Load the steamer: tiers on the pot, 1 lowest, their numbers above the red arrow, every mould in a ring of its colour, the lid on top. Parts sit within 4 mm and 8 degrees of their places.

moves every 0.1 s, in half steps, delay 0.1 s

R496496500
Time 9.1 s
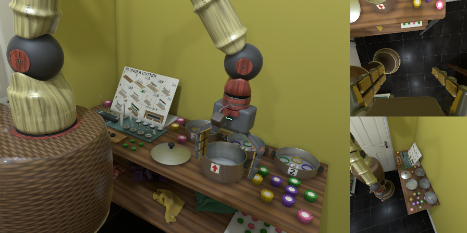C525 R540599390500600500581500441132e471451404

R496500500
R498508500e504514500
R498522500e504528500
R496534500e504540500
R496544498e506546500
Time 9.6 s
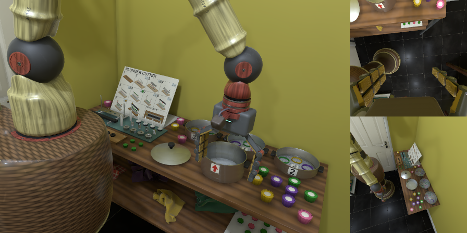C525 R540601390500600500581500441132e471454404

R496550498e508550498
R496548500e508550500
R498540500e504546500
R498538500e504544500
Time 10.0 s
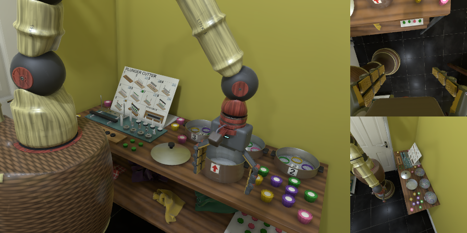C525 R540612390500600500581500441132e472464404

R496536500e502542500
R496538500e504544500
R498538498e504544500
R498536498e504544500
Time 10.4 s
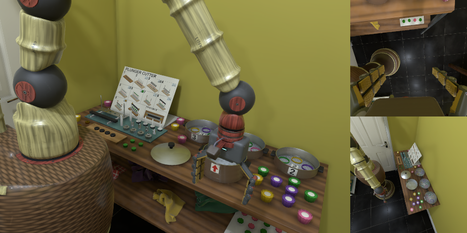C525 R540621390500600500581500441132e472473404

R498536500e502542500
R496536500e502542500
R496538500e504544500
R498538500e504544500
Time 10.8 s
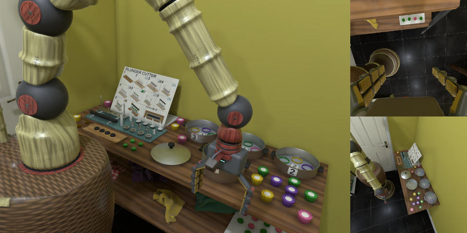C525 R540629390500600500581500441132e472481404

R498538500e504544500
R498536498e502542500
R496530498e500540500
R496522500e496532500
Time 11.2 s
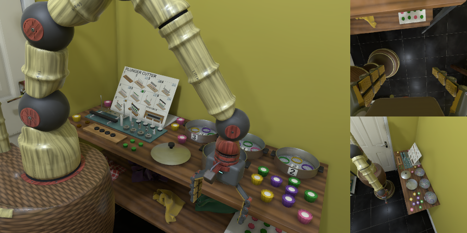C525 R540638390500600500581500441132e472490404

hold
hold
hold
hold
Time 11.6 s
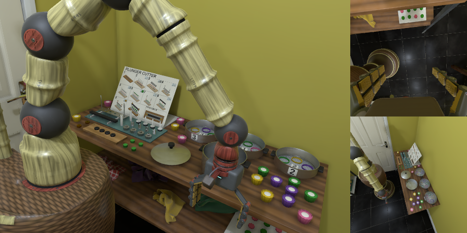C525 R540641390500600500581500441132e471494404

hold
hold
B504496500
B513488500
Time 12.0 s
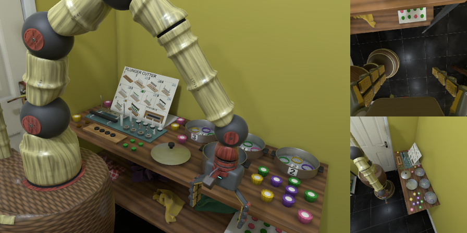C525 R540641390500600500581500441132e471494404

B523478500
B532469500
B538464501
B541462501
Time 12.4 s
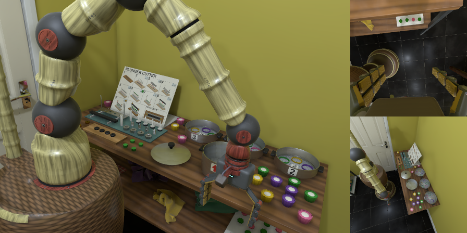C525 R551641392501600500581499441132e483494406

B539462501
B535466500
B527474500
B518484500
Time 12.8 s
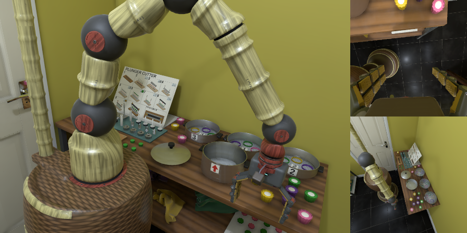C525 R575641397500600500581500441132e505494410

B507493500
hold
hold
hold
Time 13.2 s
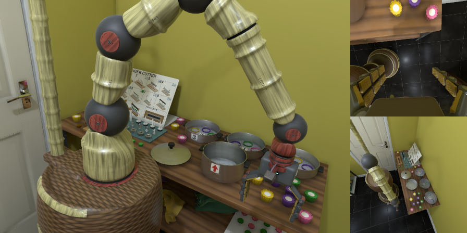C525 R580641398500600500581500441132e510493411

hold
hold
hold
hold
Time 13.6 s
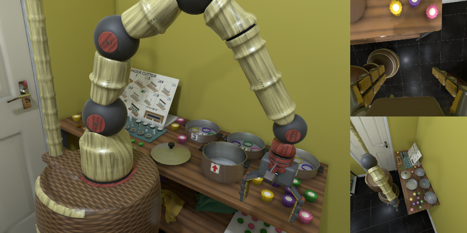C525 R580641398500600500581500441132e511494411

R496496498
hold
R498496500500500500460
R501488510500502500460
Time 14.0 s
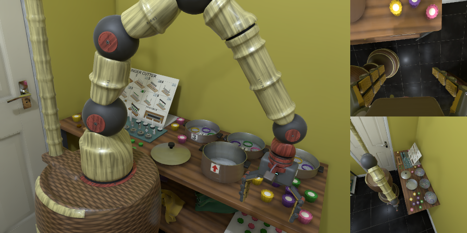C525 R580641398500600500581500441132e511494411

R501474526500506500460
R505470550500512500500
R510478574500520500460
R513492591500526500460
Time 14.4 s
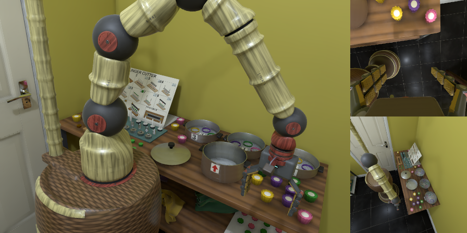C525 R581637403500600500578500437124e509492414

R517500601500530500460
R518504605502530500460
R518506607502530500460
R516506607502532498460
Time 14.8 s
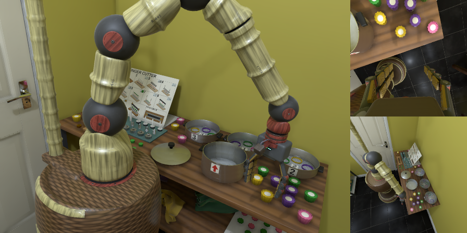C525 R584637424500600499563499423089e511493423

R516506609502532498460
R518506611502530500460
R518506611502530500466
R518506611502530500500
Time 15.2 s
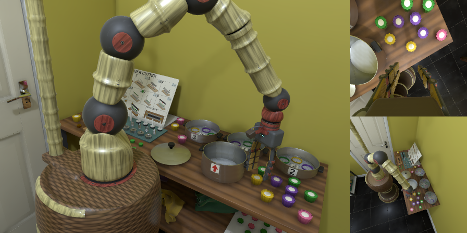C525 R588639447500600499544499410052e515496433

R518506611502532498500
R518506611502532498500
R518506609502532500500
R518506609502530500500
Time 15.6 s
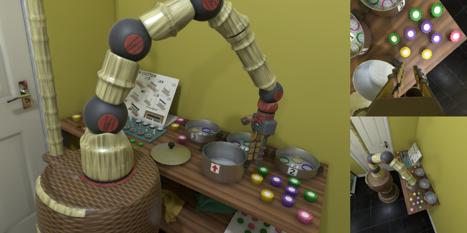C525 R592641471500600499523499403028e519501445

R518508611502530498500
R518512611502530498500
R516518609502532500500
R515532599502528500500
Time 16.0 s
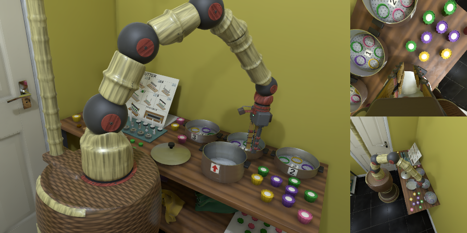C525 R596643494500600499501499400028e524508457

R515548585502522498500
R509548564502514498500
R506530542502508498500
R501512520
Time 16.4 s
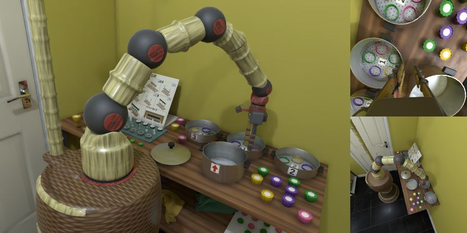C525 R599653513499600499484499401028e529519468

R498502508
R498498504
R500496504502500500500
hold
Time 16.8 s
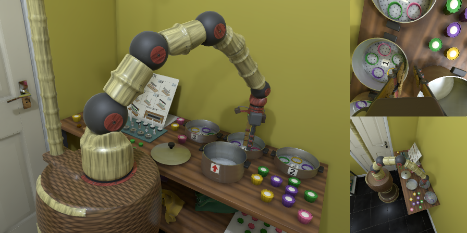C525 R600655516500600499482499402028e529521470

hold
hold
hold
hold
hold
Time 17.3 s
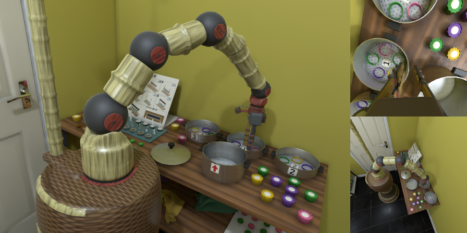C525 R600655516500600500482500402028e530522470

R496494498
R494494498
hold
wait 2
R500538500
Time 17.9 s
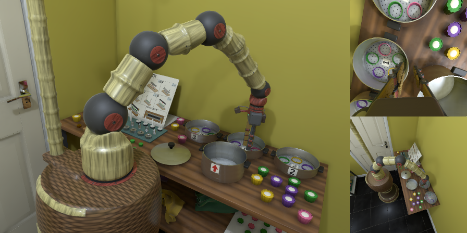C525 R600654516500600500482500402028e529521470

R500576502500500500472
R498572500
R500532502
R498504500
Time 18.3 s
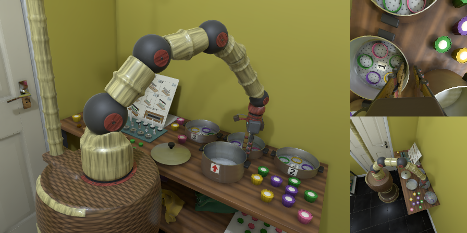C525 R600666517499600500482499402028e533529473

hold
hold
hold
hold
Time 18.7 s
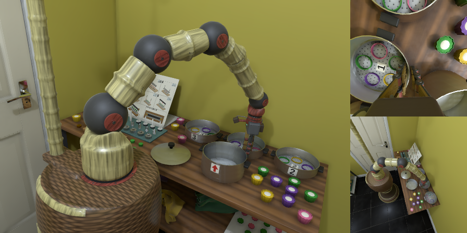C525 R600667517500600500482500402007e533529473

hold
hold
R496468498
R496438498
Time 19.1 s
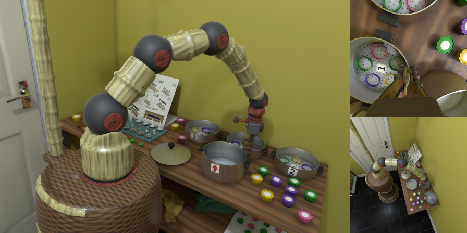C525 R600667517500600500482500402005e533529473

R494406494
R485392487
R474394471
R464408458504500500500
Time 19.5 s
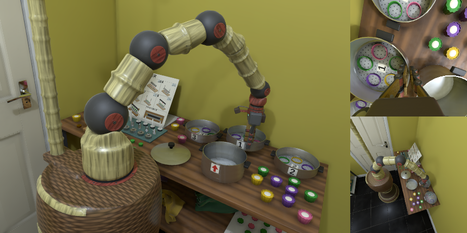C525 R599652515500600499483499402005e528519469

R451436443
R442458431
R434478421
R429488418502502500500
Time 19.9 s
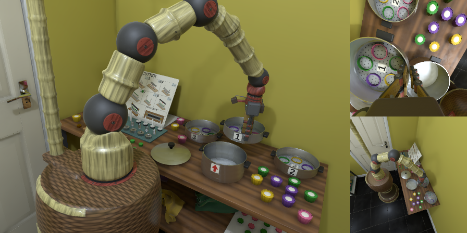C525 R590638504500600501483501402005e518504460

R425494414
R425498412
R425502414
R432506420
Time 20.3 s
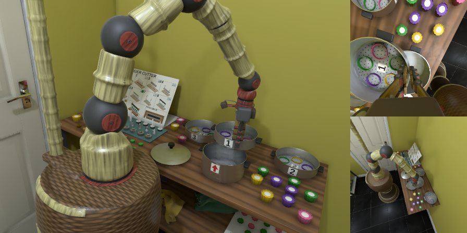C525 R575637486501600502482502402005e508495449

R445506437
R462506456
R477502475502500500500
R485498485
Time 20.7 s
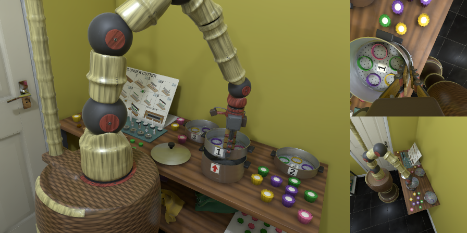C525 R564639472501600502482502402005e501491443

R492494492
R496494496
R496496498
hold
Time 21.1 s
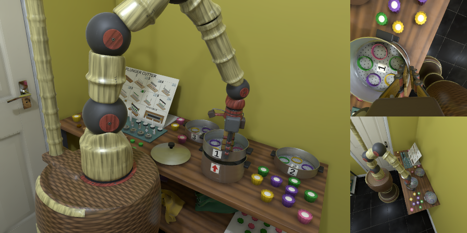C525 R562640470501600502482502402005e500490442

hold
hold
R498502500504502500500
R498510498506506500500
R498514498
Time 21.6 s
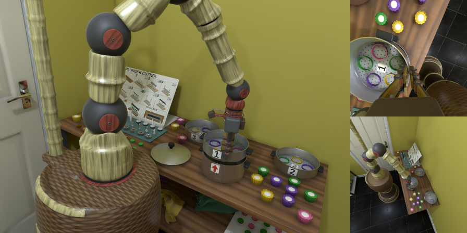C525 R562641470500600503481503402005e500490442

R500512498
R498512500
R498512500500500500518
hold
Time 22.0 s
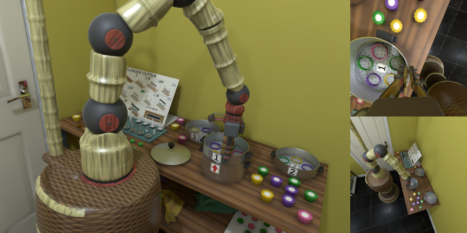C525 R562645470500600503479503402005e503492442

R498498500
hold
hold
hold
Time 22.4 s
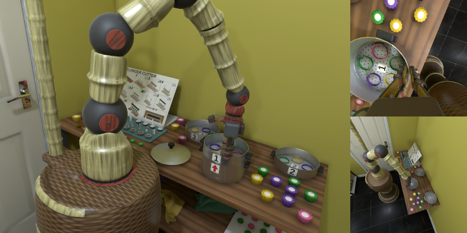C525 R562645470500600503479503402011e504493443

hold
hold
hold
hold
R498468500500500498533
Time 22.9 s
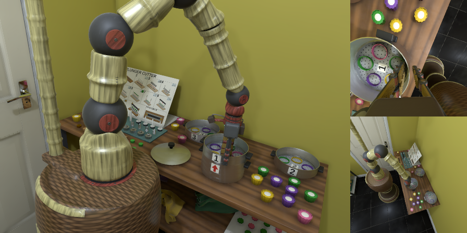C525 R562645470500600503479503402024e504493443

R500438498
R508412492
R517408483
R538428470498498502500
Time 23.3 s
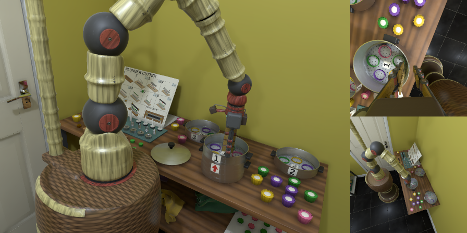C525 R564632469501600504479504402030e497488440

R558460457
R573498448
R579522444498500500500
R581536440
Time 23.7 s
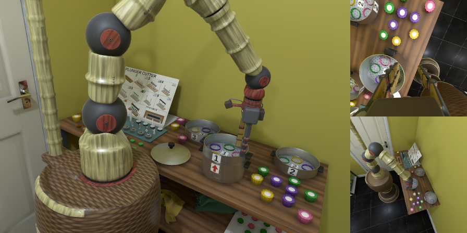C525 R576627460500600503480503402057e500487436

R581540440498498498500
R581542440
R581542440498498498500
R581544440
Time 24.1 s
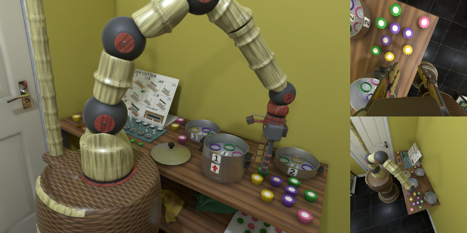C525 R594636448499600502481502402057e515495433

R581544440
R581546440498500498500
R581546440
R577554442498498496500
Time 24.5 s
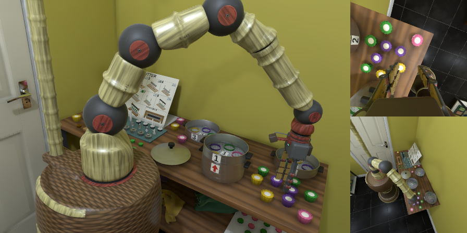C525 R612645435499600501481501402057e530507428

R573558446498498496500
R558552457
R540540470
R521522483
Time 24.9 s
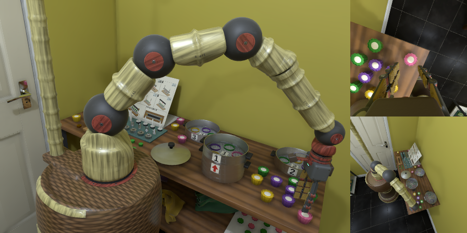C525 R626657425499600501482501402057e543521423

R510506491
R504498496
R502496498
hold
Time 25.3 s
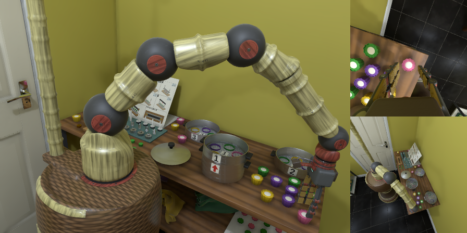C525 R629660423500600500482500402057e546525422

hold
hold
hold
R500516498
R502536498500500500488
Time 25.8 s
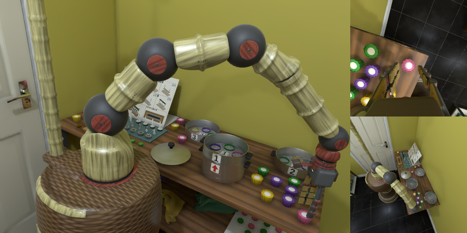C525 R629660423500600500482500402057e546525422

R500538498
R500518500
R496502500
hold
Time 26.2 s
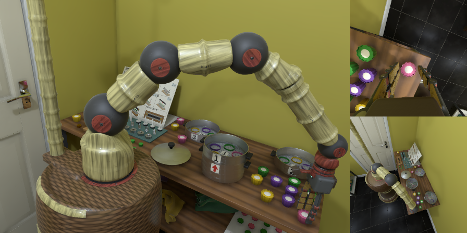C525 R630666423500600500482500402057e548530422

hold
hold
hold
R498498498500500500497
hold
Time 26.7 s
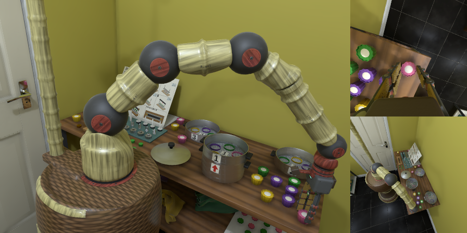C525 R630666423500600500482500402047e548530422

hold
R498498500
R498492500
R494470504
R491442511
R479424525
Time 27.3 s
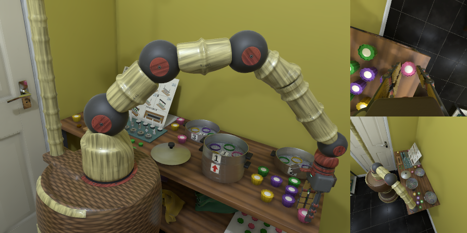C525 R630663423500600500482500402046e548529422

R466422540
R455430558
R448440571
R440450577
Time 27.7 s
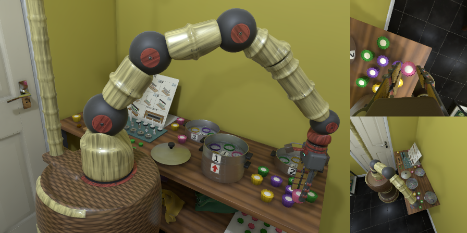C525 R622649433501600500482500402046e540517426

R438454579
R436454584
R436454586
R434456586
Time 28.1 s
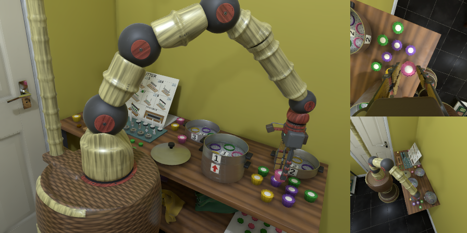C525 R610639450501600500482500402046e529506434

R434458586
R434458586
R435458588
R433462588
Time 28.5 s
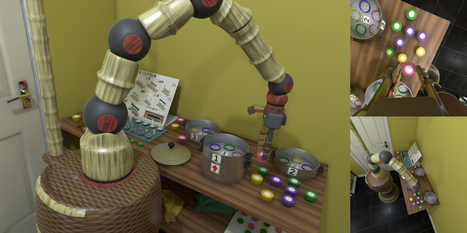C525 R596631468501600500482500402046e518498441

R434470586
R442488575
R453504559
R470508538
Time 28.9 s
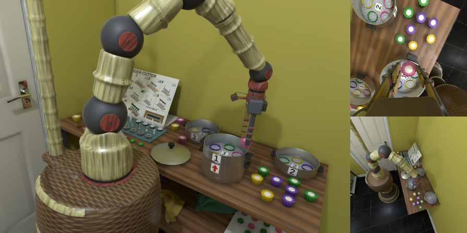C525 R583627485500600500482500402046e509494447

R483502521
R491498511
R494498504500500500500
R496498502
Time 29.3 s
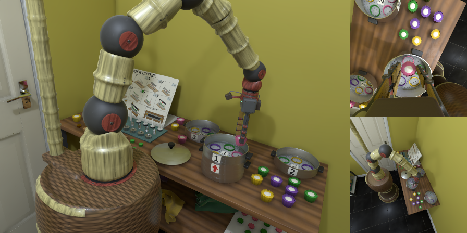C525 R580628489500600500482500402046e507494450

R496496502
hold
hold
hold
R498522500
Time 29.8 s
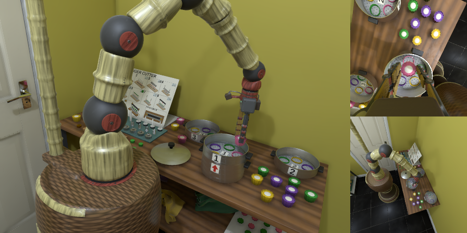C525 R580628490500600500482500402046e507494450

R498546500
R498560500
R498554500
R496540498
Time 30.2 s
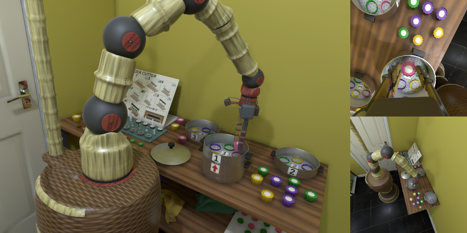C525 R580637490500600500482500402046e511498452

R496524498502500498505
R496510498
R496502498500500500500
R498496500
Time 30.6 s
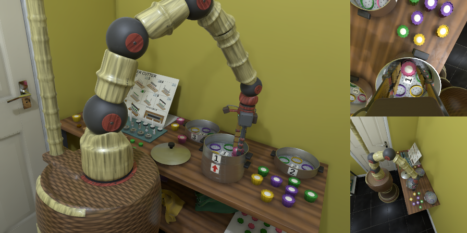C525 R580644490500600500482500402046e514501454

hold
hold
hold
hold
R498468498500500500505
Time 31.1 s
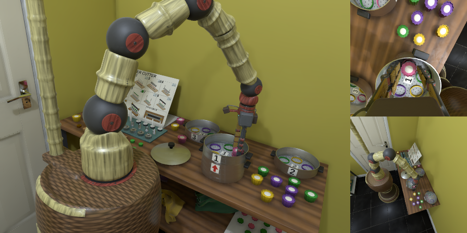C525 R580644490500600500482500402052e514501454

R502438496
R515414487
R525410475
R542412464
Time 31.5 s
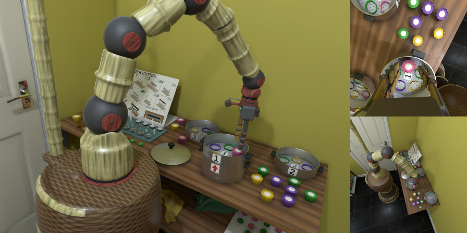C525 R581634489500600500482500402057e510496451

R552430457
R559470451
R557514451
R544562462
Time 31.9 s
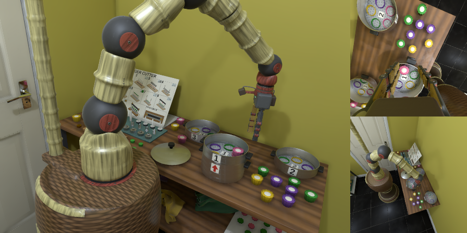C525 R592620480500600500482500402057e511493445

R531590474
R515606485
R506608492
R500608496
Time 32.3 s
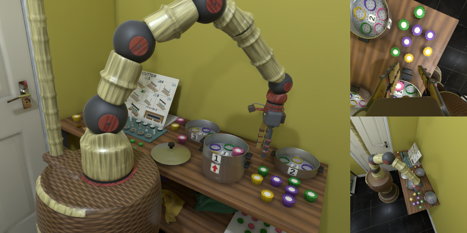C525 R600637474499600500482500402057e523503446

R496602498
R496574498
R496542500
R498514500
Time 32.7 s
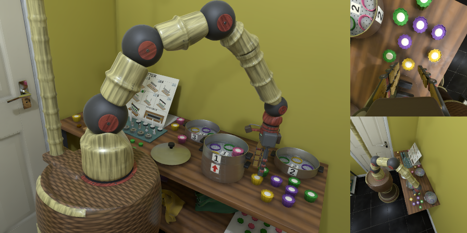C525 R601658473499600500482499402057e531514448

hold
hold
hold
R496518500
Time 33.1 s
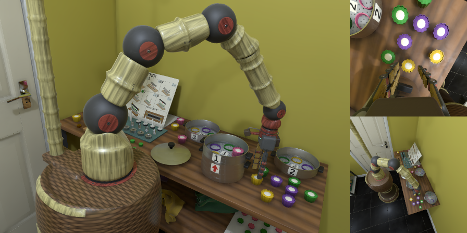C525 R601660473500600500482500402057e532515449

R496536500500500500488
R494536500
R498518500
R498504500
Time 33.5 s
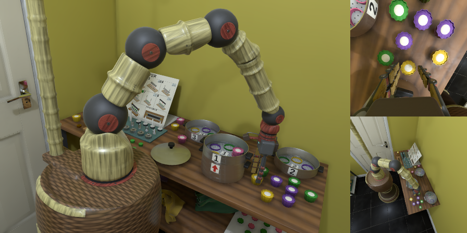C525 R601666473499600500482500402057e534519450

hold
hold
hold
hold
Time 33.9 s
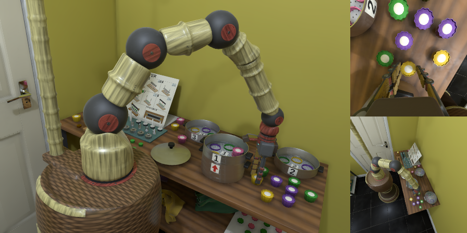C525 R601667473500600500482500402046e534519450

hold
R498468498
R498436498
R498404500500498498500
R494394500500496500500
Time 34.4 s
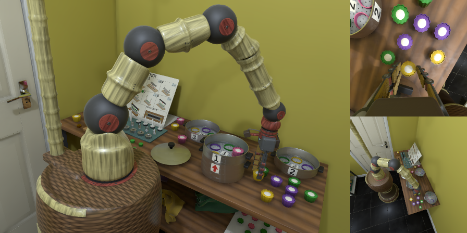C525 R601659473500600500482500402046e532516449

R498384500500494500500
R498384500500494500500
R498382500500494500500
R496382500500494502500
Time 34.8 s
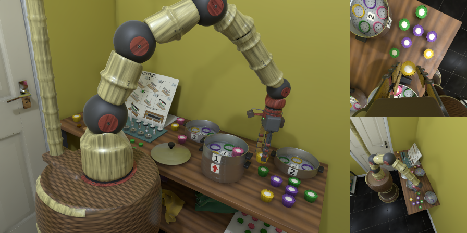C525 R600636473501600500486500401046e522503446

R486384503500494502500
R476388507500494502500
R459398512498494500500
R443410519498494500500
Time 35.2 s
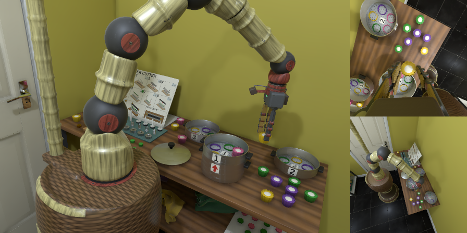C525 R597612474500600501491501400046e512493443

R425430524500494502500
R413448527500494502500
R403466529500494502500
R398482532500494502500
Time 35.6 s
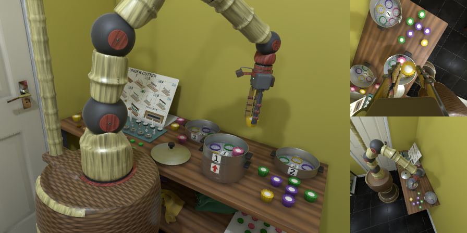C525 R582600479501600500495500400046e497484441

R398508532500494502500
R403536529500496502500
R421566524500494502500
R441588517500494502500
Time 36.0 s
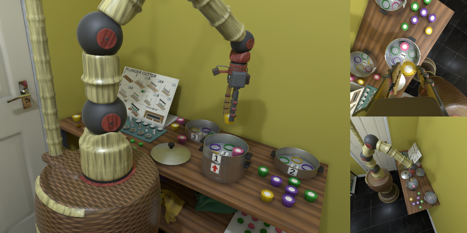C525 R561603486501600500499500400046e485480439

R462602510500496502500
R476600505502496500500
R486572501
R492540498502498500500
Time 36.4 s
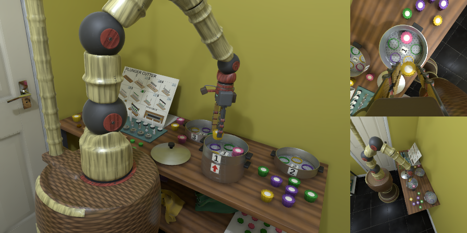C525 R554624488500600500503500400046e489484444

R496516498
R496506498
hold
hold
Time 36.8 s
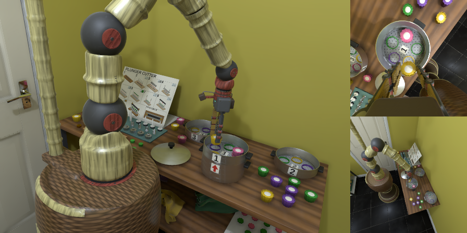C525 R554629488500600500503500400046e491486446

hold
hold
hold
R500496498
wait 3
R496522498
R494546498
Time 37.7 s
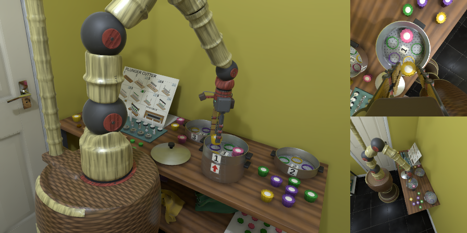C525 R554629488500600500503500400046e491486446

R494560496
R498554498
R498542498
R498524498500500500505
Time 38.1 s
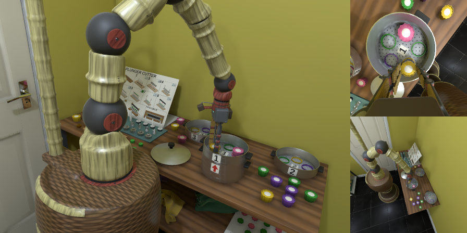C525 R553641488500600500503500400046e497491450

R498508498
hold
hold
hold
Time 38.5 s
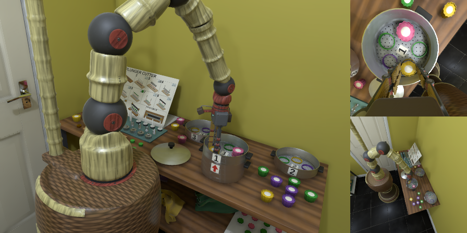C525 R553643488500600500503500400049e499493451

hold
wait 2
R500470498500498498505
R506442498500496498500
R524424495500490500500
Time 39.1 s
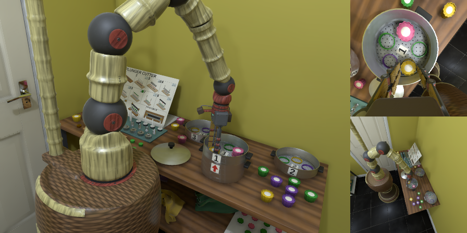C525 R554642488500600500504500400052e498492451

R545432488500482502500
R571454484500476502500
R589480481500472500500
R599500479500470500500
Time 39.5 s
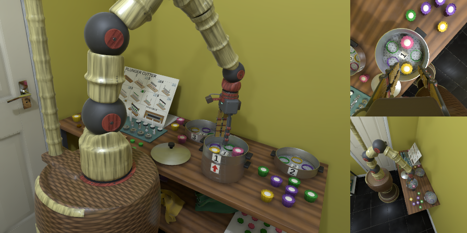C525 R562629486500600500515500401057e497488447

R603508476500472498500
R605512474500472498500
R607512474500472498500
R607514476500470498500
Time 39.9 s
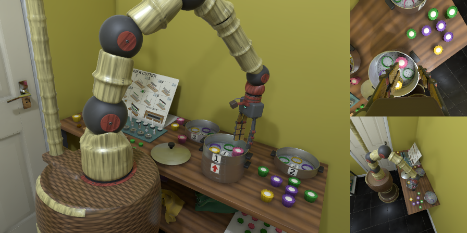C525 R584630482499600500536501407057e510495447

R607516476500470498500
R607516476500472498500
R607518476500472496500
R605524478500470496500
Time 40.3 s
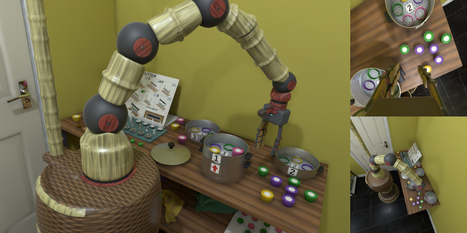C525 R608634477499600500555501416057e526506447

R599534479500470498500
R589554481500472498500
R579572482500472496500
R559584487500476496500
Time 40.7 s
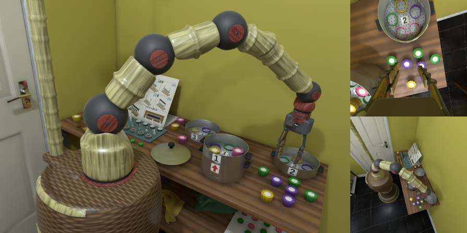C525 R629642473498600500571501430057e541521447

R540582492500482496500
R522558495500490496500
R510528497
R504506500502498498500
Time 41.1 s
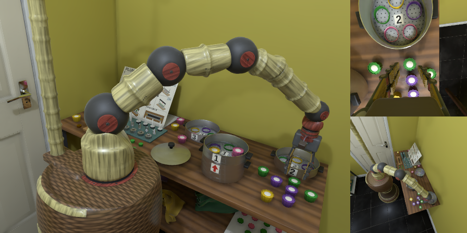C525 R639659470499600500580501440057e551537447

hold
hold
R498498500
hold
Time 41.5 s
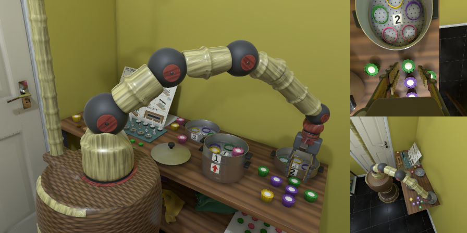C525 R640660470500600500581501441057e551539447

hold
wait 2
R496496500
R494494500
hold
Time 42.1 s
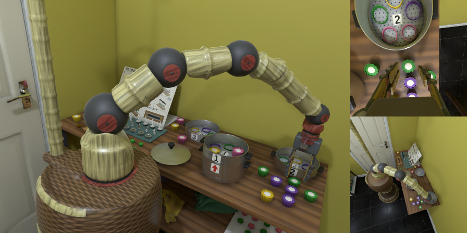C525 R640660470500600500581500441057e552539447

hold
R498496500
hold
R498506500
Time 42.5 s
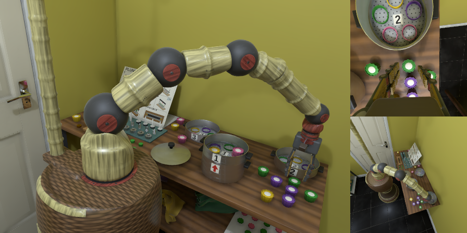C525 R640660470500600500581500441057e551538447

R496522500
R496530500500500500488
R498522500
R498510500
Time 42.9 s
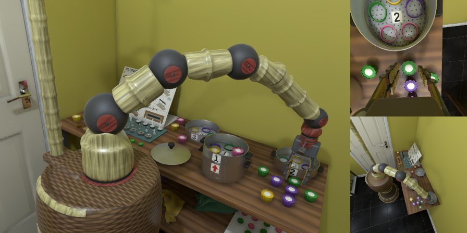C525 R640665471500600500581501441057e552541447

hold
hold
hold
hold
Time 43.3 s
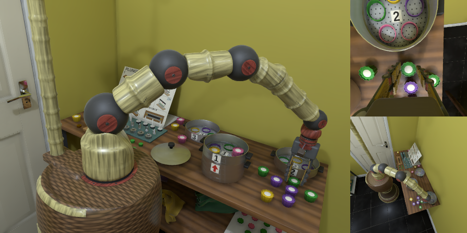C525 R640666471500600500581500441047e553542447

hold
hold
R494468500
R490438503
R480412509500498498500
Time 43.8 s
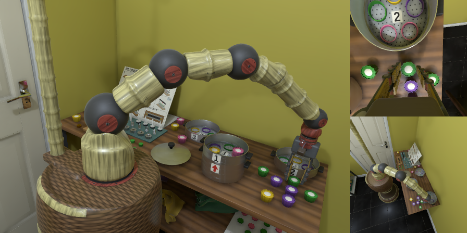C525 R640663471500600500581500441047e552541447

R463408516
R445414527
R434426534500498502500
R422440540498496502500
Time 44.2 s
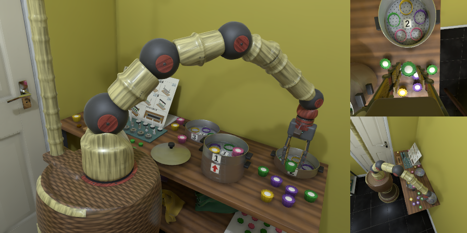C525 R632646475501600500581500442047e544526448

R414446545
R406450549500498502500
R404452547500498502500
R406452547500498502500
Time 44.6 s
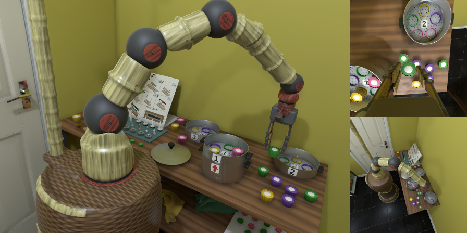C525 R614635484501600500583499444047e531512451

R404454549500496502500
R404456549
R402462549500498502500
R402478549500498502500
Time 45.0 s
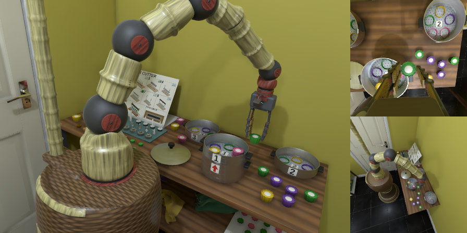C525 R594626494501600500584499445047e517500453

R408496547
R428512538500498502500
R449520527
R471514514
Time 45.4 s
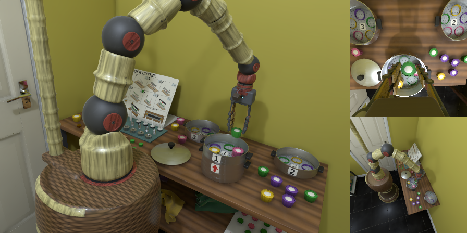C525 R577627503501600499585499447047e507495456

R484504507
R492498502
R492498500
hold
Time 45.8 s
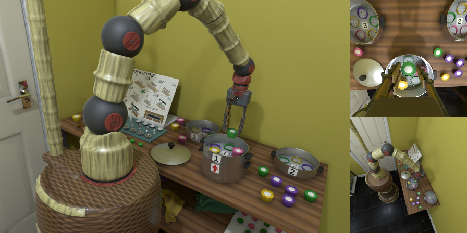C525 R575628505500600500584500447047e506495457

hold
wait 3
R500496498
hold
R500498498
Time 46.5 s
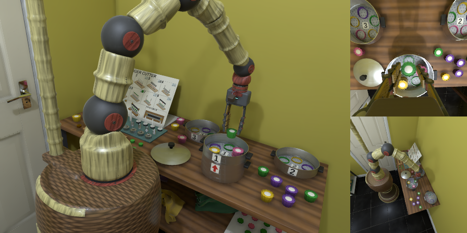C525 R574628505500600500585500447047e505495457

R498498498
hold
hold
R498520500
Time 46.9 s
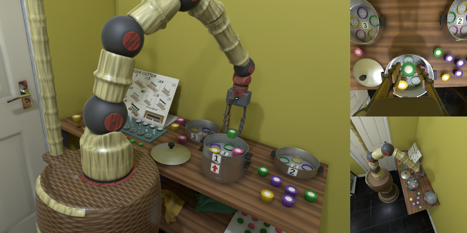C525 R575629505500600500584500447047e506495457

R498546500
R498562500
R500554500
R498540498
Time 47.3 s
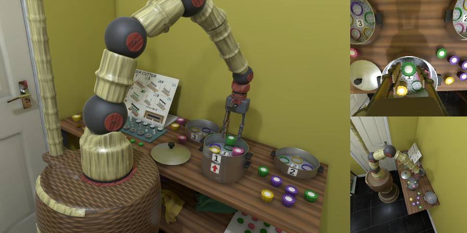C525 R575639505500600499584500447047e509499460

R498524496502500498505
R496510498
R496500498500500500500
hold
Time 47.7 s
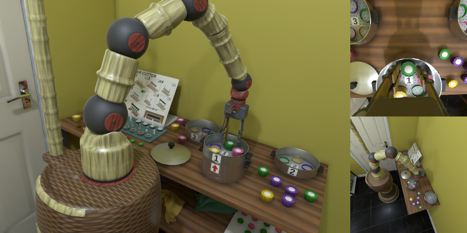C525 R575644505500600500584500447047e511502461

hold
hold
hold
hold
R500468498500500500505
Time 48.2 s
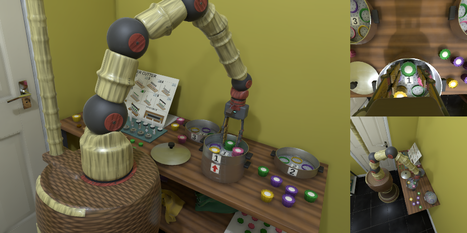C525 R575644505500600500585500447052e512502461

R504440496500504500500
R517424485500512500500
R532430470500522500500
R556454457500530500500
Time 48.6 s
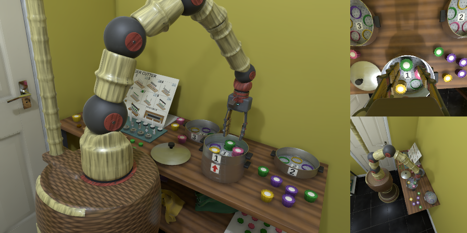C525 R577632503500600500581500442057e509498458

R571482446500534500500
R581506440500536500500
R585516437500536500500
R583520433498536500500
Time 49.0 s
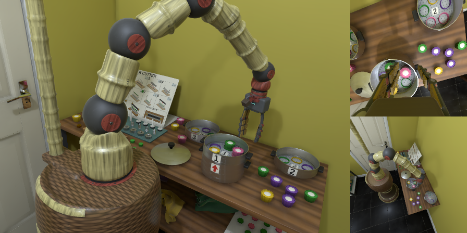C525 R593630492499600500564501423057e515499453

R585520433498536498500
R585522433500536498500
R585524433500536498500
R584522431500536498500
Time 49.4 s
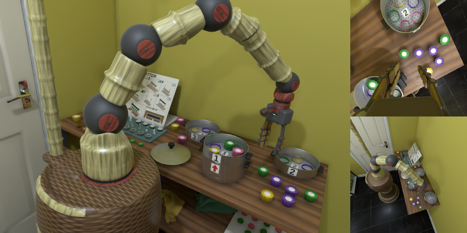C525 R611635478499600501542501409057e527507449

R587522433498536496500
R585526433498534496500
R583530435500534498500
R581540438500536498500
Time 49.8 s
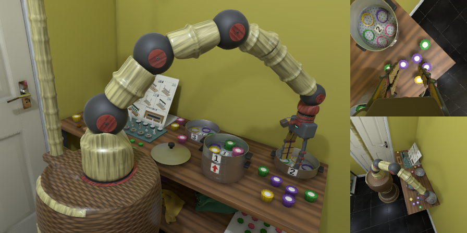C525 R630641464499600500518500402057e539518443

R575554442500536498500
R560570453498530498500
R544572466498522498500
R527554479500514496500
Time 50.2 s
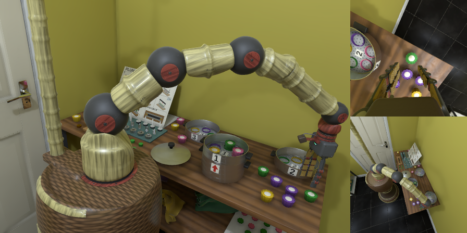C525 R645654453498600500494500400057e552534438

R515526489500506496500
R504506496
R500498498500500498500
R498498498
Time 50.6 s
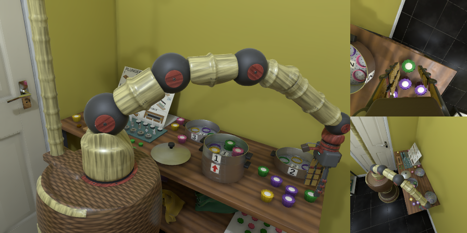C525 R649660451500600500489500401057e556542437

hold
R498498500
hold
hold
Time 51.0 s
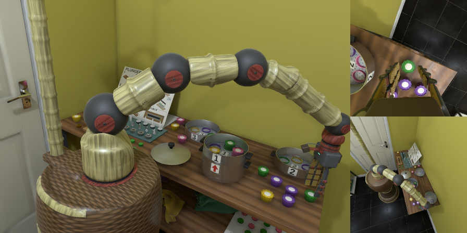C525 R649660451500600500489500401057e556543436

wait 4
R496496500
hold
hold
hold
R494512498
R494528498500500500488
R494532500
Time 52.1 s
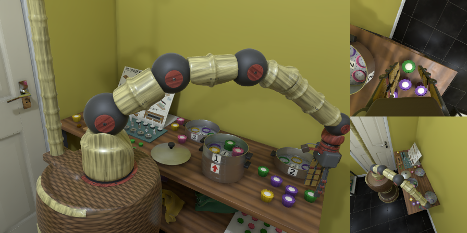C525 R649661451500600500489500401057e556543437

R498516500
R498504500
hold
hold
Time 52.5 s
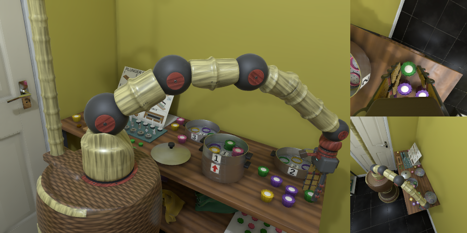C525 R649666451500600500489500401047e557546437

hold
hold
R494468500500502500500
R490438503500506500500
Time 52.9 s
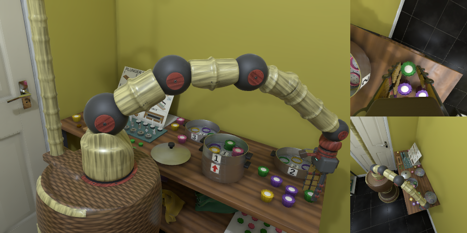C525 R648666451500600500489500401047e557546437

R478412507500516498500
R459410512500524500500
R439418521500530500500
R423432528500532500500
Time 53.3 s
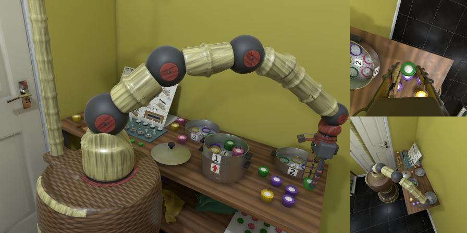C525 R643650452500600500476500403047e551533437

R412448531500534502500
R406456533500536502500
R400462535500534502500
R398462536500534502500
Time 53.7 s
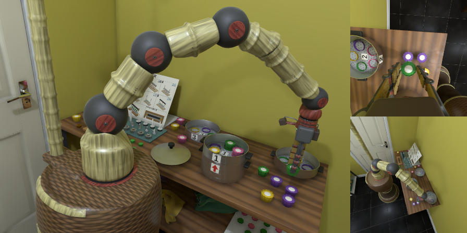C525 R625640459501600500453500412047e538516439

R396462536500534502500
R396462536500536502500
R394462538500534502500
R394464538500534502500
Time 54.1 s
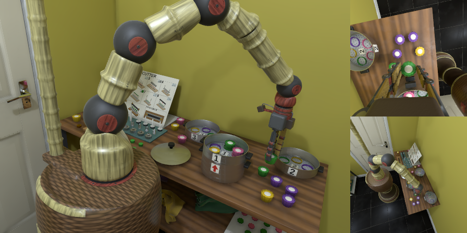C525 R603633467501600500432501426047e523502442

R396466536500534502500
R396472536500534502500
R400486535500530502500
R408498533500524502500
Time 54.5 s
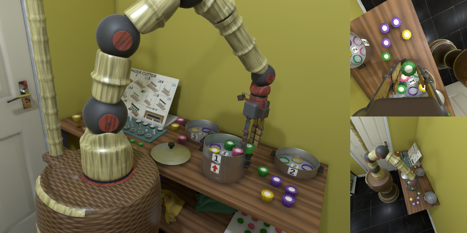C525 R582627474501600500417501445047e507492443

R429506524500516502500
R455506516
R476502509502502502500
R488500503
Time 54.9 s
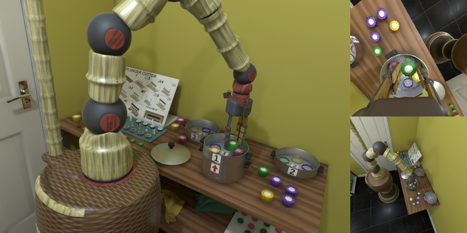C525 R569628479501600500412500453047e499489444

R494498500
R494496500
hold
R496496500
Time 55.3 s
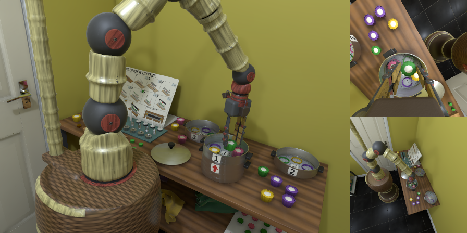C525 R568629479500600500412500453047e498489444

hold
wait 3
R500498498
hold
hold
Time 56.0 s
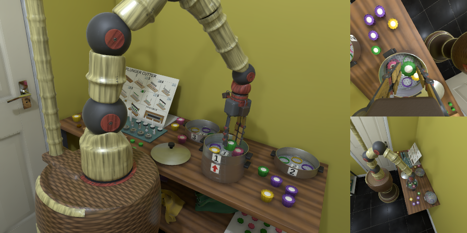C525 R568629479500600500412500453047e498489444

hold
R496520500
R496544500
R496560498
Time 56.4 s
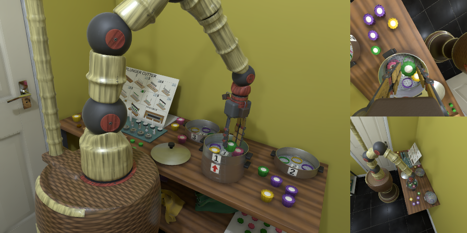C525 R568632479500600500412500453047e499489444

R500554500
R498540498
R496524498500500500505
R496508498
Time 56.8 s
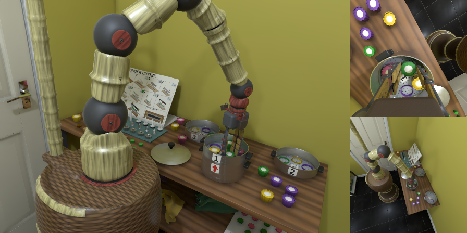C525 R568643479500600500412500453047e505495447

hold
hold
hold
hold
R500470498500502498505
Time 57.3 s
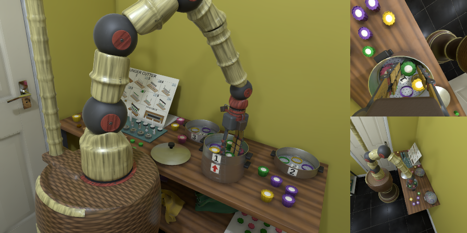C525 R568644479500600500412500453052e506495448

R504442496
R521430485500506500500
R538446470500510500500
R562476457500514500500
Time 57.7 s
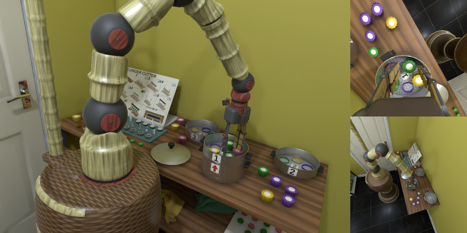C525 R569635478500600500411500455057e502492445

R575504448500516500500
R581524444500516502500
R585532441500514500500
R585536439498514498500
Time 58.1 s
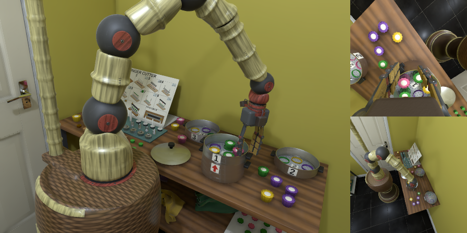C525 R585634468499600501406500465057e511495442

R583536439498514498500
R583540441500516498500
R583544441500516498500
R579554444498514496500
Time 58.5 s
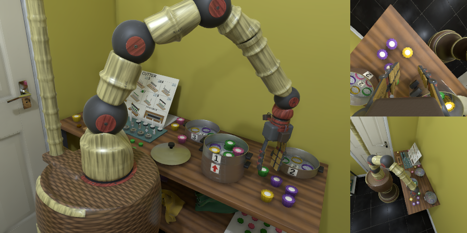C525 R603643456499600501403499475057e526505438

R571562450498514496500
R554562461500510498500
R539552472500506498500
R523530483500504496500
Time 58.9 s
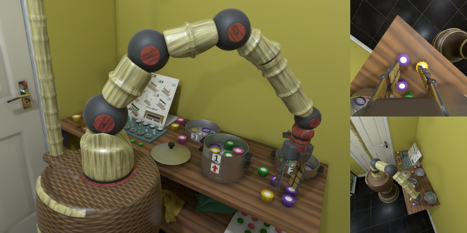C525 R619655445499600500401499485057e539519434

R512512491
R504498496
R500498498
hold
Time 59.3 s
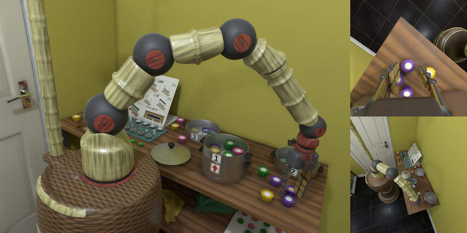C525 R622660443500600500401500487057e542523432

hold
hold
hold
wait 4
R496512500
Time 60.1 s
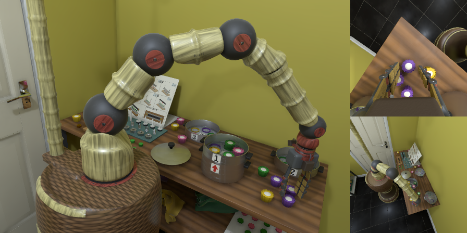C525 R623660443500600500401500486057e542523432

R496526500500500500488
R496530498
R498516498
R498506498
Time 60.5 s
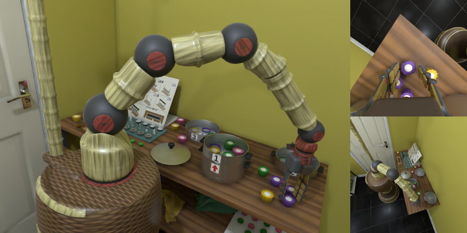C525 R623665443500600500401500486057e544526433

R496498500
hold
hold
hold
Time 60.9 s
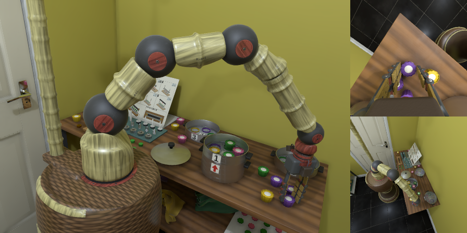C525 R622666443500600500401500486047e544527433

hold
R498468500
R496436500
R492406504500498500500
R485396511500496500500
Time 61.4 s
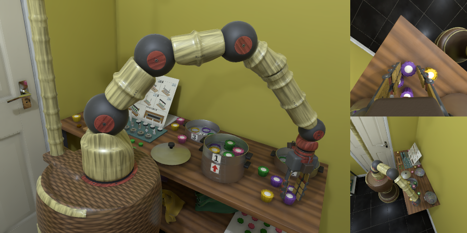C525 R623661443500600500401500486047e542523432

R475396521500496500500
R466404532500496500500
R450422545500496502500
R439438555500496502500
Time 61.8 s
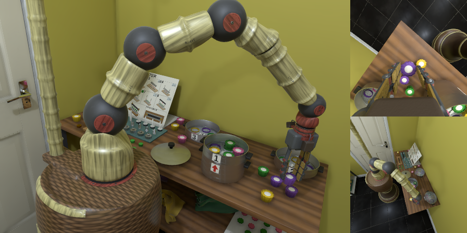C525 R618640447501600500401501484047e533510434

R429454566500496502500
R424464572500496500500
R420472574500496502500
R418474574500496502500
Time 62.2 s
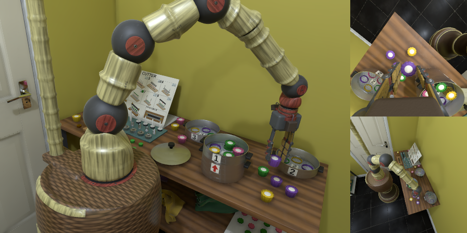C525 R604630460501600500402501481047e521500439

R420474574500496502500
R418476576500496500500
R416476577500494500500
R416476577
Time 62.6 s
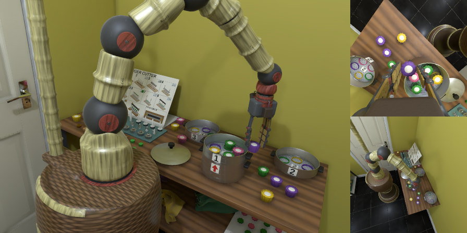C525 R588626476501600499402501478047e509493444

R418480576502496502500
R418488576502496502500
R422508572502496502500
R431526566500496502500
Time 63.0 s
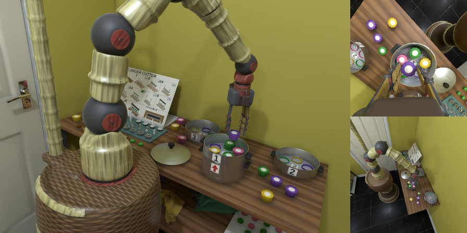C525 R570622492501600500403501475047e498489449

R448530547
R468522530
R483510515
R490502507
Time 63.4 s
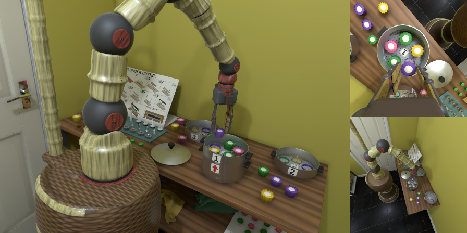C525 R559628503500600499404500473046e496490454

hold
R498496500502500500500
R498496500
hold
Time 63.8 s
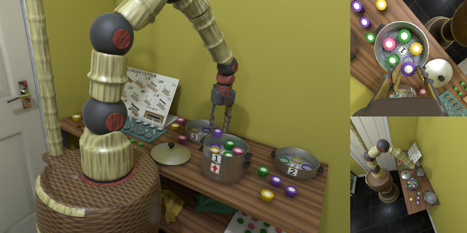C525 R558628504500600500404500473046e495490454

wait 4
R500498496
hold
R500498498
hold
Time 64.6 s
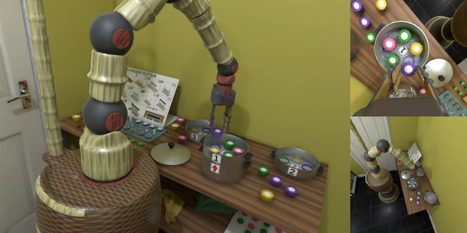C525 R558629504500600500404500473046e496490454

hold
R498522498
R498546496
R498560496
R500554498
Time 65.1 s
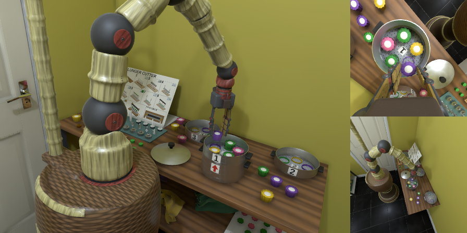C525 R558634504500600500404500473046e498493456

R498540498
R498524498500500500505
R496510498
hold
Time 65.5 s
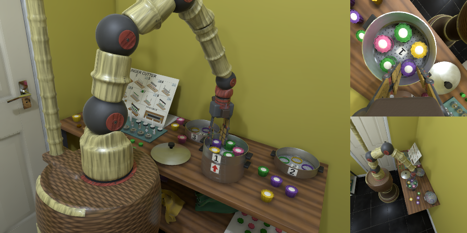C525 R558643504500600500404500473046e502497459

hold
hold
hold
hold
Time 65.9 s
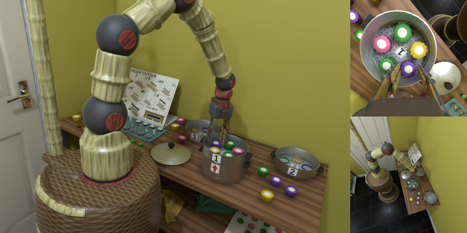C525 R558644504500600500404500473052e502497460

hold
R502468498500500500476
R506440498
R522422497
R542428496
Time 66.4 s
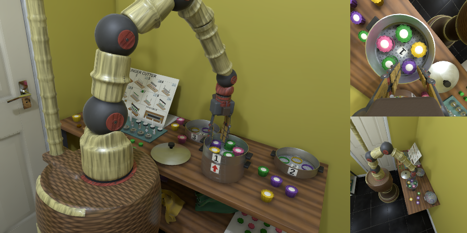C525 R559638504500600500404500473052e500495458

R570452496500500500500
R588482495
R600504493
R606512492
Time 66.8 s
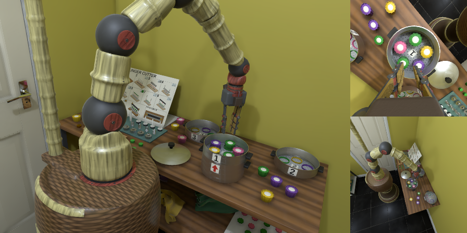C525 R571628503500600500404500473027e504494456

R606518490
R606518490
R608520492
R608520492
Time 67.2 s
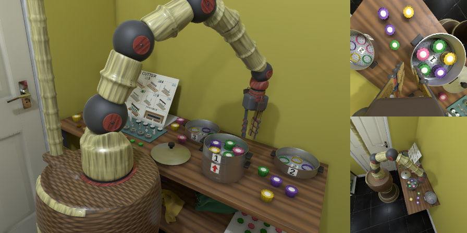C525 R594632502499600500404499473028e519504458

R606526492
R604532492
R598548495
R588562495
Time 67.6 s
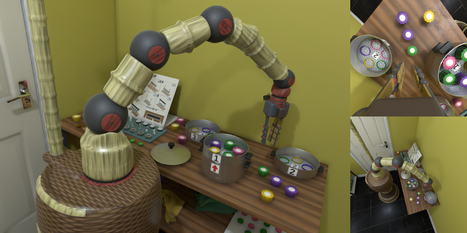C525 R617638501499600500404499473028e534519460

R564570497
R544562498
R524540497
R512516499
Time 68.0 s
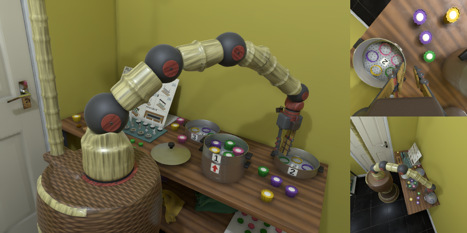C525 R633652500499600499404498473028e546537462

R504502500
hold
R500498500
hold
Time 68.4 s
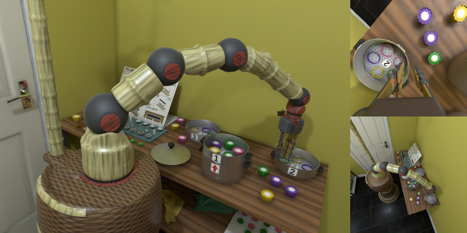C525 R635655500500600500404500473028e547539462

hold
hold
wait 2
R494496500
hold
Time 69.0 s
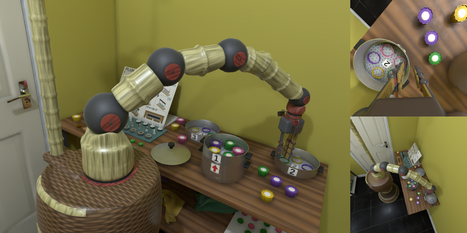C525 R635655500500600500404500473028e547540462

hold
R496494500
hold
hold
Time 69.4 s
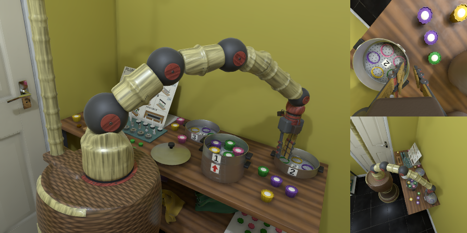C525 R635655500500600500404500473028e547539462

R498536500
R498572500500500500472
R496570500
R498532500
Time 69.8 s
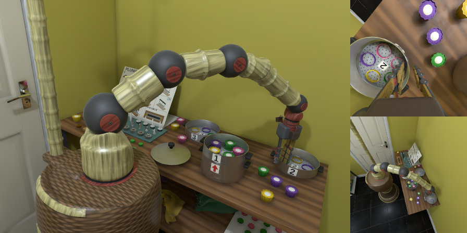C525 R635665500499600499404499473028e549545463

hold
hold
hold
R498498500
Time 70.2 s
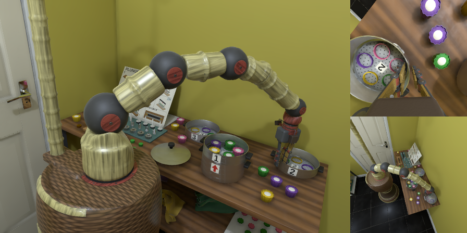C525 R635667500500600500404500473015e549547463

hold
hold
hold
R496470498
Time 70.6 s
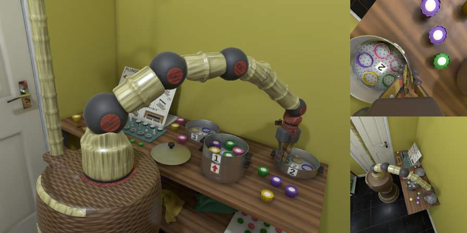C525 R635667500500600500404500473005e550547463

R496438498
R492404498
R482388497502500498500
R466388496
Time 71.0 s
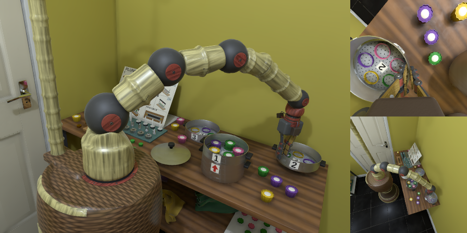C525 R634654500499600500404499473005e547540462

R452398495
R433420492500500498500
R417438488
R403454485
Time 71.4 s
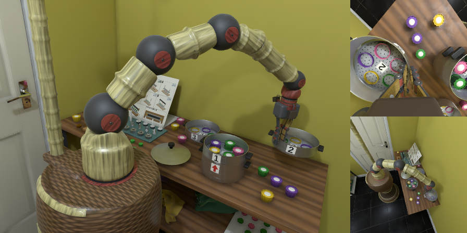C525 R623636498501600500404501473005e538522459

R397462485
R391470486
R389472486500500498500
R389474484
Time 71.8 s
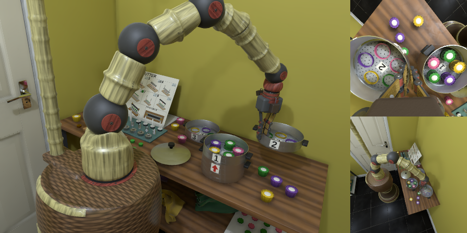C525 R601630495501600500404501473005e523506455

R387474484
R387474484
R387474484
R387476484
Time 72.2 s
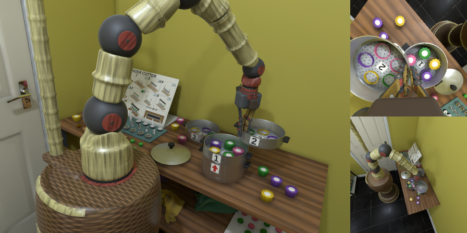C525 R578625492502600500404502473005e506493450

R389482484
R389498486500500500500
R397516485
R419526488
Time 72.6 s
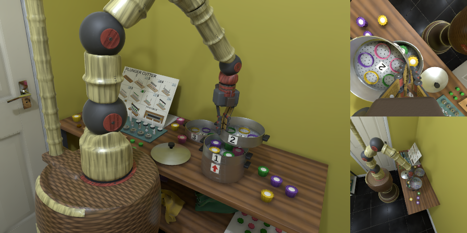C525 R555624489502600500404502473005e490486445

R445526491
R470516496
R484506497
R492496496
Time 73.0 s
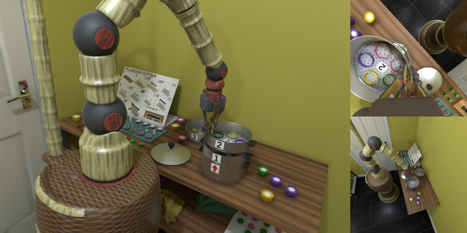C525 R545629487501600500404501473005e485485444

R494494496502500496500
hold
hold
hold
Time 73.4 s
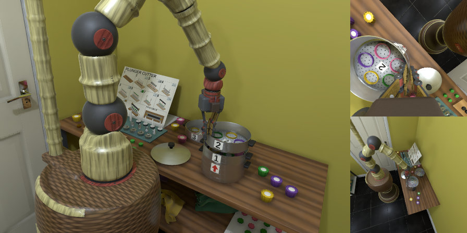C525 R544629487502600501404502473005e484484443

hold
hold
R500496498
R502496498
hold
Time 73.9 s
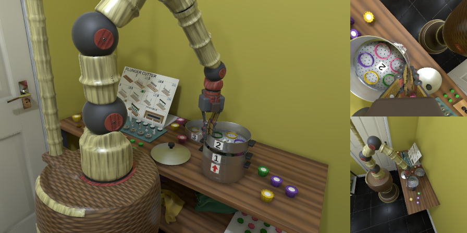C525 R544629487502600501404502473005e484484443

hold
hold
R498506498
R496518496502500496500
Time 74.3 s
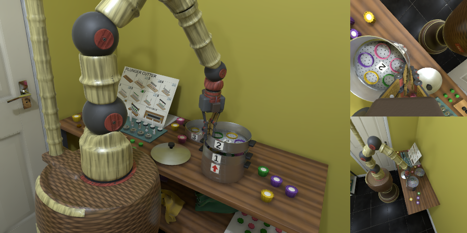C525 R545629487502600501404502473005e484485444

R496520496
R498516498500500500518
R500506498
R500500498
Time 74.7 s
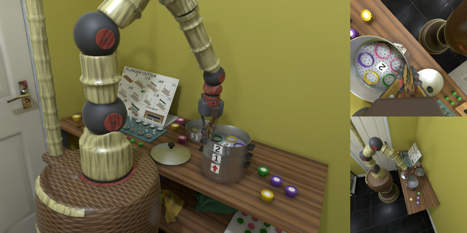C525 R544634487502600501404502473005e486486445

hold
hold
hold
hold
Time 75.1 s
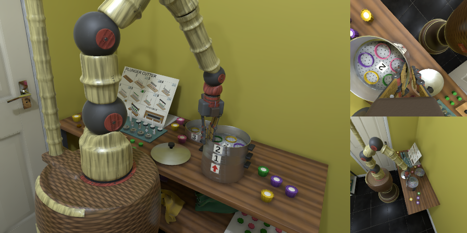C525 R544634487503600501404503473018e486486445

hold
hold
hold
R498468498500496500533
R498438498500492500500
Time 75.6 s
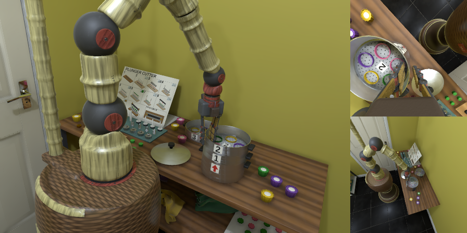C525 R544634487502600501404503473024e486486445

R498408502500486500500
R494400506500480500500
R491402526500476500500
R486418545498474502500
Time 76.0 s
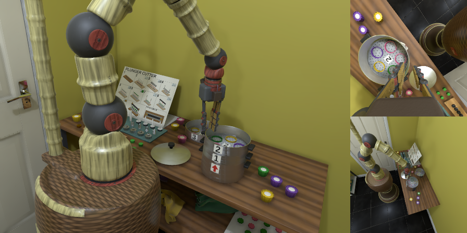C525 R544615488503600501408503462029e478481439

R482450567498472502500
R476484583498470502500
R471512594498470502500
R469528596500472500500
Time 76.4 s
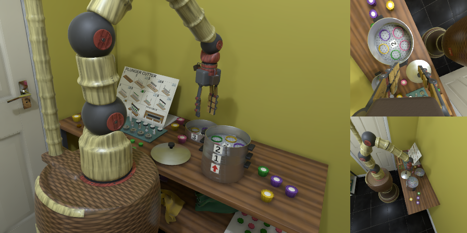C525 R539607503502600500417502444057e475479441

R467536598502472500500
R467538600502472502500
R467538600502472502500
R469540600502472502500
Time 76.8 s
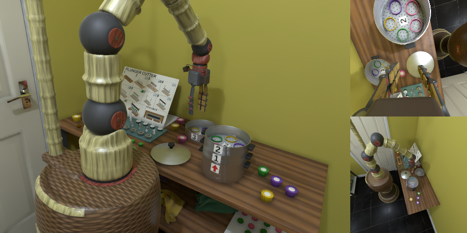C525 R533615524502600499430501428057e480484454

R469540600502470500500
R469538600502470500500
R467538602502472502500
R467540602502472502500
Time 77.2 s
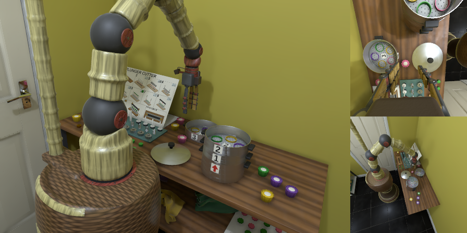C525 R526623545502600499447500415057e483491470

R469542600502472502500
R471544598502472500500
R473552594502472500500
R473564588502470502500
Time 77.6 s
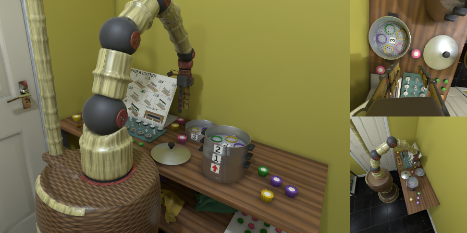C525 R519633567501600499465499406057e484501486

R476580575504472502500
R481590561504474502500
R486588543504480500500
R492576528502486500500
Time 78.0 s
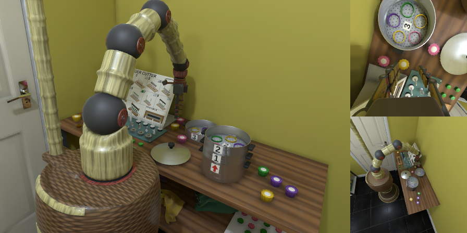C525 R514650582500600499485499401057e485516501

R495550514
R498524508
R500504504504500500500
hold
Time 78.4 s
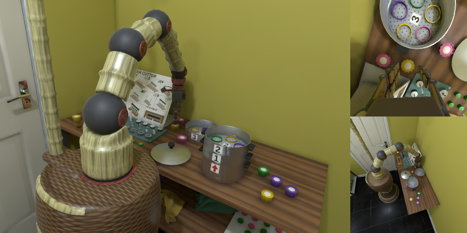C525 R513659586500600499489499401057e485525507

hold
R500498498
hold
hold
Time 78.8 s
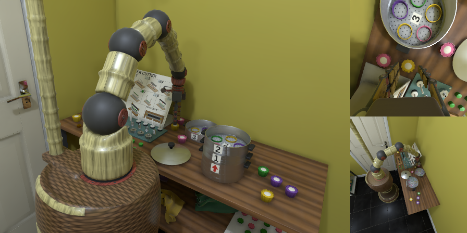C525 R513660586500600500489500401057e485525507

R500516498
R500534500500500500488
R500536498
R502518500
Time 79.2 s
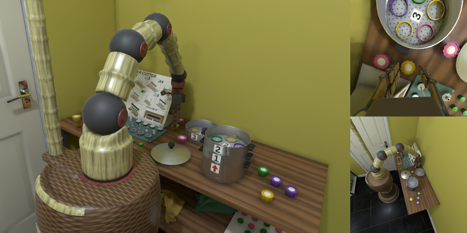C525 R513665586500600500489500401057e486528509

R500504498
hold
hold
hold
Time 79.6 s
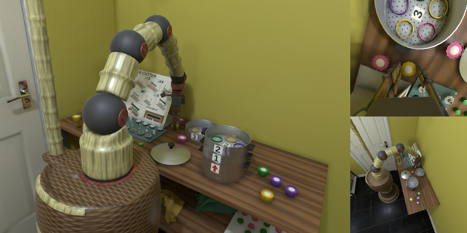C525 R513667586500600500489500401047e486529510

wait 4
R502494496
hold
hold
R500496496
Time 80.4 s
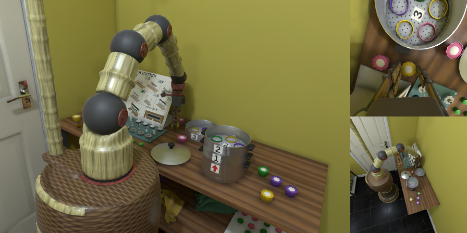C525 R514666586500600500489500401047e486529509

hold
R500492496
R502468494500498500500
R507442488500494500500
R519422475500484500500
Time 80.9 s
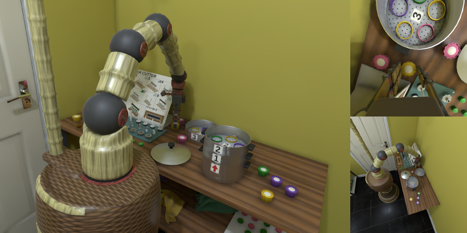C525 R514663586500600500490500401047e486528509

R530420456500476500500
R541426442500470500500
R550436429500468502500
R556444423498466502500
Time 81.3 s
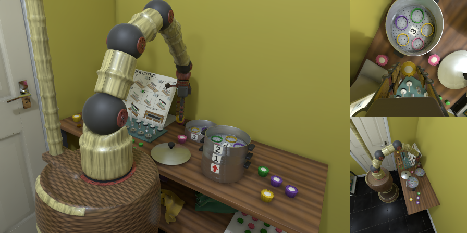C525 R520648576500600501508501400047e487516500

R560448419498464500500
R560450417498464500500
R560448415498464500500
R562448415498466500500
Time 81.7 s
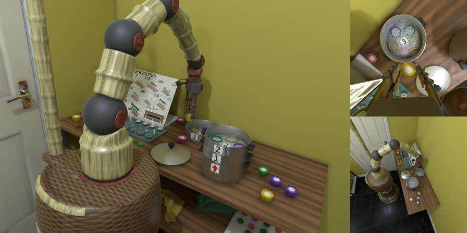C525 R533637560500600501533501406047e491506487

R564450414500466498500
R564450414500464500500
R563450412498464500500
R563450412498464500500
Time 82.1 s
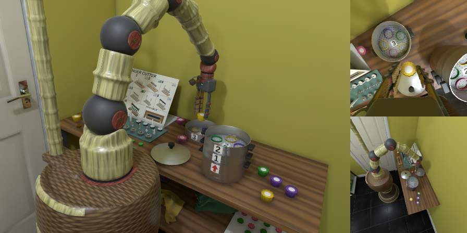C525 R546627542500600501556501417047e494498475

R564450414498466498500
R564450414498466498500
R561454413498464500500
R563464412498466500500
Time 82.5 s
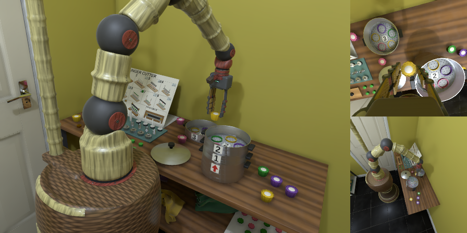C525 R559617525500600501575500434047e495492463

R564478414498468500500
R552500427498476498500
R539518444500486498500
R524520467500494498500
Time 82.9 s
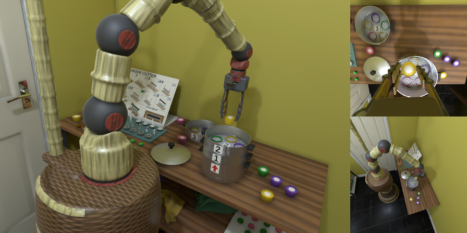C525 R572615508500600500587500451047e499490455

R513510481498498500500
R503500490
R500498494
R498496496500500498500
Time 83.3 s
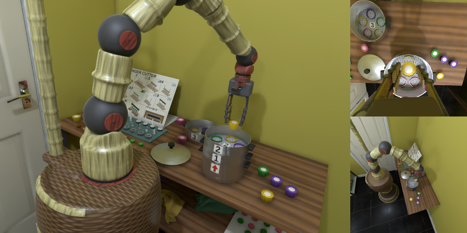C525 R575617505500600500588500452047e502491454

hold
hold
hold
hold
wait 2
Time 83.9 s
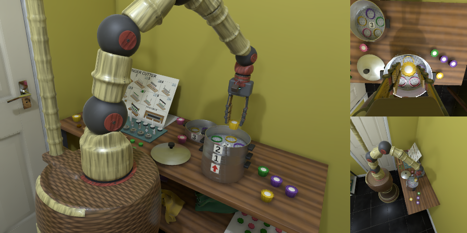C525 R575617505500600500588500452047e502491454

R496498500
hold
hold
hold
R498520498
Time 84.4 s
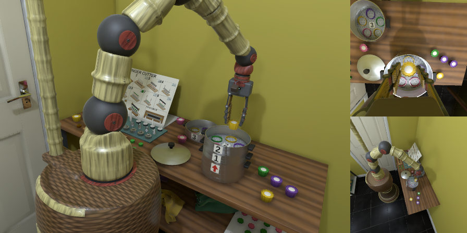C525 R574618505500600500588500452047e501491454

R496546498
R496560498
R498554500
R498540498
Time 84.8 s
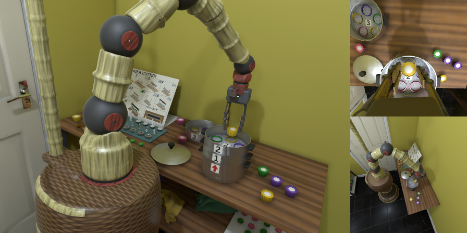C525 R574627505500600500588500452047e504494456

R498524498500500500505
R498508498
hold
hold
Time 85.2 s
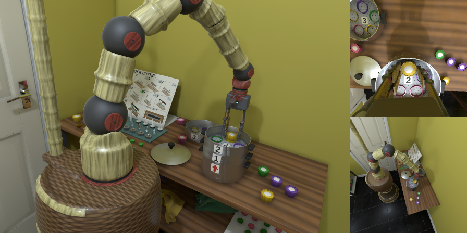C525 R574633505500600500588500452047e507497458

hold
hold
hold
hold
R498498498
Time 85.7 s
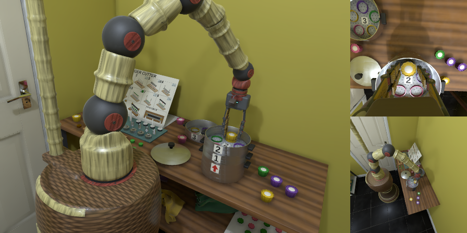C525 R574633505500600500588500452052e507497458

hold
hold
hold
R500468498500498500505
R504440494500496500500
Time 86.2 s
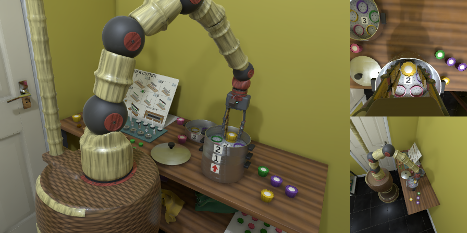C525 R574633505500600500588500453052e507497458

R517424483502490500500
R532432466500484500500
R554452453500480500500
R569478440500476500500
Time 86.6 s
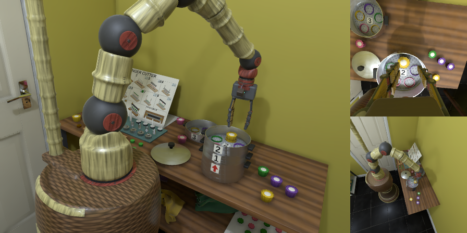C525 R580618500500600500592500460056e504493453

R577500434500476500500
R580506430500476500500
R580512428498476500500
R582514426498474498500
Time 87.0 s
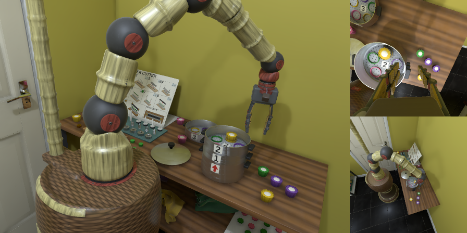C525 R596619486499600501597501477057e512495449

R582516426500474498500
R580518428500476498500
R578530430500476498500
R575544434500476496500
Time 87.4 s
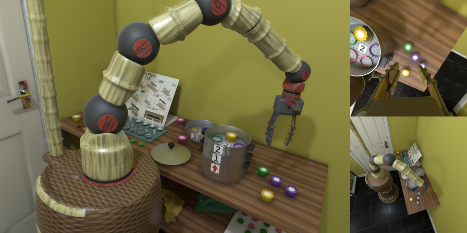C525 R614623471499600500600501496057e525503444

R565564442500476496500
R553580451500476498500
R536596464498476498500
R525602477498476498500
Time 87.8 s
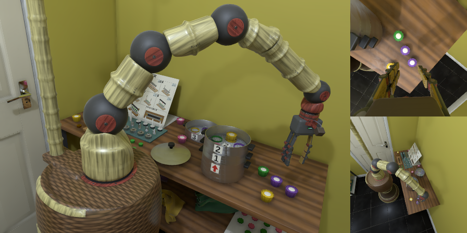C525 R628638459499600501599501513057e537515440

R511600487500480496500
R506586494500486496500
R500554498500492498500
R498524500
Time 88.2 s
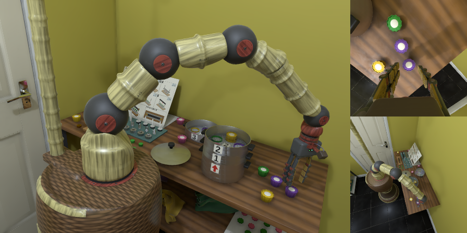C525 R631658457499600500596501526057e546527440

R498506500
hold
hold
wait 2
R498514500
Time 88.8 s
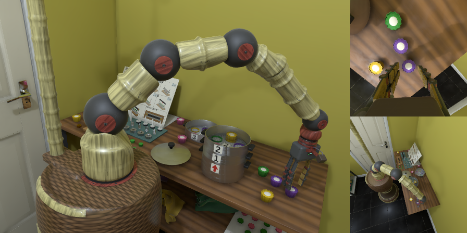C525 R631660457500600500596500527057e547530440

R498530500500500498488
R496532500
R496518500
R498504500
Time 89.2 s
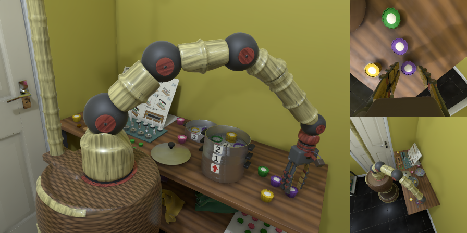C525 R632666457500600500596500527057e548533440

hold
hold
hold
hold
R496466500500498500500
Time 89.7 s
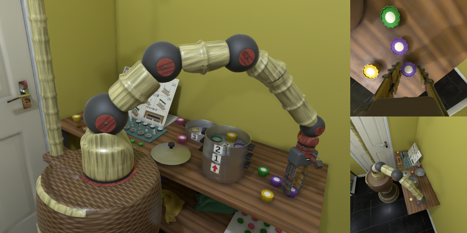C525 R632667457500600500596500527046e549534440

R496436500500494500500
R494404504500486500500
R484396507500480502500
R475392513500474500500
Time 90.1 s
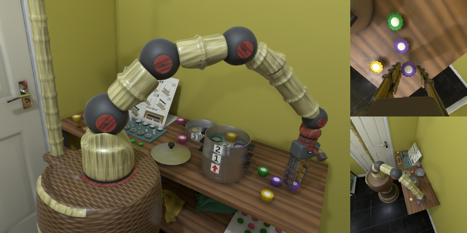C525 R631656457500600500595500532046e545527440

R463398520500472500500
R450408531500472500500
R438420539500472502500
R426436548500472502500
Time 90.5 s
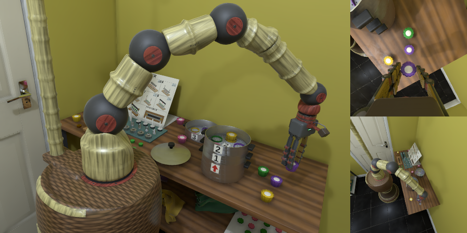C525 R624635461501600500587499549046e535512440

R421444550500472502500
R413452553500472502500
R411452555500472502500
R409456557500472502500
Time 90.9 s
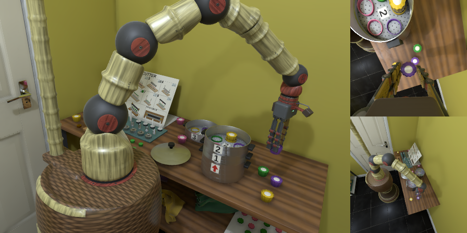C525 R608624472501600500575500566046e521500443

R411462557500472502500
R413478555500476502500
R421494550500480502500
R442502537502488502500
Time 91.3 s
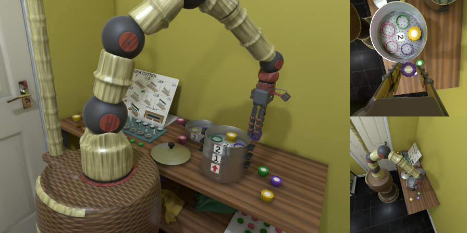C525 R590617483501600500561500579046e508492446

R463502522502494502500
R481500511
R488500505500500500500
R494498502
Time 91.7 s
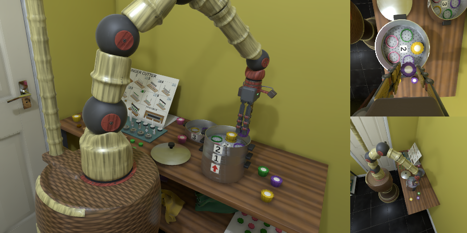C525 R581618489500600500556500583046e503490448

R494496500
hold
hold
hold
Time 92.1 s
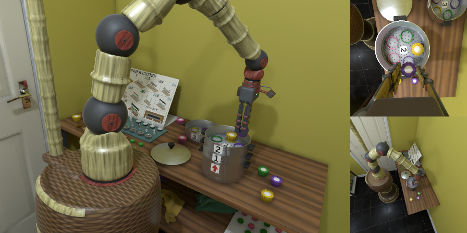C525 R580618489500600500556500583046e503490448

R498522500
R498546500
R496560500
R498552500
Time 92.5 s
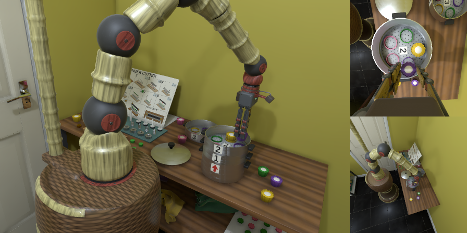C525 R581624490500600500556500583046e505492449

R496538498
R496524498500500500505
R498510498
hold
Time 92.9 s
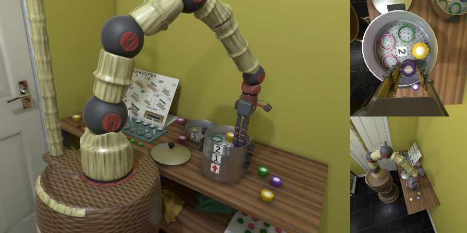C525 R580633490500600500556500583046e509496451

hold
hold
hold
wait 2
R500468500500500500505
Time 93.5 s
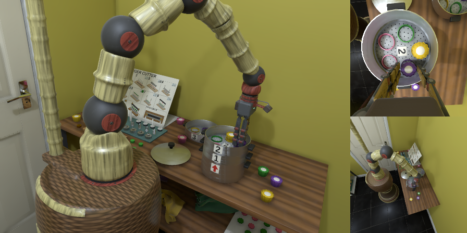C525 R581633489500600500556500583052e509496451

R506440500
R526422499
R544428496
R570442496
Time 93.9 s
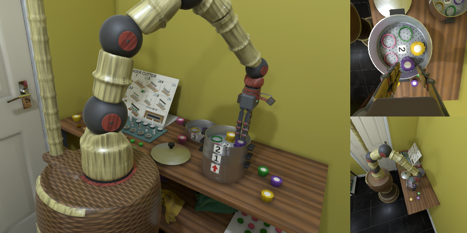C525 R583623489500600500556500583052e507493449

R586466497
R592504497
R584540496
R564572495
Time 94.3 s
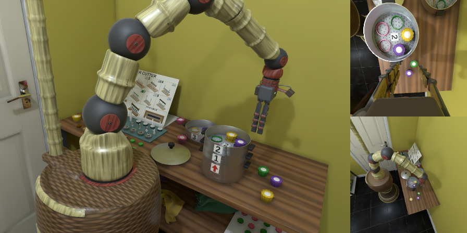C525 R600616489499600500556501583057e516498450

R544592496
R526604499
R512610499
R504612500
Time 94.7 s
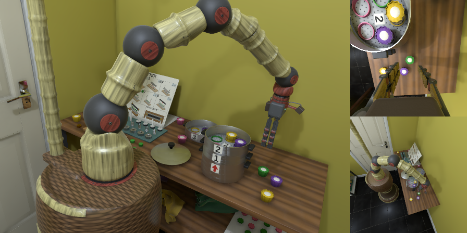C525 R611634488499600500556501583057e529510453

R500608498
R498582498
R496554498
R498524500
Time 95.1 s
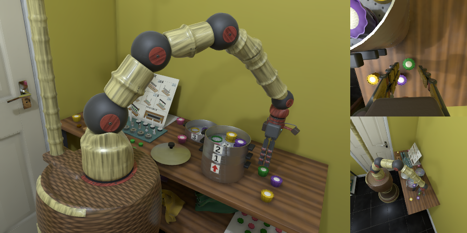C525 R612656488499600499556501583057e536522456

R494510500
hold
hold
hold
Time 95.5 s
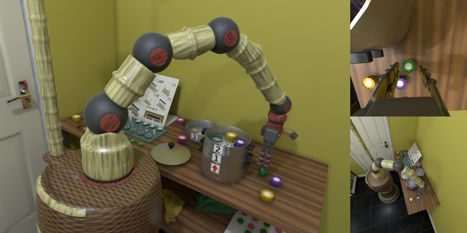C525 R612660488500600500556500583057e537524457

R498514500
R498532500500500498488
R496532498
R498518500
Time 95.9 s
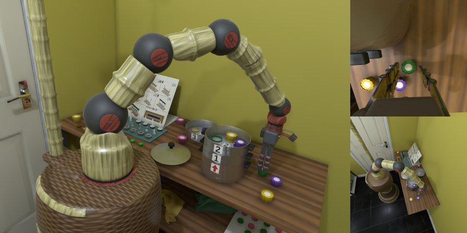C525 R612664488500600500556500583057e538526457

R498504500502500500500
hold
hold
hold
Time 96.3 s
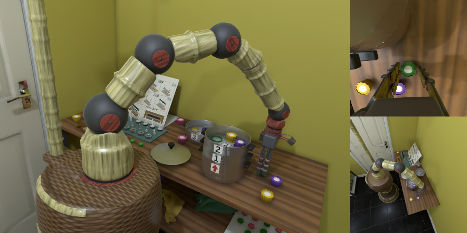C525 R612667489500600500556500583047e539528457

hold
hold
R498466498
R498436498
R498404500
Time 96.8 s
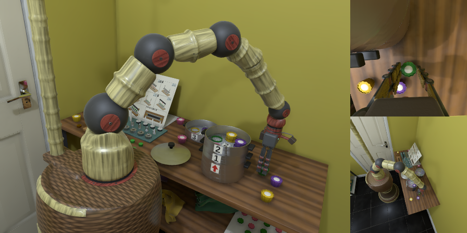C525 R613663488500600500556500583046e539527457

R494394498
R498384500
R496384500
R488386503
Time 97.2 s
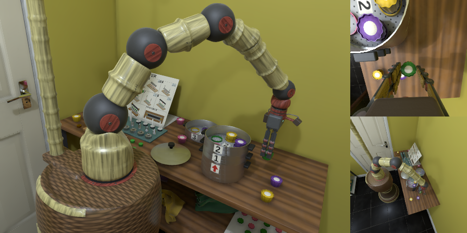C525 R612641488501600501556499583046e532515454

R478390505
R461400512
R439418517
R419444522
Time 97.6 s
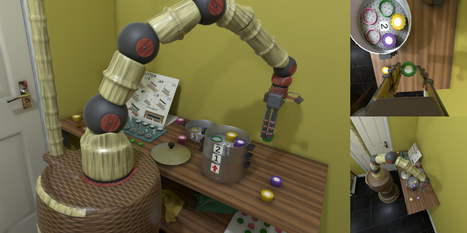C525 R607620490500600501556499583046e522503452

R407466525
R397486530
R393494530
R391500530
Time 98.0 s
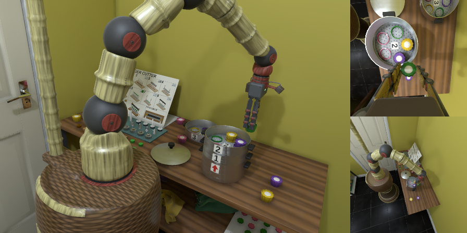C525 R587614496501600500556499583046e509493451

R391504530
R397508530
R411512525
R437508517
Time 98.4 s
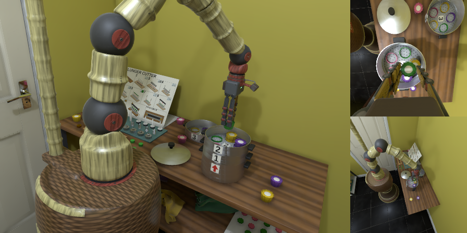C525 R566616502501600500556499583046e496488451

R462504510
R480500503
R490498501
hold
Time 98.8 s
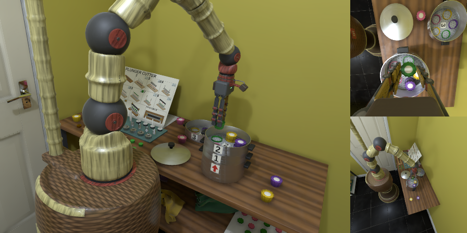C525 R558618504500600500556500583046e491487451

R496496498
hold
hold
hold
R500522498
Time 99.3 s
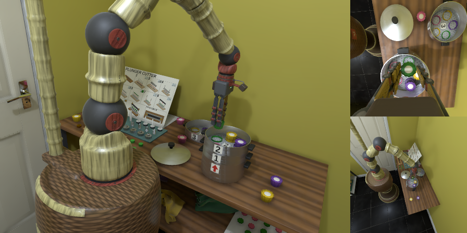C525 R558618504500600500556500583046e491486451

R500546498
R500560498
R500554500
R498540498
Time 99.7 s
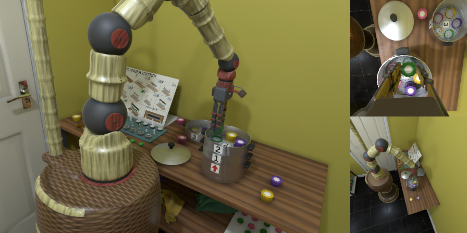C525 R558626504500600500556500583046e495489454

R498524498500500498505
R498510496
hold
R498496498
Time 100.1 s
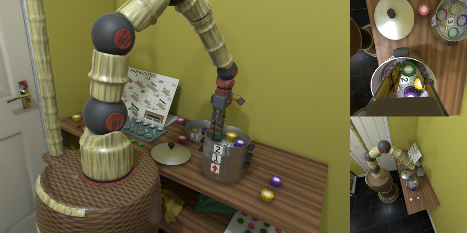C525 R558633504500600500556500583047e497492456

hold
hold
R498468502500500500505
R496442506
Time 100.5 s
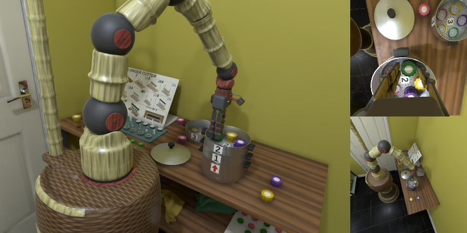C525 R558632504500600500556500583052e497492456

R489432527502500502500
R480444547502500504500
R476472571502500504500
R471502586502500506500
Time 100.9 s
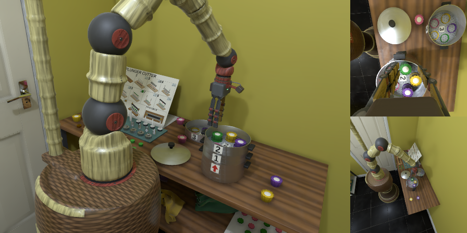C525 R555620511499600501556500583057e493488454

R465524594504500506500
R465532598504500506500
R463536596504500504500
R463536598506500504500
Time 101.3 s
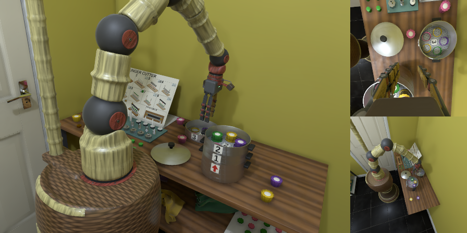C525 R548626531495600502556501583057e495493465

R463536598506500506500
R465536598506500506500
R465538600506500506500
R465538600
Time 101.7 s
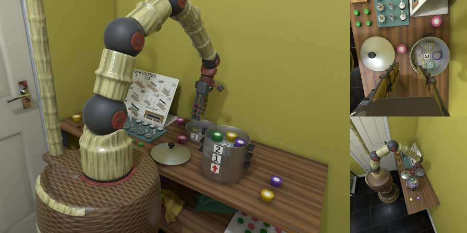C525 R541634552492600505556501583057e496501478

R465538600506500504500
R465538600506500506500
R465538600506500506500
R467538598506500504500
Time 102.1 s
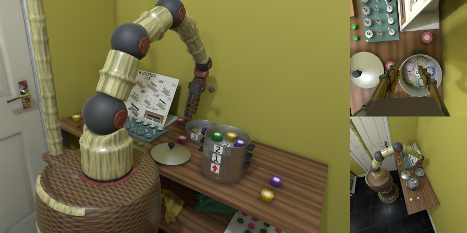C525 R533642574488599507556501583057e497513492

R465542596506500504500
R467544596506500506500
R471552586
R476554575506500504500
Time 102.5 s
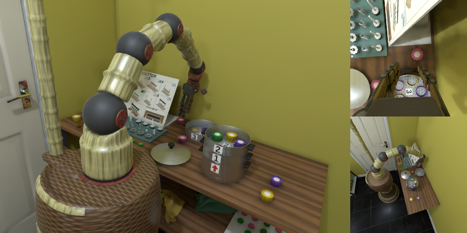C525 R526652595485598509556501583057e497527505

R483542551
R490520531
R495504512
R498498506
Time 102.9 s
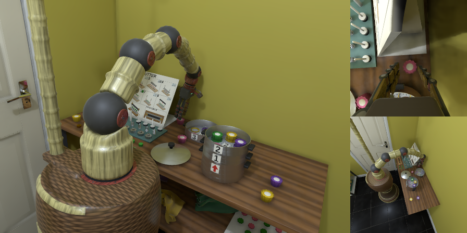C525 R522660605483598510556501583057e496539513

hold
R500498500
hold
R500496498
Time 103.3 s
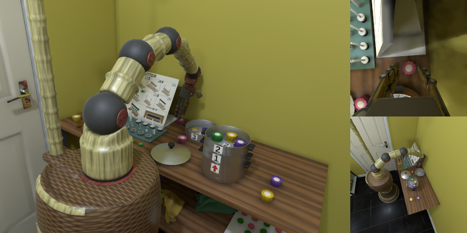C525 R522660606484598511556500583057e496540514

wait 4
R502496496
hold
hold
R502494496
hold
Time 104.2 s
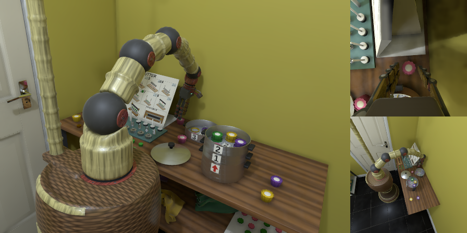C525 R522660606484598511556500583057e496540514

R500498496
R500514496
R500530496500500500488
R502530496
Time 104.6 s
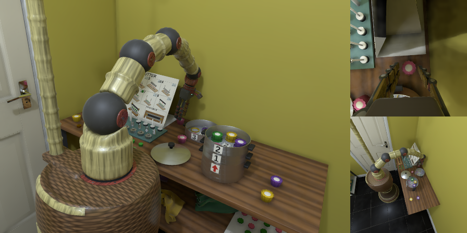C525 R522662606484598511556500583057e496540514

R502518498
hold
R498498496
hold
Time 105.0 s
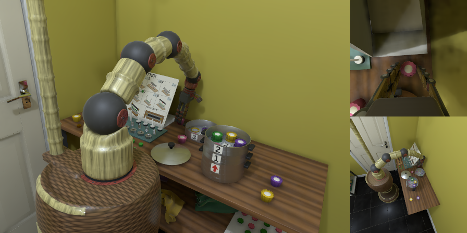C525 R523666606484598511556500583049e497544515

hold
hold
hold
R502468494500502500500
R503438490500504500500
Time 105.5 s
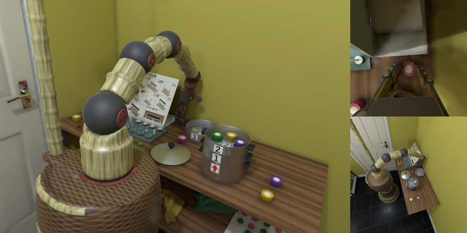C525 R522666606484598511556500583047e497544515

R509412477500510498500
R512410459498514498500
R519416441498520500500
R526430425498522500500
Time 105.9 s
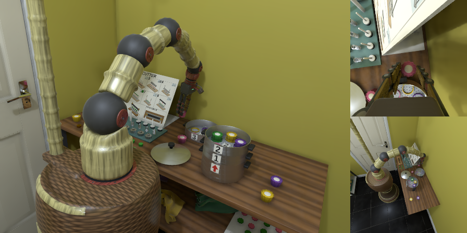C525 R524649600486598512563500578047e495531509

R531446412498524500500
R533452404498524498500
R533458400498526498500
R535458398498526500500
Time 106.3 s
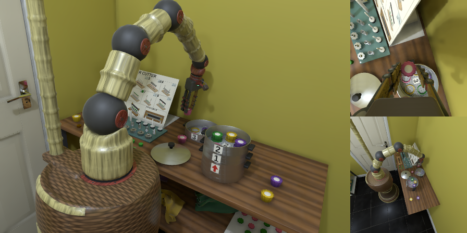C525 R531639582489598514576499566047e495515496

R534460396496524500500
R536460396496524500500
R534460396498524500500
R536460396498526500500
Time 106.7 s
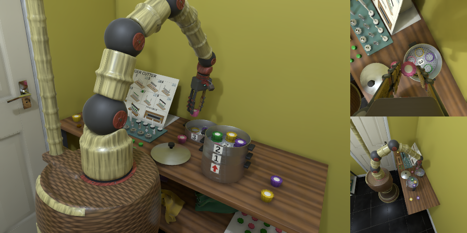C525 R538631561491598515586500551047e495503481

R536460396498526500500
R536460394498524500500
R536462394498524500500
R536460396498526498500
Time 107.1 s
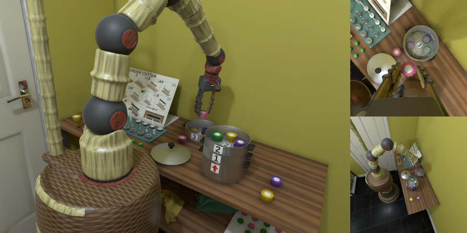C525 R546623539494598517594500534047e493493466

R536460396500526498500
R536460396500524500500
R534460396500524500500
R537460398498526500500
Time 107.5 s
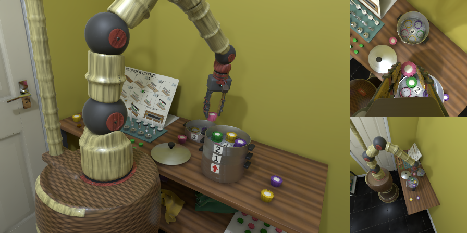C525 R553615518498598519599499516047e490487452

R536462396498526500500
R536468396500524500500
R534484396500524500500
R533502400500524500500
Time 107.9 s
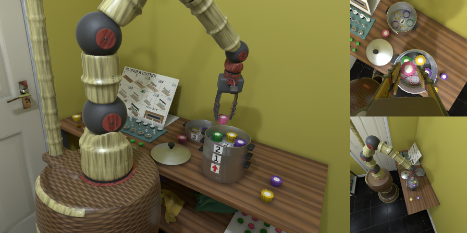C525 R561609496501598520600499498047e486482441

R528528418500518500500
R521546439500512500500
R514542461
R509520477
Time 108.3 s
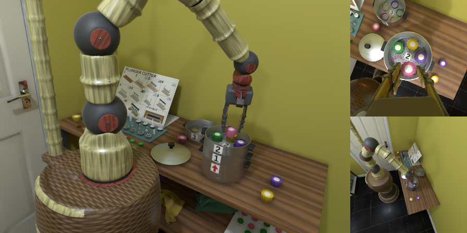C525 R567616480502598520599500486047e488483436

R501502488
R498498492
hold
hold
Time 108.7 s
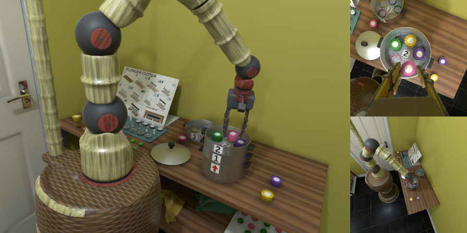C525 R568617478503598520599500486047e490484435

hold
hold
hold
R494496500
hold
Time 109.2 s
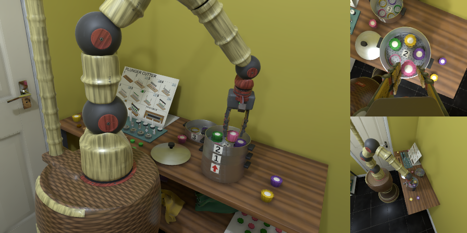C525 R568618478503598520599500486047e490484435

hold
hold
R498522498
R498546498
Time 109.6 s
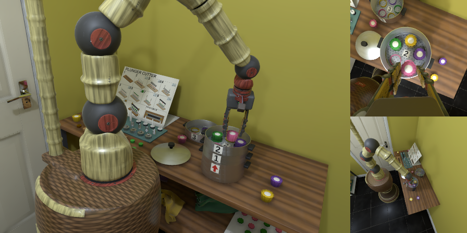C525 R568617478503598520599500486047e489484435

R496560498
R498554498
R496540498
R496524498500502500505
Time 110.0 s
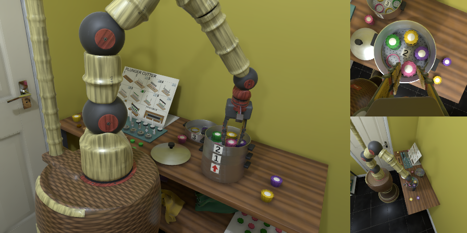C525 R568629478503598520599500486047e496488438

R498508498
hold
hold
R496498500
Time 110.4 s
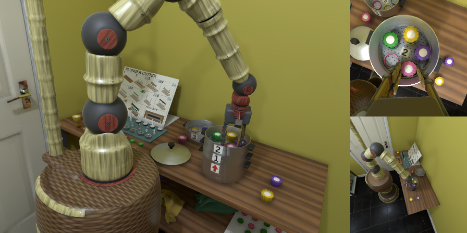C525 R568633478503598520599500485047e498489438

hold
hold
hold
R496468500500500500505
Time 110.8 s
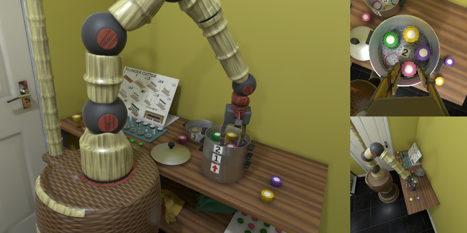C525 R567633478503598520599500485052e498489438

R494440506500502500500
R485422523498510500500
R472430540496516504500
R461450562496522506500
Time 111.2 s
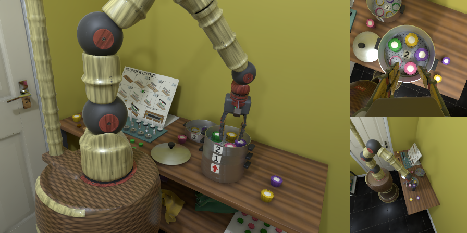C525 R566621481503598519598500481057e492485437

R452476577494524506500
R447496587494526504500
R445504589496526504500
R441510591496526506500
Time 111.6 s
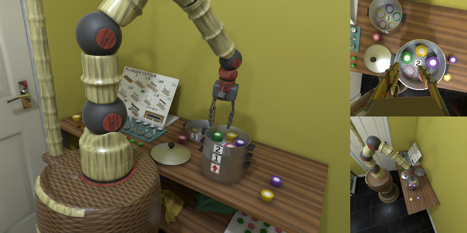C525 R556617498503599514593502463057e486483442

R439512593496526506500
R441512593496526504500
R443512593496526504500
R441514595498526504500
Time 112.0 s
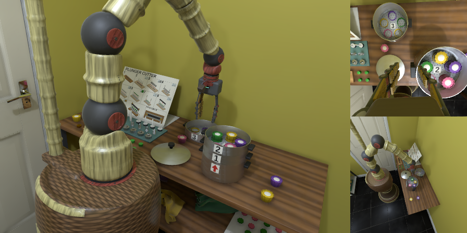C525 R543620517502600509584503446057e485485451

R441518595498526504500
R443528591496526504500
R448542585496526504500
R454566575496526502500
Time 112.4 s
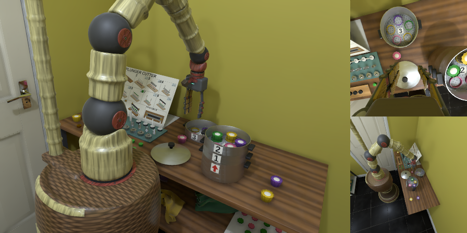C525 R531625537501600505572503431057e484489464

R463582560498528502500
R472598542498528502500
R481602527498526502500
R489598515498520502500
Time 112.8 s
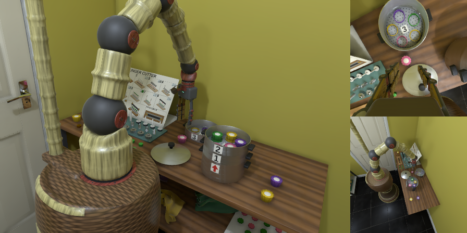C525 R523644550501600501557500418057e487499480

R496584506500514502500
R500556500500508500500
R500526498
R500506498
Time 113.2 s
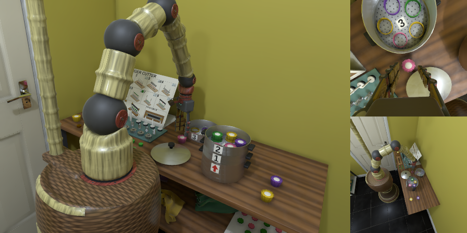C525 R522659552500600499550499413057e490510490

R500500498502500500500
hold
hold
hold
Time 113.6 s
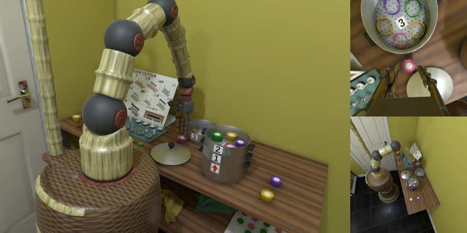C525 R522660552500600500550500413057e490511491

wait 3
R502496496
R504496494
hold
hold
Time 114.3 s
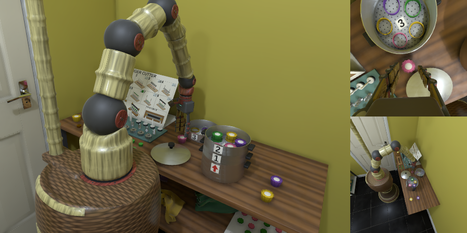C525 R523660552500600500550500413057e491511490

hold
R500514498
R500530498500500500488
R500532496
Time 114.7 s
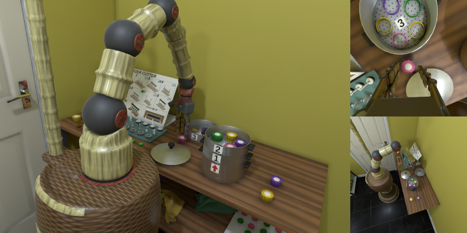C525 R523662552500600500550500413057e491512491

R502518496
R502504496
R500498496
hold
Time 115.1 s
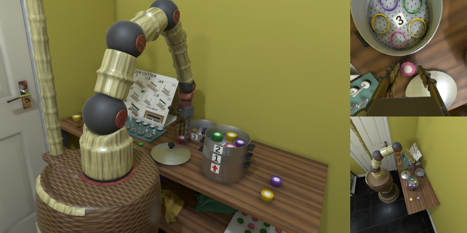C525 R523666551500600500550500413053e492515493

hold
hold
hold
R500468498500502500500
R502438496500504500500
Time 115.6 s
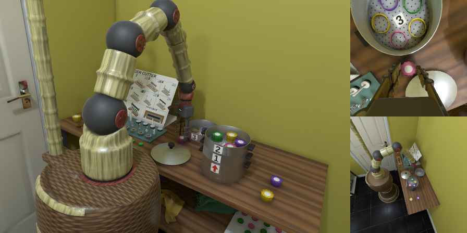C525 R523666551500600500550500413047e492515493

R504406494502508500500
R505396484500514500500
R513392473500518500500
R518398461500520502500
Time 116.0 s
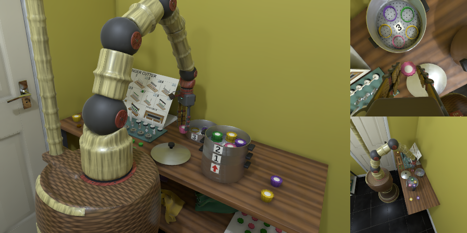C525 R523647550501600500543500410047e489505485

R525410447500520502500
R533422434498520500500
R538436422498520500500
R539446414498520500500
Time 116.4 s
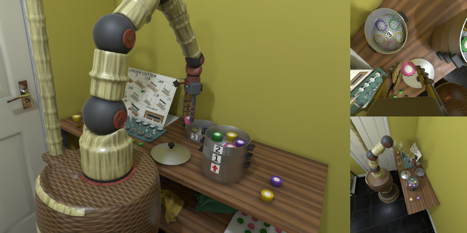C525 R529630538500600501530500404047e486493472

R543452408498520500500
R545454403498520500500
R545454401498520500500
R545456401498520500500
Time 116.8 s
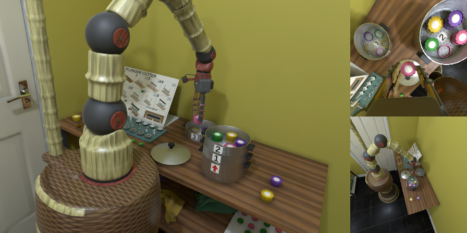C525 R538620519500600501515501401047e485486458

R547460401498520500500
R547470401498520500500
R543494408498516500500
R540516420498512498500
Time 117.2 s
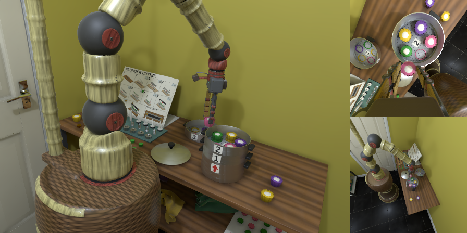C525 R548613499500600501501501400047e483482446

R527522442498508498500
R516514463
R507504480
R503500490
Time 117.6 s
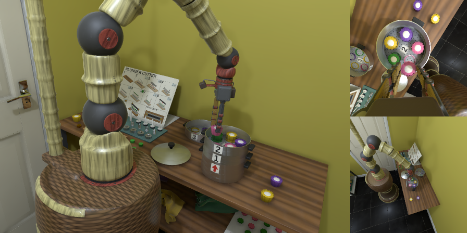C525 R553617489500600500497500400047e485482443

R500498494
R500498496500502500500
hold
hold
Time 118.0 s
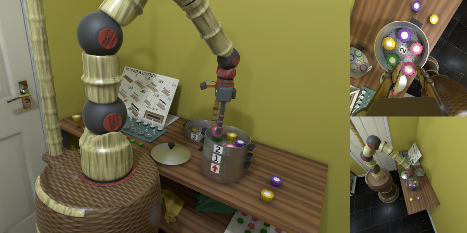C525 R554617488500600500496500400047e486482442

hold
hold
hold
R496498500
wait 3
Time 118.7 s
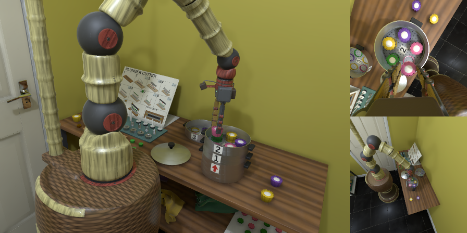C525 R554618488500600500496500400047e486482443

R498520498
R498546498
R498560498
R500554500
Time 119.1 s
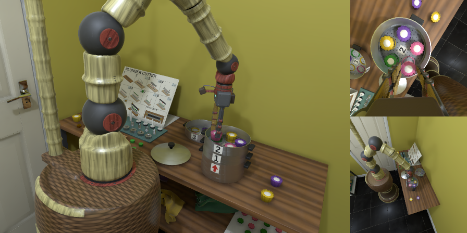C525 R553624488500600500496500400047e488484444

R498540498
R498524498500500498505
R498510496
hold
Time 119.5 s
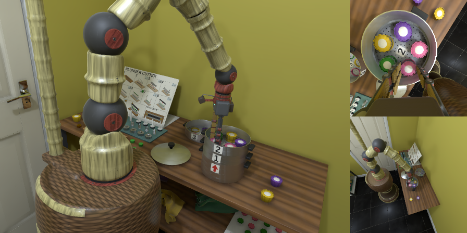C525 R554633488500600500496500400047e493487447

hold
hold
hold
R498468500500500500476
R498440506
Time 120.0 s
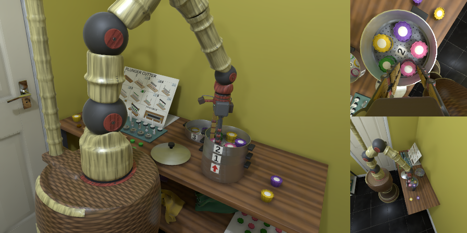C525 R554633488500600500496500400052e493488448

R499424524502498500500
R496432544
R498454570500498500500
R499484588498498500500
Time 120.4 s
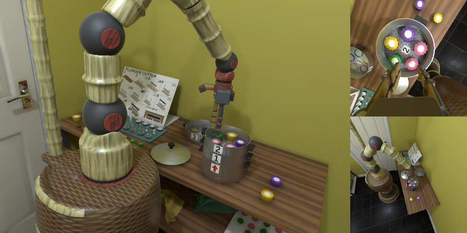C525 R553620492501600500497501400048e487484445

R499506600500496502500
R498516604
R498520604502498500500
R496526604502498500500
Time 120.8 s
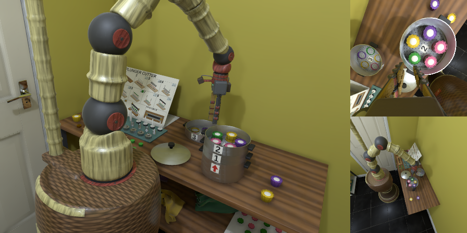C525 R553620513500600499499499400028e492487456

R495536602502496500500
R497550598
R499566586
R500582574504498500500
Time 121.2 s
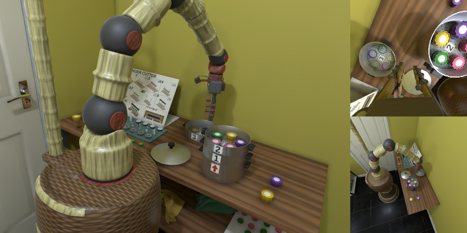C525 R552628535500600499501499400028e497496471

R499596554504496500500
R500598536
R499580520502498498500
R501554510
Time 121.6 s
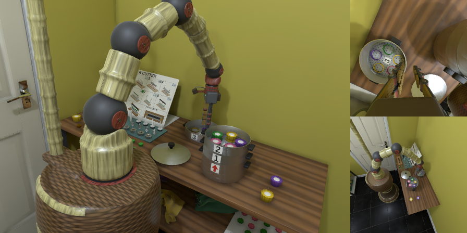C525 R552647548499600499503499400028e503510484

R500526502
R500508498
R502498500
hold
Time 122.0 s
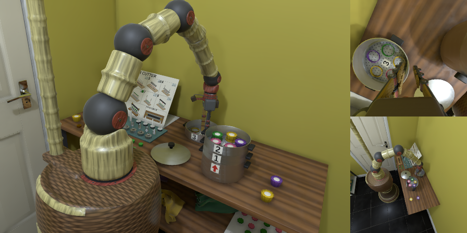C525 R552655550500600499503499400028e505515488

hold
hold
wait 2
R500496496
R502496496
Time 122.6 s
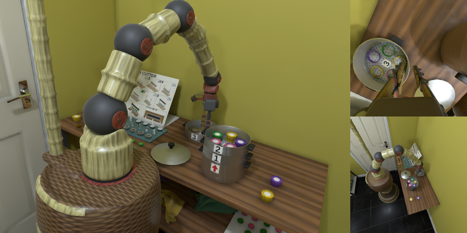C525 R552655550500600500503500400028e505515488

hold
hold
hold
R500538498
R500574498500500500472
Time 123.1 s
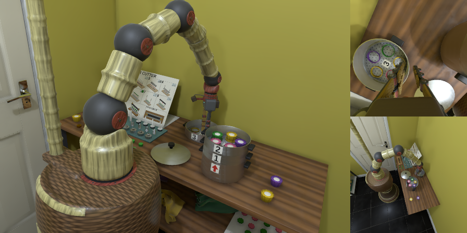C525 R553655550500600500503500400028e505515488

R498572496
R500534498
R500506496
R498498494502500500500
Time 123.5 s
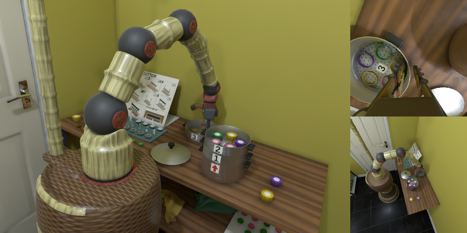C525 R553667550500600499503499400028e508522491

hold
hold
hold
hold
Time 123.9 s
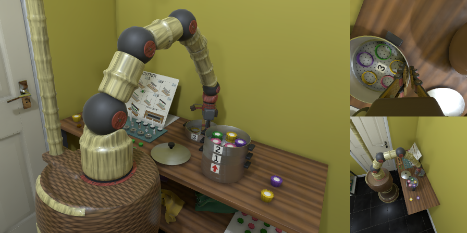C525 R552667550500600500503500400006e508522491

R500468498
R500438498
R502406500
R500390496
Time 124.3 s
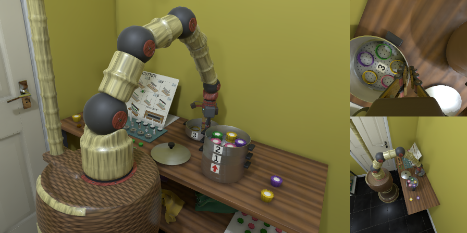C525 R553662550500600500503500400006e506519490

R502380494
R503380488
R505388476
R508396462
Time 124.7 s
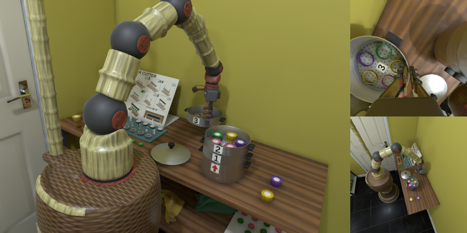C525 R553640549500600500503500400006e501506482

R511414439
R514432421504500500500
R517452405
R519466397
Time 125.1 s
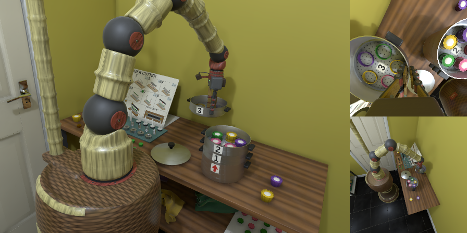C525 R555622538500600500503500400006e496495470

R520478391500502502500
R520482391
R520482389
R520480387
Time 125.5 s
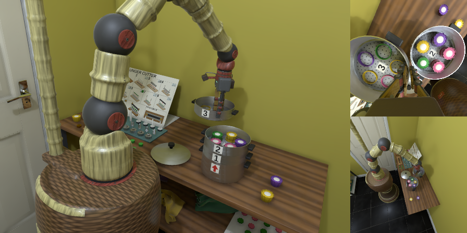C525 R559617516500600501503501400006e494489457

R518482387502500498500
R518484387
R518492387
R520500391
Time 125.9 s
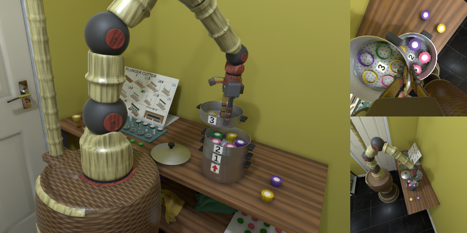C525 R563614492500600502503502400006e491484445

R517512409500500500500
R512518431
R506514456
R501504474
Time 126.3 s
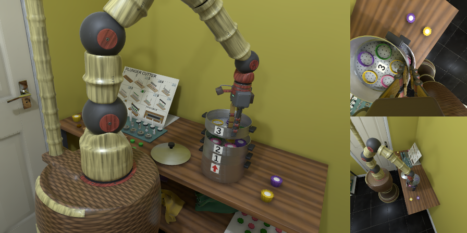C525 R567617473500600502503502400006e491483438

R499496488
R498496492502500500500
hold
hold
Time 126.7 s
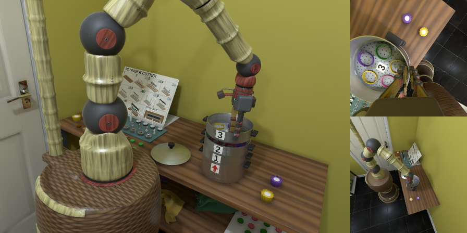C525 R568618469500600502503502400006e492483437

R498494500
hold
R498494500504500500500
hold
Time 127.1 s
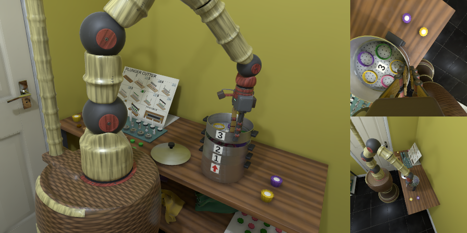C525 R568618469500600502503502400006e492483437

R496502500
R496514500504498500500
R496522500
R498520500
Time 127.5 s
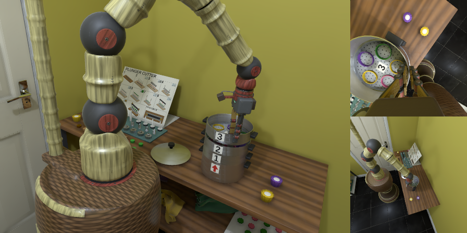C525 R568621469500600503504503400006e493484437

R498512500500500498518
hold
hold
hold
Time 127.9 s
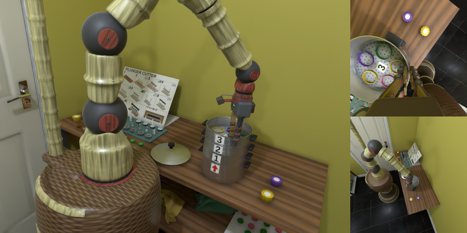C525 R568623469500600503504503400007e494485438

hold
hold
hold
hold
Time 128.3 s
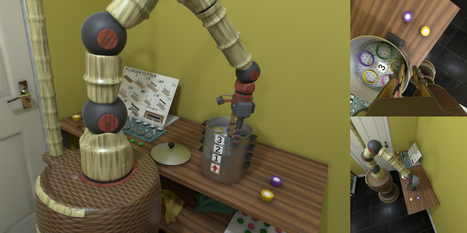C525 R568624469500600503504503400024e494485438

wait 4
R496498500
R494498500
hold
hold
R498496500
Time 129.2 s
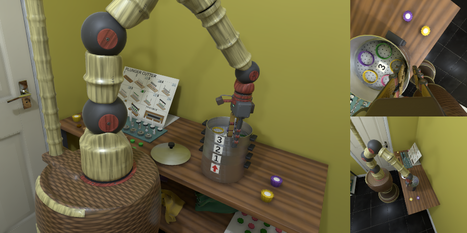C525 R567624470500600503504503400024e494485438

R498492500500500500533
R500468498500498500500
R506442496500494500500
R521430485500488500500
R539440474498482500500
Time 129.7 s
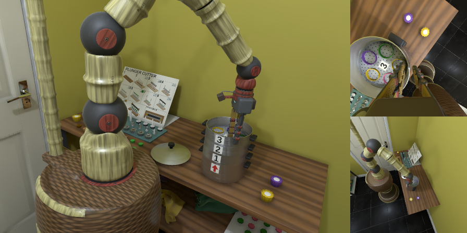C525 R568618469500600503505503400024e491483437

R558474463498478500500
R574510456498478500500
R580540452498478500500
R577556450498478498500
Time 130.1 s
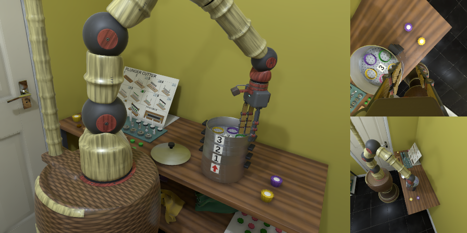C525 R579612463500600503520502402050e497484435

R570572454498476498500
R562582459500476498500
R550594465498478498500
R541600472498478496500
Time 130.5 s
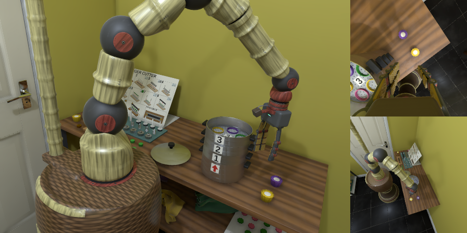C525 R596627453499600502536502407057e514494434

R527606483498478496500
R517606489500478496500
R506596494500482498500
R502574496500488498500
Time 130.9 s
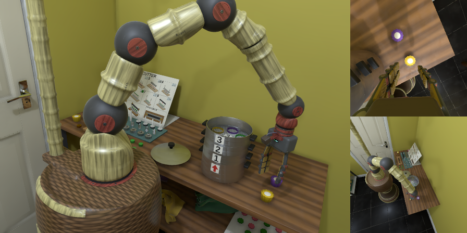C525 R603649449499600501551501414057e528507435

R498544498
R498518498500498498500
hold
R498498498
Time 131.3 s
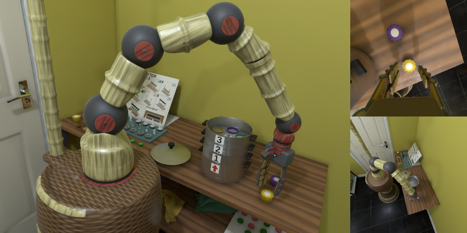C525 R604660448499600500555501417057e533514435

hold
hold
hold
hold
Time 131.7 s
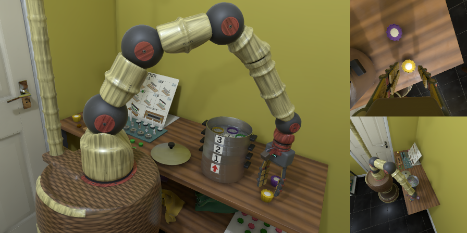C525 R604660448500600500555501417057e533514435

R498514500
R498530498500500498488
R498532498
R498516500
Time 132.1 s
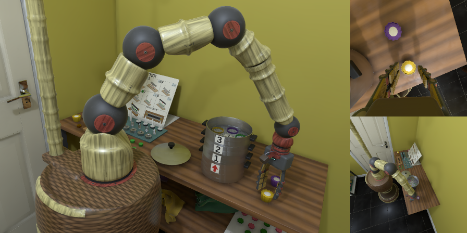C525 R604665448500600500555500417057e535516436

R496504500500500500500
hold
hold
hold
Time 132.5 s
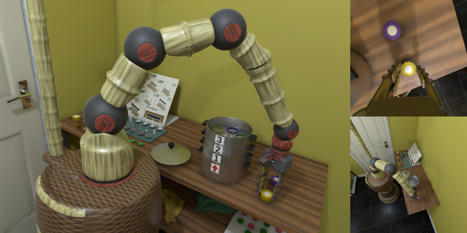C525 R604666448500600500556500417047e536517436

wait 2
R498468500500498500500
R498438500500494500500
R498406500500488498500
R496392498500484500500
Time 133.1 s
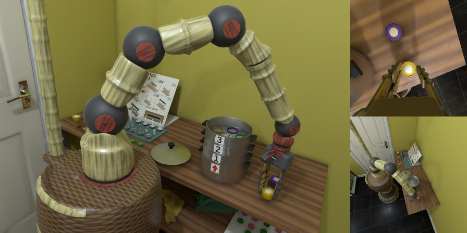C525 R604661448500600500557500418047e533514435

R496382502500480500500
R492386504500476502500
R485388513500476502500
R477390519500476500500
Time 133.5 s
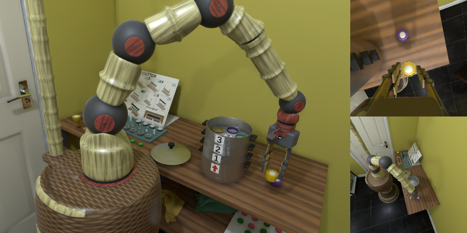C525 R603638449500600500568500427047e523502434

R464398530500476500500
R452406541500476500500
R441420549498476502500
R433430556500476502500
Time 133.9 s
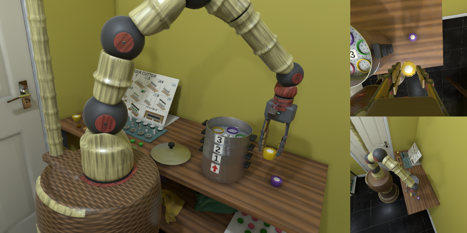C525 R596618454501600500580500440047e510491434

R427442562500476502500
R423448564500476502500
R419466566500476502500
R421488564500478502500
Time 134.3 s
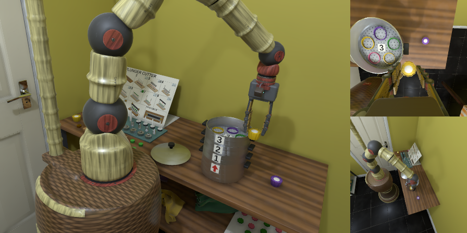C525 R582605467501600500589499454047e496483437

R439508551500486502500
R458514534502492502500
R477510519
R486504509
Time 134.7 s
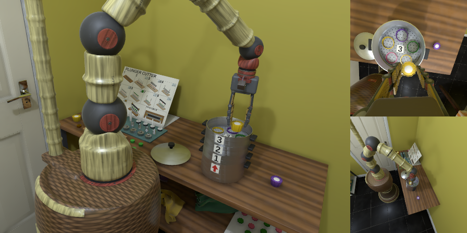C525 R569606478500600499594500465047e489481439

R490500505
hold
hold
R498496500
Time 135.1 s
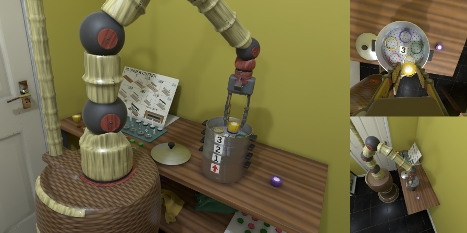C525 R567607479500600500594500465047e488481439

hold
hold
R498522498
R498546498
R498560498
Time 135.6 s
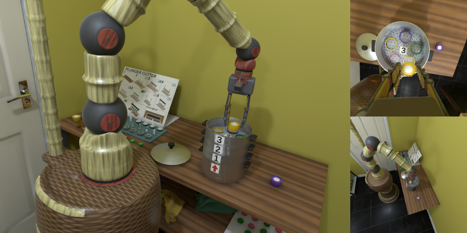C525 R567608479500600500594500465047e489482439

R500552500
R498540498
R496526498500500498505
R496510498
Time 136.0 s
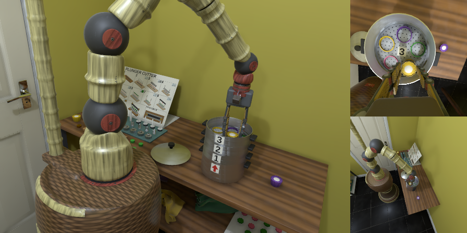C525 R568620479499600500594501465047e494486442

hold
hold
hold
hold
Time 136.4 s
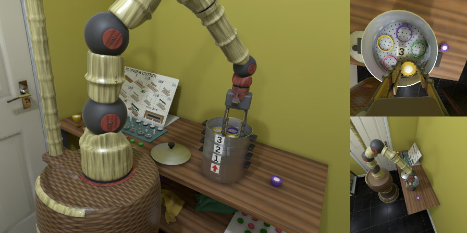C525 R567622479500600500594500465049e495486442

hold
hold
R500468500500500500505
R506440498
R524424495
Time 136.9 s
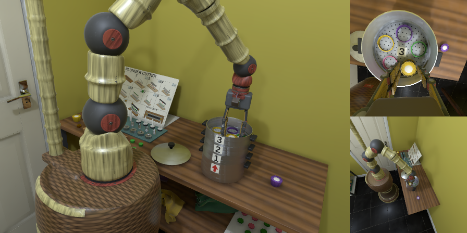C525 R568620479500600500594500465055e494485442

R544430492
R572452490
R589478487
R599498485
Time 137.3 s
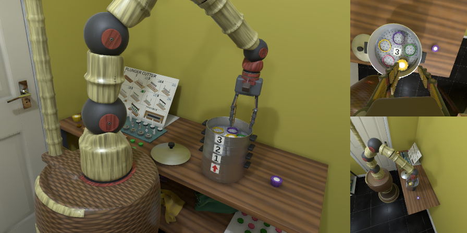C525 R576606478500600500594500465057e495484440

R605508482
R605520482
R599534483
R591552485
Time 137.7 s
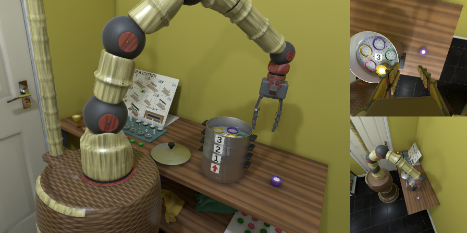C525 R599608475499600500594501465057e511492442

R579572488
R562590491
R544600494
R526606495
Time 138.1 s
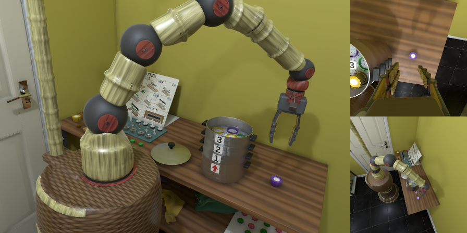C525 R617623473499600500594501465057e528505445

R512610495
R504612498
R500608500
R498584500
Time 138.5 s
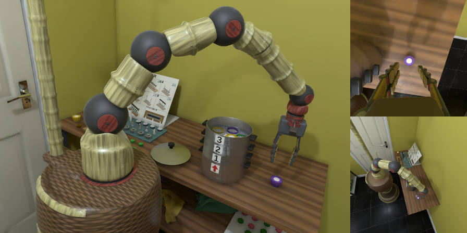C525 R621646472499600500594501465057e538518447

R496554500
R496524500
R494510500
hold
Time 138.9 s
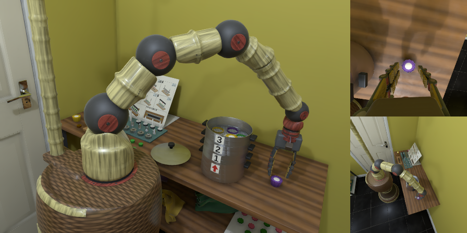C525 R621660472500600500594500465057e542525448

hold
hold
R498514498
R498530498500500500488
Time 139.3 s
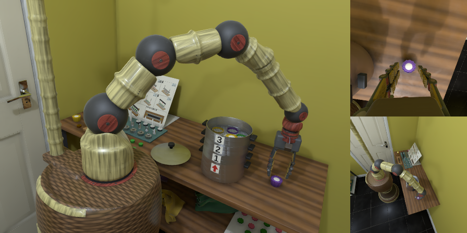C525 R621660472500600500594500465057e542526448

R496532498
R498518498
hold
hold
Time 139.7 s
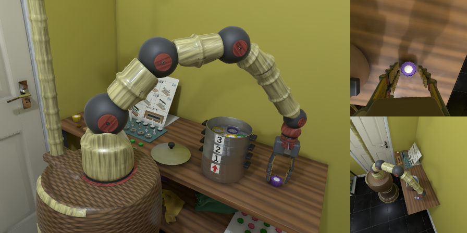C525 R621667472500600500594500465057e544529448

R496496500
hold
hold
hold
R498468500
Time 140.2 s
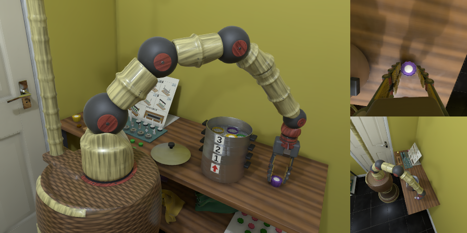C525 R621666472500600500594500465047e544529448

R498438500
R500404500
R494392498
R496382500
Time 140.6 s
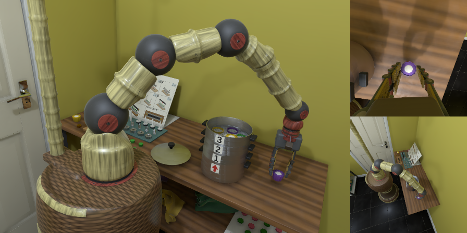C525 R621656472500600500594500465047e540523447

R496382500
R492384504
R485388511
R471394522
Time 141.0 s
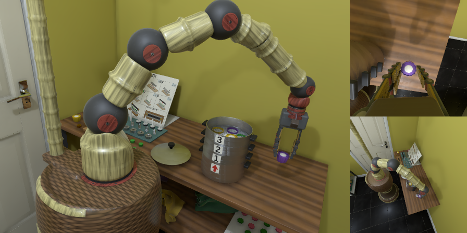C525 R621633472500600500594500465047e533511445

R455404528
R440420539
R429438550
R419454556
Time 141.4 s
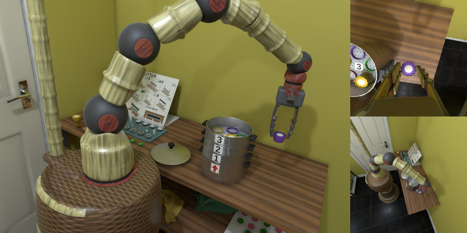C525 R612613478501600500594500465047e522499446

R415464561
R411470563
R407476563
R407488563
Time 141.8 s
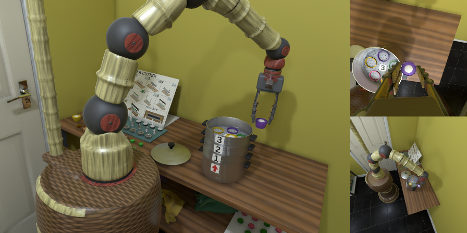C525 R595606490501600500594499465047e509492448

R413500559
R432508548
R454510533
R473508517
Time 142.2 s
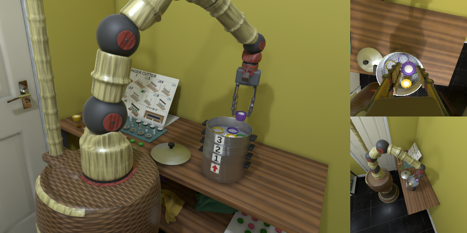C525 R578605502501600500594499465047e499488451

R486502507
R492496502
R494496500
hold
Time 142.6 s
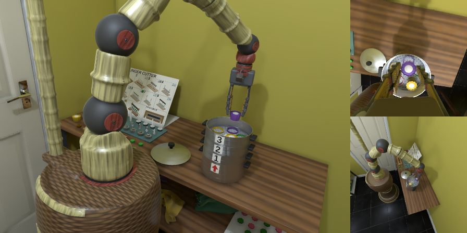C525 R574607505500600500594500465047e498488452

hold
hold
R498520498
R498546498
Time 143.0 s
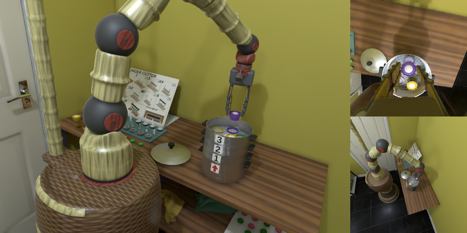C525 R574607505500600500594500465047e498488452

R496560496
R498554498
R498540498
R498524498500500498505
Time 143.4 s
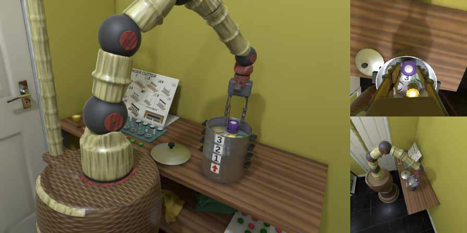C525 R574619505499600500594500465047e502491455

R498510498
hold
hold
hold
hold
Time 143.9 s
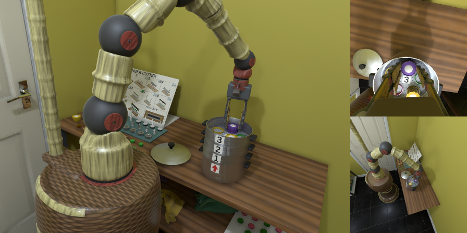C525 R574622505500600500594500465047e503492455

hold
hold
hold
hold
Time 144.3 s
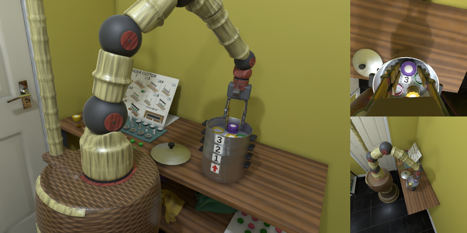C525 R574622505500600500594500465052e503492455

R498480498
R498462498
R498442500
R496434498
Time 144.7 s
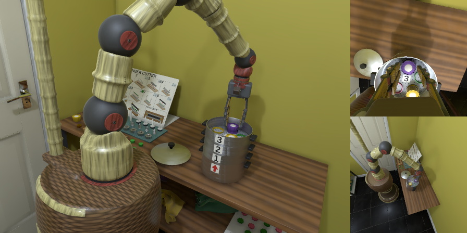C525 R574618505500600500594500465052e502491454

R498440500
R498460498
R500478500
hold
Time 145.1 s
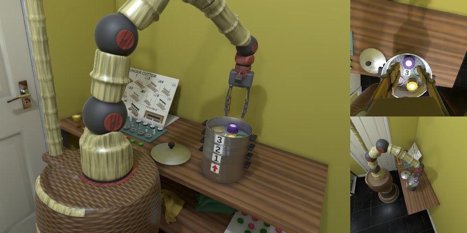C525 R574607505500600500594499465052e498488452

hold
R496498498
hold
hold
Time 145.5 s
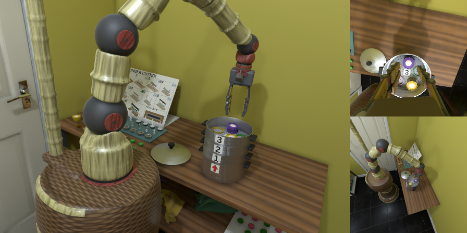C525 R574607505500600500594500465052e498488452

B500502500
B500509500
B500519500
B501530500
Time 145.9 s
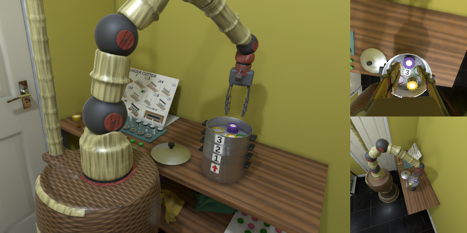C525 R573607505500600500594500465052e497487453

B501540500
B501548501
B501556501
B501562501
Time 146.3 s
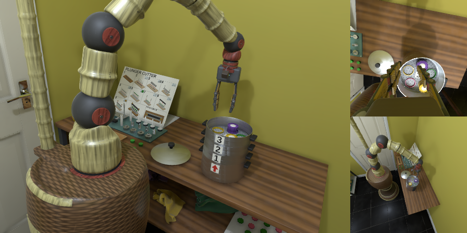C525 R560607515500600500594500465052e484487462

B502566500
B502569500
B501570500
B501570501
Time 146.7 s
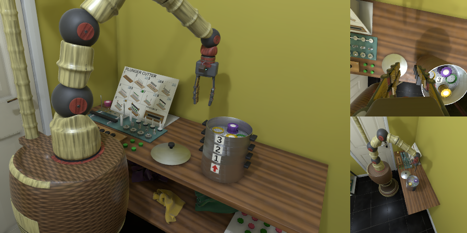C525 R539607532500600500594500465052e462487479

B501568501
B501565501
B501559500
B502553500
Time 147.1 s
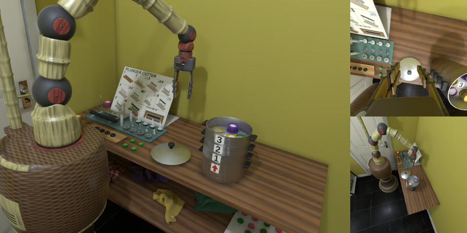C525 R515607549500600500594499465052e439487496

B501545500
B501536501
B500526501
B500516500
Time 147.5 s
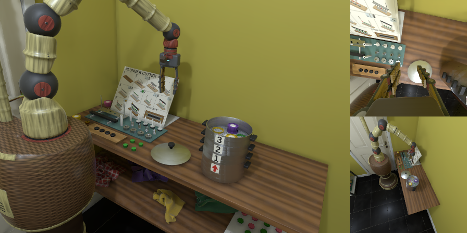C525 R499607562501600499594499466052e424488508

hold
hold
hold
hold
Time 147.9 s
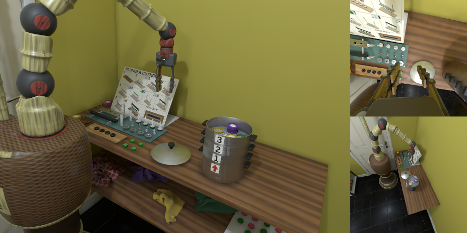C525 R497607564500600500594499466052e421488510

hold
R478490503500500500505
R460486508
R437496515
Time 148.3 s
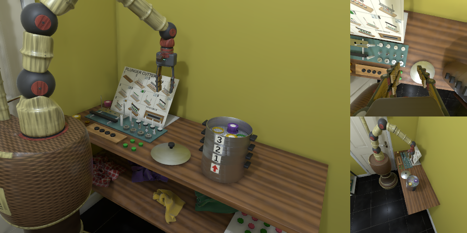C525 R496606564500600500594500466052e420487510

R419514520500502500500
R405528525
R401534527
R399538525
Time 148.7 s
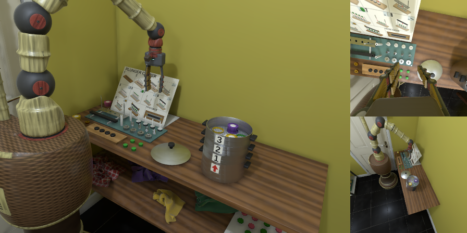C525 R480609568501600499593499464057e412484510

R399540523500502500500
R399540525
R399540525502502502500
R399540525
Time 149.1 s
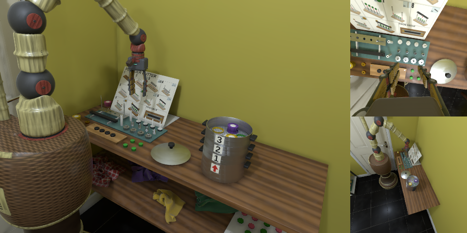C525 R459618574501600499593498464057e404484511

R397540524
R397540526500502502500
R399538525
R399540525502502502500
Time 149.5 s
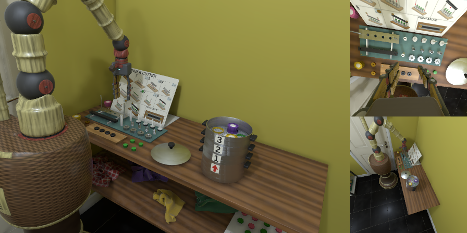C525 R437627579501600499593499462057e398485514

R399540525
R399540525
R399540525502502502500
R399540525
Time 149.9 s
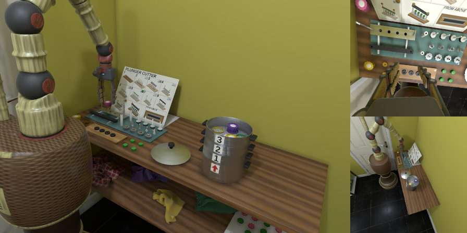C525 R416636585501600499592498462057e392487520

R399540525
R399540527500502504500
R399542525
R401548525502502502500
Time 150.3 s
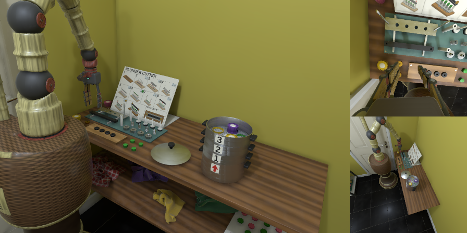C525 R394645591501600499592498460057e385492529

R405550525
R419552520
R439548515
R462532510
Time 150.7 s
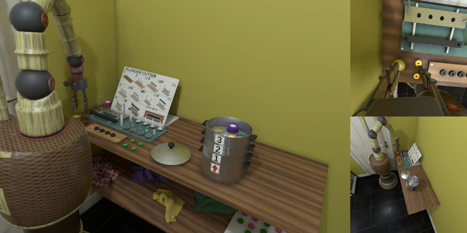C525 R375656596502600499591498459057e376499539

R478512505
R490500503
R494498500
hold
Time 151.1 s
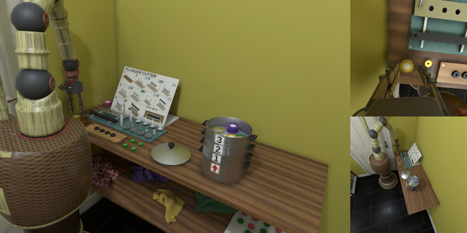C525 R369661597501600500591499459057e373502543

hold
hold
hold
hold
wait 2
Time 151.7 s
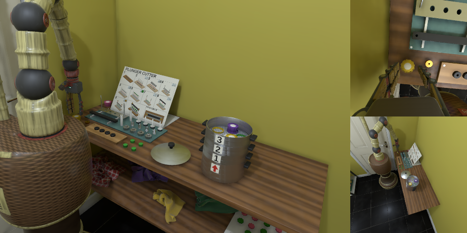C525 R368661598500600500591500460057e373502543

R502496496
hold
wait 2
R500504500
R498510502
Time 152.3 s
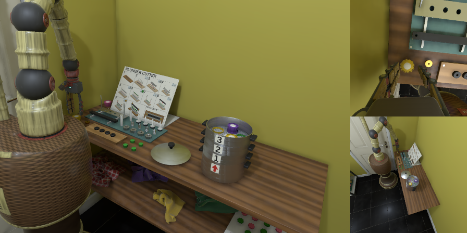C525 R368661597500600500591500460057e373502543

R498518502
R498520500500500500488
R500520498
R500514496
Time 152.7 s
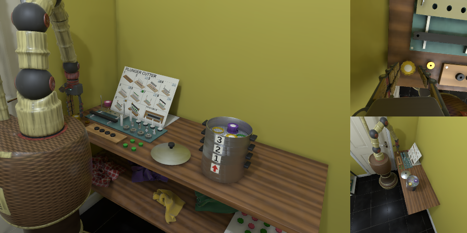C525 R368665598500600500591499459057e372505546

R500506496
hold
hold
hold
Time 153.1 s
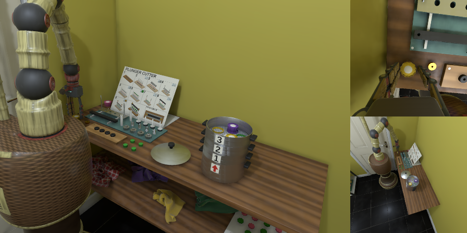C525 R368667598500600500591500459057e372506547

hold
hold
hold
R506470496
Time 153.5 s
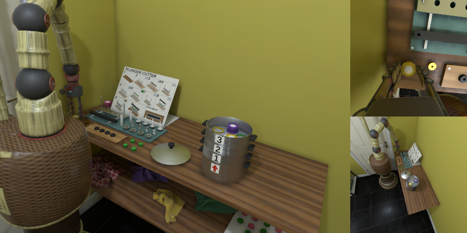C525 R368667598500600500591500459047e372506547

R514442491
R531426484500496500500
R551432471500490500500
R568442464500486500500
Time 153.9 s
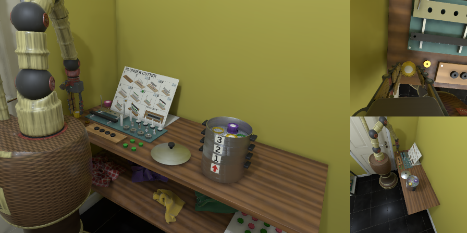C525 R371658597500600500592500460046e374500540

R582452458500484500500
R590462453498482500500
R594466451498482500500
R595470449500482498500
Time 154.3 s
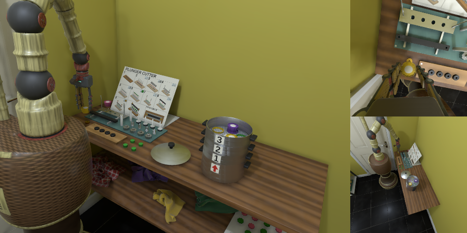C525 R387648589500600500596501471046e382492529

R597470447500482498500
R599470447500482498500
R601470449498480498500
R601470449498480498500
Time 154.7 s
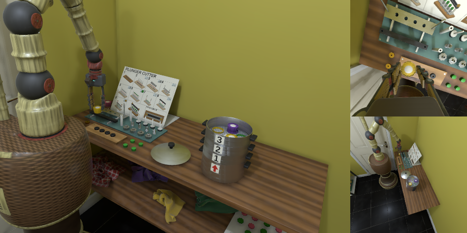C525 R408642578499600501599501484046e390488519

R599470447498482498500
R599470447500482498500
R599468449500482498500
R601470449498480496500
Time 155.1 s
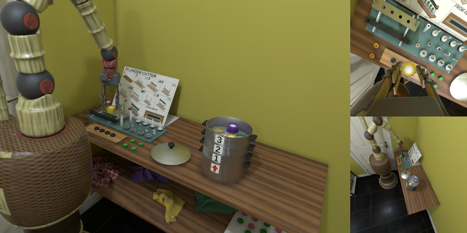C525 R429636568499600501600501498046e396485511

R601470449498480496500
R601472449498482498500
R601470449500482498500
R601470449500482498500
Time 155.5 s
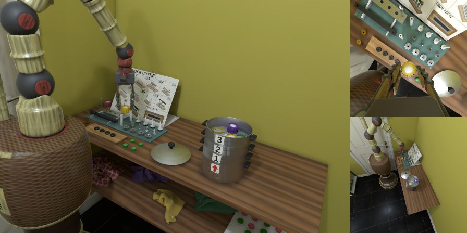C525 R449630558499600500599501512046e402484506

R599470447498480498500
R601470449498480498500
R601470449498482498500
R601470449500482498500
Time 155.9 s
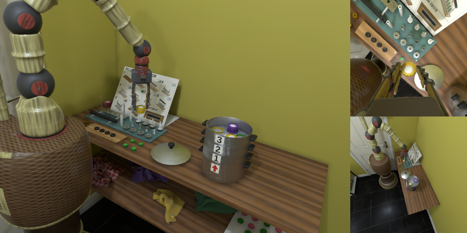C525 R471624547499600501597501525046e409484502

R601470449500482498500
R599470449498480498500
R599470449498480496500
R599470449500482496500
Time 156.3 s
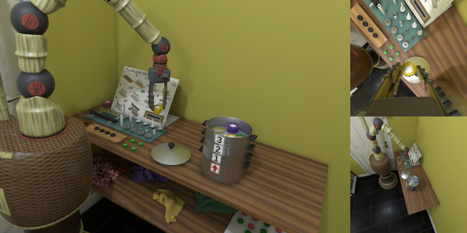C525 R492619537499600501592501538046e418485500

R599470449500482498500
R599470449498482498500
R598470451498482498500
R598470451500482498500
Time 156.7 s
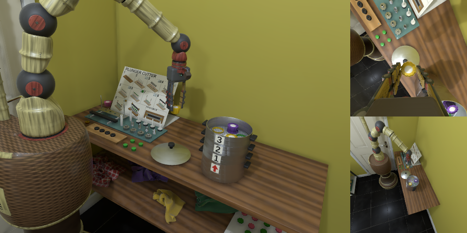C525 R513613526499600500586500550046e429489497

R598468451500480498500
R597470449500480498500
R598472451500482498500
R596482451500486498500
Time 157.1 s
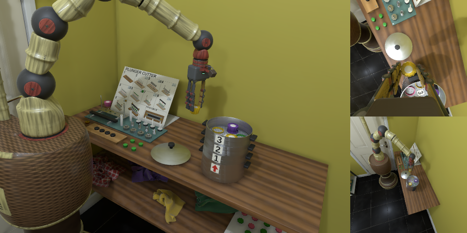C525 R534607516499600500578500562046e441494494

R592490451500488498500
R574502460
R555510471498496496500
R531510482
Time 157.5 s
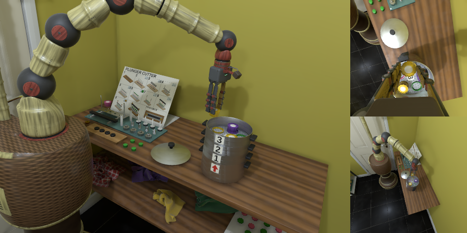C525 R554605506499600501573501569046e455504491

R514500491
R504496496
R500496498
hold
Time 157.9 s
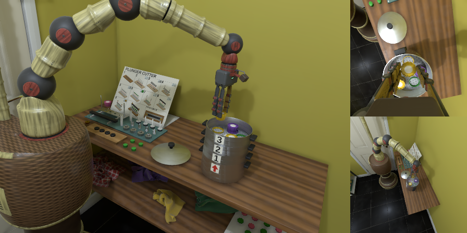C525 R559607504500600500572500569046e458507491

R500496500
hold
hold
hold
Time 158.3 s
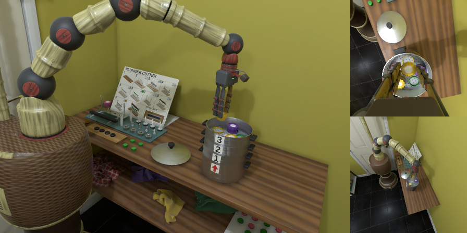C525 R559607504500600500572500569046e459508491

hold
hold
R492496500
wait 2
R496496500
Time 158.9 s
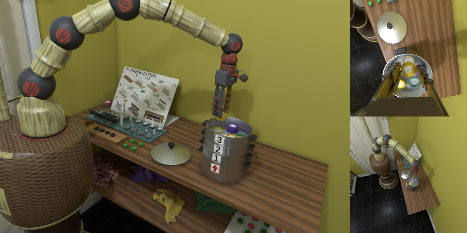C525 R559607504500600500572500569046e458507491

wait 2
R494512500
R492536498
R494552498
R496552498
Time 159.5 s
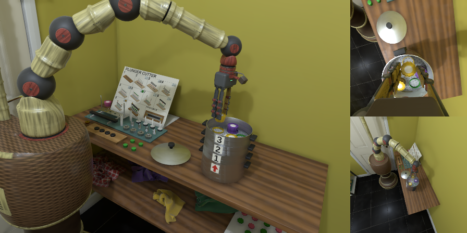C525 R558611504500600500572500569046e459508491

R496542500
R496528500502500500505
R496512500
hold
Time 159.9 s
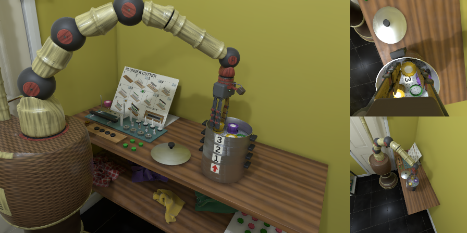C525 R558621504500600500572500569046e461512491

hold
hold
hold
hold
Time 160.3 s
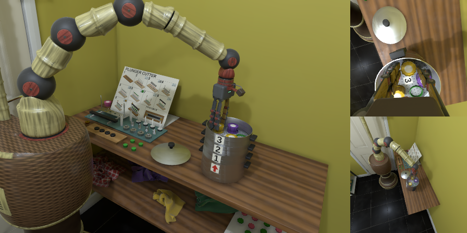C525 R558622504500600500572500569052e461512491

R498496498
hold
hold
hold
R494468502500500500505
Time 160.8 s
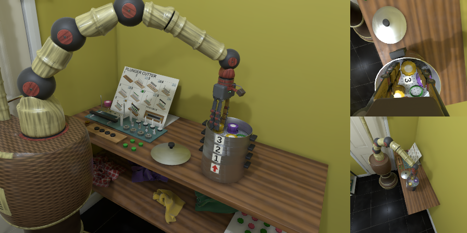C525 R558622504500600500572500569051e461512491

R490438505500502500500
R479420517500506498500
R462430532498512500500
R443450549498518500500
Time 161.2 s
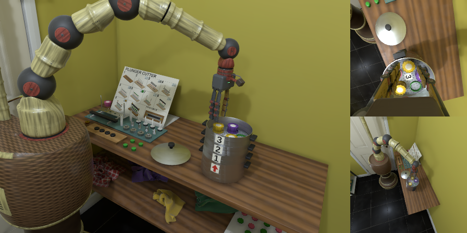C525 R556610506501600500574499567052e457507491

R431474560500520500500
R424492568500522502500
R420502572500524502500
R418508574500524502500
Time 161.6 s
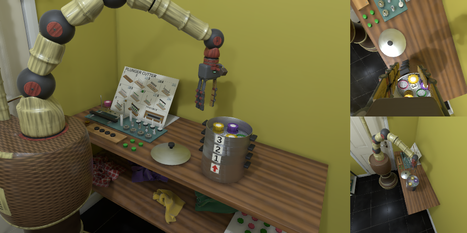C525 R541606519500600500584500555056e447499496

R416510575502524500500
R414510575502524500500
R414508575500524502500
R416508575500522502500
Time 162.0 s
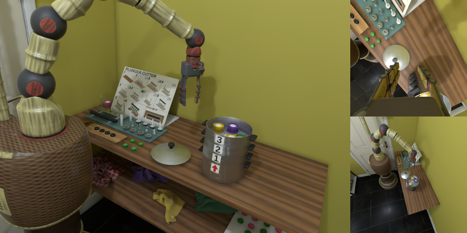C525 R524609535501600500592499539056e436493501

R416510577500522502500
R416512577502524500500
R414510575502524500500
R414510575502524500500
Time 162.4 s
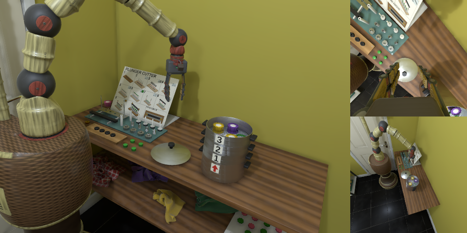C525 R507612551501600500597499523056e428490507

R414510577500524502500
R416510577500524502500
R416510577502522502500
R416510575502522500500
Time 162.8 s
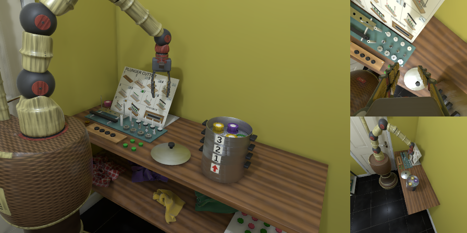C525 R489614568501600499600499505056e420489512

R416510575502524500500
R416510577502524502500
R418510576502524502500
R418512574500524502500
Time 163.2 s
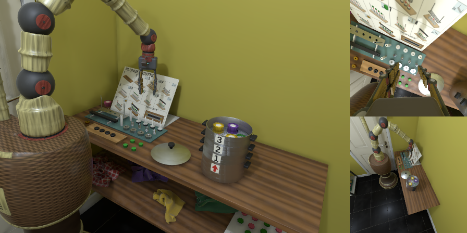C525 R471617584501600500599499488056e413488518

R418510574502522502500
R418510574502522502500
R418510574502524500500
R418512576502524500500
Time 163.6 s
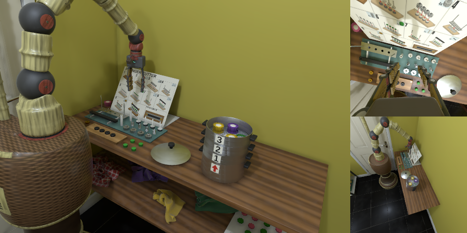C525 R453620600501600499596499471056e408490526

R418510576502524502500
R420510574502524502500
R420510574502522502500
R420510574502518502500
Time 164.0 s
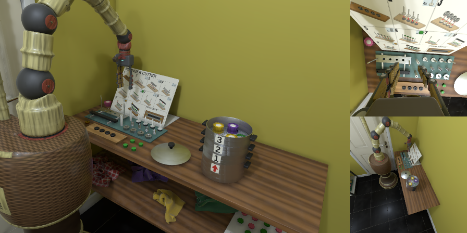C525 R436623616501600499589499455056e402493535

R420510574502514502500
R418510574502508500500
R420512574502504500500
R422514572
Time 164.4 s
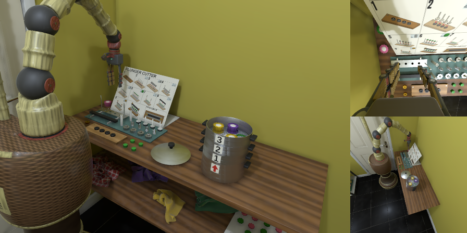C525 R418626632501600499585499447056e396499545

R428518568
R435524564
R447534557
R461548548
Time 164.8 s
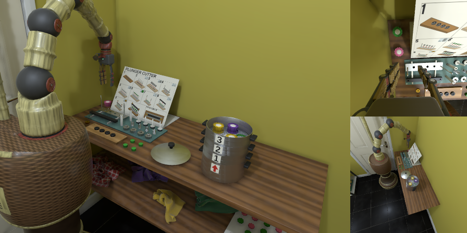C525 R403631647501600499584499446057e390506556

R474560539
R488568531
R499572522
R505574518
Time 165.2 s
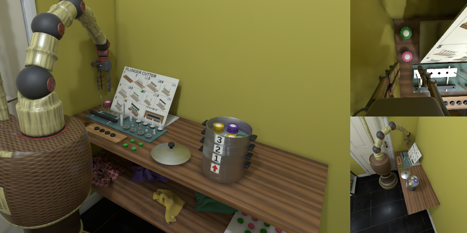C525 R398645655501600499584499446056e388517566

R509572514
R509556512
R508536508
R504514504
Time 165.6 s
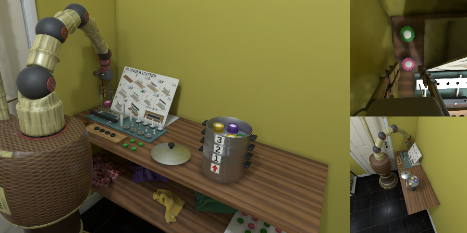C525 R399659659500600500584499446057e389528573

R502504500
hold
R502498498
hold
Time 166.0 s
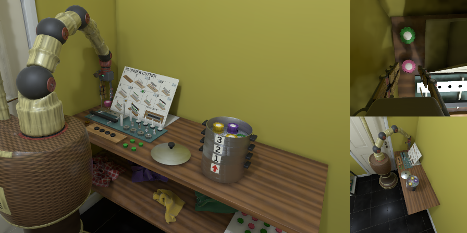C525 R399661660500600500585500447056e389530574

hold
hold
hold
R502494494
R504494494
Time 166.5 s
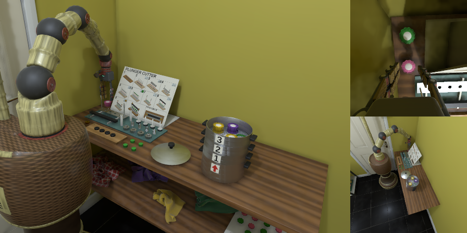C525 R400661660500600500585500447057e389530574

hold
hold
hold
R500514498
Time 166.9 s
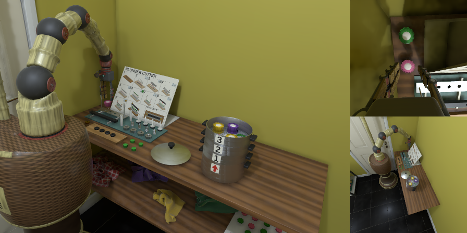C525 R400661659500600500585500447056e389529574

R500530500500500500488
R500532498
R500518500
R500504496
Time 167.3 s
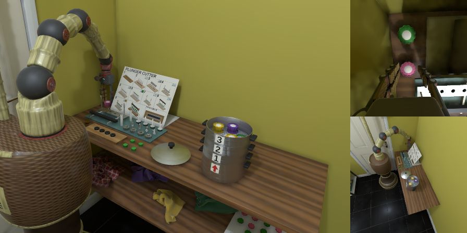C525 R400666660500600500585499447057e390533575

hold
hold
hold
hold
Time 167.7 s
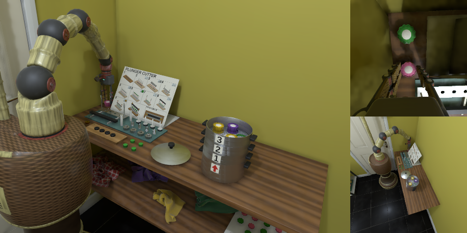C525 R400667659500600500585500447046e390533575

hold
R500472496
R498446496
R496420494
R493412486
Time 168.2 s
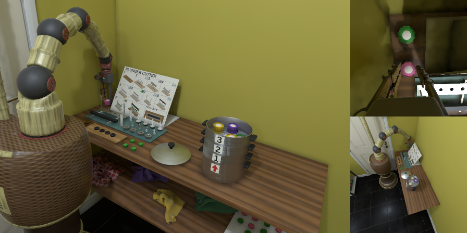C525 R400662660500600500585500447046e389530574

R493404482
R493404480
R497408474
R504416468
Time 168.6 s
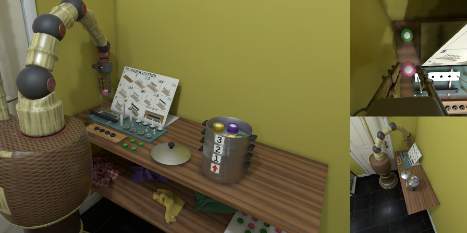C525 R398644656501600501585500447046e388518567

R522430455
R537444444
R551460433
R560470425
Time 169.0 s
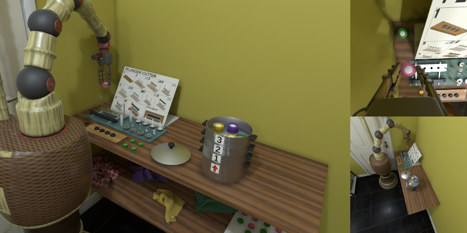C525 R402629648501600501585500447046e389507557

R568480420
R572482418498502500500
R576484416498506500500
R576484416500512500500
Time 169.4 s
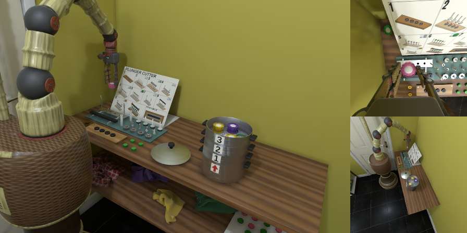C525 R416625632500600500584500446046e394498546

R578484416500516500500
R578484416498518500500
R578484416498518498500
R578484416498520498500
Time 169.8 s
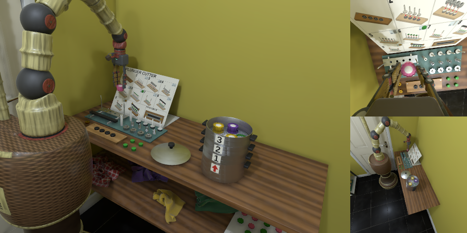C525 R432622615499600501578501438046e400493534

R577484414498520498500
R577484414498520500500
R580486416498520500500
R580486416498520498500
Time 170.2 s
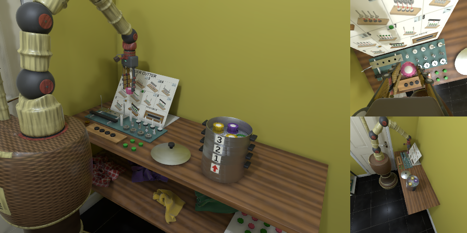C525 R449620598500600501569501427046e405489524

R580486416498520498500
R578484416500520498500
R577484414500520498500
R577484414498520498500
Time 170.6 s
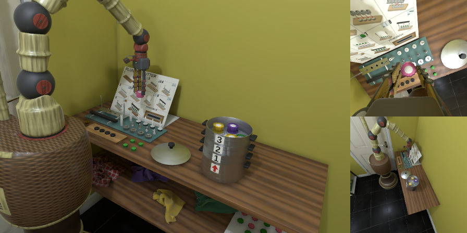C525 R465617581500600501557501418046e409487516

R580484416498520500500
R580484418498522500500
R580486416498520498500
R578484416498520498500
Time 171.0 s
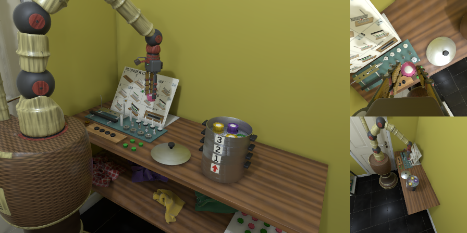C525 R482615563499600501545501411046e414486509

R578484416498520498500
R578484416498520498500
R578486416500520498500
R578486418500520498500
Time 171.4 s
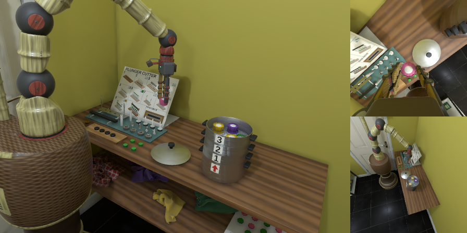C525 R499612546499600500531501405046e421486503

R578484418498520498500
R576484418498520498500
R576484418498520498500
R576484418498520498500
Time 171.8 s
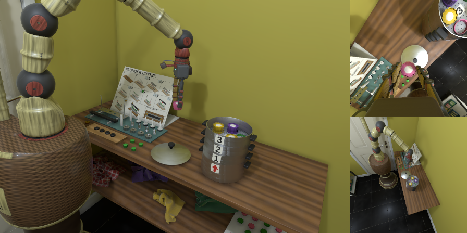C525 R515610528500600501517501401046e429489498

R576484418498520498500
R576486418498520498500
R576486418500520498500
R574486418500520500500
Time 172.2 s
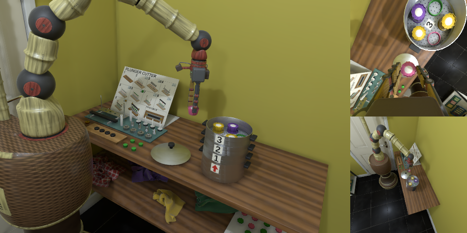C525 R532607511500600500503500400046e439493492

R572492418498516500500
R570496422498512498500
R553500439
R534498460
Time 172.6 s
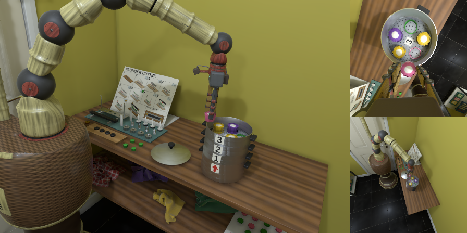C525 R548606494499600500491500400046e450500486

R517498479
R507496490
R504496494
hold
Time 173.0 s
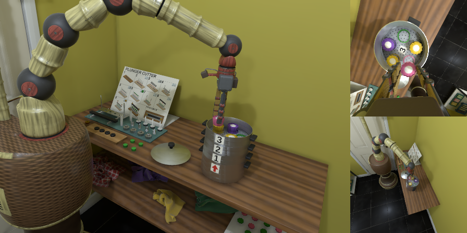C525 R554606488500600500490500401046e454503483

hold
R498496498
hold
hold
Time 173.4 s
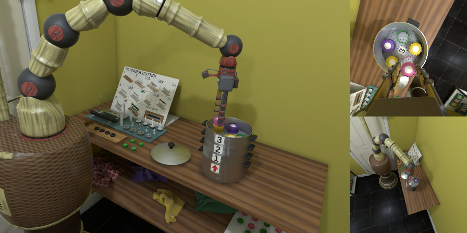C525 R554607488500600500490500401046e454503483

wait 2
R494496502500502500500
R492498504
hold
R496496500
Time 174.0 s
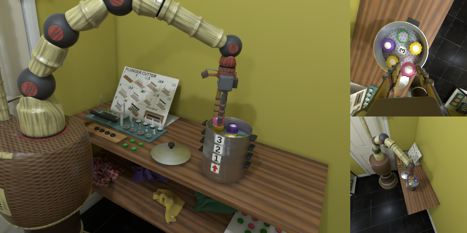C525 R554607488500600500489500401046e454503483

hold
hold
R496520498
R496544498
R496560498
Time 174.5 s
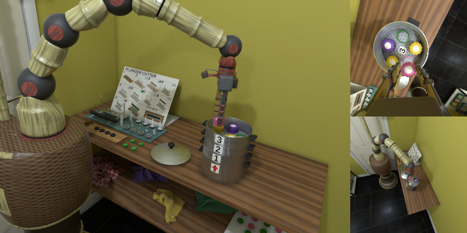C525 R554608488500600500489500401046e455504483

R498552498
R496538498
R496522500500500498505
R494510500
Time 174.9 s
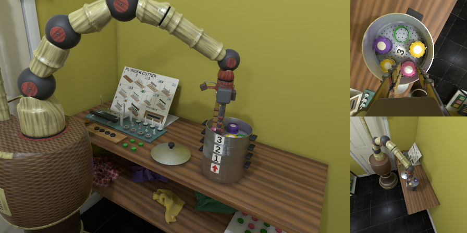C525 R554620488500600500489500401046e458508483

hold
hold
hold
hold
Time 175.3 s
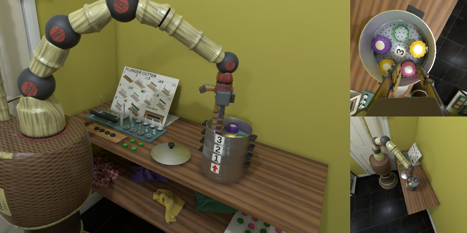C525 R554622488500600500489500401049e458508483

hold
hold
R496466500500498500505
R492438504
R483418517500496500500
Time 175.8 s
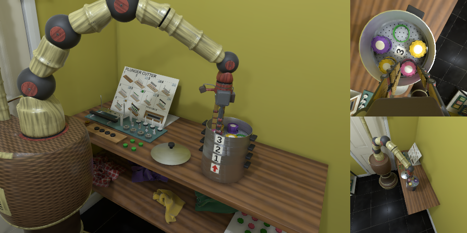C525 R554620488500600500490500401055e457507483

R466424530500492500500
R451444549500488500500
R437468563500484500500
R428490572500482500500
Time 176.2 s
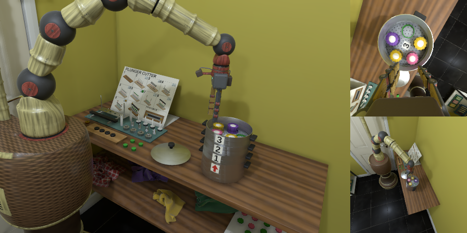C525 R548606494501600500495500400056e449499486

R424500576500480500500
R420508576500480502500
R420508578502480502500
R420510578502482502500
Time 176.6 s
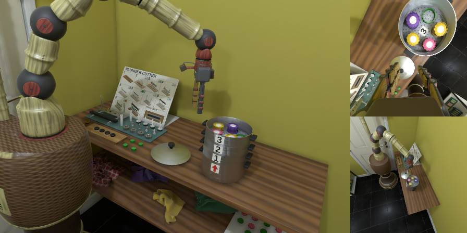C525 R532606510501600499509499400056e438492492

R420510580502482500500
R418510580500480502500
R418510580500480502500
R420510580502480502500
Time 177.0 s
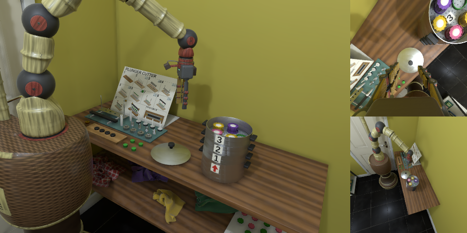C525 R516609527501600499523499403056e428488497

R420510580502480500500
R418510580502482500500
R418510580502482502500
R418510580502480502500
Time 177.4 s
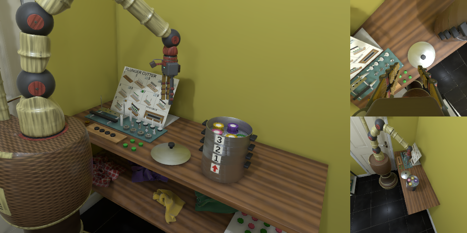C525 R499612544501600499536499407056e420486502

R420512580500480502500
R420510580500482502500
R420510580502482500500
R420510580502480500500
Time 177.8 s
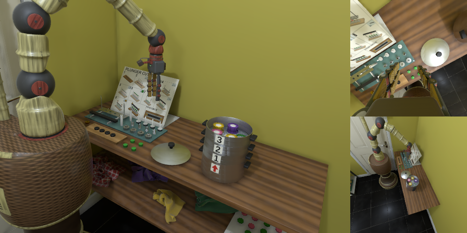C525 R482615561500600499549499413056e414486508

R420510580502480502500
R422512580502482502500
R422512580502482502500
R420512580502480502500
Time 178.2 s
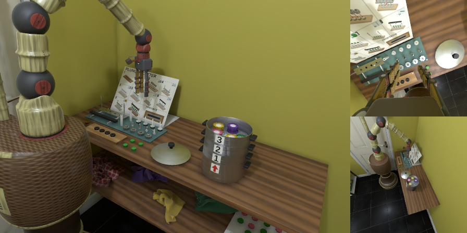C525 R465617578501600499561499420056e409486515

R422510580502480502500
R422510580502480502500
R422510580502480502500
R422512580502482502500
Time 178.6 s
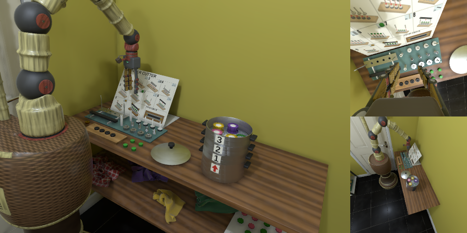C525 R448620595501600499571499430056e404488523

R424512578502482502500
R424510578502482500500
R424510580502482500500
R422510580502486502500
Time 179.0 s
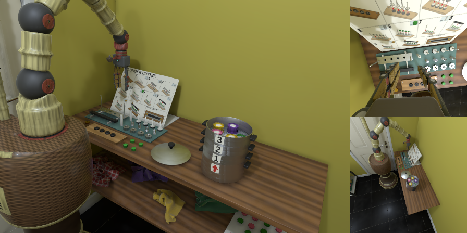C525 R432623612501600499580499440056e399492533

R422510580502492502500
R424510580
R426512578
R430514578
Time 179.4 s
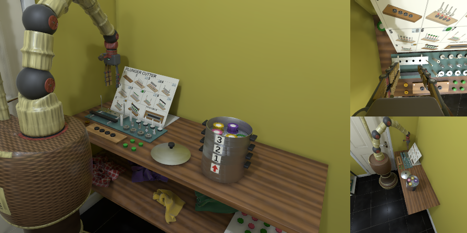C525 R415626630501600499584499446056e394498545

R438518577
R452524573
R466532570
R485538565
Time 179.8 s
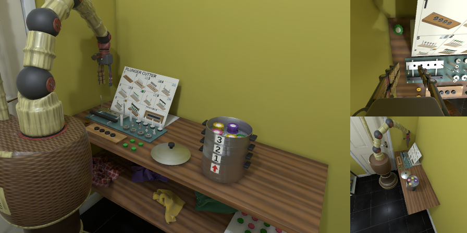C525 R401631646501600499584499446056e389507557

R501544560
R515546555
R525548551
R531550548
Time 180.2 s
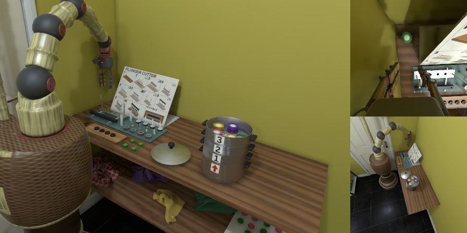C525 R400640660500600499584499446056e389519568

R533548550
R535550548
R537550546
R534546542
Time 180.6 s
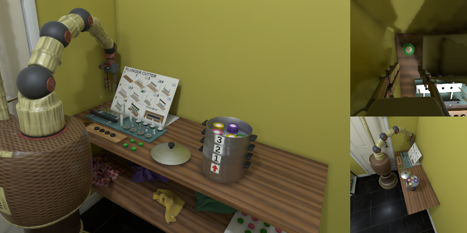C525 R406651671500600499584499446056e392534578

R530538540
R522522529
R513510515
R508498506
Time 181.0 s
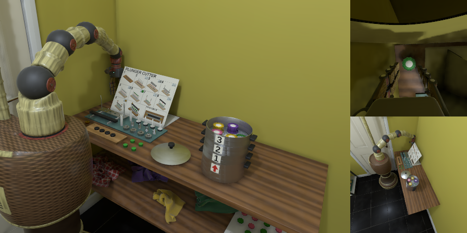C525 R412660680500600499584500446056e396549584

R504496500
R504496500
hold
hold
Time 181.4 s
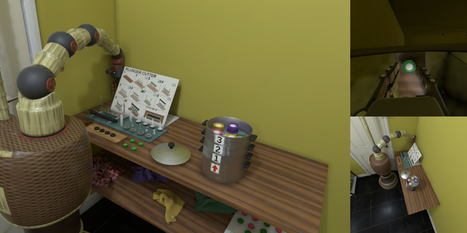C525 R413661681500600500584500446056e396551584

hold
R500494496
hold
hold
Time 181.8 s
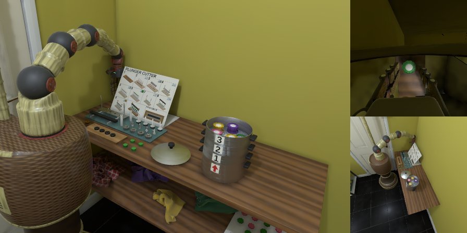C525 R413661681500600500584500446056e396551584

hold
R502496494
R504496492
hold
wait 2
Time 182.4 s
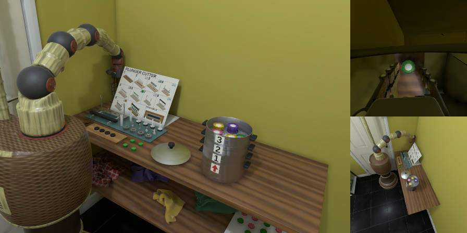C525 R413661681500600500584500446056e396550584

R500512496500498500500
R500528494500498500488
R500532492
R500518494
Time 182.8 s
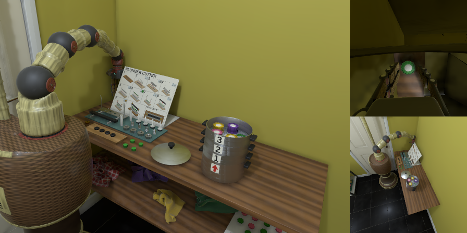C525 R413664681500600500585500447056e397552585

R500504496
hold
hold
hold
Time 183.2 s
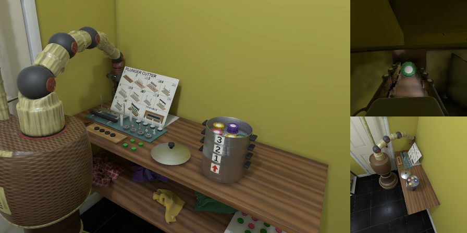C525 R413667680500600500585500447046e397554585

hold
R500474494
R495450488
R487430477
R478428461
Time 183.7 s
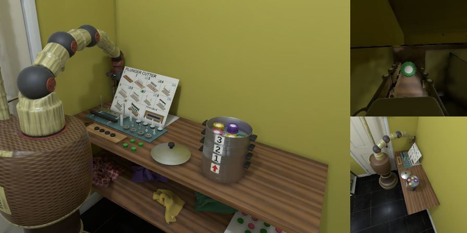C525 R413663680500600500585500447046e396550584

R471428451
R467430444
R465432442
R463432440
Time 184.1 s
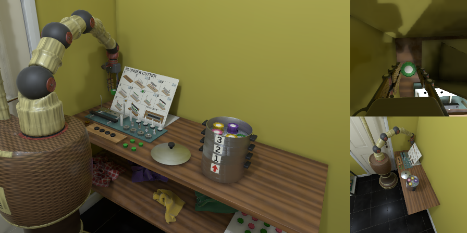C525 R408649671500600501585500447046e393532576

R465432438
R470434433
R486440429
R504448426
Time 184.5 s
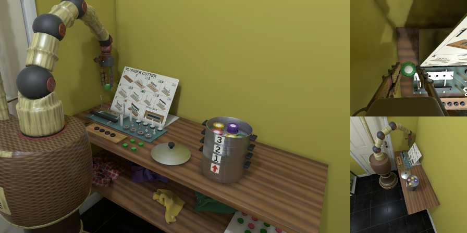C525 R400635658501600501585500447046e389515565

R528460424
R548468423
R564478420
R572480422
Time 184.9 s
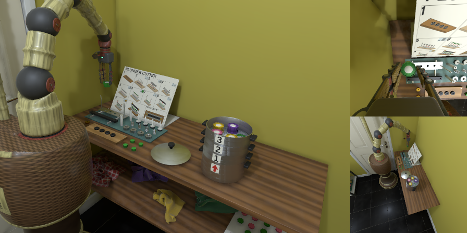C525 R405627643500600501585500447046e390503553

R578482422498504500500
R580482424498506500500
R584482423498508500500
R584484421498510500500
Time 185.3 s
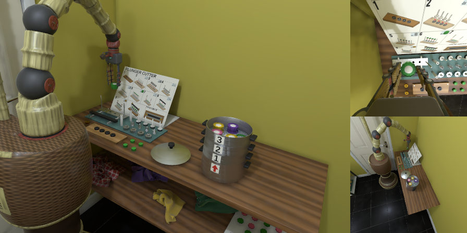C525 R421624627500600501583501445046e396496542

R586484421500512498500
R586484421500512498500
R586482423498514498500
R584484423498514500500
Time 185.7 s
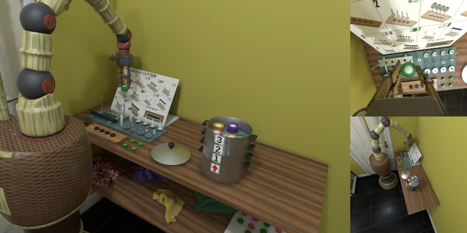C525 R439621611500600501579501439046e402492532

R586484423498514500500
R586484423500514498500
R586482423500514498500
R584484421498514498500
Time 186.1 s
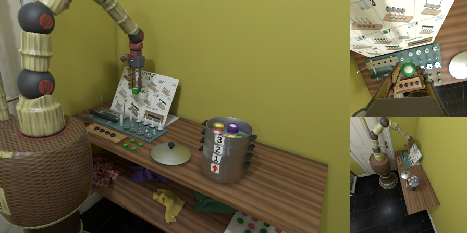C525 R457618596499600501572501431046e408489524

R586484423498512498500
R586484423498512498500
R586482423500514498500
R586482423500514498500
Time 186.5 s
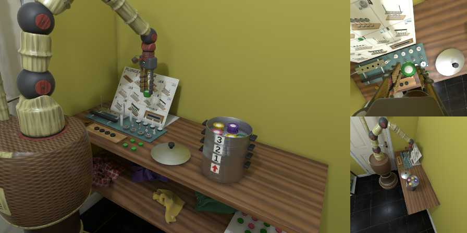C525 R475616580500600500565501424046e414488517

R586484423498514498500
R586484423498514500500
R586484425498514500500
R584484425500514498500
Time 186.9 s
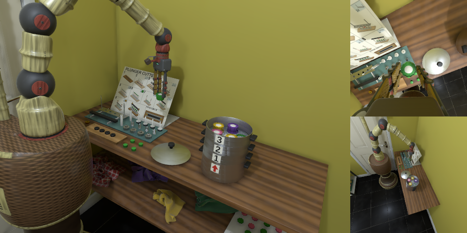C525 R493613564499600500557501418046e421489511

R584484425500514498500
R582484424498514498500
R584484423498514498500
R582484426498512498500
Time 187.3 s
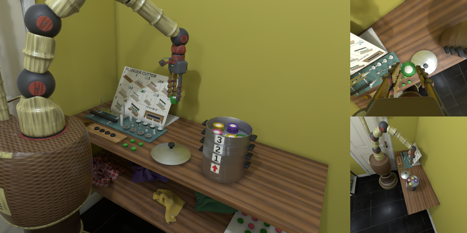C525 R512610549499600501548501413046e429491506

R582484426498512498500
R582484426500514498500
R582482426500514498500
R582482426498514498500
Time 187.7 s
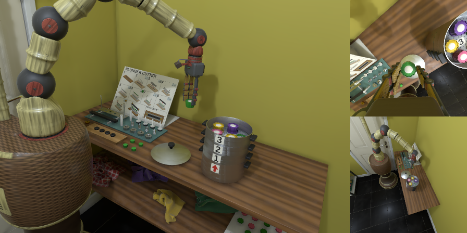C525 R530608533499600501540501408046e439495501

R580484426498514498500
R580484426500514498500
R582484426500512498500
R582484426500512498500
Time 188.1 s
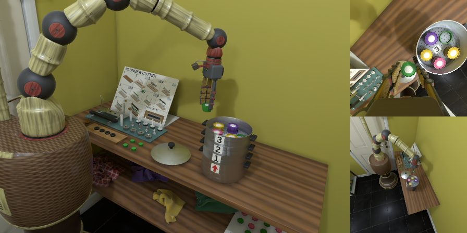C525 R548605517499600500530501405046e451501496

R582486426498514498500
R580488426498514498500
R578500428500510498500
R572512432500508498500
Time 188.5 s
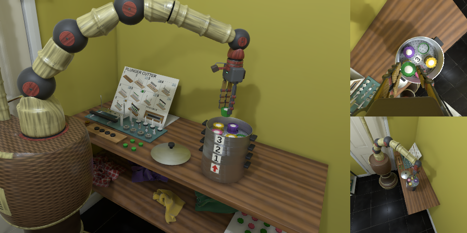C525 R566602502499600500521500402046e464512490

R555518447
R536514466
R517504483
R506498492
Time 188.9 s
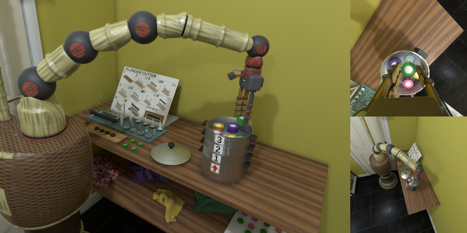C525 R579606490499600500518501402046e474526485

R502496494
hold
hold
hold
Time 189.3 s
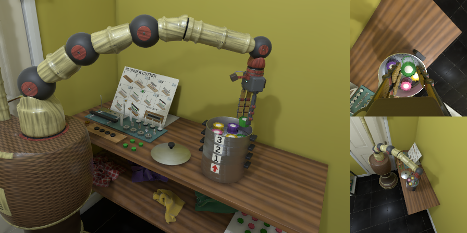C525 R581606489500600500518500402046e476528484

R496496500
hold
R496498500
R494520500
R492544500
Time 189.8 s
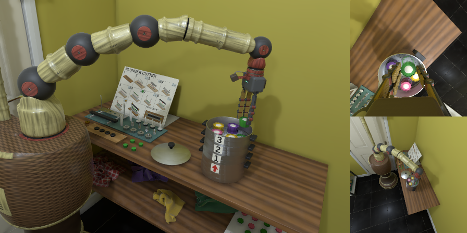C525 R581607489500600500518500402046e476528484

R492558500
R496552500
R496540500
R494524500500502500505
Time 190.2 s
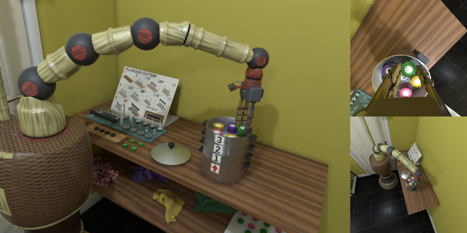C525 R581618489500600500518500402046e476531484

R496508500
hold
R496496498
hold
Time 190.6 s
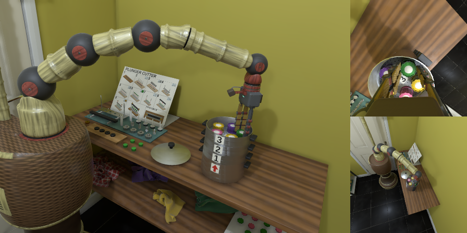C525 R581622489500600500517500401047e477532484

hold
hold
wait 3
R492496502
hold
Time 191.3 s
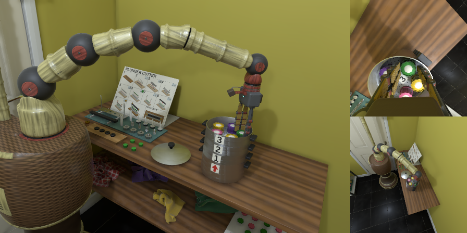C525 R581622489500600500517500401051e477532484

hold
hold
R494466500500500500496
R488438503
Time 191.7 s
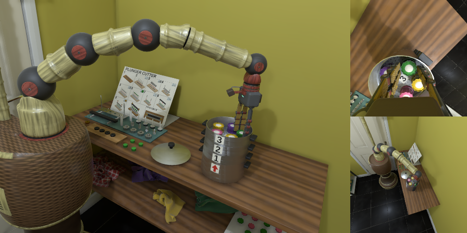C525 R580622489499600500517500401051e477531484

R473422511
R449432519
R429452528
R416478535
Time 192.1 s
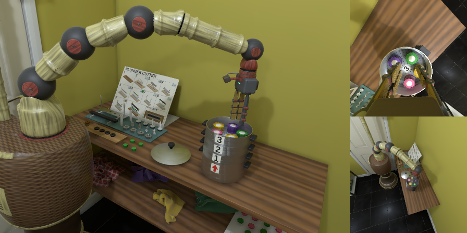C525 R573608492500600500517500401047e471521485

R404500539
R400510541
R398514542
R396514544
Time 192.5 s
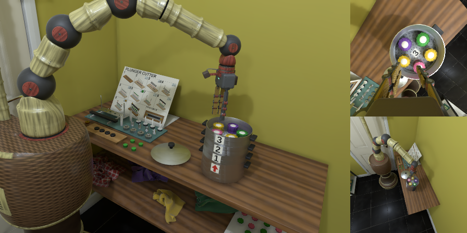C525 R554609501500600500517500401047e456506488

R394516544
R396518544
R398524542
R402534539
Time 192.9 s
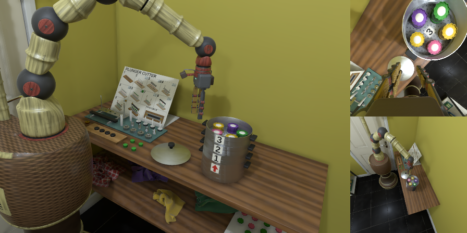C525 R532613510500600500517500401047e442496492

R408554537
R420572532
R437588525
R453598519
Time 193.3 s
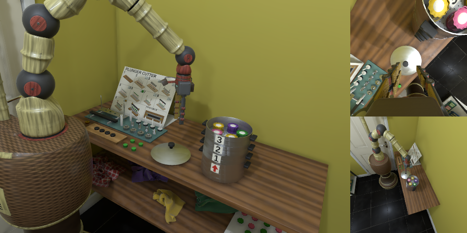C525 R514626517500600500517500401047e434493495

R469604512
R480598507
R488572503
R492540500
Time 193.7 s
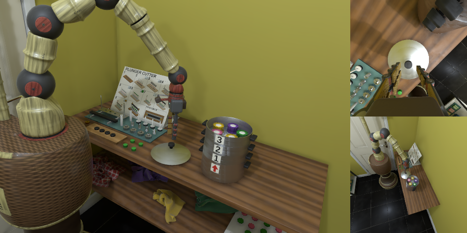C525 R509648519499600500517500401047e440500499

R494514500
R494502500
hold
hold
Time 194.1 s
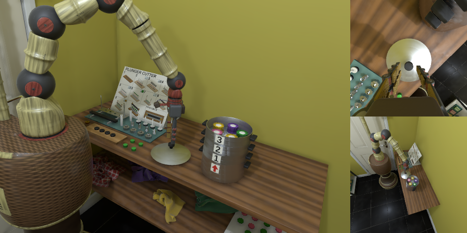C525 R508652520500600500517500401047e443503499

hold
hold
hold
R498496498
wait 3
R498520500
R498540498500500498472
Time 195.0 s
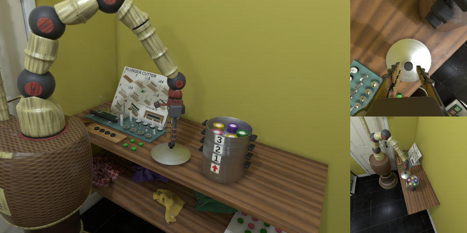C525 R509652519500600500517500401047e443503499

R498540498
R500520500
R498506500
hold
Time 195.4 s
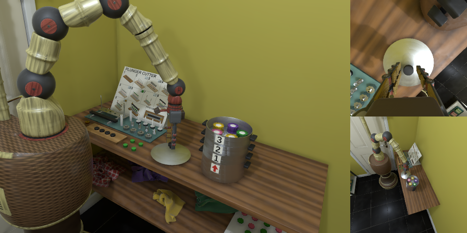C525 R509659519500600500517500401045e446508500

hold
hold
hold
hold
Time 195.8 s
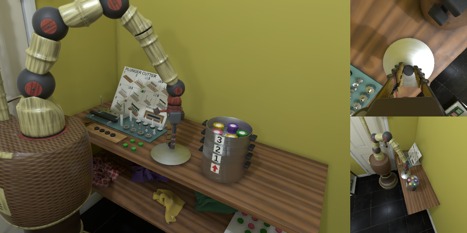C525 R509660519500600500517500401030e446508500

R498468500
R498436500
R498404500
R494392498
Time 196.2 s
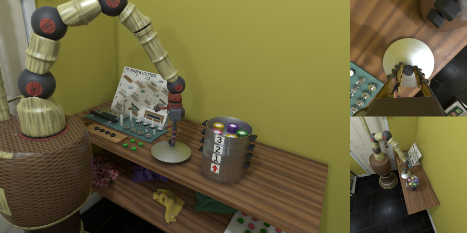C525 R509654519501600500517500401030e443504500

R498384500
R500382500
R500382500
R502382498
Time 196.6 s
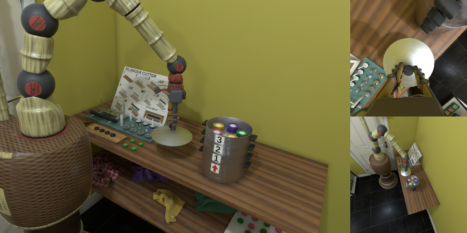C525 R509631519501600500517500401030e432493496

R510386493
R521390489
R541406480
R559424473
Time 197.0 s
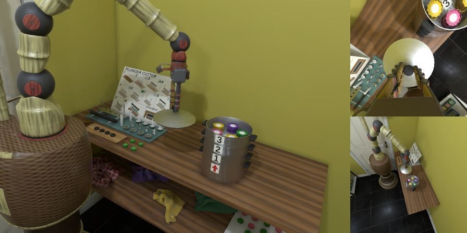C525 R511608518500600500517500401030e424486493

R574452464
R586472459
R592486457
R596490455
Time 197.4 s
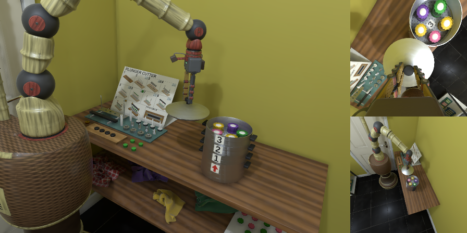C525 R526597511499600500517500401030e432488491

R596494455
R596498453
R598502453
R594506455
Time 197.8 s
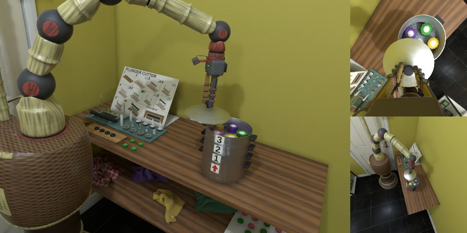C525 R547597502499600500517500401030e447497489

R574506464
R551506475
R527498487
R512496493
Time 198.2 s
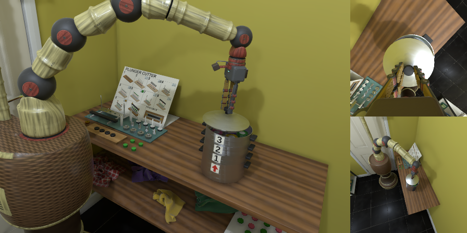C525 R565599494499600500517500401030e461509486

R506494496
hold
R500496498
hold
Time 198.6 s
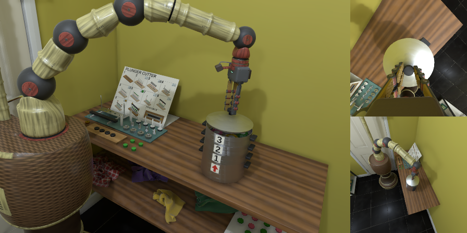C525 R567599493500600500517500401030e463511486

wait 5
R496494500
hold
hold
R498508498
R500520496502500500500
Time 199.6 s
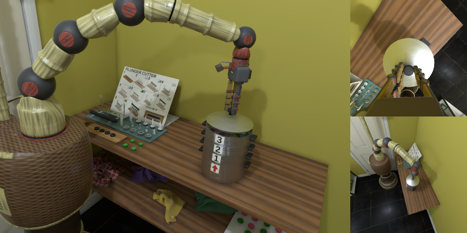C525 R567599493500600500517500401030e463511486

R498526496
R498520498500500500518
hold
R494498500
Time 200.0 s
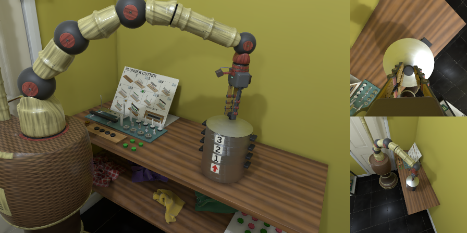C525 R568605493500600501517501401030e464513485

hold
hold
hold
hold
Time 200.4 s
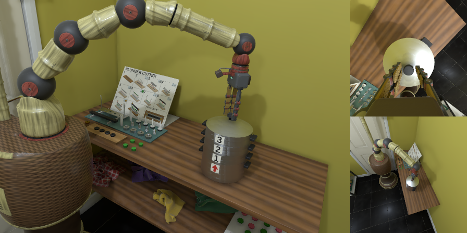C525 R567605493500600500517500401047e464513486

hold
hold
hold
R496472500500500500532
R494446500
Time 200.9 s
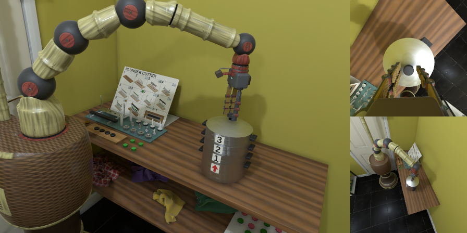C525 R567605493500600500517500401048e464513486

R482420499
R462410496
R440414495
R424430494
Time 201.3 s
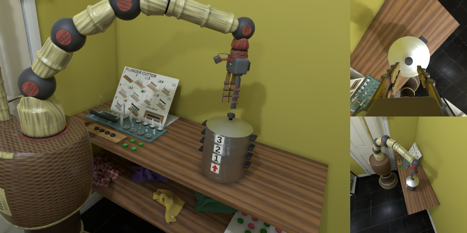C525 R563589493500600500517500401054e459506485

R430452496
R448466497
R474486499
R492496498
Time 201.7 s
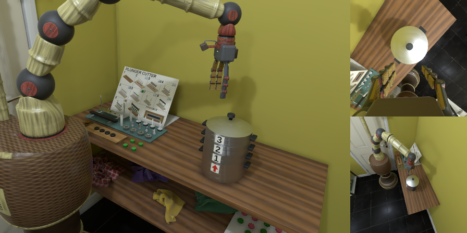C525 R550580492501600500517500401080e446495484

R498498500
hold
hold
hold
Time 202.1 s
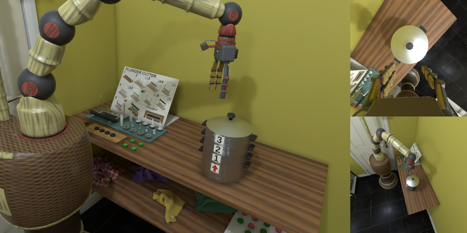C525 R550580492500600500517500401080e446495484

R494496498
R496496498
hold
hold
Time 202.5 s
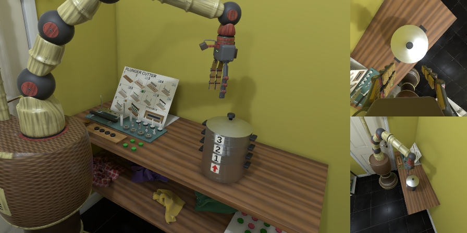C525 R550580492500600500517500401080e446494484

hold
hold
hold
hold
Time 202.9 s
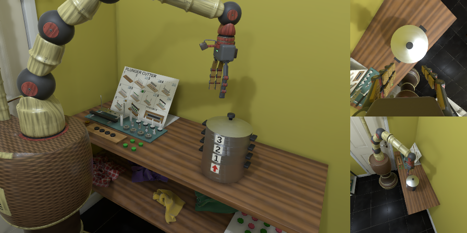C525 R550580492500600500517500401080e446494484

hold
hold
hold
hold
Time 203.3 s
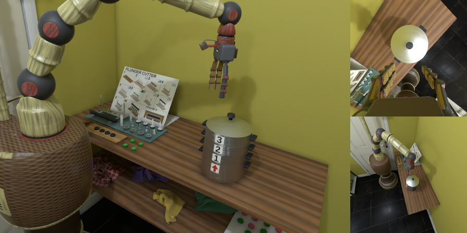C525 R550580492500600500517500401080e446494484

done
